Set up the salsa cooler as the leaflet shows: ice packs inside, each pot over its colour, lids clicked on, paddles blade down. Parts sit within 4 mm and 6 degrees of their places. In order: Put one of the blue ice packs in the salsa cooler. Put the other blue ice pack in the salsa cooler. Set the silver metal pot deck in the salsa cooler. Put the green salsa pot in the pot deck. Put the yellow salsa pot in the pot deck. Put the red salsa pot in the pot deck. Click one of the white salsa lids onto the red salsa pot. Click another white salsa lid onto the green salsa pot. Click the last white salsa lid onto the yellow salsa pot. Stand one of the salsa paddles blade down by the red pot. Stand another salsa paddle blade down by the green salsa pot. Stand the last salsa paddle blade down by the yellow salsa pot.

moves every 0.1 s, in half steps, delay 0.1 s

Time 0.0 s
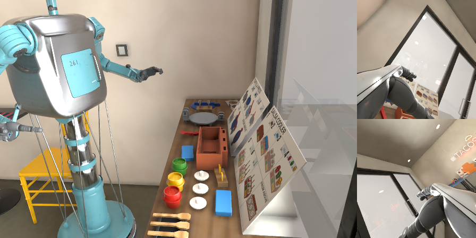C523 R380582426594497467468466412096t515488623i521606624m504606625e287573500 L458588604511508401408539493096t515512623i521394624m504394625e367573668

hold
R502500500
R514504501502494502500
R534510503504488504500
R557516503505480508500e518518474
R577520507505472512500e525524465
R593524511508464517500e530526453
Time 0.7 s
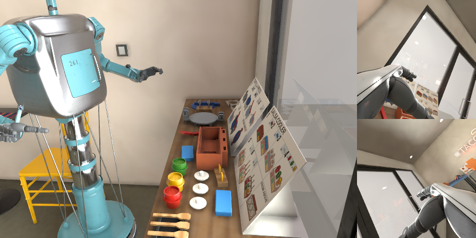C523 R387584427597500475476467409096t515488623i521606624m504606625e289575496 L458588604511508401408539493096t515512623i521394624m504394625e367573668

R606524518506458522500e537528442
R613524523504454524500e544526436
R611524528503450528500e551522429
R606522532501448534500e555516424
R595520531496448539500e561512422
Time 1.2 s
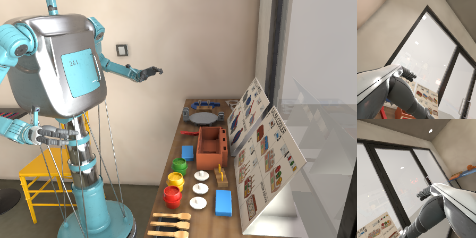C523 R415591433597519513518470406096t515488623i521606624m504606625e300582481 L458588604511508401408539493096t515512623i521394624m504394625e367573668

R581518528492450541500e563504422
R564512522490452543500e563496424
R547508512488456543500e561488426
R530504501486462544500e558480430
R513500493486468542500e550474437
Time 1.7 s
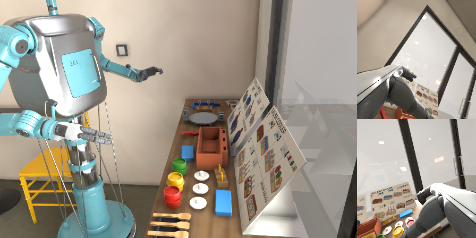C523 R434596441570553548565480427096t515488623i521606624m504606625e317582461 L458588604511508401408539493096t515512623i521394624m504394625e367573668

R503496488486474540500e543472444
R494492484487478535500e536472452
R490488481489482529500e530474461
R488490481490488523500e521478472
R491492487494492517500e514482481
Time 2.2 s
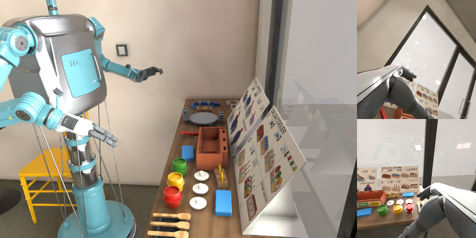C523 R433596438536577553584498446096t515488623i521606624m504606625e327576448 L458588604511508401408539493096t515512623i521394624m504394625e367573668

R493494493497496510500e509488487
R498498496498498504500
hold
hold
hold
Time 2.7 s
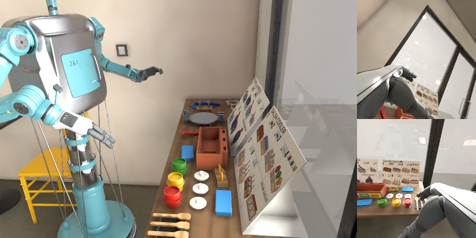C523 R431595436528581552586503449096t515488623i521606624m504606625e330573445 L458588604511508401408539493096t515512623i521394624m504394625e367573668

hold
L506496501502498498500
L516488504501494494500e508500503
L531480507503490490500e515500507
L541472508507486485500e521498508
L553464511508480483500e525498510
L562456514510476481500e531498511
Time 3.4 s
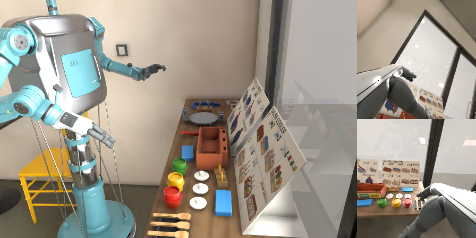C523 R431595436528581552586503449096t515488623i521606624m504606625e330573445 L464584606518510402412546488096t515512623i521394624m504394625e370573669

L568452514512474481500e537496512
L572448513516474480500e541494512
L573446511520474482500e546492514
L573446509525474484500e549490513
L569446503529478487500e551486513
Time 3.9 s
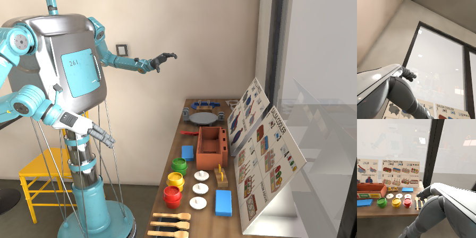C523 R431595436528581551586503449096t515488623i521606624m504606625e330573445 L483572610541517411425562478096t515512623i521394624m504394625e380571673

L560448494533484491500e551482513
L549452485535488493500e553480513
L538454476540496494500
L523462468544504496500e551474511
L514486477539506510500e539482504
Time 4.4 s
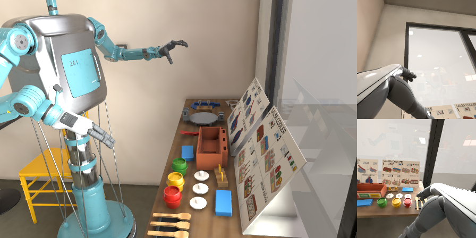C523 R431595436528581552586503449096t515488623i521606624m504606625e330573445 L498560608554539425433573490096t515512623i521394624m504394625e394566677

L503522494527504534500e522498498
L495548509517500549500e509508493
L485556515511500553500e503514492
L475552514509500551500e503512492
L467546513509502547500e503512492
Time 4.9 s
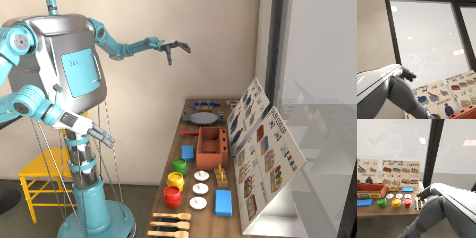C523 R431595436528581551586503449096t515488623i521606624m504606625e330573445 L498566607534568435414551508096t515512623i521394624m504394625e400565676

L461540512510504543500e503510494
L459534510510506541500e505508493
L461526508507506535500e505506493
L463520508507508529500e506504495
L467516507506508525500e506504495
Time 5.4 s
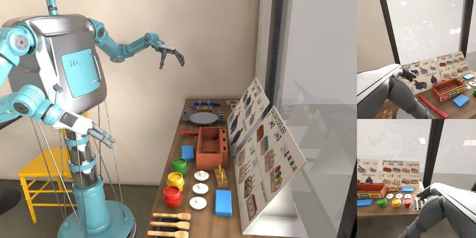C523 R431595436528581551586503449096t515488623i521606624m504606625e330573445 L486576610503580440402514514096t515512623i521394624m504394625e401568674

L473510507506506520500e506504495
L480508506503504514500e504502498
L488506503503502510500e502500500
hold
L498500500
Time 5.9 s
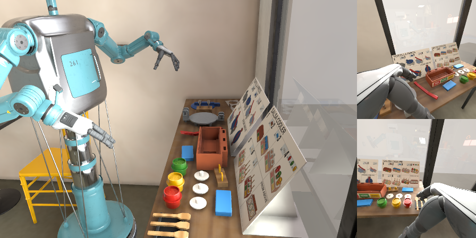C523 R431595436528581552586503449096t515488623i521606624m504606625e330573445 L479579611487581443402498518096t515512623i521394624m504394625e402569674

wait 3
Li500499500
Lt500505498i500493497m500497498
Lt500513494i500486493m500489494
Lt500519488i500480486m500485490
Lt500519486i500481485m500480486
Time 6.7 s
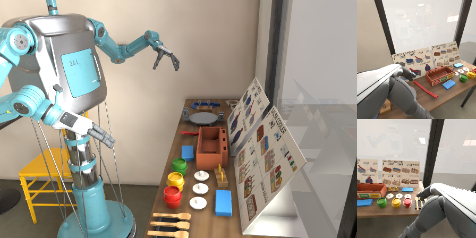C523 R431595436528581552586503449096t515488623i521606624m504606625e330573445 L479579611487581443402497518096t515520620i521387621m504387622e402568674

Lt498512490m500486489
Lt499506494m500491493
Lt500502497
Li500499499
L495500492500502500500t501496503i500505504m500505504
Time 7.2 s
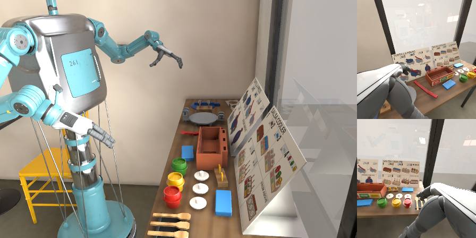C523 R431595436528581552586503449096t515488623i521606624m504606625e330573445 L479579611487581443402497518096t515536607i521371607m504370609e402568674

L483504473500506498500t500490508i500506505
L469510449502512496500m500506504
L454514422505526491500t500498502i500504504m500505504
L442516403509540487500t500501500i500504504m500505504
L437518391511548485500t500501500i500504503
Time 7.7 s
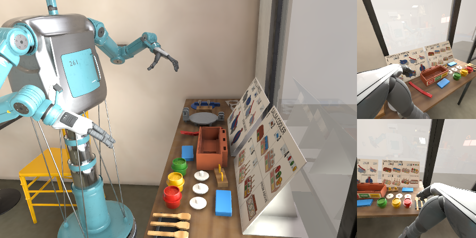C523 R431595436528581551586503449096t515488623i521606624m504606625e330573445 L473581601484583446404500528096t515528614i521377613m504376613e402569673

L433518388510554483500t500498501m500502502
L433518388510556483500t500497502e565510468
L433518390510558483500t500499501i500503502m500501501e569526445
L433518392510558481500t500502498i500501500e569538425
L433516390510558481500t500500499i500501500m500501500e567542407
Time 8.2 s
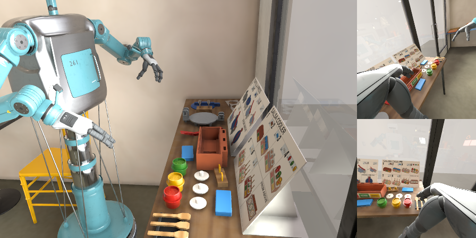C523 R431595436528581551586503449096t515488623i521606624m504606625e330573445 L456587573475591466428507569096t515526615i521381616m504380617e417571666

L433516390510558483500t500493503i500504502m500503501e564542391
L433518388510558483500t500486507i500508504m500505502
L431520386510556483500t501480508i500513505m500508502
L429518388510552483500t500508496i500495498m500497499
L434516396509544485500t500511495
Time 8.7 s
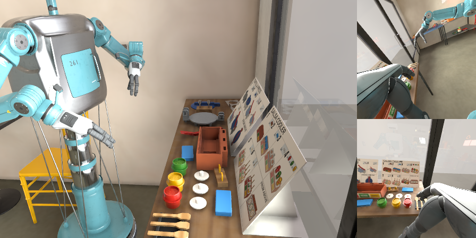C523 R431595436528581551586503449096t515488623i521606624m504606625e330573445 L438592545478597488474506596096t515515620i521390620m504385619e433581637

L445514413505534489500
L460510438501518494500i500497498
L476506462500506498500
L488502483
hold
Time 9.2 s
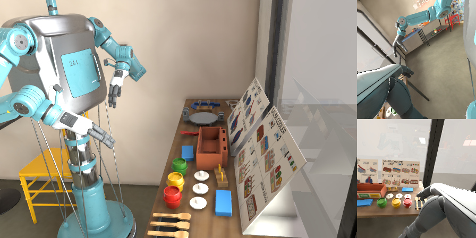C523 R431595436528581551586503449096t515488623i521606624m504606625e330573445 L426595525485599498500502600096t515526615i521381616m504380617e437583613

hold
hold
B502501500
B508503500
B518506499
B529511498
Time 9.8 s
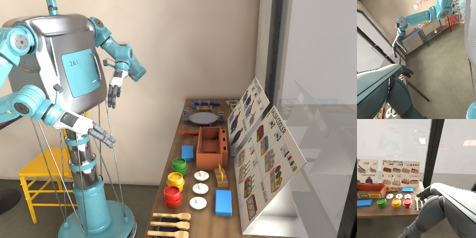C523 R432595436528581552586503449096t515488623i521606624m504606625e331573445 L427595525485599497500503600096t515526615i521381616m504380617e438583613

B539515497
B547517497
B554519497
B558521497
B560522496
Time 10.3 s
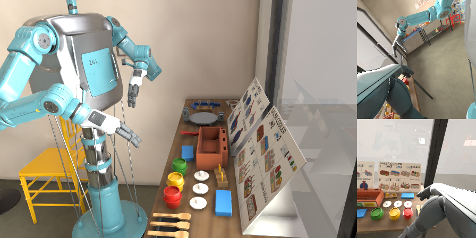C523 R455595435528581551586503448096t515488623i521606624m504606625e354573445 L450595524485599498501503600096t515526615i521381616m504380617e463583612

B560522496
B559522497
B555520497
B550518497
B543515497
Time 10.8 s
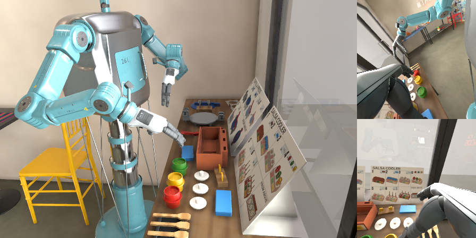C523 R489595433529581551585503447096t515488623i521606624m504606625e387573444 L485595522485599498502503600096t515526615i521381616m504380617e498583610

R496498500 B534513498
B524509499
B514505499
hold
hold
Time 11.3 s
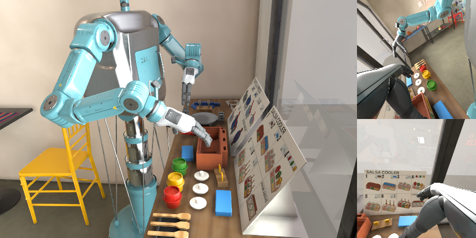C523 R506595432529581551584503447096t515488623i521606624m504606625e404573444 L503595521484599498503503600096t515526615i521381616m504380617e517583609

hold
hold
hold
hold
hold
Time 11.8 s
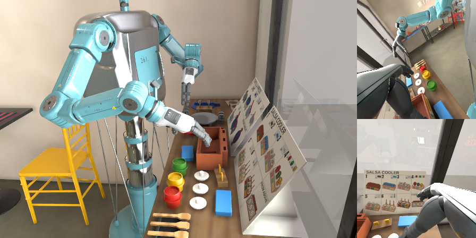C523 R505595432529581551584503447096t515488623i521606624m504606625e404573444 L503595521485599498503503600096t515526615i521381616m504380617e516583609

hold
R500506500e500504498 L500506500e504504501
R500520500e498514496 L500520500e508514503
R500536500e498528496 L500536500e510528503
R500548500e498538496 L500548500e508538503
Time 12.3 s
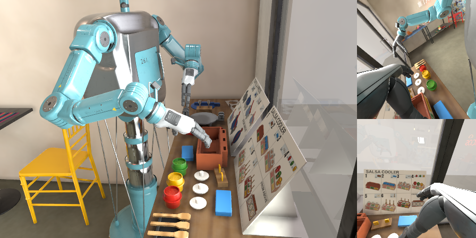C523 R505597432529581551584503447096t515488623i521606624m504606625e404574444 L502597521485599498503503600096t515526615i521381616m504380617e517584609

R502554500e498542498 L502554500e507544505
R500552500e500542498 L502550500e506544503
R500546500e500540498 L500544500e508542501
R500542500e500540498 L500544500e508540499
R500540500e499538496 L500542500e508540499
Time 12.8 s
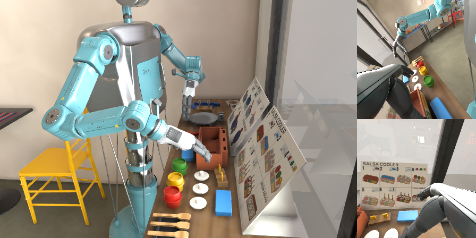C523 R505610432529581551584503447096t515488623i521606624m504606625e403585443 L503610521485599498503503600096t515526615i521381616m504380617e519595610

R500540500e499538496 L500540500e510540499
R500542500e499538496 L500540500e510542499
R500540500e499538496 L500540500e510542499
R500532500e499534494 L500532500e513538494
R500516500e497522492 L500518500e513524494
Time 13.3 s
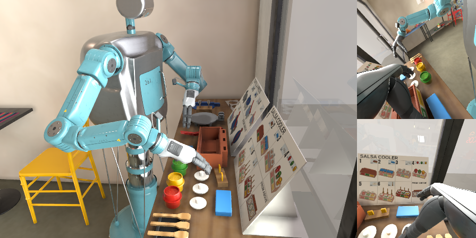C523 R506622432529581551584503446096t515488623i521606624m504606625e403597442 L503622521485599498503503600096t515526615i521381616m504380617e522608610

hold
hold
L498500500
hold
hold
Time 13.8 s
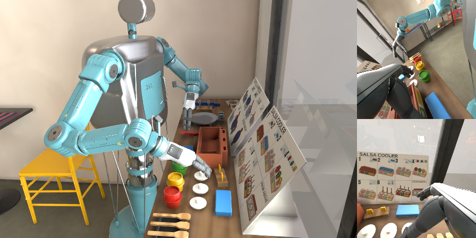C523 R505623432529581551584503447096t515488623i521606624m504606625e402598441 L502623521485599498503503600096t515526615i521381616m504380617e523609609

L502520500
L502542500500500502500
L504568499502500504500
L508584501503500506500
L508588501503500506500
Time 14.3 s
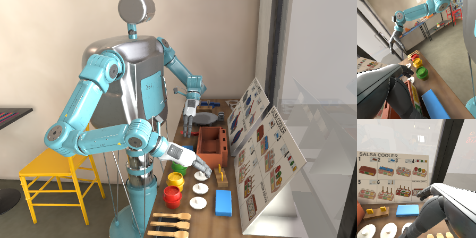C523 R506623432529581551584503446096t515488623i521606624m504606625e402598441 L503634520483599499503501600096t515526615i521381616m504380617e521611612

L506582499503498506500
L504564499
L504544499500500502500
L502522500
hold
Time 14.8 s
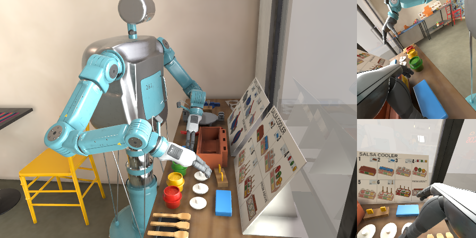C523 R506623432529581551584503447096t515488623i521606624m504606625e402598441 L504650521479598501502500600096t515526615i521381616m504380617e516615615

hold
hold
L498516500
L496530501
L494538501
L496536501
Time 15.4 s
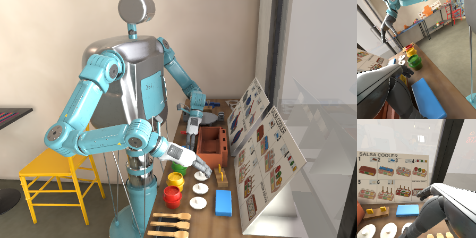C523 R506623432529581551584503447096t515488623i521606624m504606625e402598441 L504654521479598501502500600096t515526615i521381616m504380617e515615616

L498532500
L498522500
L498512500
hold
hold
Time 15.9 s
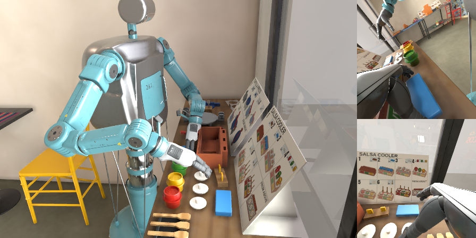C523 R506623432529581551584503447096t515488623i521606624m504606625e402598441 L503661521479598501502500600096t515526615i521381616m504380617e512617616

L500500500t500498502i500502502m500503502
Lt500492505i500508505m500505503
Lt500490506i500505504m500505504
Lt500497501i500506503m500505503
Lt500500499i500504502m500505503
Lt500503498m500502501
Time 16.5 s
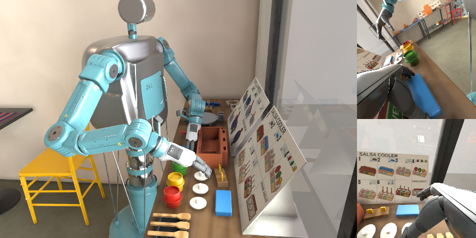C523 R506623432529581551584503447096t515488623i521606624m504606625e402598441 L503661521479598501502500600096t515518620i521387620m504386621e512617616

Lt500499500i500504502m500502500
Lt500495502i500506502m500502500
hold
Lt500494502i500507502m500503501
Lt500494502i500507503
Lm500503501
Li500508503
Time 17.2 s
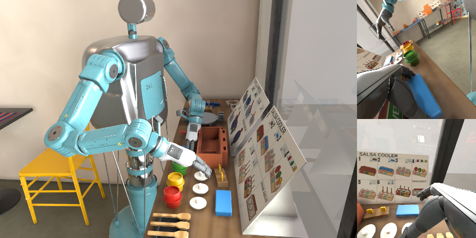C523 R506623432529581551584503447096t515488623i521606624m504606625e402598441 L503660521479598501502500600096t516517620i521390622m504390623e512617616

hold
hold
L500480500
L500452500
L502422502498500498500
L505406505498502498500
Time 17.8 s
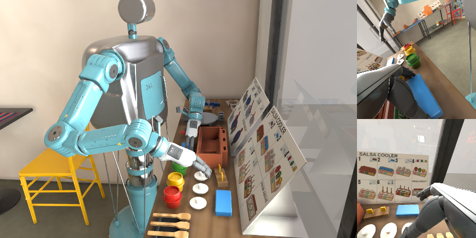C523 R506623432529581551584503447096t515488623i521606624m504606625e402598441 L503654521479598500502500600096t516517620i522390622m504390623e514616616

L514398512498504500500
L526398517496506502500
L544408527496506502500t499496501i499509503
L557424535494508501500
L572460539494508501500
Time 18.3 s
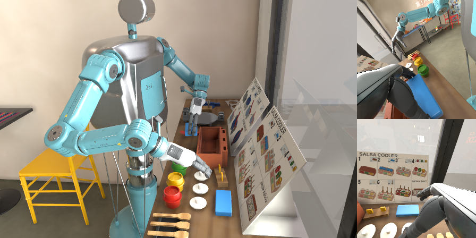C523 R506623432529581551584503447096t515488623i521606624m504606625e402598441 L512627527479598497507504600096t516517620i521390622m504390623e525606619

L582500540494508501500
L578538526496506501500
L564560512496504501500
L544560500
L528544498498502500500
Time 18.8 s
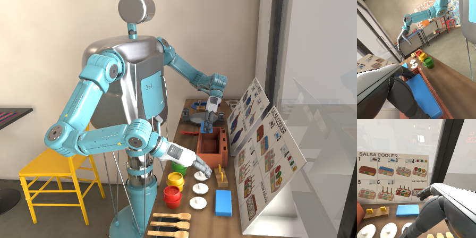C523 R506623432529581551584503446096t515488623i521606624m504606625e402598441 L528634532478597494512508599096t515517620i521391622m504390623e526604626

L512524498
hold
hold
hold
L502520498502500502500
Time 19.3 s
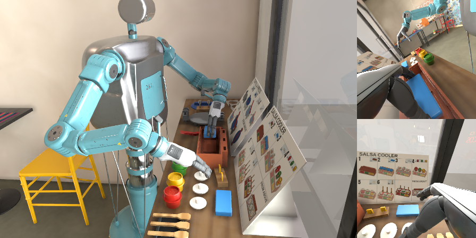C523 R506623432529581551584503447096t515488623i521606624m504606625e402598441 L531639532478597494513509599096t515517620i521391622m504390623e525605625

L501540496
L500556498
L500558500500500502500t499497500m501503501
L500552500
L502542500
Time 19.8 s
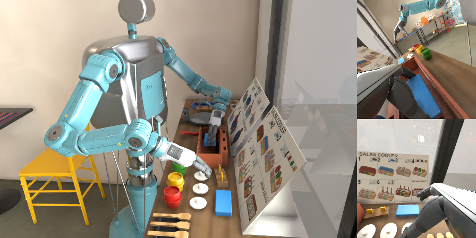C523 R506623432529581551584503446096t515488623i521606624m504606625e402598441 L531651532476597495513508599096t515517620i521391622m504391623e522608624

L500532500
L500522500
L500512500
hold
hold
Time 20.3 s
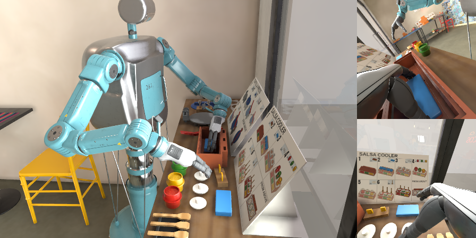C523 R506623432529581551584503447096t515488623i521606624m504606625e402598441 L531657532476597495513508599096t515518619i521391623m505391623e520610623

hold
Lt500498501i500504501m500501500
L500498500t501500500i500501500m500500501
Lt500501499i500499499m500499499
Lt498501499i500498499m500498499
Lt499502499i500498499m500498498
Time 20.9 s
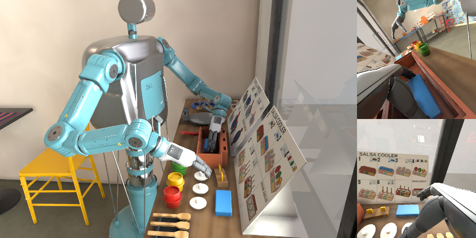C523 R506623432529581551584503447096t515488623i521606624m504606625e402598441 L531657532476597495513508599096t515519619i521391622m504391624e520610623

L500498498502500500500t499501500
L499494496514500498500
L499490496528500496500t501500500i500497498m500497498
L499488494535500493500t501499500m500497499
L499486494535500493500t501500500
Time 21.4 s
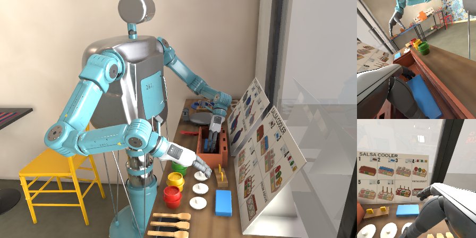C523 R506623432529581551584503446096t515488623i521606624m504606625e402598441 L531656531478597504513498599096t514521618i521388621m504388621e523608620

L499486496536500495500
L500486498536500495500m500499500
L500486500536500495500
L501484504534500496500
L501488510526500497500
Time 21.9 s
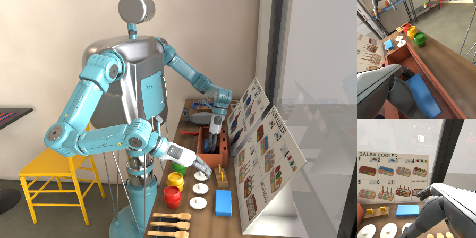C523 R506623432529581551584503446096t515488623i521606624m504606625e402598441 L531652532482591539512463592096t515521618i521386619m504385621e530602604

L504494516516500496500
L502498518
L502498516502500500500
L501500510m499502500
Lm499502500
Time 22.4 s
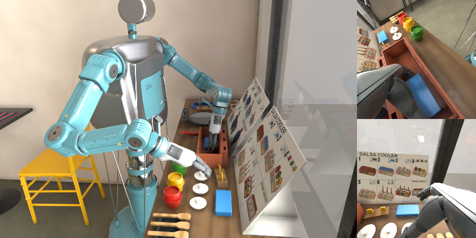C523 R506623432529581551584503447096t515488623i521606624m504606625e402598441 L532650536484587547511454588096t515521618i521386619m505384620e531601604

hold
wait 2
Rt500499500i500502500
Rt500493497i500508496m500504498
Rt500485492i500517490m500513492
Rt501480487i500521485m500518488
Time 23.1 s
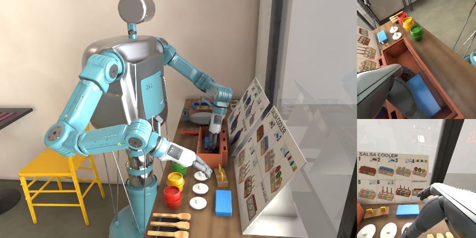C523 R506623432529581551584503447096t515484621i521609623m504609624e402598441 L532650536483586547511454588096t515521618i521386619m504385620e531601604

Rt500483487i500518487m500518487
Ri500511490m500513490 Lm500502501
Ri500505494
Rt497498498
Rt500499498i500500499 Lm501501500
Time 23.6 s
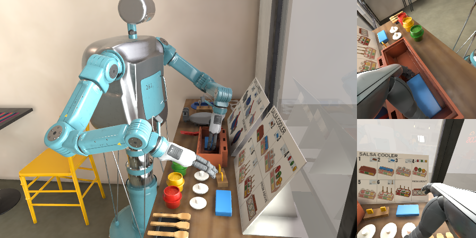C523 R506623432529581551584503447096t515464607i521630608m504630609e402598441 L532650536483586547511454588096t515521618i521386619m504386621e531601604

R504504499498496498500t501505505i500495505m500494505 L500486498
R512512500494486497500t502510508i500490509 L499464492
R520520501487474494500i500494505m500494505 L498434484496496502500
R524524501481462492500t500502502i500494504m500494504 L500410482491488505500m500499500
R525524503478454489500t499500500m500495504 L505402495483476510500
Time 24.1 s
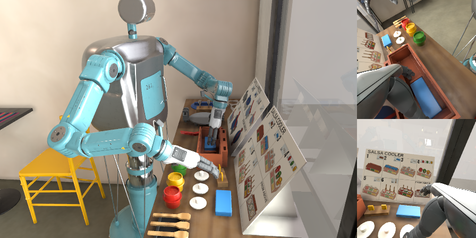C523 R508626432525583549591497458096t515472614i521622614m504624614e405598441 L532640534482587545510456589096t515521618i521386619m505386621e532599603

R525524503476448487500t500500499 L512412517475462513500
R525524503474446487500t500502501 L521428540472452516500
R525522503472446487500t500500499i500498501m500499500 L525442555474446517500
R525522503472446487500t500505503i500494503m500497501 L529454567476444517500
R523522503474446487500t500501501i501500500m500500499 L531462573478444517500
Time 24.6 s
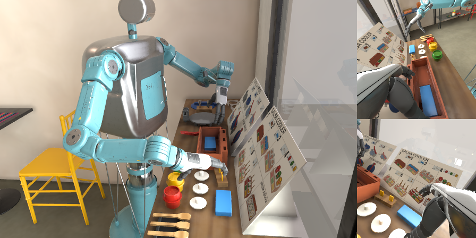C523 R514633433514591538598482507096t515472614i521619616m504619617e418600439 L535620541460591513477476594096t515521618i521386619m505385621e533597619

R521522503474446487500i500502499 L532470581480442515500
R521522503474446489500i500503499m500501500 L533474587482442514500
R523522503472446489500t500503501i499496502m500498501 L534478590482442514500
R523522503472446487500t500500499i500501500m500500501 L536484592483442512500
R521522503474448487500t500499499i500501499 L534488590485444512500
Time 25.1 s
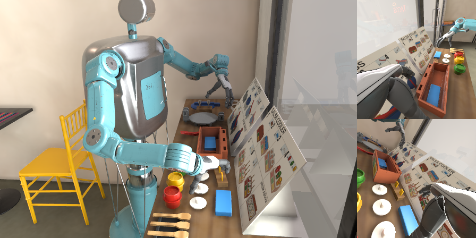C523 R520639433510597522580479557096t515476616i521617617m504618617e434600438 L544612561452584472434487574096t515521618i521386619m505385621e520595649

R517520504476452489500t500498499m500502499 L529492587487448510500
R517520504479456491500 L529494583491452507500e432432583
R517520504479458491500 L528496579493454505500e428472553
R516520502481460490500 L528498581494456503500e418526524
R516520502481460490500 L529504589496460501500e417544511
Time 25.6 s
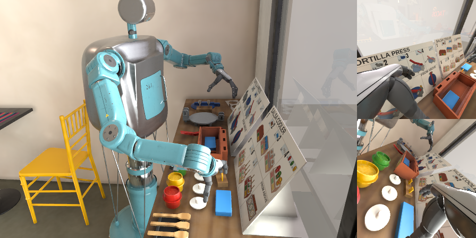C523 R525644434514599507547488588096t515474615i521619616m504620617e447597440 L552610582467576445408488538096t515521618i521386619m505385621e501583672

R518520502479458491500 L533506599503474496500e435526508
R518520502481462492500 L532510593511486493500
R518522502487474496500 L525512571513494492500
R516518500492484497500 L516510544509500493500
R510510501 L507506521506500497500
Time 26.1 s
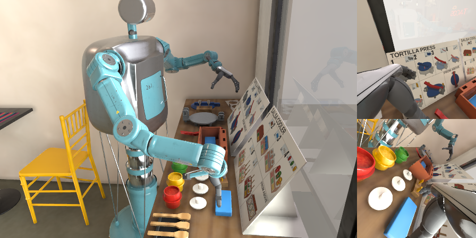C523 R530650434520598498517499599096t515474615i521619616m504620617e458594442 L560611604481580444403491521096t515521618i521386619m505385621e486589674

hold
hold
hold
R500516500
R502532500
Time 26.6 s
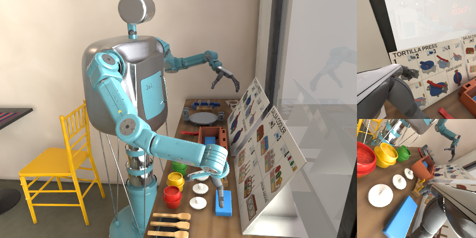C523 R530651434520598497515500599096t515474615i521619616m504620617e460594443 L560612605481581445403492521096t515521618i521386619m505385621e485589674

R504540499
R504536499
R504530499
R502524500
hold
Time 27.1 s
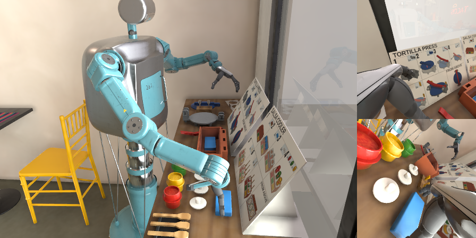C523 R531660434520598497515500599096t515474615i521619616m504620617e465593447 L560612605481581445403492521096t515521618i521386619m505385621e485589674

R500504500
hold
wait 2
Rt500504503i500495504m500494504
Rt500510506i500490507m500490507
Rt500505503i500499500m500499500
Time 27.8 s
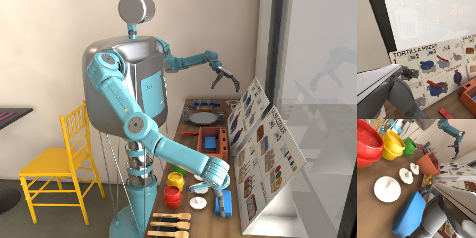C523 R531661434520598497515500599096t515476616i521617618m504617619e465594447 L560612605481581445403492521096t515521618i521386619m505385621e485589674

Rt500498499i500497501m500499501
Rt500497499i500498501m500499501
Rt500499499i500494503m500496502
Rt500504501i500493503m500495501
Rt500508502i500492503m500495501
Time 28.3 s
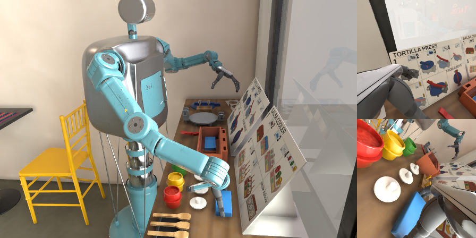C523 R531661434520598497515500599096t515478618i521610621m504612622e465594447 L560612605481581445403492521096t515521618i521386619m505385621e485589674

hold
Ri500494502m500498501
Ri500493503m500498501
Ri500492503
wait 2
R502476500
R502450502
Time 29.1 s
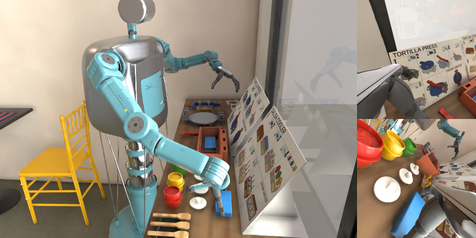C523 R531661434520598497515500599096t515482619i521609622m504609623e465593447 L560612605481581445403492521096t515521618i521386619m505385621e485589674

R501428522502500498500
R496422547506500499500
R495428573508500499500
R497440591510500499500
R497454601510498499500
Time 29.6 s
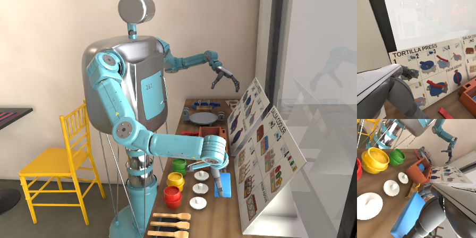C523 R531643445521598500516497599096t516482619i521609622m504609623e454598443 L560612605481581445403492521096t515521618i521386619m505385621e485589674

R497460605510498499500
R497466607508498499500
R497470607508498499500e492520515
R496476607510498499500e496520519
R496482609510498499500
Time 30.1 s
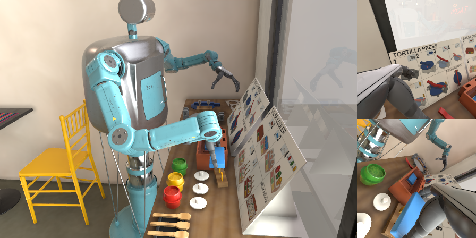C523 R530634470522597506515491599096t516482619i521609622m504609623e451603446 L560612605481581445403492521096t515521618i521386619m505385621e485589674

R498488609510498497500
R498498607508500499500
R497512603508500499500
R496524595508498499500
R497530573
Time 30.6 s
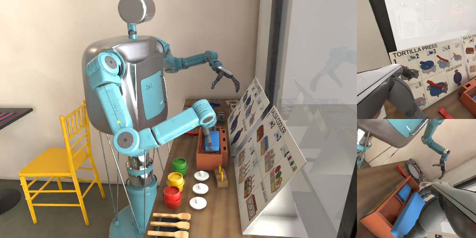C523 R529632499523597513514484598096t516482619i521609622m504609623e452610454 L560612605481581445403492521096t515521618i521386619m505385621e485589674

R498528547
R499516522
hold
hold
hold
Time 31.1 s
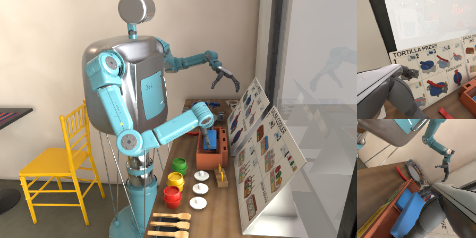C523 R528638510523596515513482597096t516482619i521609622m504609623e452613460 L560612605481581445403492521096t515521618i521386619m505385621e485589674

R500520500
R498542502
R498556502t498503501m501499500
R498558502
R498554500
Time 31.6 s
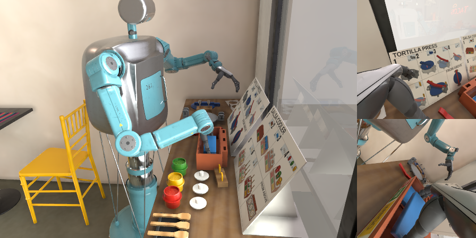C523 R528647510523596515513481597096t515482619i522609622m505609623e450615461 L560612605481581445403492521096t515521618i521386619m505385621e485589674

R500544500
R500532500
R500522500t501504501i499493502m499499500
hold
R500502500
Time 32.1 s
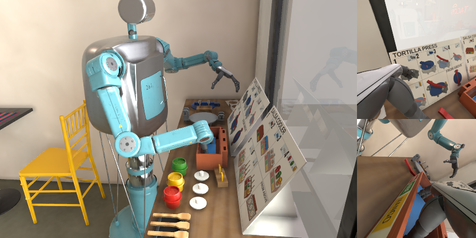C523 R528656510523596515513481597096t515482619i521609622m505609623e448617463 L560612605481581445403492521096t515521618i521386619m505385621e485589674

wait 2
Rt500502501i500496501
R500500502t499500500i500500501m501500500
Rt500499499i500501499m500501499
Rt497499499i500501499m500502499
R500500500i500499499
R500500500498500500500i500499499
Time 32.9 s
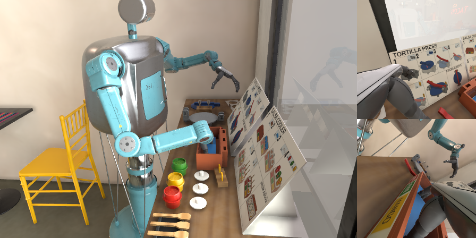C523 R528656511523596516513481597096t515480618i521611622m504610622e448617464 L560612605481581445403492521096t515521618i521386619m505385621e485589674

R500496500486500502500i500500499
R500492502472500504500i500501498
R500488502466500504500t499502501i501501497
R501488504464500505500t500502501i501501496
R501488504464500505500i501502495
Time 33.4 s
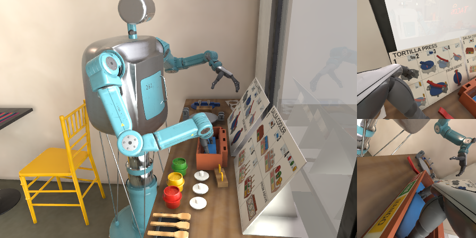C523 R528654510521598498513500599096t512480618i521610622m504611622e453615463 L560612605481581445403492521096t515521618i521386619m505385621e485589674

R503486506466500504500t503500500i500504498m500503499
R501484506469500506500
R501486504467502506500t502499500m500503499
R500486502466500504500i500500501
R500486500466500504500
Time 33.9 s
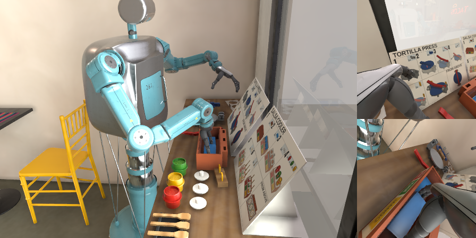C523 R528651510517594470513528595096t515480618i521614619m504613621e461612465 L560612605481581445403492521096t515521618i521386619m505385621e485589674

R499488494474500503500
R498494486484500502500
R498502482i500498501
R498506482
R498506488498500502500
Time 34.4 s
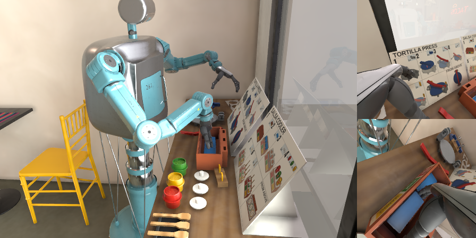C523 R527648507515587453512545588096t515480618i521615619m504615621e465610466 L560612605481581445403492521096t515521618i521386619m505385621e485589674

Ri500498501
Ri500499500
hold
hold
R501478506 L511502521506500499500t500496503i500504503m499505503
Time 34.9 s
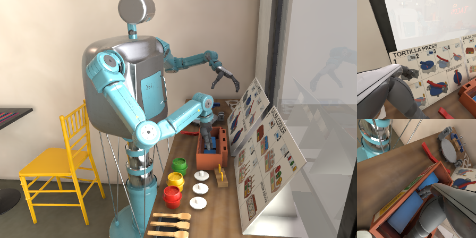C523 R527649506514587453512546588096t515480618i521614619m504615621e466610466 L560612605481581445403492521096t515521618i521386619m505385621e485589674

R502452514502502500500 L524508545514498498500
R504436516506508499500 L537522570528494494500t500495503i500505503m500505503
R502438514512516498500i500501500 L545536585541490493500t500495501m500501500
R502454500524530497500t500499500e490508503 L550550592551488491500t500497501m500501501
R500474486532542498500 L553562596555488491500t500499500
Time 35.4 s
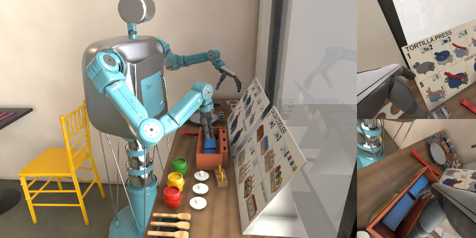C523 R528635509511591460523537590096t515480618i521614619m504615621e468608467 L570620624487594469401491512096t515514622i521391623m504390623e488583676

R498486472534550500500 L553568596557488491500
R498490466534550500500 L553572596559486490500
R497494462534550502500 L554574594559486490500
R497496460534550502500 L554572594557488491500
R494496456533552502500 L550564592551488491500
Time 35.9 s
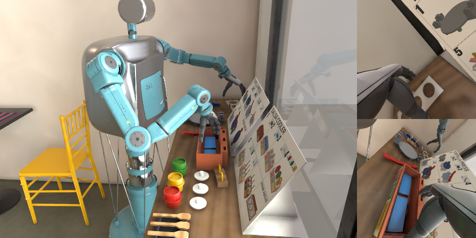C523 R527633502498599486559512580096t515479618i521615619m504615621e459613464 L583637649494599514400494499096t515515622i521391623m504391624e496577677

R494496454533552504500 L545554583543490490500
R494496454531552504500 L534542560528494494500
R492498455531552504500 L523530541514498496500
R492498453531552506500e455520514 L513516521
R492498453529552506500
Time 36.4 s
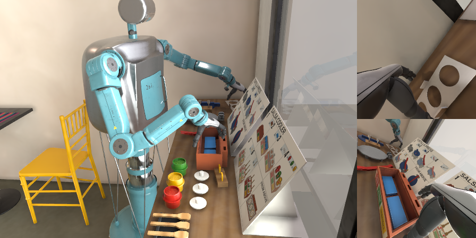C523 R525632492496598517589496545096t515479618i521615619m504615621e445618463 L592648667497592539400500492096t515515621i521391623m504391624e503583671

R492500455529552506500
R492500455527552507500
R490498455527554507500 L500500500
R490496455525554505500
R490496455523554505500
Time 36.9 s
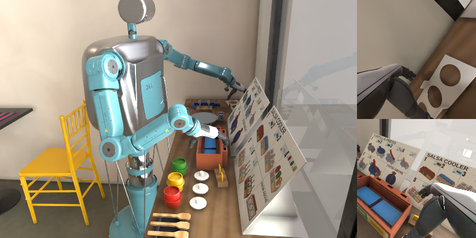C523 R523631480505590543600496496096t515479618i521615619m504615621e435622468 L592648667497592539400501492096t515515621i521391623m504391624e503583671

R490496457523554507500
R491494461521552505500e488514536
R492494467515546506500
R493494477511534505500
R496496482506524503500
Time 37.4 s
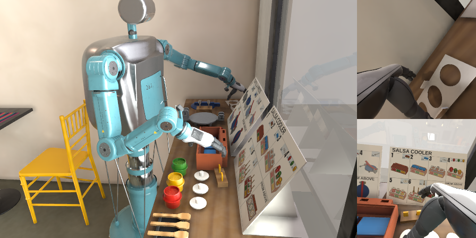C523 R522629471522582552588506453096t515479618i521615619m504615621e430625475 L592648667497592539400501492096t515515621i521391623m504391624e503584671

hold
R500500498500504500500
hold
hold
R500500500 L499516504500500502500
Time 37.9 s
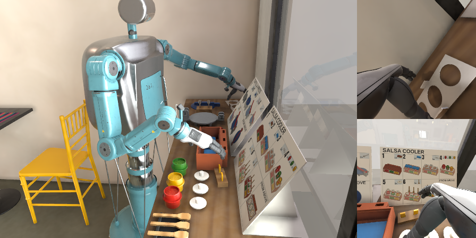C523 R521629469526581552584508446096t515479618i521615619m504615621e430626477 L592648667497592539400501492096t515515621i521391623m504391624e503583671

L499532506
L499540508
L499536508
L499530506
L499522504
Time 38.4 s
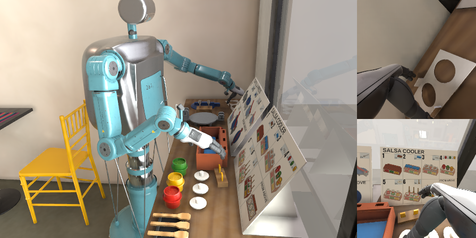C523 R521629469526581552584508446096t515479618i521615619m504615621e430626477 L592656669496592539400499492096t515515621i521391623m504391624e503588669

L500512502
hold
L500500500
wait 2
Lt500496502i500505502m500507501
Lt500490503i500511503m500512501
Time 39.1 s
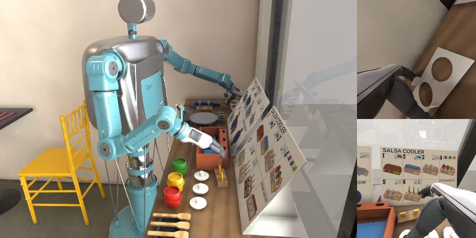C523 R521629469526581552584508446096t515479618i521615619m504615621e430626477 L592658669497592539400500492096t515514622i521392623m504391624e503589668

Lt500489502i500511502m500512500
Li500508501m500512500
Lt500498500i500501500m500501500
L500500500t500487503i500506502m500502501
Lt500476503i499512502m500505500
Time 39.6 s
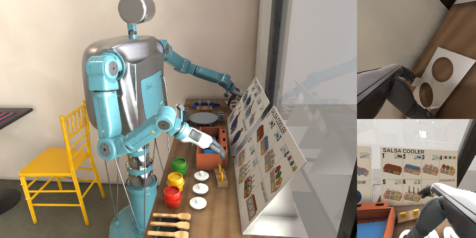C523 R521629469526581552584508446096t515479618i521615619m504615621e430626477 L592658669497592539400500492090t515507623i521402625m504403625e503589668

Lt500469502i499518502m500509500
L500488500t501471501m500510500
L500466500
L509434507
L524408517
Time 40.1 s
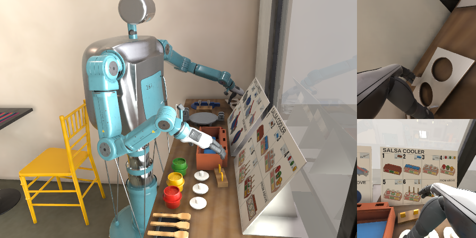C523 R522629469526581552584508446096t515479618i521615619m504615621e430626477 L592654670496592539400500492087t515504625i521402626m504402625e503587669

L535388518
L535376506
L527372487
L516372468
L506376451
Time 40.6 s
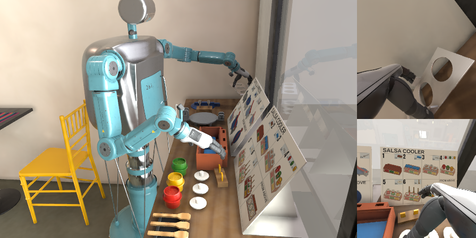C523 R521629469526581552584508446096t515479618i521615619m504615621e430626477 L599623670497592539400500492086t515504625i521402626m504402625e507574673

L496382438
L487388427
L479396416
L472406407500502500500
L465416400500506500500
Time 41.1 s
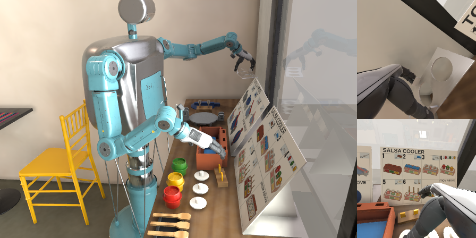C523 R521629469526581552584508446096t515479618i521615619m504615621e430626477 L596591649497592539400500493086t515504625i521402626m504402625e516570668

L459424396500516500500
L452430393500532502500e533490474
L448440394500548502500e519468492
L446450396498556500500e510464501
L445460400498560500500e508468499
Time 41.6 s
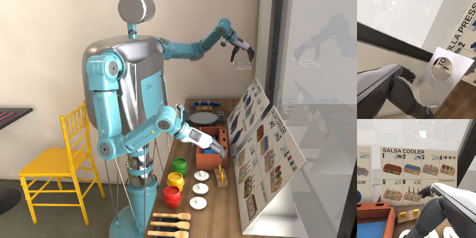C523 R521629469526581552584508446096t515479618i521615619m504615621e430626477 L585575625508592539402500519086t515504625i521402626m504402625e523568663

L443466402498562502500e511482495
L443474404498562502500
L444480406498562502500t499472501
L446484408498562500500
L444490410498562500500
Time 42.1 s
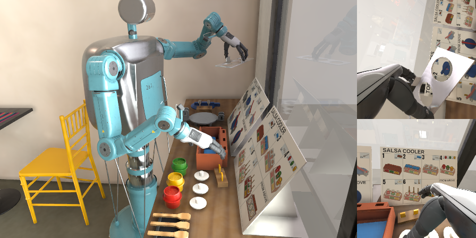C523 R521629469526581552584508446096t515479618i521615619m504615621e430626477 L571568600527592530426500568086t515504625i521402626m504402625e527564660

L443496413498562500500
L445500414498562502500
L445504416498560502500
L445508418498560502500
L445512420498562500500
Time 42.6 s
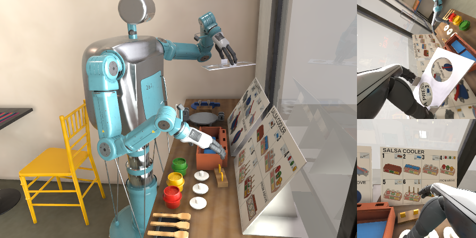C523 R521629469526581552584508446096t515479618i521615619m504615621e430626477 L557567577538592511473500596086t514504625i521402626m504402625e533567651

L448516424500562500500
L448520426500560500500
L450524428498560502500
L451530432498560502500
L453534433500560500500
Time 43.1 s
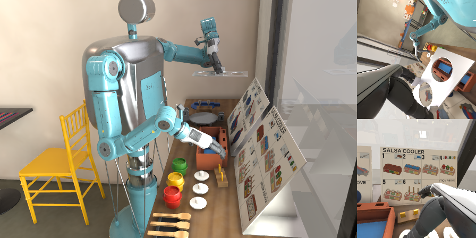C523 R521629469526581552584508446096t515479618i521615619m504615621e430626477 L544573557538592489528500596086t514504625i521402626m504402625e539574638

L455540435500560500500t501472501
L458544437500562500500
L460550439498562500500
L464556442498560500500
L467564446500560500500
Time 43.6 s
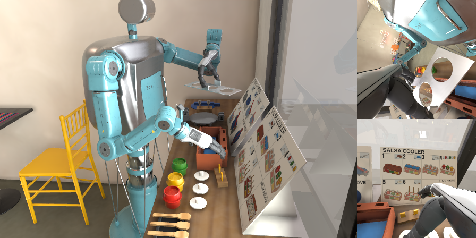C523 R521629469526581552584508446096t515479618i521615619m504615621e430626477 L532585539526592470575500566086t514504625i521402626m504402625e540582623

L471570449500560500500
L478578452500560500500
L482586456500560498500
L491598463500560498500
L500610470498560498500
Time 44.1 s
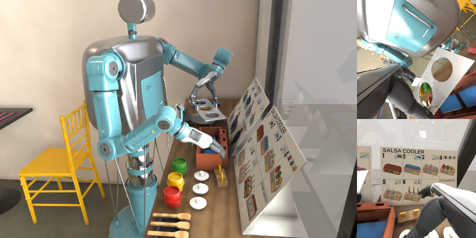C523 R521629469526581552584508446096t515479618i521615619m504615621e430626477 L525608525505592461599500512086t514504625i521402626m504402625e537592605

L512612480498548500500
L519606492500530500500
L522588499500514498500
L518564502
L512538502
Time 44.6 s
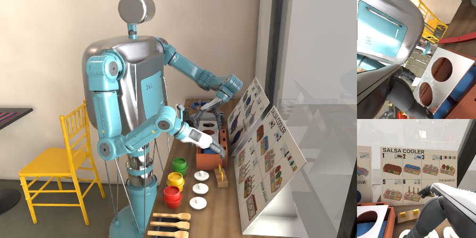C523 R521629469526581552584508446096t515479618i521615619m504615621e430626477 L529632522494592461599500486086t514504625i521402626m504402625e533597599

hold
L502502500
hold
hold
L500500500t502473501m500511500
L500502500
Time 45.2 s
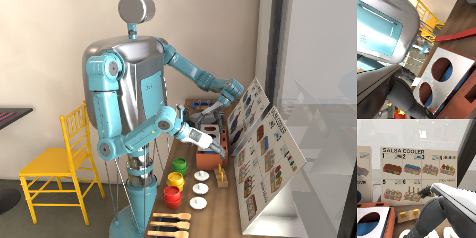C523 R521629469526581552584508446096t515479618i521615619m504615621e430626477 L530636522495592460599500487086t515504625i521402626m504402625e532598599

L500506500
L500510500
L500510500
L500508500
L500508500
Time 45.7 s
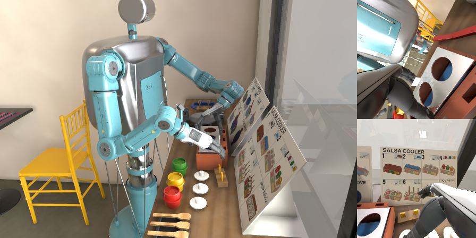C523 R521629469526581552584508446096t515479618i521615619m504615621e430626477 L530638522495592460599500487086t516504625i521402626m504402625e532599599

L500510500
L500510500
L500508500
L500508500t499473501i500518502
hold
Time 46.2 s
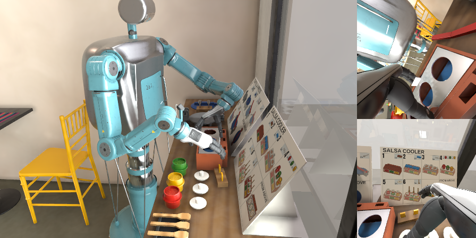C523 R521629469526581552584508446096t515479618i521615619m504615621e430626477 L530640522495592460599500487086t516504625i521402626m504402625e531599599

hold
R492504503496490497500t500505503i500497502m500497502 Lt500479501i500513501m500508500
R483506508491480491500t500510505i500491505m500492505 L500502500500500500500t500493501i500505501m500503500
R477506511486470486500t500514505i500487506m500488504 Lt500501500i500499500m500499500
R479506511482462482500t500514503i500486504m500488502 L500500500t500501500i500498500
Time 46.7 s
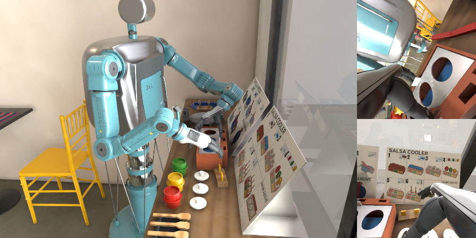C523 R518630470524583550590500457096t515487623i521607624m504607625e425626476 L530641522495592460599499487089t515506624i521401625m504402625e531600599

R479508511479456480500t500511502i500489502m500489501 Lt500501500i500498500m500498500
R477508511477452479500t500503500i500491500m500488500 L500496500t500501500i500498500m500497500
R477508511477450477500t500499500m500494500 L501476504t501504499i500496499m500494500
R479508511477450477500t500498500i500496500m500495500e475486475 L501452508500496500500t500504499
R479508511477450477500t500501500i500496500m500496500e483486478 L504440514505480505500
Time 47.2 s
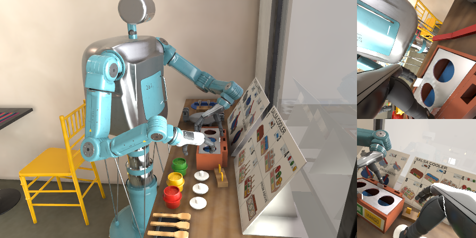C523 R513632472521588543598478496083t515496624i521593625m504593625e417623470 L530637523495592460599499487096t515509624i521397625m504397625e532599600

R481508508477450477500t500505500e487486475 L504436516507464509500i500499500
R479508509477450477500e491486473 L505438522510452513500
R479506511477450477500t500505500e495488474 L506442528508446517500
R479506511475450479500e501488476 L510446531506442519500
R481508510475450479500t500504500i500497500m500498500 L512450535506442519500
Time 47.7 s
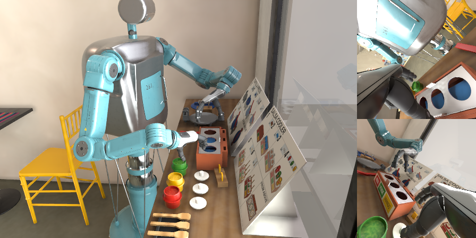C523 R508634475523591534581463545074t515501624i521589625m504589625e413620464 L532621529500594465596509525096t515511623i521395625m504395625e534597609

R481508510477450477500t500502500i501500500m499500500 L515456538506442517500
R479508509477450477500t500502500i500501500 L517460542504442518500
R479506509475450477500i500501500m500501500 L520462544503442520500
R479508511475450479500 L522466546503442520500
R479508511477450479500 L524470547501442520500
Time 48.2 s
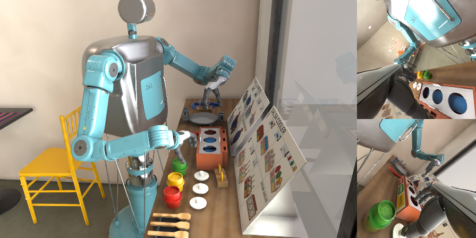C523 R503636477529592525544464582070t515504624i521589625m504589625e414616458 L536610540501595470567521571096t515511623i521395625m504395625e531597627

R477508509477450479500 L526472549501442520500
R477508509477450477500 L527476551499444520500
R477508511475450477500 L529478551499444520500
R477508511475450477500 L531480551499442520500
R477508509477450479500 L533482550497442521500
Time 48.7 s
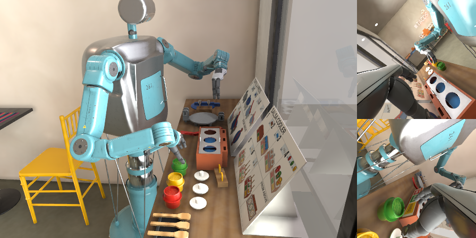C523 R497638479538590520496480598070t515504624i521589625m504589625e415613453 L543603553500595470517530594096t515511623i521395625m504395625e524594647

R479508509479454480500e505494491 L533484552495444521500
R479508509482460482500 L533486552495444521500
R479508509486472488500 L533490552495444521500
R481508508491484493500 L535492552495444523500
R489506505496492499500 L537494552495444523500
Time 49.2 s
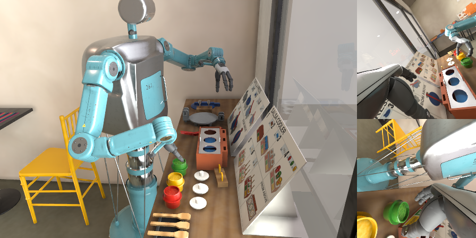C523 R492640482545587521460499592070t515504624i521589625m504589625e415611450 L552599566498594465463532587096t515511623i521395625m504395625e513585664

R496502501 L537496552493444525500e466470535
R500500498500500500500 L535500552493446525500e465484529
L533504554493446527500e466496520
L531510556494446529500e469510512
L530514559492448529500
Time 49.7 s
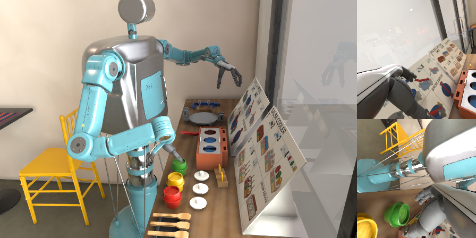C523 R491640482546587520459500591070t515504624i521589625m504589625e414611450 L561599582496590457416521551096t515511623i521395625m504395625e503579673

L522524564492450533500
L513532571490454535500
L497542575492464535500
L483550575494478531500
L479544559494496519500
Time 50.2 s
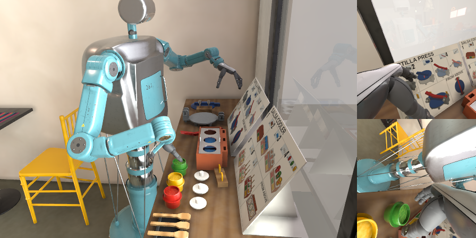C523 R491640482545587520459500591070t515504624i521589625m504589625e414611450 L563608600487583447402495517096t515511623i521395625m504395625e490588674

L481532541495508509500
L488516520
hold
hold
hold
R504516503
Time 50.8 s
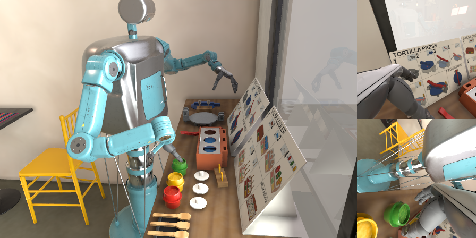C523 R491640482545587520459500591070t515504624i521589625m504589625e414611450 L560612605482582445402492521096t515511623i521395625m504395625e485591673

R507532505
R509538505
R509538505
R508530503
R506522501
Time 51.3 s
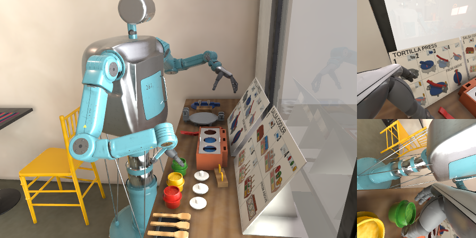C523 R492648483545587521458500591070t515504624i521589625m504589625e415613453 L560612605482582445402492521096t515511623i521395625m504395625e485591673

R502512502
R500504502
hold
hold
Rt500506500i500494500m500494500
Rt500511500i500488500m500489500
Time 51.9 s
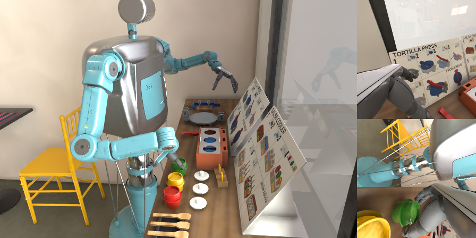C523 R493650483545587520459500591070t515504624i521589625m504589625e415614453 L560612605482582445402492521096t515511623i521395625m504395625e485591673

Rt500512500i500488500m500488500
Rt500511500i500488500m500488500
Rt500499500i500499500m500501500
Rt501506499i500497499m500500499
Rt501515498i499492499m500498499
Rt501521497i499488498m500494499
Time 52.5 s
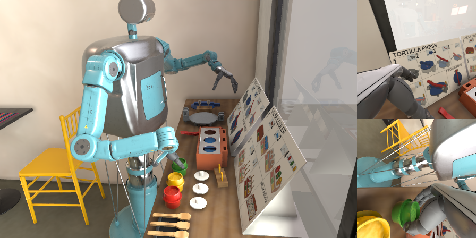C523 R493650483545587520459500591051t515513624i521579625m504579625e415614453 L560612605482582445402492521096t515511623i521395625m504395625e485591673

R500488500t501519497
R500466500t501520497i500485498m500492499
R507440505
R518422516
R530416530e552502495
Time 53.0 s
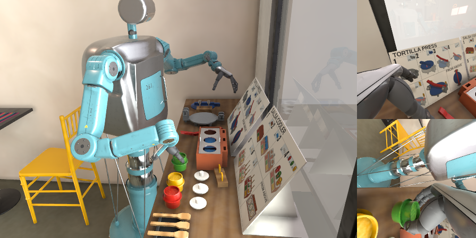C523 R495640485545587520459500591049t515514624i522578625m504578625e418612451 L560612605482582445402492521096t515511623i521395625m504395625e485591673

R544420543
R553428554
R560436559
R562446563
R567456568
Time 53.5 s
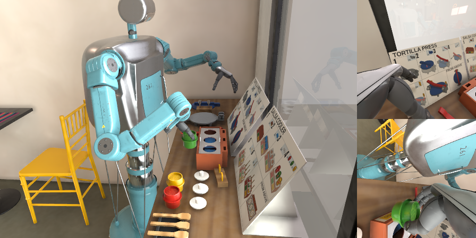C523 R508622499545587520459501591049t515514624i522578626m504578625e441613454 L560612605482582445402492521096t515511623i521395625m504395625e485591673

R569472570502502500500e588500543
R570492572e577502551
R565516568
R556542557
R542552543
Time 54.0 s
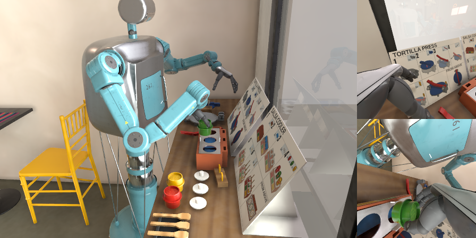C523 R524621515545587520459500591049t515514624i522578626m504578625e458613463 L560612605482582445402492521096t515511623i521395625m504395625e485591673

R526546527
R514530512
R504514503
hold
hold
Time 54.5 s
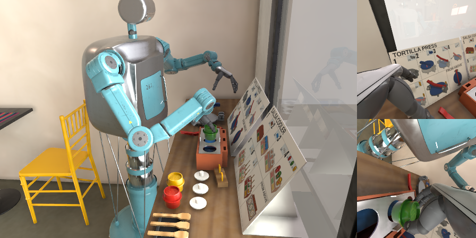C523 R529629521545587520459500591049t515514624i522578626m504578625e460614469 L560612605482582445402492521096t515511623i521395625m504395625e485591673

R500500500
hold
R498504502500500498500
R496508502500498498500
R496510501
R498510500
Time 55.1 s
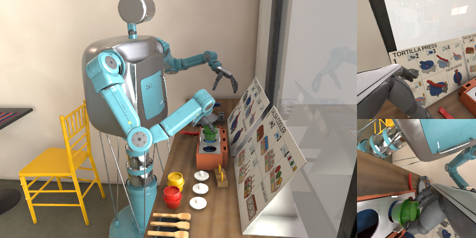C523 R529631521546586521459500591049t515514624i522578626m504578625e459615469 L560612605482582445402492521096t515511623i521395625m504395625e485591673

R500510500
R500510500
R500510500
R500510500
R500510500
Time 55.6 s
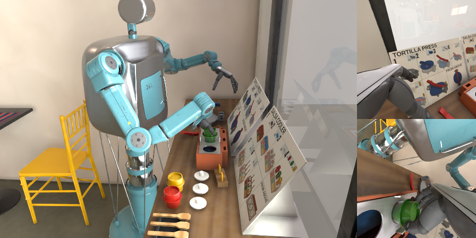C523 R529633521546586521459500591049t515514624i522578626m504578625e458615469 L560612605482582445402492521096t515511623i521395625m504395625e485591673

R500510500
R500510500
R500510500
R500510500
R498510500
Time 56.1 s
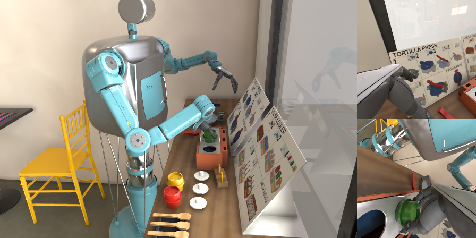C523 R529636521546586521459500591049t515514624i522578626m504578625e457616469 L560612605482582445402492521096t515511623i521395625m504395625e485591673

R498510500
R500510500
R500510500
R500510500
R500510500
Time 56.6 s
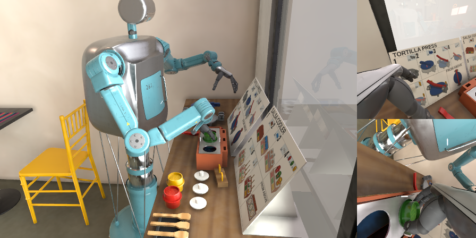C523 R529639521546586521458500591049t515514624i522578626m504578625e456616469 L560612605482582445402492521096t515511623i521395625m504395625e485591673

R500508500
R500504500
R500504500
Rt502521497i498486498m501493498
hold
R500500500
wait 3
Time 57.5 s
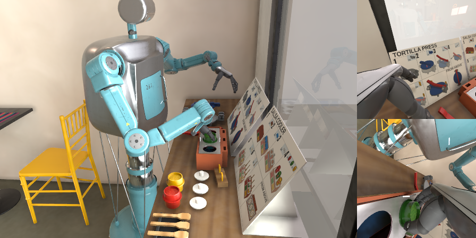C523 R529640521546586521459500591050t515513624i521578626m504578625e456617469 L560612605482582445402492521096t515511623i521395625m504395625e485591673

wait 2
R500500500t501513499i499492499m501496499
R500498500t500502500i500499500m500499500
Rt500499500i500501500m500501500
Rt500499500i500502500m500502500
Rt500498500i500502500m500502500
R500496500t500498500i500502500m500502500
R496476499t500494500i500507500m500507500
R487454494i500507500
R473436475500504500500t500497500
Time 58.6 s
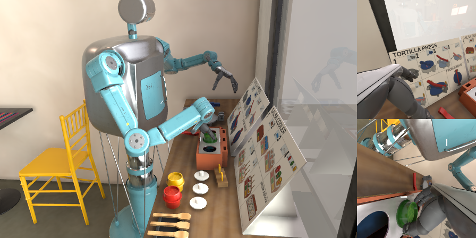C523 R528635520546586521459500591064t515507625i521586626m504586625e456616468 L560612605482582445402492521096t515511623i521395625m504395625e485591673

R458430453500508500500
R442448427500512500500
R434476406500514502500e420494444
R428500392500514502500e400494446
R426512391500512500500e391488449
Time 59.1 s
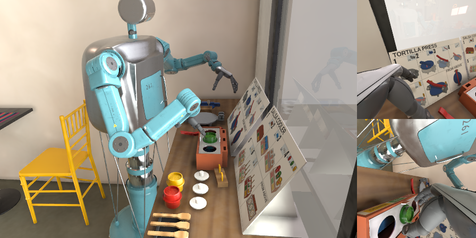C523 R513625500548586516469500595066t515506625i521587626m504587625e441614455 L560612605482582445402492521096t515511623i521395625m504395625e485591673

R428522390500512500500e386480456
R430530392500512502500e387474466
R430536392500512502500e392470477
R432540396500512500500e401470486
R440542405498512500500e419474496
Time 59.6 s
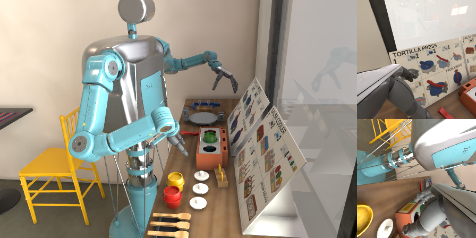C523 R496631474549586511478500598066t515506625i521587626m504587625e417609447 L560612605482582445402492521096t515511623i521395625m504395625e485591673

R447540418498510502500e440480502
R462534438
R477526459
R489514479498502500500
hold
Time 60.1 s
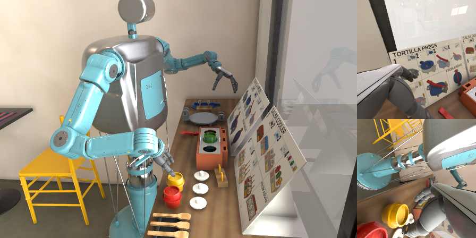C523 R486640457550586509483500599066t515506625i521587626m504587625e403604447 L560612605482582445402492521096t515511623i521395625m504395625e485591673

hold
hold
hold
R506516501i500501500
R510532503t501506500i500498500m500498500
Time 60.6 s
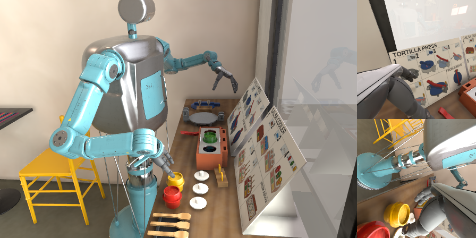C523 R486640457550586508484500599066t515506625i521587626m504587625e402604447 L560612605482582445402492521096t515511623i521395625m504395625e485591673

R512540502502498500500t500502500i500499500
R510538501t500503500
R508532501500500500500t500510500i500494500m500496500
R506522501t500501500i500501500m500499500
R504512501t500506500i500496500m500497500
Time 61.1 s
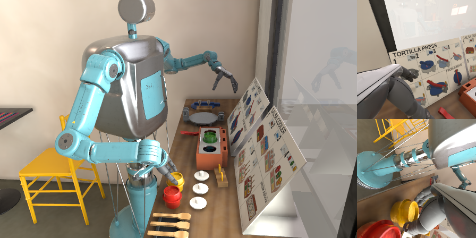C523 R489650457550586509484500599056t515513625i521584626m504584625e405607449 L560612605482582445402492521096t515511623i521395625m504395625e485591673

Rt500495500i500501500m500501500
hold
Rt500494500
Rt500498500
Rt500506500i500495500m500494500
Rt500511500i500490500m500488500
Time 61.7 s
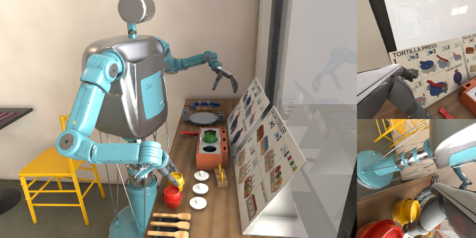C523 R489651458550586509484500599061t515509625i521584626m504584625e406608450 L560612605482582445402492521096t515511623i521395625m504395625e485591673

Rt500511500i500489500
Rt500501499i500499499m500500499
R500500498t501510499i500497499m500499499
Rt501518497i500492498m500497498
R500488500t502520497i500489499m500494499
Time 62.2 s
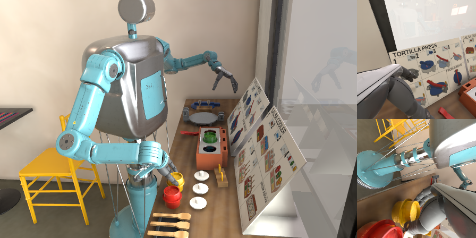C523 R489651457550586508484500599051t515514625i521579625m504579625e406608450 L560612605482582445402492521096t515511623i521395625m504395625e485591673

R500466500t502521496i499486498m500491498
R505442505500498500500
R514424516500494500500
R530418532500492500500t500520497
R544426547500490500500
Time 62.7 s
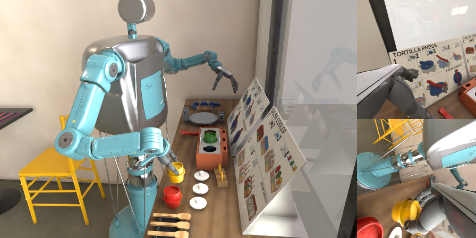C523 R491638460549587509481500598049t516515624i521579625m503579625e407605446 L560612605482582445402492521096t515511623i521395625m504395625e485591673

R554440560500488500500
R561452567502488500500
R563464571502486500500
R566478574502486498500e593520520
R568492576500488498500e593522531
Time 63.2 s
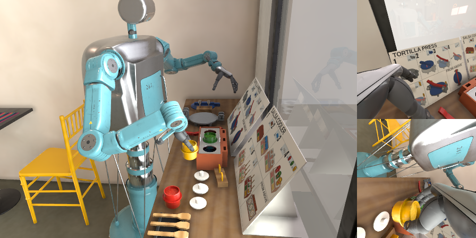C523 R506625477547587515470500595049t515514625i521579625m503578625e426606444 L560612605482582445402492521096t515511623i521395625m504395625e485590673

R568502576500488500500
R566512572500488500500
R561522567502488500500
R549522556502490498500
R536516542
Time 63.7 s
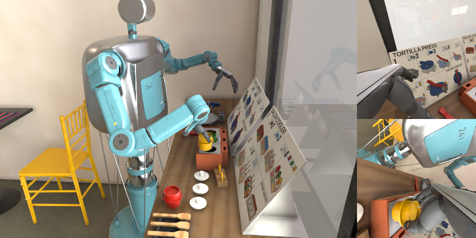C523 R523628496545587520460499592049t515514625i521579625m503578625e449610453 L560612605482582445402492521096t515511623i521395625m504395625e485591673

R521510526
R509504511
hold
Rt499521496
hold
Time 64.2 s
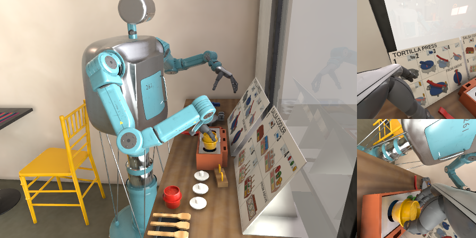C523 R527630500546586521459500591049t515514625i521579625m503578625e454611457 L560612605482582445402492521096t515511623i521395625m504395625e485591673

R498500500
R498506500496500501500
R498514502494500503500
R500518502
R500520500498500500500
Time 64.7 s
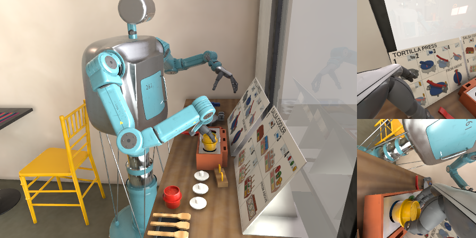C523 R527632501545587519459502591049t514515624i521579625m503578625e454611457 L560612605482582445402492521096t515511623i521395625m504395625e485591673

R500528500
R498536500
R498534500
R500524500
R500512500
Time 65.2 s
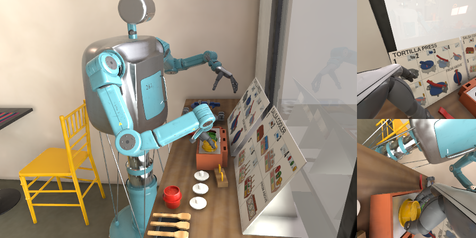C523 R527640501545587518459502591049t514515624i521579625m503578625e452613458 L560612605482582445402492521096t515511623i521395625m504395625e485591673

hold
hold
Rt501516498i500490499m501494499
Rt500505500i500497500m500498500
Rt500499500i500501500m500501500
Rt500499500i500501500m500501500
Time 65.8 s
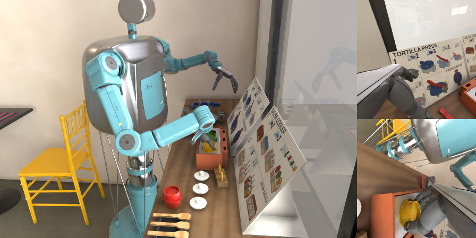C523 R527641501545587518459502591051t514513625i521579625m503579625e451613459 L560612605482582445402492521096t515511623i521395625m504395625e485591673

Rt500499500i500502500m500502500
R500494500t500498500i500502500m500502500
R496474497t500495500i500506500m500506500
R489454495502502502500t500492500i500509500m500509500
R484454488509518505500i500507500
R484466482517534510500t501496500m501504500e465510496
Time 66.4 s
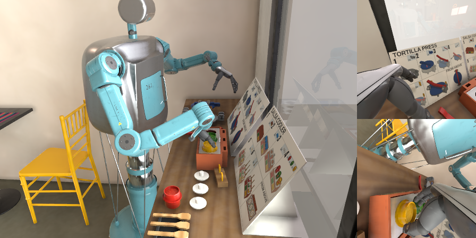C523 R526635500545587519459502591063t514508625i521586626m503585625e451612457 L560612605482582445402492521096t515511623i521395625m504395625e485591673

R481482474522546513500
R480494468526552515500t501500500
R477500463528554517500
R475502459528554517500
R472504457526554515500
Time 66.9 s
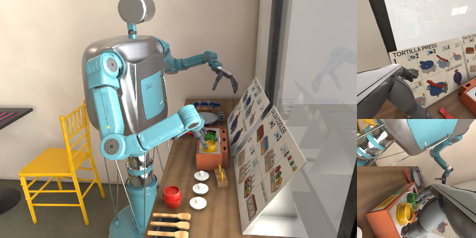C523 R520631492541589519505477597071t515504625i521589626m504589625e434616456 L560612605482582445402492521096t515511623i521395625m504395625e485591673

R472506455526554515500e428514517
R472508453526552515500
R472510453526552515500
R472510451526554517500
R470510451528554517500
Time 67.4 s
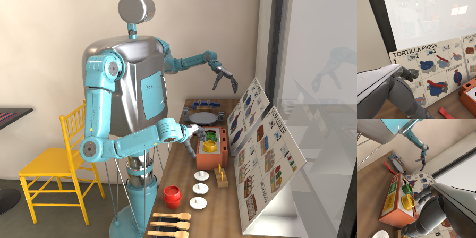C523 R513632481538590521548461578071t515504625i521589626m504589625e419618460 L560612605482582445402492521096t515511623i521395625m504395625e485591673

R470508451526554515500
R470510451526554515500e451506541
R472510451526554517500e457506544
R472510451526554517500e463504543
R470508451526554515500e467504541
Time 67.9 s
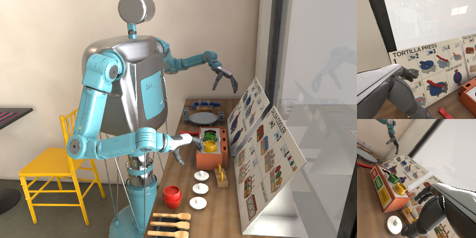C523 R505635468536590525584457534071t515504625i521589626m504589625e404620469 L560612605482582445402492521096t515511623i521395625m504395625e485591673

R469510449526554515500e473506540
R469510449526554517500e481506539
R470510451526554517500
R470508451526554517500
R470508451526554517500
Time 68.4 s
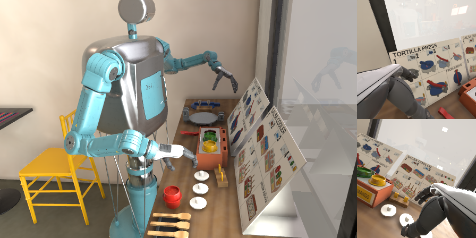C523 R497637455537588529593469479071t515504625i521589626m504589625e398621479 L560612605482582445402492521096t515511623i521395625m504395625e485591673

R469508449526554515500
R469508449526554515500
R470506453524550515500
R472506455522544513500e522510511
R475506459515530508500
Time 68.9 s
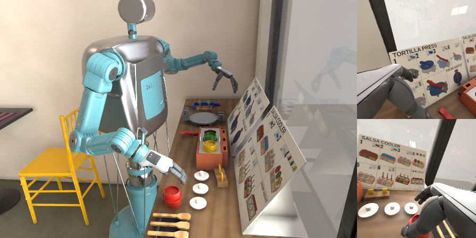C523 R489639442539586532574492433071t515504625i521589626m504589625e399623486 L560612605482582445402492521096t515511623i521395625m504395625e485591673

R477504465507516505500
R485502478
hold
R500500500500500500500
hold
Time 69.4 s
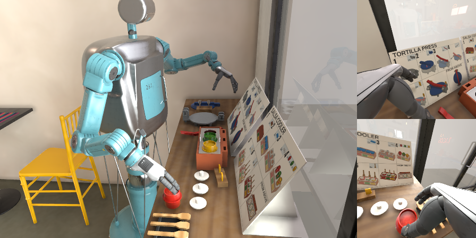C523 R485640435540586532563500423071t515504625i521589626m504589625e401623485 L560612605482582445402492521096t515511623i521395625m504395625e485591673

hold
R504516503
R509532507
R509538507e495498507
R509536507e483494496
R505530505e488494498
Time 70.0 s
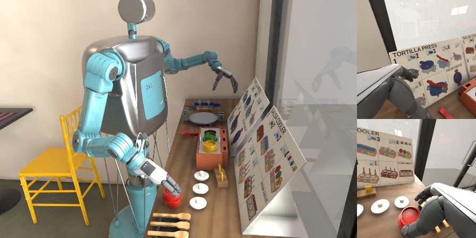C523 R486645436540586533563500423071t515504625i521589626m504589625e401623487 L560612605482582445402492521096t515511623i521395625m504395625e485591673

R502524504
R502512502500500500500
hold
hold
Rt500501500i500498500m500497500
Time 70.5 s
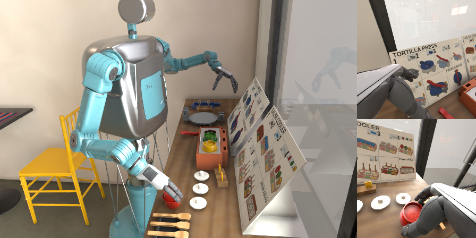C523 R487650437540586533563500423071t515504625i521589626m504589625e399623487 L560612605482582445402492521096t515511623i521395625m504395625e485591673

Rt500507500i500492500m500492500
Rt500511500i500489500m500488500
Rt500510500i500489500m500488500
Rt500510500i500489500m500493500
Rt500501500i500499500m500499500
Rt500509499i500496499m500498499
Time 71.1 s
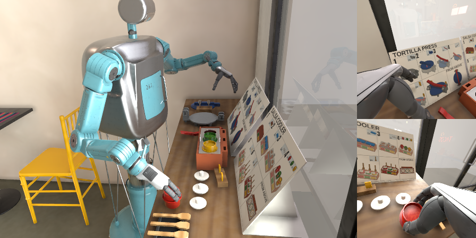C523 R487650436540586533563500423051t515512625i521578626m504578626e399623487 L560612605482582445402492521096t515511623i521395625m504395625e485591673

Rt501517497i499491498m500495498
R500496500t501520497i499488498m500494498
R500476500t501521497i499486498m500491498
R502452504500498500500i500486498
R513434525500488500500
R524430547500476500500
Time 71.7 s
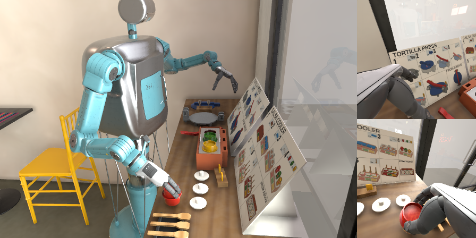C523 R487645437540586533564500423049t515513624i521577625m504578625e399623485 L560612605482582445402492521096t515511623i521395625m504395625e485591673

R535440570500466500500
R541452584500458500500
R544458591502456500500
R544462593502456500500
R546464593502458500500e551504469
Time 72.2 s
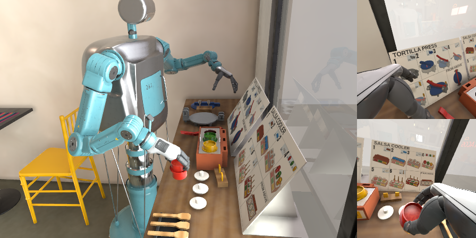C523 R495631456528586543584500446049t515513625i521577625m504577625e403621476 L560612605482582445402492521096t515511623i521395625m504395625e485591673

R546462595500460498500e561506474
R546462595500460498500e569506473
R544462593502462500500e577502474
R546460593502464500500e587500483
R546460593502464500500e594498492
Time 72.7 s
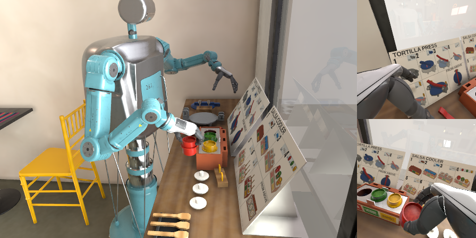C523 R506621481511586550598500479049t515513625i521577625m504577625e419622468 L560612605482582445402492521096t515511623i521395625m504395625e485591673

R546462595502466500500
R546464595500468500500
R544468595500472500500t503521497
R545474597502476500500
R545486599502484498500e569486517
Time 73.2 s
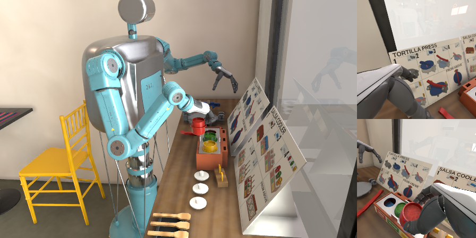C523 R517612506495586551600501509049t515513625i521577625m504577625e444621469 L560612605482582445402492521096t515511623i521395625m504395625e485591673

R545500599e553482503
R542522593e538484501
R539542588e526486499
R532562575e512496502
R525570557e501502506
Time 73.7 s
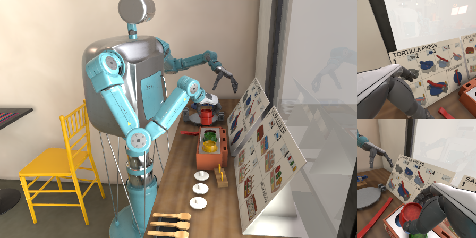C523 R528615531491586550599500517049t516513625i521577625m504577625e458616472 L560612605482582445402492521096t515511623i521395625m504395625e485591673

R517562540t501522497i499487498e498502502
R511546525e496502501
R507526509
hold
R500500500
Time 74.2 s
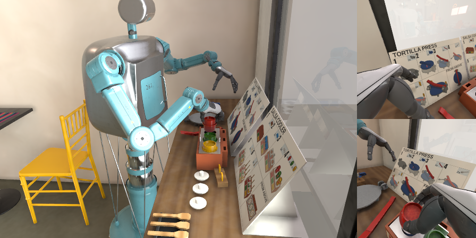C523 R533629541492586551599500516049t516513625i521577625m504577625e459617472 L560612605482582445402492521096t515511623i521395625m504395625e485591673

hold
hold
R502506498t500521496
R502516498
R502520498498500500500
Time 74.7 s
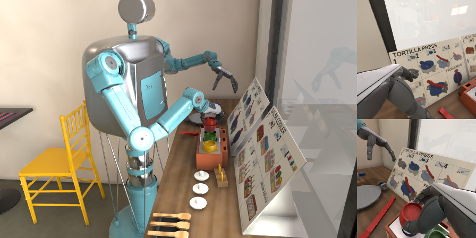C523 R533629541492586551599500516049t516513625i521577625m504577625e458617472 L560612605482582445402492521096t515511623i521395625m504395625e485591673

R500522500
R500528500
R500536500
R500534500
R500526500
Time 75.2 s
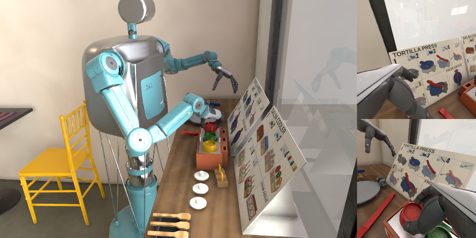C523 R533637541492586550599500516049t515513624i521577625m504577625e456618473 L560612605482582445402492521096t515511623i521395625m504395625e485591673

R500514498
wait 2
R500500500t501516498i500490499m501494499
Rt500505500i500497500m500498500
Rt500499500i500501500m500501500
Rt500499500i500501500m500501500
Rt500499500i500502500m500502500
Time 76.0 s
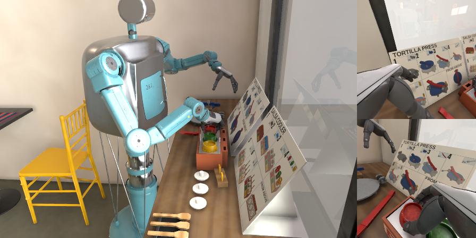C523 R533640541492586550599500516053t515511624i521579626m504579625e455619473 L560612605482582445402492521096t515511623i521395625m504395625e485591673

R500496500t500498500i500502500m500502500
R499480496t500495500i500506500m500506500
R500462488t500494500i500507500m500508500
R497450474502510500500t500497500m500506500
R493448463502520500500
R490460465500522500500
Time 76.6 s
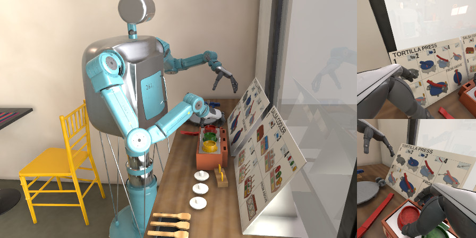C523 R533633538493586551599500514066t515506625i521586626m504587625e455618471 L560612605482582445402492521096t515511623i521395625m504395625e485591673

R492474473500518500500
R496488484
hold
hold
hold
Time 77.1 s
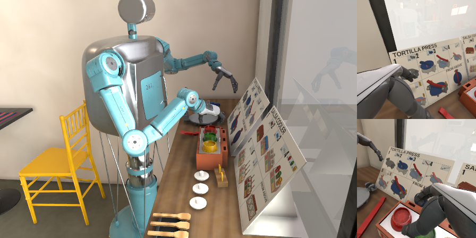C523 R532627532500586552600500501066t515506625i521587626m504587625e453618469 L560612605482582445402492521096t515511623i521395625m504395625e485591673

Ri500501500m500499500
Rt500496500i498506500m500488496
Rt500489500i496512500m501466479
Rt500485499i495515499m502461462
Rt500486498i496512498m502472459
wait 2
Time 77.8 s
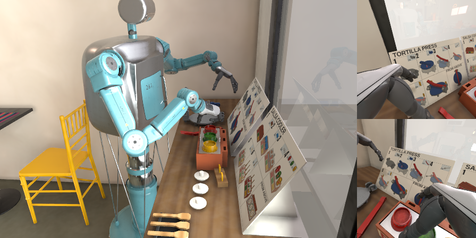C523 R532627532500586552600500501068t515492624i516603625m506546589e453618469 L560612605482582445402492521096t515511623i521395625m504395625e485591673

Rm500499494
Rm500500496
R498500496500502500500t500508502i500498501
R494506481500506500500t500514502i500492502
R487512459500510500500t500516501i500489501
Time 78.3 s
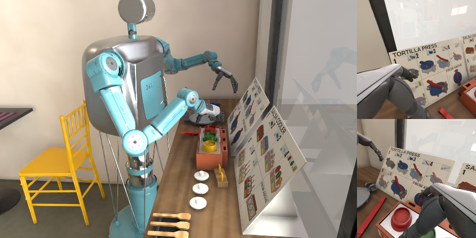C523 R531627532500586552600500501070t515489623i515605624m506543575e453618469 L560612605482582445402492521096t515511623i521395625m504395625e485591673

R475514433502524500500t500512500i500488501
R466512410502536500500t500510500i500489500
R461510396502546500500t500512500i500488500
R458508390502554500500t500514500i500489500
R456512389502556500500t500512500i500489500
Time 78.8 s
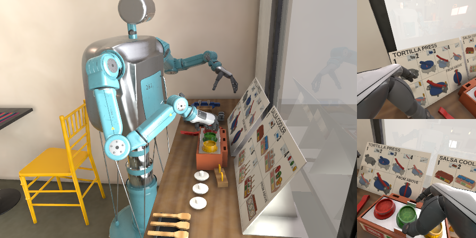C523 R524630510516585551596500471037t515512625i516584626m506543575e431620462 L560612605482582445402492521096t515511623i521395625m504395625e485591673

R456520389502556498500t500509500i500488500
R458534390502554498500t500508500i500488500
R463546396502552500500t500501499i500496499m500500499
R471558413502542500500t501509498i501491498m500500497
R481564432500532500500t500502500i499497500m500501500e454498522
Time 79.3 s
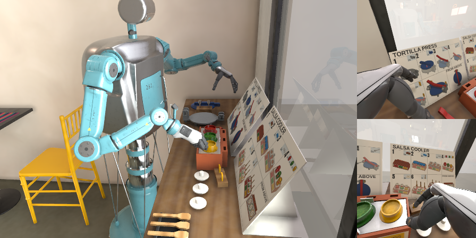C523 R515636484537583541574500433017t515524624i516570626m506543575e411618463 L560612605482582445402492521096t515511623i521395625m504395625e485591673

R490556455500518500500t500505499i500494499m500500499
R494540472500508500500t499498501i499502501m500500501
R498522486i500501501m500500501
Rt500498501
hold
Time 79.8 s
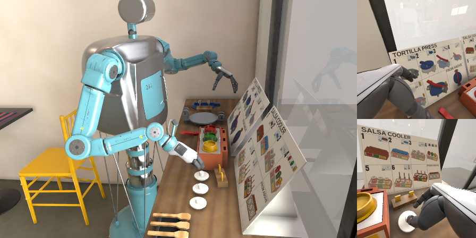C523 R513648473543583536563500423014t515527624i515567625m506543574e404618465 L560612605482582445402492521096t515511623i521395625m504395625e485591673

hold
hold
R504514503
R509530507
R509538507
R509536507498500500500
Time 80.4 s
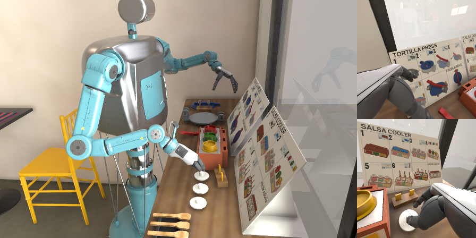C523 R514651473543583535563500423014t515526625i515567626m506544574e405619467 L560612605482582445402492521096t515511623i521395625m504395625e485591673

R507530505
R504522503
R502512502
hold
hold
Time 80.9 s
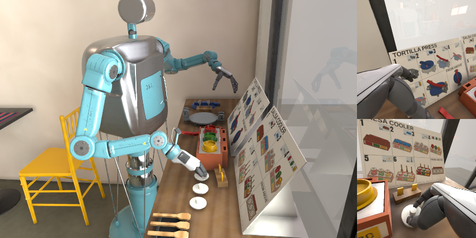C523 R515658475543583535563500423014t515526625i515567626m506544574e406621470 L560612605482582445402492521096t515511623i521395625m504395625e485591673

Rt500504500i500495500
Rt500506500i500493500
Rt500506500i500493500
Rt500505500i500497499
Rt500505500
Rt500507498i501490497m500500499
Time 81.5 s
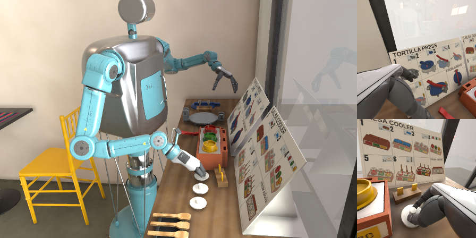C523 R515658474543583535563500423006t516531625i515562626m506544574e406620470 L560612605482582445402492521096t515511623i521395625m504395625e485591673

Rt501513495i503483495m500500497
Rt501519493i504477492
R500496500t501517494i503482494m500500497
R500476500t500511497i501489497m500500497
R502448500500498500500t500509497i501491497m500500497
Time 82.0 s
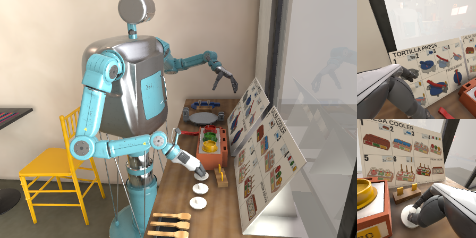C523 R515658475543583535563500423004t515532624i516559626m506544571e406620470 L560612605482582445402492521096t515511623i521395625m504395625e485591673

R506416501500488500500t501509497m500500497e516482450
R513396510500476500500m500500497e531472427
R527392537500462500500t502511497i502490497m500500497
R539400566502452502500t502513496i502488496m500500497
R544422593502446502500t502515495i503486495m500500497
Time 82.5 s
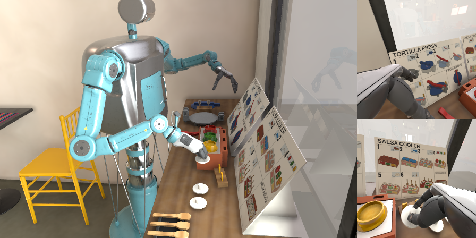C523 R518637478537583541575499433005t515532624i516559626m507544567e413616458 L560612605482582445402492521096t515511623i521395625m504395625e485591673

R546446611500444500500t502517495i503484494m500500497
R544470623500442500500t502518494i503482493m500501498
R541488630502444500500t502520493i502480492
R535506635502446500500
R529518633502448500500i503481492
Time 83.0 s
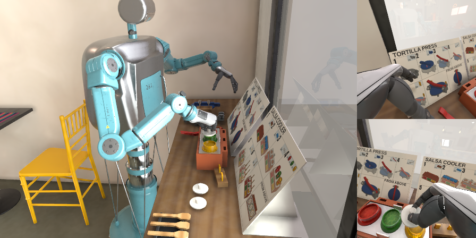C523 R528624507512584553597500477005t515533624i516559626m507545563e439615456 L560612605482582445402492521096t515511623i521395625m504395625e485591673

R522524624502452500500
R518524611502460498500
R513520585502476498500
R507514558502488500500
R502506528
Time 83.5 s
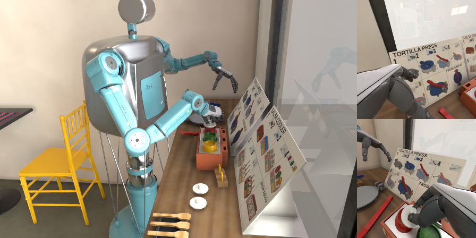C523 R532629537492584554599500515005t515533624i516559625m507545563e456616468 L560612605482582445402492521096t515511623i521395625m504395625e485591673

R501502510t502514496i502487496
Rt502509498i501492498
hold
hold
R500502500i501490497
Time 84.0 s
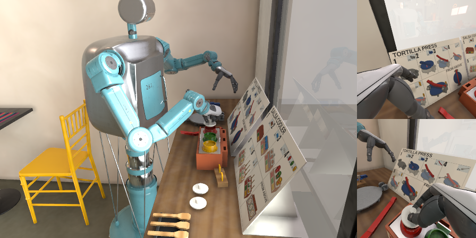C523 R533630541491583555599500517005t516533624i516560626m507545563e457616470 L560612605482582445402492521096t515511623i521395625m504395625e485591673

R500508500500502498500
R502512498
R502512498
R500510500
R500510500
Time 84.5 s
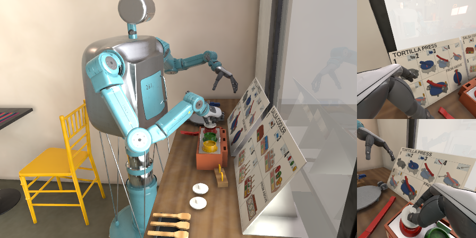C523 R533632540492583555599499516005t516532624i515560626m507545563e456617471 L560612605482582445402492521096t515511623i521395625m504395625e485591673

R500510500
R500510500
R500510500
R500510498
R500510498
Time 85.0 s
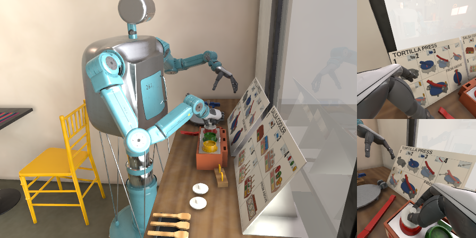C523 R533635540492583555599499516005t516532624i515560626m507545563e455618471 L560612605482582445402492521096t515511623i521395625m504395625e485591673

R500512498t501510497i502489497
R500516498t500512496i502487496
R499520496t500514495i502486495
R499522496t500517494i502485494
R499524496t500518494i503483493
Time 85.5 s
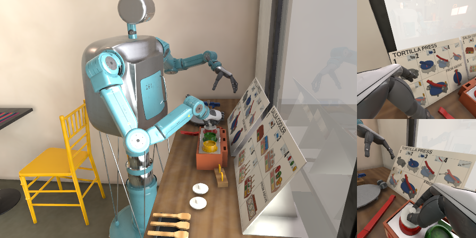C523 R533635540492583556599498516006t517532624i516559626m507545563e455618471 L560612605482582445402492521096t515511623i521395625m504395625e485591673

R502500500500500500500t500520493i503481492
R500500500498500502500
hold
hold
hold
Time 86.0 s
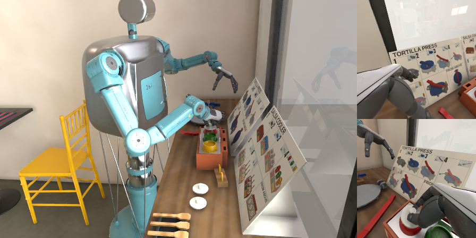C523 R533635540492583555599499516005t516532624i516558625m507545563e455618471 L560612605482582445402492521096t515511623i521395625m504395625e485591673

hold
R498500500498500500500t501518494i503483493
Rt500508498i501492498
Rt500499500i499500500
Ri500501500
Rt500498500i500501500
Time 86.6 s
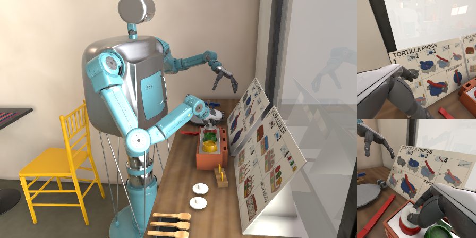C523 R533635540492583555599499516007t516531624i515560626m507545563e455618471 L560612605482582445402492521096t515511623i521395625m504395625e485591673

R500496500t500498500i500502500
R499476494t500496500i499503500
R500454484500504500500t500495500i500507499m500498503
R495444460500520500500t500498500i500506499m500499503
R486446435500536500500t499500500i500504500m500499507
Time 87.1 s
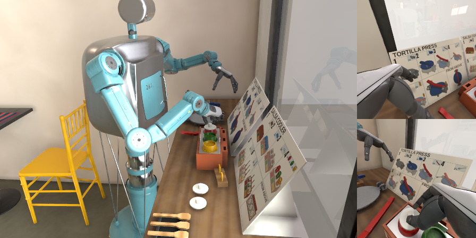C523 R533629538493583555599499513014t516526624i515565625m507544564e456617470 L560612605482582445402492521096t515511623i521395625m504395625e485591673

R472468409500548500500m500501505
R464494388500556500500t499500500m500500503
R460516378500558500500i500499500m500500502
R458530376500558500500m500500502
R458540378500556500500
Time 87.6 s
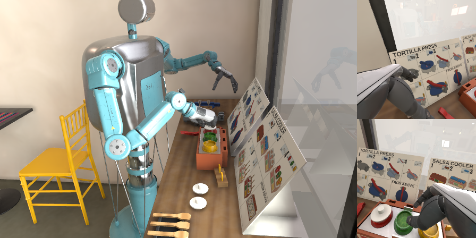C523 R526625511519583552595499468015t515526624i515568626m507544570e439618462 L560612605482582445402492521096t515511623i521395625m504395625e485591673

R459544380500554500500m499500502
R461550382500554502500m499500502
R461552384500554502500m500500502e416492509
R461556384498554500500m500500502e427492515
R461554386498552500500
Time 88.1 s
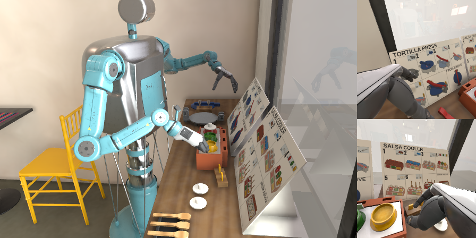C523 R517637479541583538568500427014t515526624i515568626m506544573e414618461 L560612605482582445402492521096t515511623i521395625m504395625e485591673

R464550394498546500500
R470542405498538500500
R477530426498524500500
R486518449
R493510475500504500500
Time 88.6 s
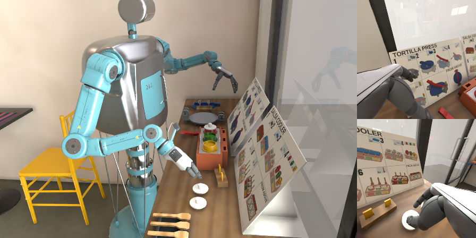C523 R510647455551583523542499409014t515526624i515568626m506543574e402617465 L560612605482582445402492521096t515511623i521395625m504395625e485591673

hold
hold
R500500500
hold
R504508499
R510524503500498500500
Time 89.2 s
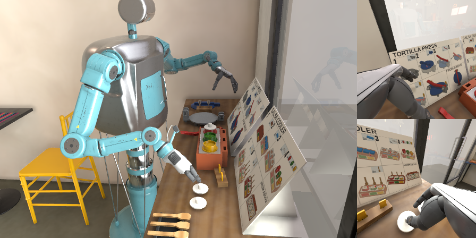C523 R509648453551583522541500409014t515526624i515568626m506543574e401616464 L560612605482582445402492521096t515511623i521395625m504395625e485591673

R513536504
R513540504
R511536505e511508507
R509528505e508506503
R504518501e507504505
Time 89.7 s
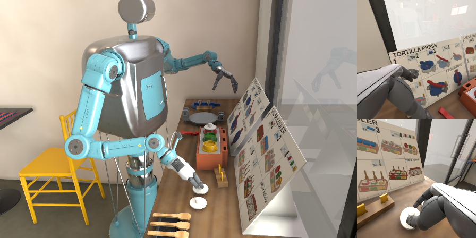C523 R512656454551583523542500409014t515526624i515568626m506543574e404618467 L560612605482582445402492521096t515511623i521395625m504395625e485591673

hold
R500502500
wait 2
Rt500502500i500497500
Rt500505500i500494500
hold
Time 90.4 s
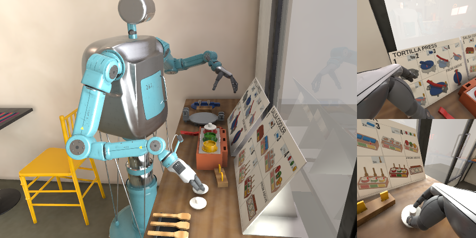C523 R513658454551583523542500409014t515526624i515567626m506543574e404619467 L560612605482582445402492521096t515511623i521395625m504395625e485591673

R500500500t500504500i500494500
Rt500504500i501494500
Rt500504500i500499500
Rt500504499i501495498
Rt501511496i502488495m500500497
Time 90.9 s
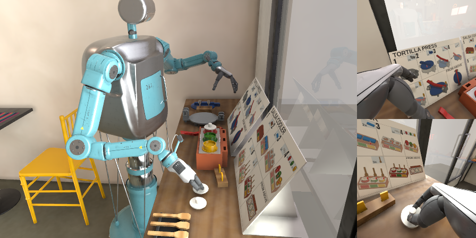C523 R513658454551583523541500409006t516531625i516561626m506544574e404619467 L560612605482582445402492521096t515511623i521395625m504395625e485591673

Rt501517494i503481493
Rt501519493i503481493m500500497
R500496500m500500497
R500478500m500500497
R500456502500498500500t502518494m500500497
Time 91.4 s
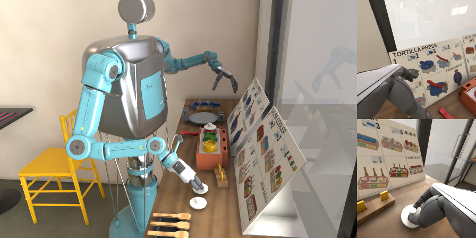C523 R513658454551583523542500409004t515533624i516559625m506544571e404619467 L560612605482582445402492521096t515511623i521395625m504395625e485591673

R509434521500484500500t503518494m500500497
R515422542500468500500
R522418566500456500500m500500497
R527422585502452502500e539474443
R530430597502450502500m500500497e555482455
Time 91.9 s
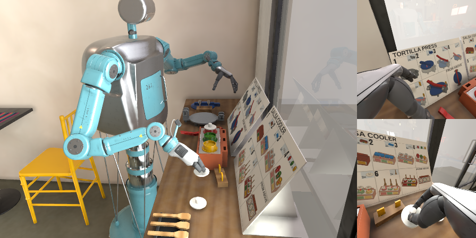C523 R515642463546583532558499419004t515533624i516559625m506544567e407614458 L560612605482582445402492521096t515511623i521395625m504395625e485591673

R531438605500450500500e567492469
R534452613502448500500
R535466617502448500500m500501498
R537482618502446500500
R537498618502446500500
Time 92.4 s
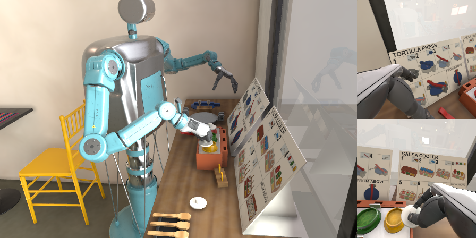C523 R522627491526583549588500452004t515533624i516559625m506544563e424613452 L560612605482582445402492521096t515511623i521395625m504395625e485591673

R534510609502452500500
R530518595502460500500
R521518572502476500500
R514512549500490498500
R507506523500496498500
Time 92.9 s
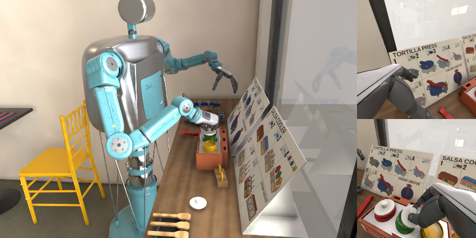C523 R529629517506583556599501489005t515533624i516559625m506545562e443615458 L560612605482582445402492521096t515511623i521395625m504395625e485591673

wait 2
R500500500
hold
R500502500
R502508500500500502500
R502512500
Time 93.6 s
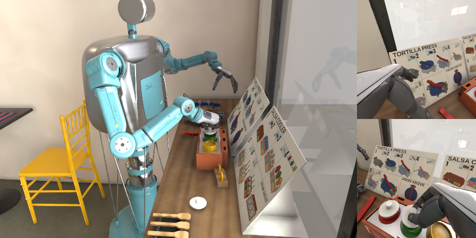C523 R530630520506583556600500490005t515533624i516559625m506545562e444616460 L560612605482582445402492521096t515511623i521395625m504395625e485591673

R500510500500502502500
R500510500
R500512500
R500512500
R500510500
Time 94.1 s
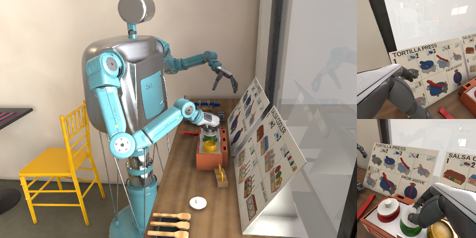C523 R530633520505583556599501489005t515533624i516559625m506545562e443617461 L560612605482582445402492521096t515511623i521395625m504395625e485591673

R500510498
R500510498
R500510498
R500512498
R498516498
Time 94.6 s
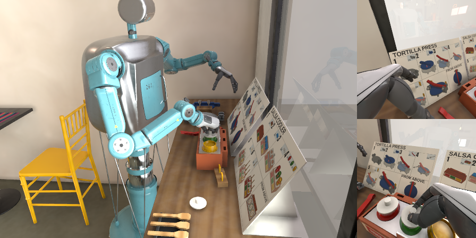C523 R530635520505583556599501490005t516532624i516559625m506545562e442617461 L560612605482582445402492521096t515511623i521395625m504395625e485591673

R498520498
R498522498
R500524498
R500500500500500502500
R500500500498500502500
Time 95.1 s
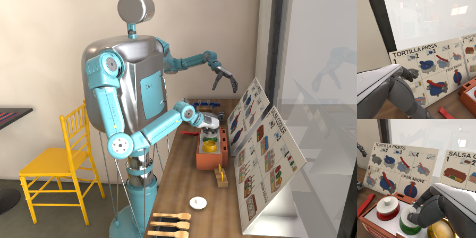C523 R530635520506582557599500490005t517532624i516558625m506545562e442617461 L559612605482582445402492521096t515511623i521395625m504395625e485591673

hold
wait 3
R498500500t501511497i502489496
Rt500502500i500498500
R500500502t500499500i500501500
Rt500499500i500501500
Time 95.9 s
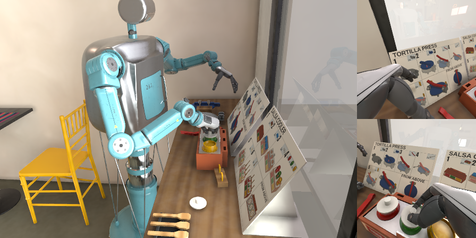C523 R530635520505583556599501490006t516531624i516560626m506545562e442617461 L560612605482582445402492521096t515511623i521395625m504395625e485591673

Rt500498499i500502499
R500496500t500498500
R499478494t500494500i499507500m500499503
R498460482500502500500t500496500i499506500m500499504
R488460455500518500500t500498500m500499508
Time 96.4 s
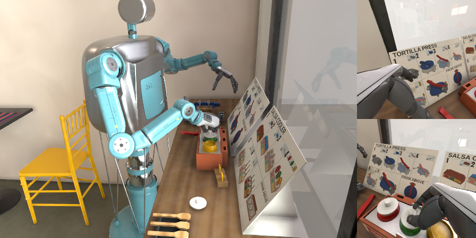C523 R530632519505583556599501490013t516527624i515565625m506544564e443617460 L560612605482582445402492521096t515511623i521395625m504395625e485591673

R477470426500536500500i500501500m500500505
R467488401500544500500
R463504386500546500500m500500502
R461516380500546500500m500500502
R461524382500544500500m500500502
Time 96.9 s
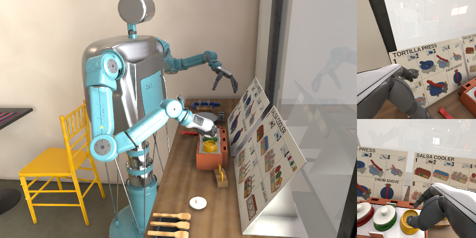C523 R524628496523582551590501457015t516526624i515568625m507544570e430615454 L560612605482582445402492521096t515511623i521395625m504395625e485591673

R461530382498542500500m500500502
R463534384498542500500m500500502
R463538384498542500500m500500502e432482501
R463542386500542500500m500500502e440484506
R463546386498540500500
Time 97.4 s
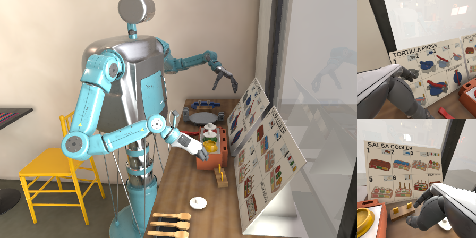C523 R515636464541583539568501427015t516526624i515568625m507544573e408610451 L560612605482582445402492521096t515511623i521395625m504395625e485591673

R464548390498540500500
R469542399498536500500
R473536413500528500500
R479524432500518500500
R486516453
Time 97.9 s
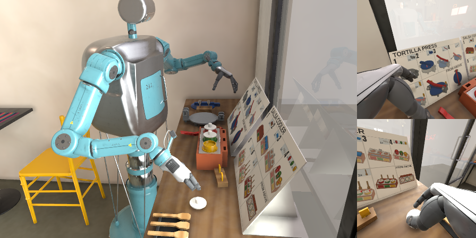C523 R507647438551582525543501410015t516526624i515568625m507543574e399609455 L560612605482582445402492521096t515511623i521395625m504395625e485591673

R493506477
hold
R500500500
hold
hold
R504518503500500498500e504506503
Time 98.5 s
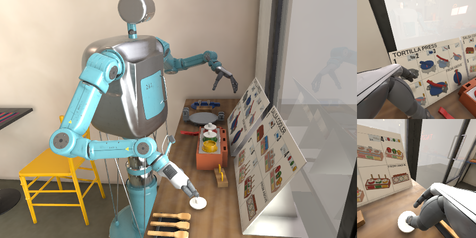C523 R506648433551583524541500409015t516526624i515568625m507543574e398608454 L560612605482582445402492521096t515511623i521395625m504395625e485590673

R511532505
R513538504
R513536504
R508532503
R506524503
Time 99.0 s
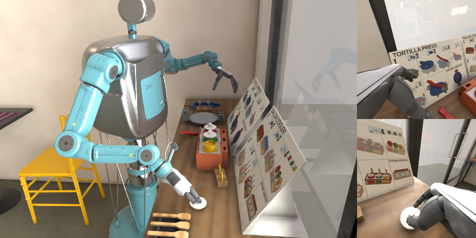C523 R508656434552582524541500409015t516526624i515568625m507543574e401611457 L560612605482582445402492521096t515511623i521395625m504395625e485591673

R504512501
hold
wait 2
Rt500504500i500496500
hold
Rt500504500i500495500
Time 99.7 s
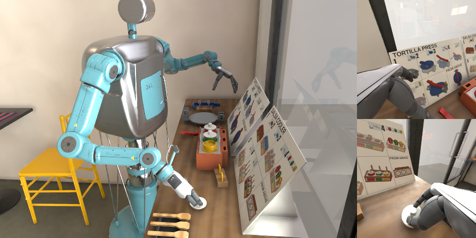C523 R509658434552582524541500409012t516528624i515566625m507543574e402613458 L560612605482582445402492521096t515511623i521395625m504395625e485591673

Rt499504500i500495500
Ri500495500
Rt500503500i501495500
Ri501496499
Rt501510497i502490496m500500498
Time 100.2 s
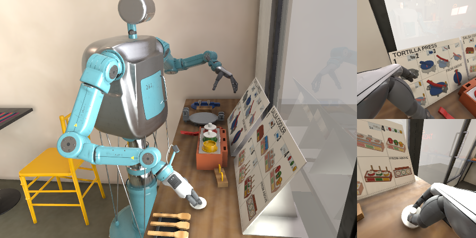C523 R509658434552582524541500409006t515531625i516561626m507543574e402613458 L560612605482582445402492521096t515511623i521395625m504395625e485591673

Rt502517494i503484493m500500497
Rt502519493i503482493m500500497
R500490500t501519493m500500497
R500468500t501515495i501485495m500500497
R503444512498494500500t501509498i501490497m500500497
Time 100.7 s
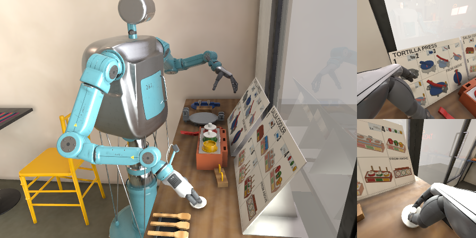C523 R509657435552582524541500409004t515533624i517560625m507544570e402612458 L560612605482582445402492521096t515511623i521395625m504395625e485591673

R510426533498482500500t502507498i501492497m500500497
R517418558500472500500m500500497e502460451
R526418577502466500500t501510497i501490497m500500497
R530426593502462500500t501512496i501488496m500500497
R531436603500462500500t501514496i502487496m500500497
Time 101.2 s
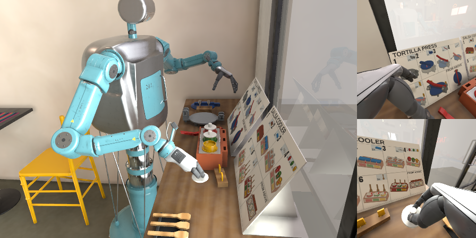C523 R513637448546582533559499419005t516532624i516560625m507544566e402605449 L560612605482582445402492521096t515511623i521395625m504395625e485590673

R534448609500462500500t502516495i503485495m500501498
R536460612502462500500t502518494i503483494
R537476614502460500500i503482493
R537492616500458500500
R536506610500462500500t502518494
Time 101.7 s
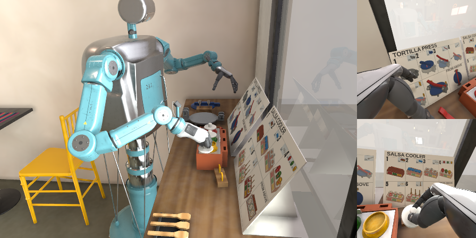C523 R521627478532582547583500445004t516533624i517559625m507545563e416607446 L560612605482582445402492521096t515511623i521395625m504395625e485590673

R533516599502468500500
R524518580502476500500
R517514556500486500500
R510508533t502515495i501485494m500500499
R504504514t501509497i500491497
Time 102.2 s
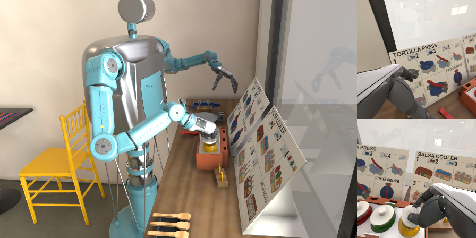C523 R527630499520583553593500465004t516533624i517559625m507545563e430614453 L560612605482582445402492521096t515511623i521395625m504395625e485590673

Rt502508498i501493498
hold
hold
R500502500502500500500t501508498
R500506498
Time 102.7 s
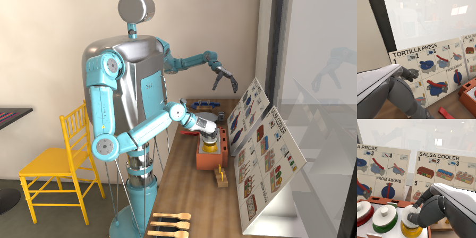C523 R528631500520582553593500464005t516532624i516560625m507545562e431614454 L560612605482582445402492521096t515511623i521395625m504395625e485590673

R498510496502500500500
R498512498
R500512500
R500510500
R500510500
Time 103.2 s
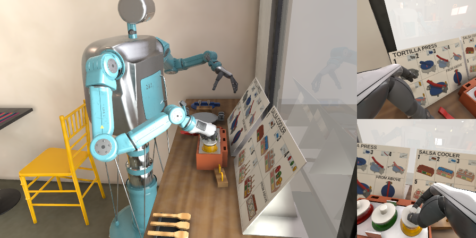C523 R527634500520582554593500464005t516532624i516560625m507545562e429615454 L560612605482582445402492521096t515511623i521395625m504395625e485590673

R500510500
R500508500
R500508498
R500510498
R500514498t500510497i501490497
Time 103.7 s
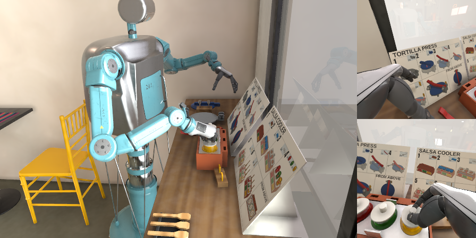C523 R527635500521582554593500465005t517532624i516560625m507545562e429615455 L560612605482582445402492521096t515511623i521395625m504395625e485590673

R500516498t500512496i501488496
R498520498500500502500t500514495i501487495
R498522498t500517495i502485495
R498524496t500518494i502484494
R500500500500500502500t500519494i503482493
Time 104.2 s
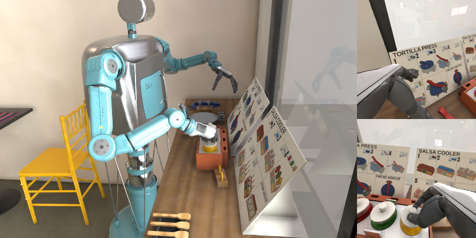C523 R527635500522581555594499465005t518532624i516559625m507545562e428615454 L560612605482582445402492521096t515511623i521395625m504395625e485590673

hold
hold
hold
hold
hold
E497501
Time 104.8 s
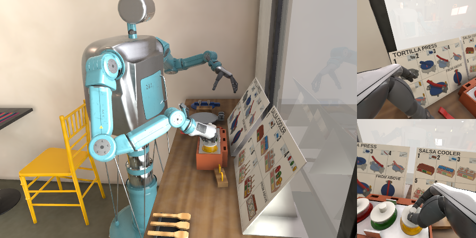C523 R528635500521581555594500465004t517533624i516559625m507545562e429615454 L560612605482582445402492521096t515511623i521395625m504395625e485590673

E480509
E456519
E439527
E443525
hold
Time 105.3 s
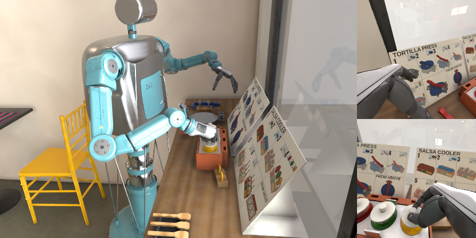C523 R528635500521581555594500465004t517533624i516559625m507545562e429615454 L560612605482582445402492521096t515511623i521395625m504395625e485590673

hold
hold
hold
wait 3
R498500501498500501500t501511496i501489496
Rt500502500i500498500
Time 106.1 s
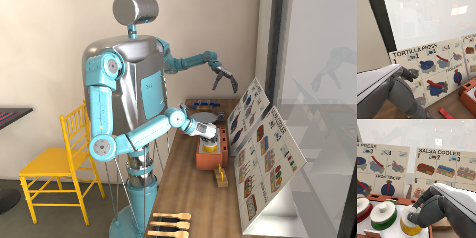C523 R528635500521581555594500465004t517533624i516559625m507545562e429615454 L560612605482582445402492521096t515511623i521395625m504395625e485590673

Rt500499500i500501500
Rt500499500i500501500
R500500500t500498500i500502500
R500496500t500497500i500502500
R498476494500502500500t500495500i500506500m500499503
R492458482500506500500t499496500m500499504
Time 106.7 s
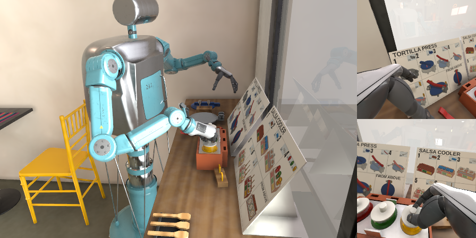C523 R527635500521582554594500465009t516530624i516562626m507545562e429615454 L560612605482582445402492521096t515511623i521395625m504395625e485590673

R472466453501522497500t499498500m500498507
R449486426503542497500i499501500m499499507
R432506405502550495500m499500506
R424518393502552495500m500501504
R422526387502550495500m500500502
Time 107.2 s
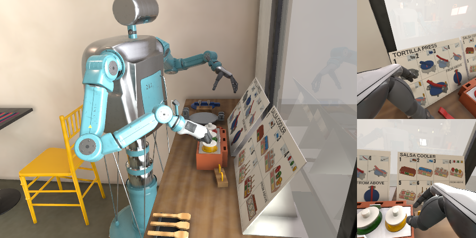C523 R518629485535580548582498442014t516526624i515567626m506543571e414612453 L560612605482582445402492521096t515511623i521395625m504395625e485591673

R422528387502548495500m500500502
R422530387500548496500
R422530387500548496500m500501501e415476546
R422532387500546496500
R424532387502546495500
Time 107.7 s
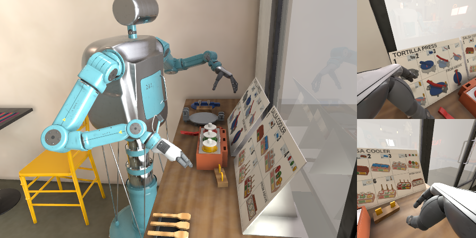C523 R498637452558577528546497411014t516526624i515567626m506543574e383604462 L560612605482582445402492521096t515511623i521395625m504395625e484590673

R423532385503546497500
R421530386501548497500
R422528387500548496500e486510545
R423528389500546496500
R430526395501540497500
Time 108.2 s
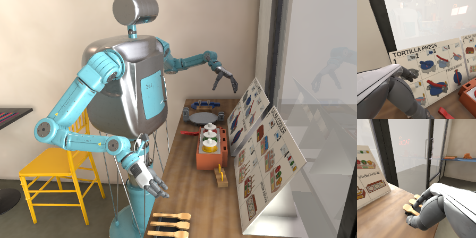C523 R480643425567574506511498401015t516526624i515567626m506544574e377604472 L560612605482582445402492521096t515511623i521395625m504395625e485590673

R439522406501534497500
R453516429501522497500
R466512451
R483506475
hold
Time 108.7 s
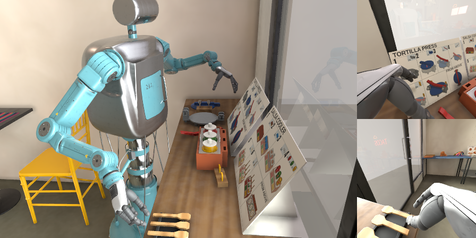C523 R466648403569572491487500401015t516526624i515567626m506544574e377605474 L560612605482582445402492521096t515511623i521395625m504395625e485590673

R500500500
hold
hold
R504512498500502500500t499502500i500498500e506504498
R510524498t500505499i501494499
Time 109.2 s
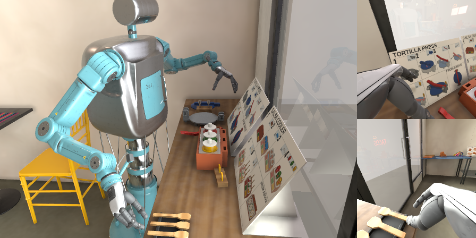C523 R466649402569572491487499401015t516526624i515567626m506544574e377605473 L560612605482582445402492521096t515511623i521395625m504395625e485590673

R514532498t500502500i500497500
R514534498t500503499i500497499
R514532498t501509498i501491498m500500498
R511526500t500499500i500499500m500500501
R508520499t500505499i500495499m500500499
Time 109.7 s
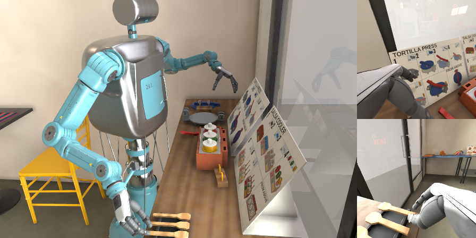C523 R469657401569572490487499401003t516534623i516559624m506544573e382609474 L560612605482582445402492521096t515511623i521395625m504395625e485590673

R506516498t499496501i499505501m500500501
hold
hold
Rt500499501
hold
hold
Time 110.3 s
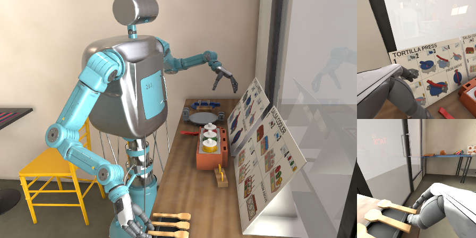C523 R470659401568572490486499401008t515530624i515563625m506544574e384611474 L560612605482582445402492521096t515511623i521395625m504395625e485590673

Rt500505500i500497500
Rt500506500
Ri500496500
Rt500505500i500496500
Rt500501500i500501500
Rt500504499i500497499m500500499
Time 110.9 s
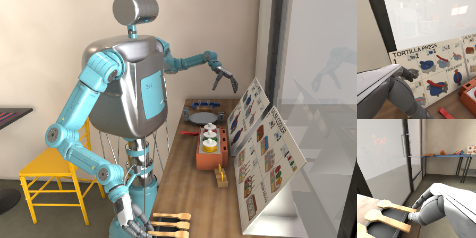C523 R470659401568572490486499401002t515536625i516560626m506544574e384611474 L560612605482582445402492521096t515511623i521395625m504395625e485590673

Rt501508497i501493497m500500497
Rt501508497i502491497
R500488500t501509497i502491497m500500497
R500466500i501492498m500500497
R511446517494502502500m500500497
R528434547481506506500m500500497e511526547
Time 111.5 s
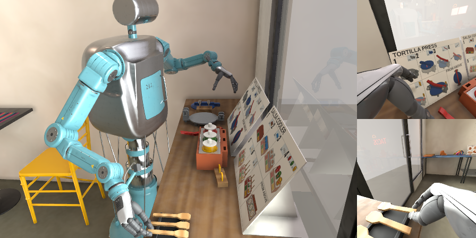C523 R470655401568572490486499401000t515537624i516559625m507544570e383611475 L560612605482582445402492521096t515511623i521395625m504395625e485590673

R551436574473508507500e536548576
R570446590474506506500m500500497e559554584
R583456595474498506500e561544568
R586462596469486509500m500500497e540524533
R583466595462474514500e524512516
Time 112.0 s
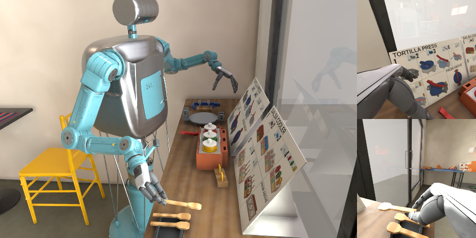C523 R484641419564572473484478404000t515537624i516559625m507544566e393620490 L560612605482582445402492521096t515511623i521395625m504395625e485590673

R581470594458466518500m500501498e520510511
R578472593458462520500
R577474591458460520500
R574474588458458520500
R570474588460458519500
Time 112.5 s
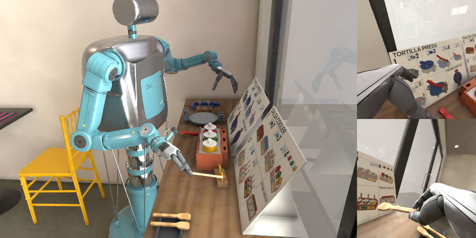C523 R505633444562570465516445418000t515537624i516559625m507545564e399623493 L560612605482582445402492521096t515511623i521395625m504395625e485590673

R567474587461458521500
R567474587461458521500
R564474586462458523500
R559474584464458522500
R556474583464458522500
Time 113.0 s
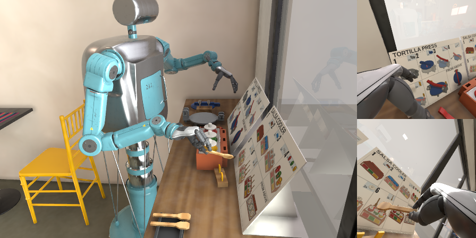C523 R523626467562569462553428455000t515537624i516559625m507545564e408625487 L560612605482582445402492521096t515511623i521395625m504395625e485590673

R554476581464456522500e562496441
R552476582464454522500e571490436
R549476579465454521500e577486440
R546476578465456521500e583482445
R542476578465454521500
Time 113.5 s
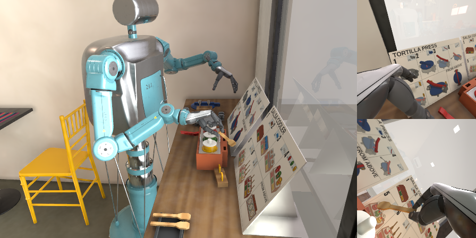C523 R538618491564567463575434510000t515537624i516559625m507545564e430624471 L560612605482582445402492521096t515511623i521395625m504395625e485590673

R538476575468454522500
R534478575468454522500
R531480574467452520500
R527480573467450518500
R521482571468450518500
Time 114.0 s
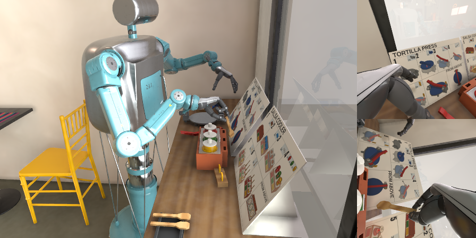C523 R546613509566568468572456554000t515537624i516559625m507545564e449616464 L560612605482582445402492521096t515511623i521395625m504395625e485590673

R517484571470450517500
R513488566470450517500
R507492564471450514500
R500498561474450511500
R495506554478454509500
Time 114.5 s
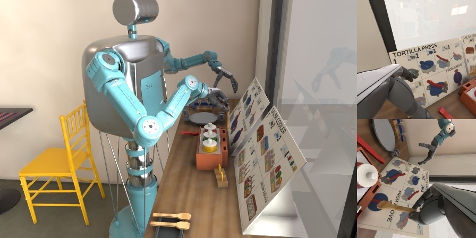C523 R550609530570569479539488591000t515537624i516559625m507545564e473599460 L560612605482582445402492521096t515511623i521395625m504395625e485590673

R493512544484460504500
R491516534492470501500
R490514522496482502500
hold
hold
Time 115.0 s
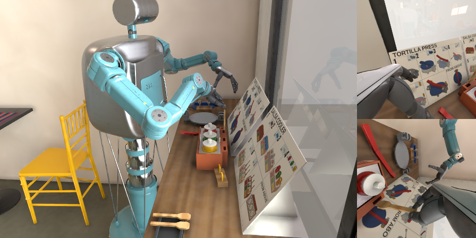C523 R548612539572569491513500599000t515537624i516559625m507545564e477595460 L560612605482582445402492521096t515511623i521395625m504395625e485590673

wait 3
R500500500
hold
hold
R500500500502500499500
R500500500504498500500
hold
R501500497504498500500
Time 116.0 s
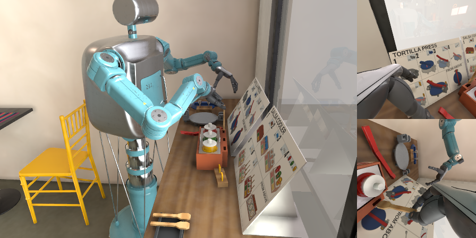C523 R548612539572569492513498599000t515537624i516559625m507545564e476595460 L560612605482582445402492521096t515511623i521395625m504395625e485590673

R502500499504498500500
R502502499504498500500
R500504500504498500500
R499508498
R500510500
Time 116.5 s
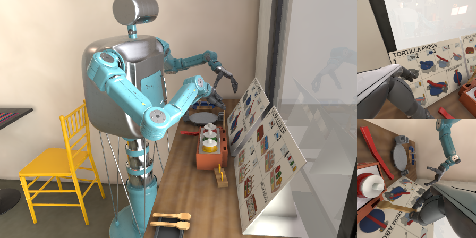C523 R548613539572570496511495599000t515537624i516559625m507545564e475595459 L560612605482582445402492521096t515511623i521395625m504395625e485590673

R500510500
R500510500
R500512500
R500512500
R500510500
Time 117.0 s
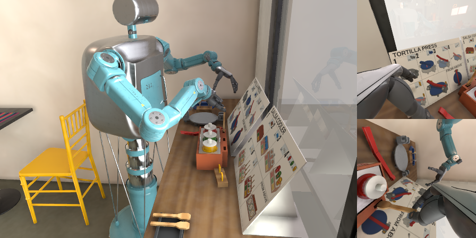C523 R548616539571570496511494599000t515537624i516559625m507545564e474597459 L560612605482582445402492521096t515511623i521395625m504395625e485590673

R500510500
R500510500
R500508500
Rt501508498i502491497m500500499
R500502500
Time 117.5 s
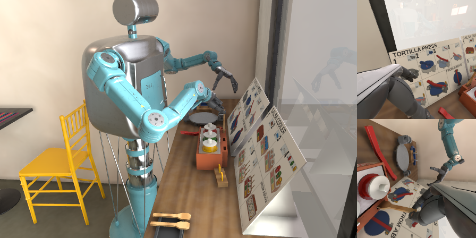C523 R548618539572570496511494599000t515537624i516559625m507545564e473597459 L560612605482582445402492521096t515511623i521395625m504395625e485590673

hold
hold
R500514500
R499528498
R499536498
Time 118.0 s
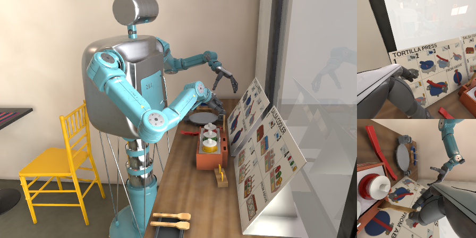C523 R548619539571570496511494599000t515537624i517559625m507545563e473598459 L560612605482582445402492521096t515511623i521395625m504395625e485590673

R500534500
R500526500
R500518500
R500510500
R500504500
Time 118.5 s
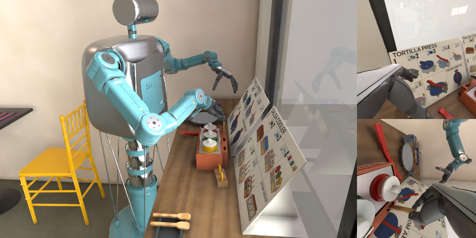C523 R548627539571570496511494599000t515537624i517559625m507545563e470601460 L560612605482582445402492521096t515511623i521395625m504395625e485590673

hold
hold
R500500500t501504499i500496499
R500498500t501500500i500500501
Rt500499500i500501500
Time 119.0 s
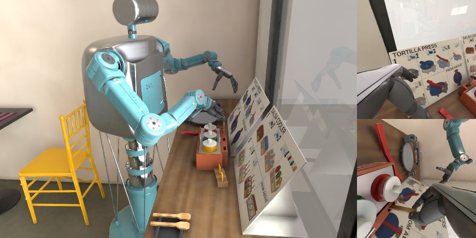C523 R548627539571570496511494599001t515536624i516559625m507545563e470601460 L560612605482582445402492521096t515511623i521395625m504395625e485590673

Rt500498500i500501500
Rt500498500i500502499
R500496500t500497500i500503500
R492476501t500497500m500500501
R485456500502500504500t500497500i499501500m500500502
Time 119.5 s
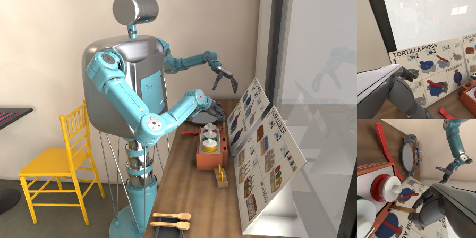C523 R548627539571570496511494599005t515534625i516562625m507545563e470601460 L560612605482582445402492521096t515511623i521395625m504395625e485590673

R480450493509498511500m500498507
R480454484517498521500m500500506
R482472467530510524500m500498505
R482490453538522528500m500499504
R478504442539532527500m499499504
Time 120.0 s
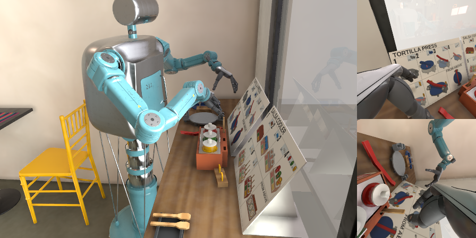C523 R542617535561579506517480597008t515531625i515563625m507543570e467597452 L560612605482582445402492521096t515511623i521395625m504395625e485590673

R475508435539538525500
R472514427536544524500
R467516421532546524500m500501502
R463518418529548522500
R462520414528548521500
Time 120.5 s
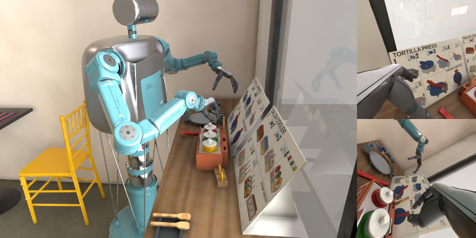C523 R535619518546588514552461576007t515531625i515563625m506543573e450602445 L560612605482582445402492521096t515511623i521395625m504395625e485590673

R458522411526550521500
R455522408524552520500
R452522407521552519500
R450522408519554520500
R447524410519554518500
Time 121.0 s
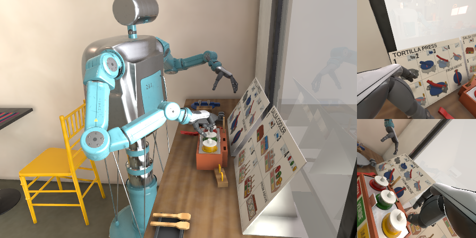C523 R524625495536592516585461534008t515531625i515563625m506544574e425603441 L560612605482582445402492521096t515511623i521395625m504395625e485590673

R444526409519556518500
R443526407518556516500
R441524406515556515500
R439524406514558513500
R438524409514558513500
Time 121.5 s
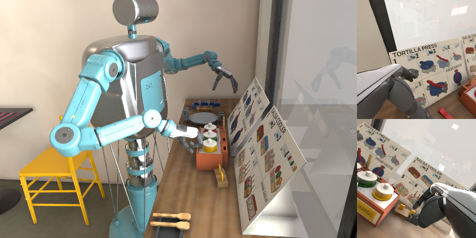C523 R507631468529594516594475477008t515531625i515563625m506544574e399596442 L560612605482582445402492521096t515511623i521395625m504395625e485590673

R438526409514558512500
R437526412513560510500
R435526412512560508500
R434526415513560505500
R435526417512560503500e465518550
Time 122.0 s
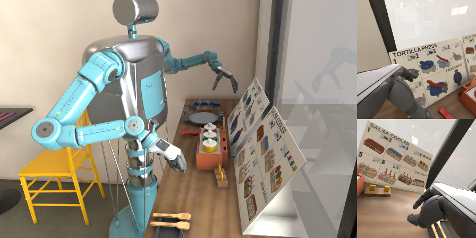C523 R493637447529595514574487434008t515531625i515563625m506544574e387596449 L560612605482582445402492521096t515511623i521395625m504395625e485591673

R436526421513560501500e473522550
R440526423514560498500e483528553
R441526427513560495500e490532554
R446526434513560490500e497536554
R453524440512558486500e505538552
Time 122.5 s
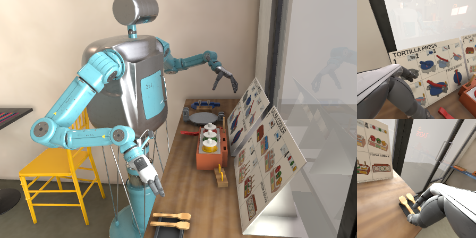C523 R477643426536593509529498404008t515531625i515563625m506544574e380601462 L560612605482582445402492521096t515511623i521395625m504395625e485590673

R462522446507550482500
R471522456501540478500
R482518468496526480500
R491514480493514483500
R498508490493506490500
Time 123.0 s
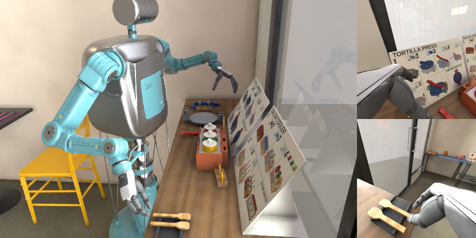C523 R469648412553585496490502401008t515531625i515563625m506544574e382610475 L560612605482582445402492521096t515511623i521395625m504395625e485590673

hold
hold
R506516500
R511532500
R513540499
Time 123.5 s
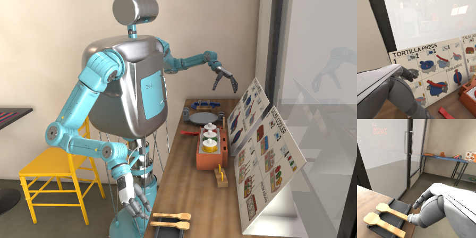C523 R469650411556582492487500401008t515531625i515563625m506544574e383612478 L560612605482582445402492521096t515511623i521395625m504395625e485590673

R513538499
R510532498
R506522500
R502512499
R502504499
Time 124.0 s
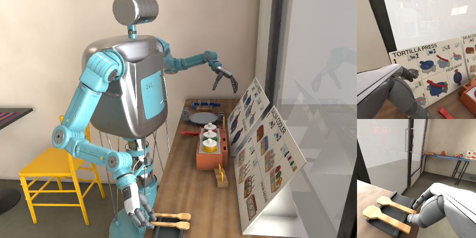C523 R472659410556582493487500401008t515531625i515563625m506544574e387615480 L560612605482582445402492521096t515511623i521395625m504395625e485590673

hold
hold
hold
Rt500506500i500496500
hold
Rt500506500i500495500
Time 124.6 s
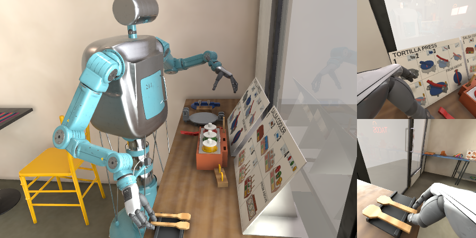C523 R472659410556582492487500401003t515535625i515561625m506544575e388615480 L560612605482582445402492521096t515511623i521395625m504395625e485590673

Rt500506500i501495500
Rt500503499i500497499m500500499
Rt501507497i501493497m500500497
Rt501509496i501491496
Rm500500497
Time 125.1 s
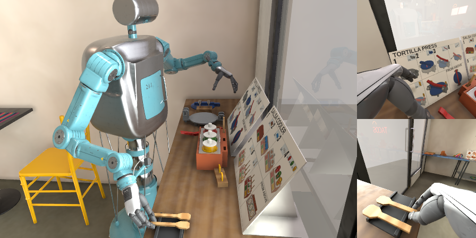C523 R472659410556582492487500401000t515536625i516559625m506544573e388615480 L560612605482582445402492521096t515511623i521395625m504395625e485590673

R500486500t501510497m500500497
R500464500i501492498m500500497e487488484
R511438506490496502500m500500497
R535420520473488507500
R556420541459478511500i502490497m500500497
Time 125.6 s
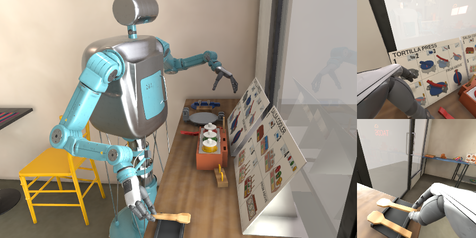C523 R473650411556582489489494401000t515537624i516559625m506544569e386614478 L560612605482582445402492521096t515511623i521395625m504395625e485591673

R569434562453470513500e516514513
R576448577452464516500e518512512
R577458585454462515500i501491497m500500497e518512507
R577462589456460514500
R577464589457458516500
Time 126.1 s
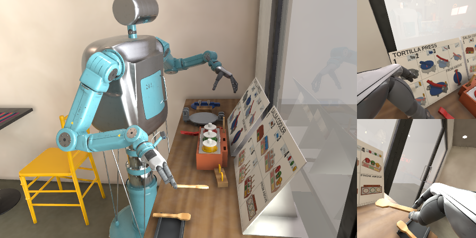C523 R492634429551581470520455413000t515537624i516559625m506544565e390617481 L560612605482582445402492521096t515511623i521395625m504395625e485590673

R574462588459456515500m500501498
R571464587461456514500e527504467
R571464585461454514500e533502456
R568464584461454516500e542500450
R567462582461454516500e549498447
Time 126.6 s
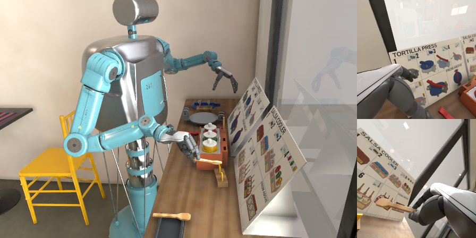C523 R511624452554575461556434451000t515537624i516559625m506545562e398620476 L560612605482582445402492521096t515511623i521395625m504395625e485591673

R565462581461454514500e556494442
R561464578462452514500
R559464577463452516500
R558464575462452514500
R554466573464452513500
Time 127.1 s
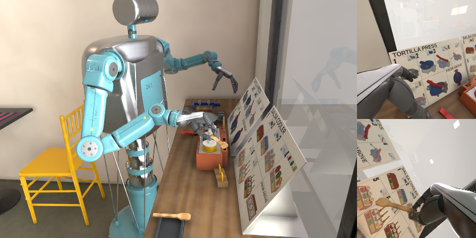C523 R527614473561567459575434503000t515537624i516559625m506545562e414619462 L560612605482582445402492521096t515511623i521395625m504395625e485590673

R549470570464450513500
R547472569464450513500
R541474567464450513500
R537480567463450511500
R532486565463450511500
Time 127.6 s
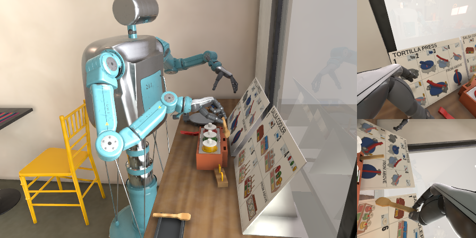C523 R539606492571561465568452556000t515537624i516559625m506545562e435610450 L560612605482582445402492521096t515511623i521395625m504395625e485590673

R527492565463450511500
R523502564465450510500
R516512563465450510500
R508522560466452508500
R499530555470454506500
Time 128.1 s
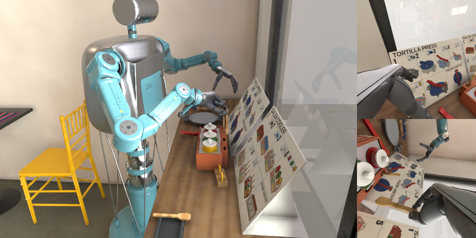C523 R545606510579557478537482591000t515537624i516559625m506545562e454596442 L560612605482582445402492521096t515511623i521395625m504395625e485590673

R495534545476462506500
R494528533483474505500
R496518521490484502500
hold
hold
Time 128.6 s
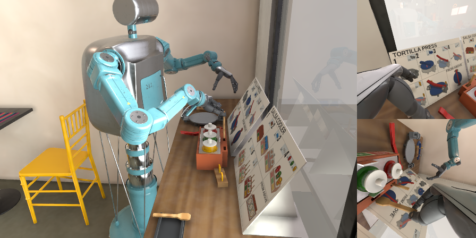C523 R544613519582556489513500599000t515537624i516559625m506545562e462589442 L560612605482582445402492521096t515511623i521395625m504395625e485590673

R500500500501500502500
hold
R500500500
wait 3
R502500499502500499500
R504500498504498500500
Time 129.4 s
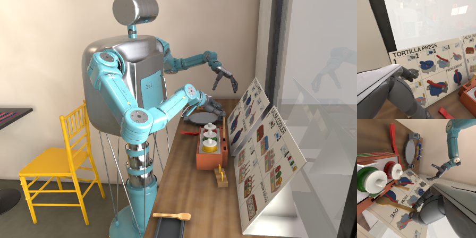C523 R545613519582557490513499599000t515537624i516559625m506545562e462589442 L560612605482582445402492521096t515511623i521395625m504395625e485590673

R503500497504498500500
R501500497504500500500
R502502499504500500500
R502504499504498500500
R501508497
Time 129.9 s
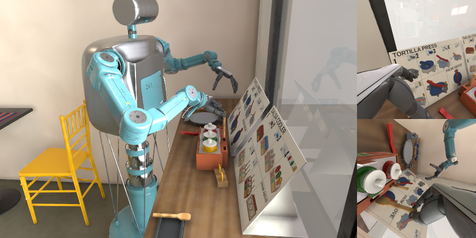C523 R545613519582557493512496599000t515537624i516559625m506545562e461589441 L560612605482582445402492521096t515511623i521395625m504395625e485590673

R499508498
R500510500
R500510500
R500510500t502508498i502490497
R500510500
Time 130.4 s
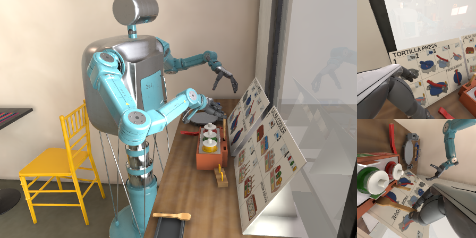C523 R545616519582557494511495599000t515537624i516559625m506545562e461589441 L560612605482582445402492521096t515511623i521395625m504395625e485590673

R500512500
R500512500
R500510500
R501508502
hold
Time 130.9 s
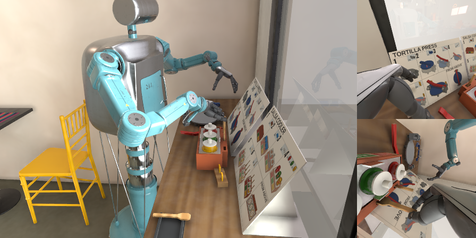C523 R545618519582557494511495599001t516536625i517558625m506545562e460591442 L560612605482582445402492521096t515511623i521395625m504395625e485590673

hold
hold
R500514500501500502500
R498528501
R498536501
R498534501502502499500
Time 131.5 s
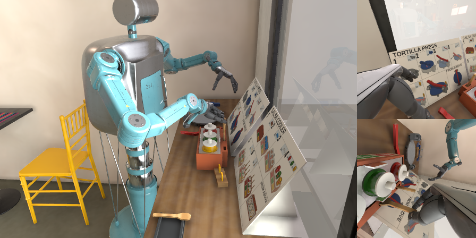C523 R545622519581558494511495599001t516536625i517558625m506545562e459592442 L560612605482582445402492521096t515511623i521395625m504395625e485590673

R500526500
R499520498500500500500
hold
hold
R500502500
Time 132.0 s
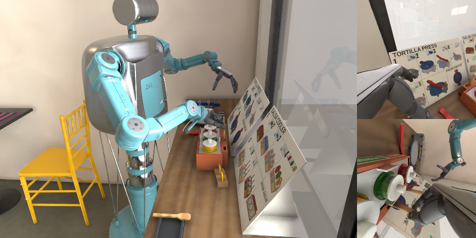C523 R545628519581558494512494599001t516536625i517558625m506545562e457595444 L560612605482582445402492521096t515511623i521395625m504395625e485590673

hold
hold
R500500500t501505499i500496499
Rt501500500i500499500
Rt500499500i500501500
Rt500498500i500501500
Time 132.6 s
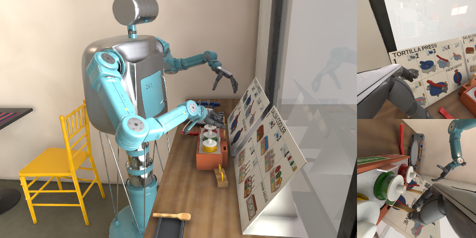C523 R545628519581558494512494599002t516535625i516559626m506545562e458595444 L560612605482582445402492521096t515511623i521395625m504395625e485590673

R500498500t500498500i500502500
R498494501t500497500i500503500
R489478500t500495500i499505500m500499504
R480460500503500501500i499503500
R474448496511504506500m500499508
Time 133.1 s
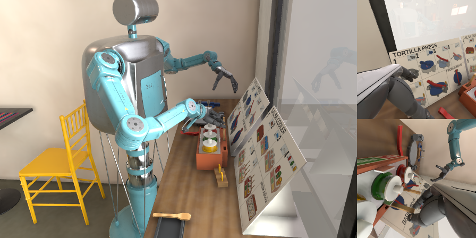C523 R543625519581558494512494599009t515531625i516564626m507544564e457595443 L560612605482582445402492521096t515511623i521395625m504395625e485590673

R472448490522510510500m500500505
R473468477533520512500m500500504
R472488464543530510500m500500502
R470502454545536509500m500500502
R465508448545538509500m500500502
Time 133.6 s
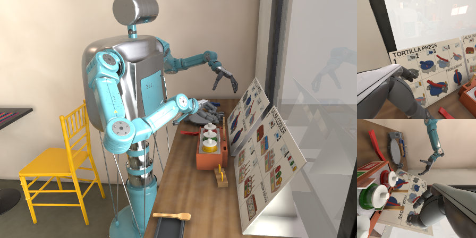C523 R536616513575566498530469590010t515529625i515564626m507544571e448596439 L560612605482582445402492521096t515511623i521395625m504395625e485590673

R463512442543540510500m500500502
R461514438542542508500
R459518433540542507500m500500502
R456520432540544507500
R453520431538546508500
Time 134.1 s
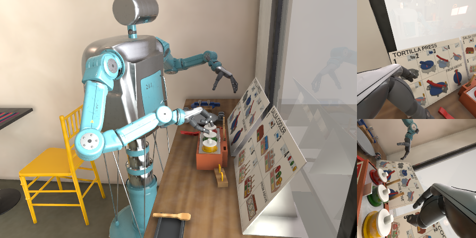C523 R524621495567574499564443551010t515529625i515564626m507544574e416606445 L560612605482582445402492521096t515511623i521395625m504395625e484590673

R452520431537546506500
R450522428537546506500
R447522427537548506500
R447524427535548505500
R446524427535548505500
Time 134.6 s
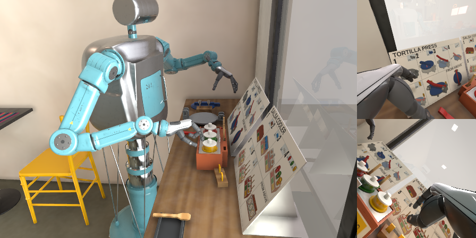C523 R512626478562578499578438505010t515529625i515564626m507544574e395609457 L560612605482582445402492521096t515511623i521395625m504395625e484590673

R443524426535550505500
R443524426534550503500
R444524428534550503500
R444524428534550503500e475504575
R443524431535550500500e484506570
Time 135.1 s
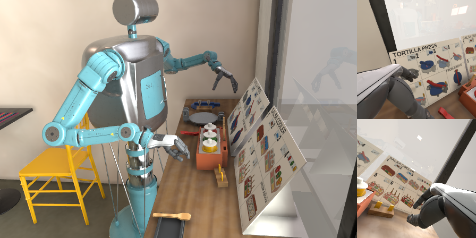C523 R496632457559581498569449449010t515529625i515564626m507544574e379609481 L560612605482582445402492521096t515511623i521395625m504395625e484590673

R443524431535550500500e494508568
R443526433534550499500e504512566
R444526435533550497500e511514558
R445528436533550497500e513514540
R448526437534550494500e510510519
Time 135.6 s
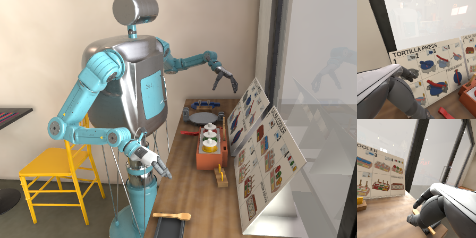C523 R482638441559581497540468414010t515529625i515564626m507544574e378611494 L560612605482582445402492521096t515511623i521395625m504395625e485590673

R450528439534550492500e509506505
R455530441533550490500e510508498
R463532448528544488500e512510497
R471532456523538488500e511508495
R481528465515528489500e508504492
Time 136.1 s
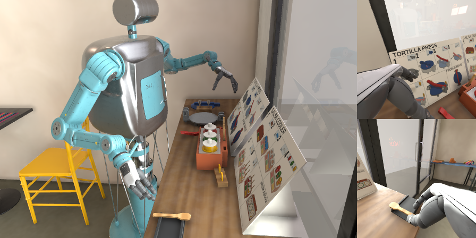C523 R470646424565576494495496400010t515529625i515564626m507544574e380613495 L560612605482582445402492521096t515511623i521395625m504395625e485591673

R488524472507518491500e508506499
R494516485501508493500
hold
R500500500
hold
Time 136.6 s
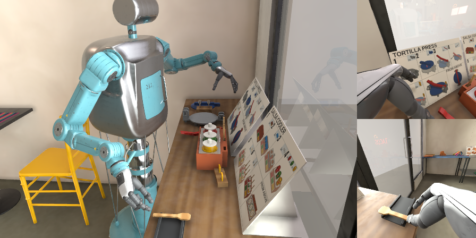C523 R469649420568573491487500401010t515529625i515564626m507544574e381614495 L560612605482582445402492521096t515511623i521395625m504395625e485590673

hold
R508516499
R514530496
R516536497e516510491
R514536498e508504484
R512530497e510504487
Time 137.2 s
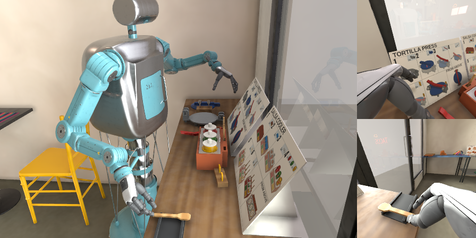C523 R471655420568573491487500401010t515529625i515564626m507544574e384616494 L560612605482582445402492521096t515511623i521395625m504395625e485590673

R508522499e511506495
R504512500
hold
hold
Rt500504500i500496500
Rt500507500i501494500
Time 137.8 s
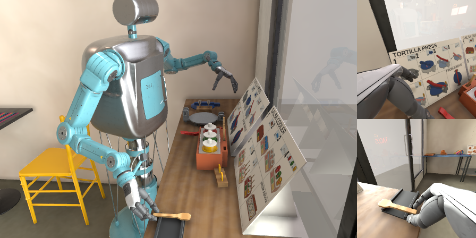C523 R473659420568573491487500401009t515530625i515564626m507544574e386616493 L560612605482582445402492521096t515511623i521395625m504395625e485590673

Ri501493500
Rt500506500i501493500
Rt500502499i500498499
Rt500506498i500494498m500500499
Rt500510496i501491496m500500497
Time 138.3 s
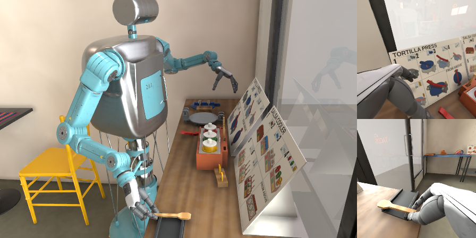C523 R473659420568573491487500401002t515534625i516558626m507544574e386616493 L560612605482582445402492521096t515511623i521395625m504395625e485590673

Rt501511497i502490497
R500496500m500500497
R502476499m500500497
R506448498501500502500m500500497
R527420497497500512500i501489496m500500497
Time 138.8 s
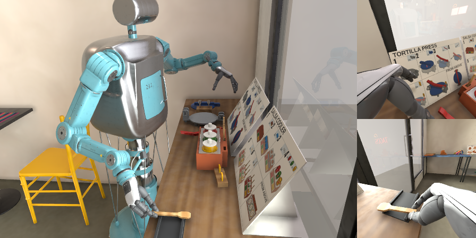C523 R473656420568573491487500401000t515536625i517558626m507544570e385616493 L560612605482582445402492521096t515511623i521395625m504395625e485590673

R552404500491500521500e539516444
R577402513487492525500m500500497
R585414527480482526500
R575436534473470522500i501490497m500500497
R560456533467458518500
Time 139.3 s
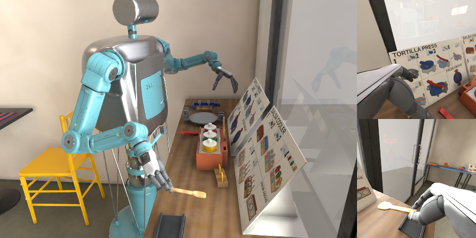C523 R489633423554583486497485401000t515536625i516558626m507544566e396620479 L560612605482582445402492521096t515511623i521395625m504395625e485590673

R552468535466450517500m500500497
R548472536467448514500e488468440
R546472537469448513500
R544474538469448513500
R542474539469446513500
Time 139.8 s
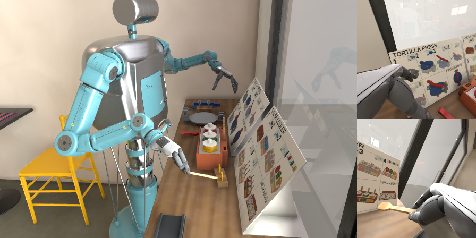C523 R503624433548586482546458422000t515536625i516558626m507544563e397612462 L560612605482582445402492521096t515511623i521395625m504395625e485590673

R539476540469446513500
R537476541470446511500
R537476541470446511500
R535476542470446511500e518432425
R533476542470446511500
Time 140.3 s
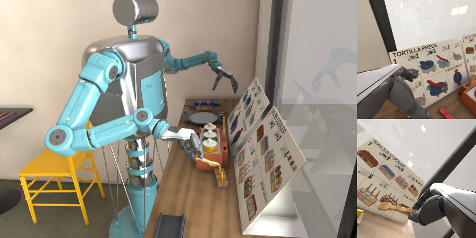C523 R512618444548585480579448468000t515536625i516558626m507544563e399599444 L560612605482582445402492521096t515511623i521395625m504395625e485591673

R534476544472446510500
R534476544472446510500
R532478545471444508500
R530476546471444508500
R528476547471446508500
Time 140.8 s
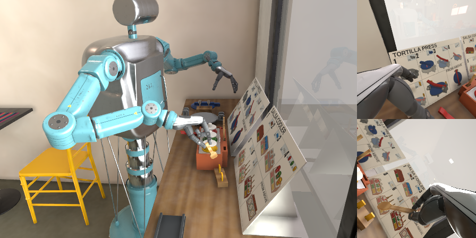C523 R521612456550584480586454524000t515536625i516558626m507544563e409582430 L560612605482582445402492521096t515511623i521395625m504395625e485591673

R528476547471446508500
R527478549470444506500
R527478549469444504500
R527480554469446504500
R527482554469446504500
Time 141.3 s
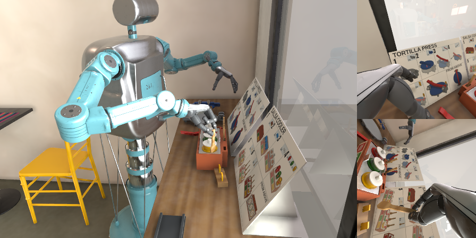C523 R527607468555582482567470568000t515536625i516558626m507544563e420576426 L560612605482582445402492521096t515511623i521395625m504395625e485591673

R526486556468446502500
R527490558468446501500
R527496560465446500500
R531504563468448496500
R537522571478464490500
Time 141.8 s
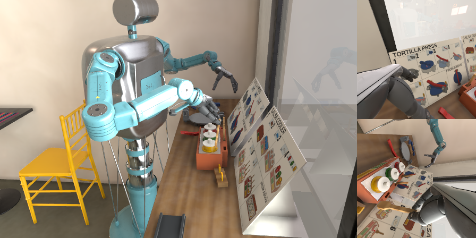C523 R534604483562578486526497597000t515536625i516558626m507544563e440577427 L560612605482582445402492521096t515511623i521395625m504395625e485591673

R538538575491482484500
R532542560499494483500
R521536539503498486500
R510520518503500492500
hold
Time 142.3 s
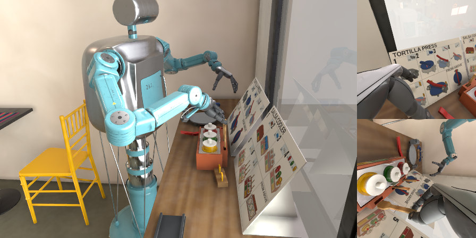C523 R542613498572569491513500599000t515536625i516558626m507544563e451586434 L560612605482582445402492521096t515511623i521395625m504395625e485591673

hold
R500500500
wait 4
R500500500503500501500
R500500500505500502500
hold
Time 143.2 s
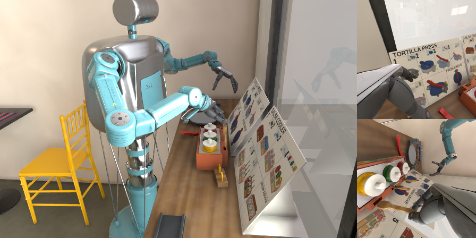C523 R543613498572569491513499599000t515536625i516558626m507544563e451587435 L560612605482582445402492521096t515511623i521395625m504395625e485591673

R500502500504500500500
R498506501
R498508501503500501500
R500510500
R500510500
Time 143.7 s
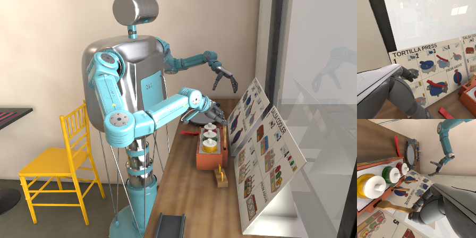C523 R542614499571570493513496599000t515536625i516558626m507544563e451587435 L560612605482582445402492521096t515511623i521395625m504395625e485591673

R501510502
R501510502
R500512500
R500512500
R500512500
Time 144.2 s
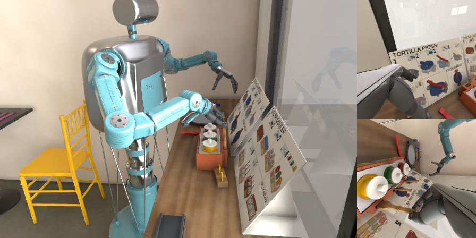C523 R543617499571570494513495599000t515536625i516558626m507544563e450588435 L560612605482582445402492521096t515511623i521395625m504395625e485591673

R500508500
hold
hold
R500514500
R498528501
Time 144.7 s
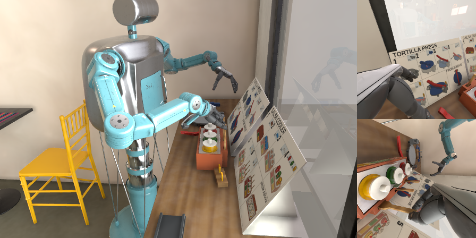C523 R542619499571570494513495599000t515536625i516558626m507544563e450589435 L560612605482582445402492521096t515511623i521395625m504395625e485591673

R498536501
R497534499
R499526498499502498500
R500518500
R501510502
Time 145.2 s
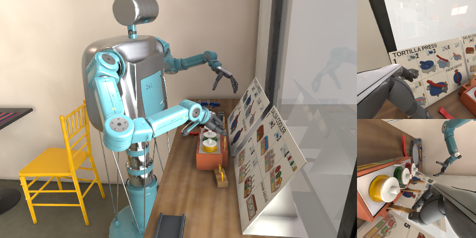C523 R542626498571570493514496599000t515536625i516558626m507544563e448592437 L560612605482582445402492521096t515511623i521395625m504395625e485591673

R500504500
hold
hold
Rt501505498i501495498
R500498500t499500500i500499500
Rt500499500i500501500
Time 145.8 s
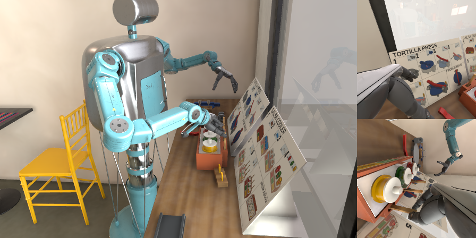C523 R542627499572569493514496599001t515535625i516558626m507544563e448593437 L560612605482582445402492521096t515511623i521395625m504395625e485591673

Rt500499500i500502500
Rt501498500i500502500
R500496500t500497500i499503500
R492476501t500495500i499505500m500501503
R483458501503500501500m500499504
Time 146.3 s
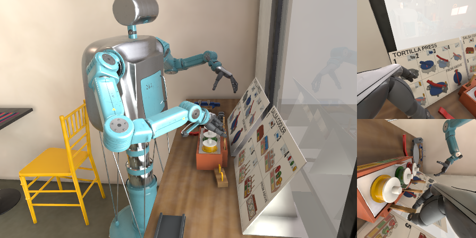C523 R542625499572569493514496599007t515531625i515562626m507544563e448592436 L560612605482582445402492521096t515511623i521395625m504395625e485591673

R480448498509508505500m499499508
R481452495517520510500t500500499i500500499m499500505
R485472491528530514500m500500503
R487490486534538518500m500500502
R489502479537542521500m500500502
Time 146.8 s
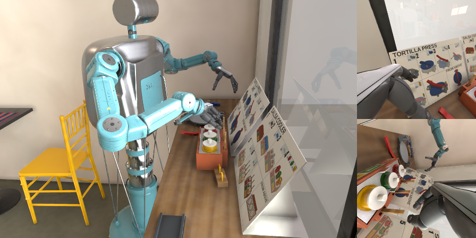C523 R537616497564576493530483594010t515530624i515564625m506543570e445590435 L560612605482582445402492521096t515511623i521395625m504395625e485591673

R490506476537542521500m500500502
R489508474536542519500m500500502
R488508472536542519500m500500502
R488510472536542519500
R488512472537542521500m500501501
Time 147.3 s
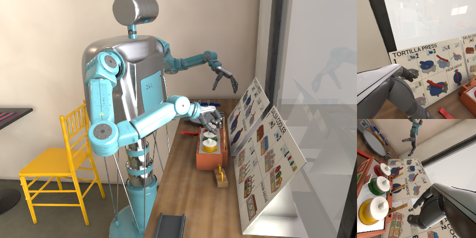C523 R533618491547588500567465566009t515530624i515564625m506543573e437596436 L560612605482582445402492521096t515511623i521395625m504395625e485591673

R488512471537542521500
R488512471536542519500
R487512469536544519500
R488512471537544521500
R487514469537542521500
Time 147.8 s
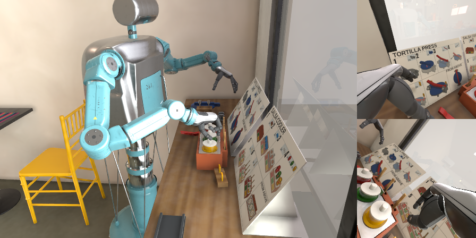C523 R530622484532593516591465522010t515530624i515564625m507544574e429601439 L560612605482582445402492521096t515511623i521395625m504395625e485591673

R487514469536542519500
R487514469536542519500
R487514469537542521500
R485514469537542521500
R485512469536542519500
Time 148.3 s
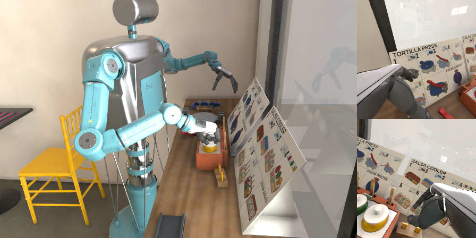C523 R526625476524590537596484476010t515530624i515564625m507544574e424604442 L560612605482582445402492521096t515511623i521395625m504395625e485591673

R486512471532538519500
R487512475529532516500
R486510478520524511500
R487508479512514508500
R492504486506506504500
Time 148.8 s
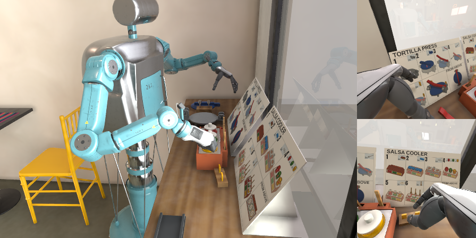C523 R522628470525582552585507448010t515530624i515564625m507544574e420606444 L560612605482582445402492521096t515511623i521395625m504395625e485591673

hold
R500500500
hold
hold
hold
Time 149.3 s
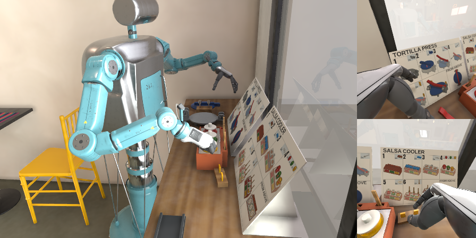C523 R522628469525581553584508447010t515530624i515564625m507544574e418606444 L560612605482582445402492521096t515511623i521395625m504395625e485591673

hold
hold
hold
hold
hold
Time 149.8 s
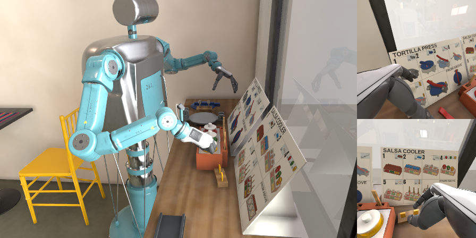C523 R522628469525581553584508447010t515530624i515564625m507544574e418606444 L560612605482582445402492521096t515511623i521395625m504395625e485591673

done
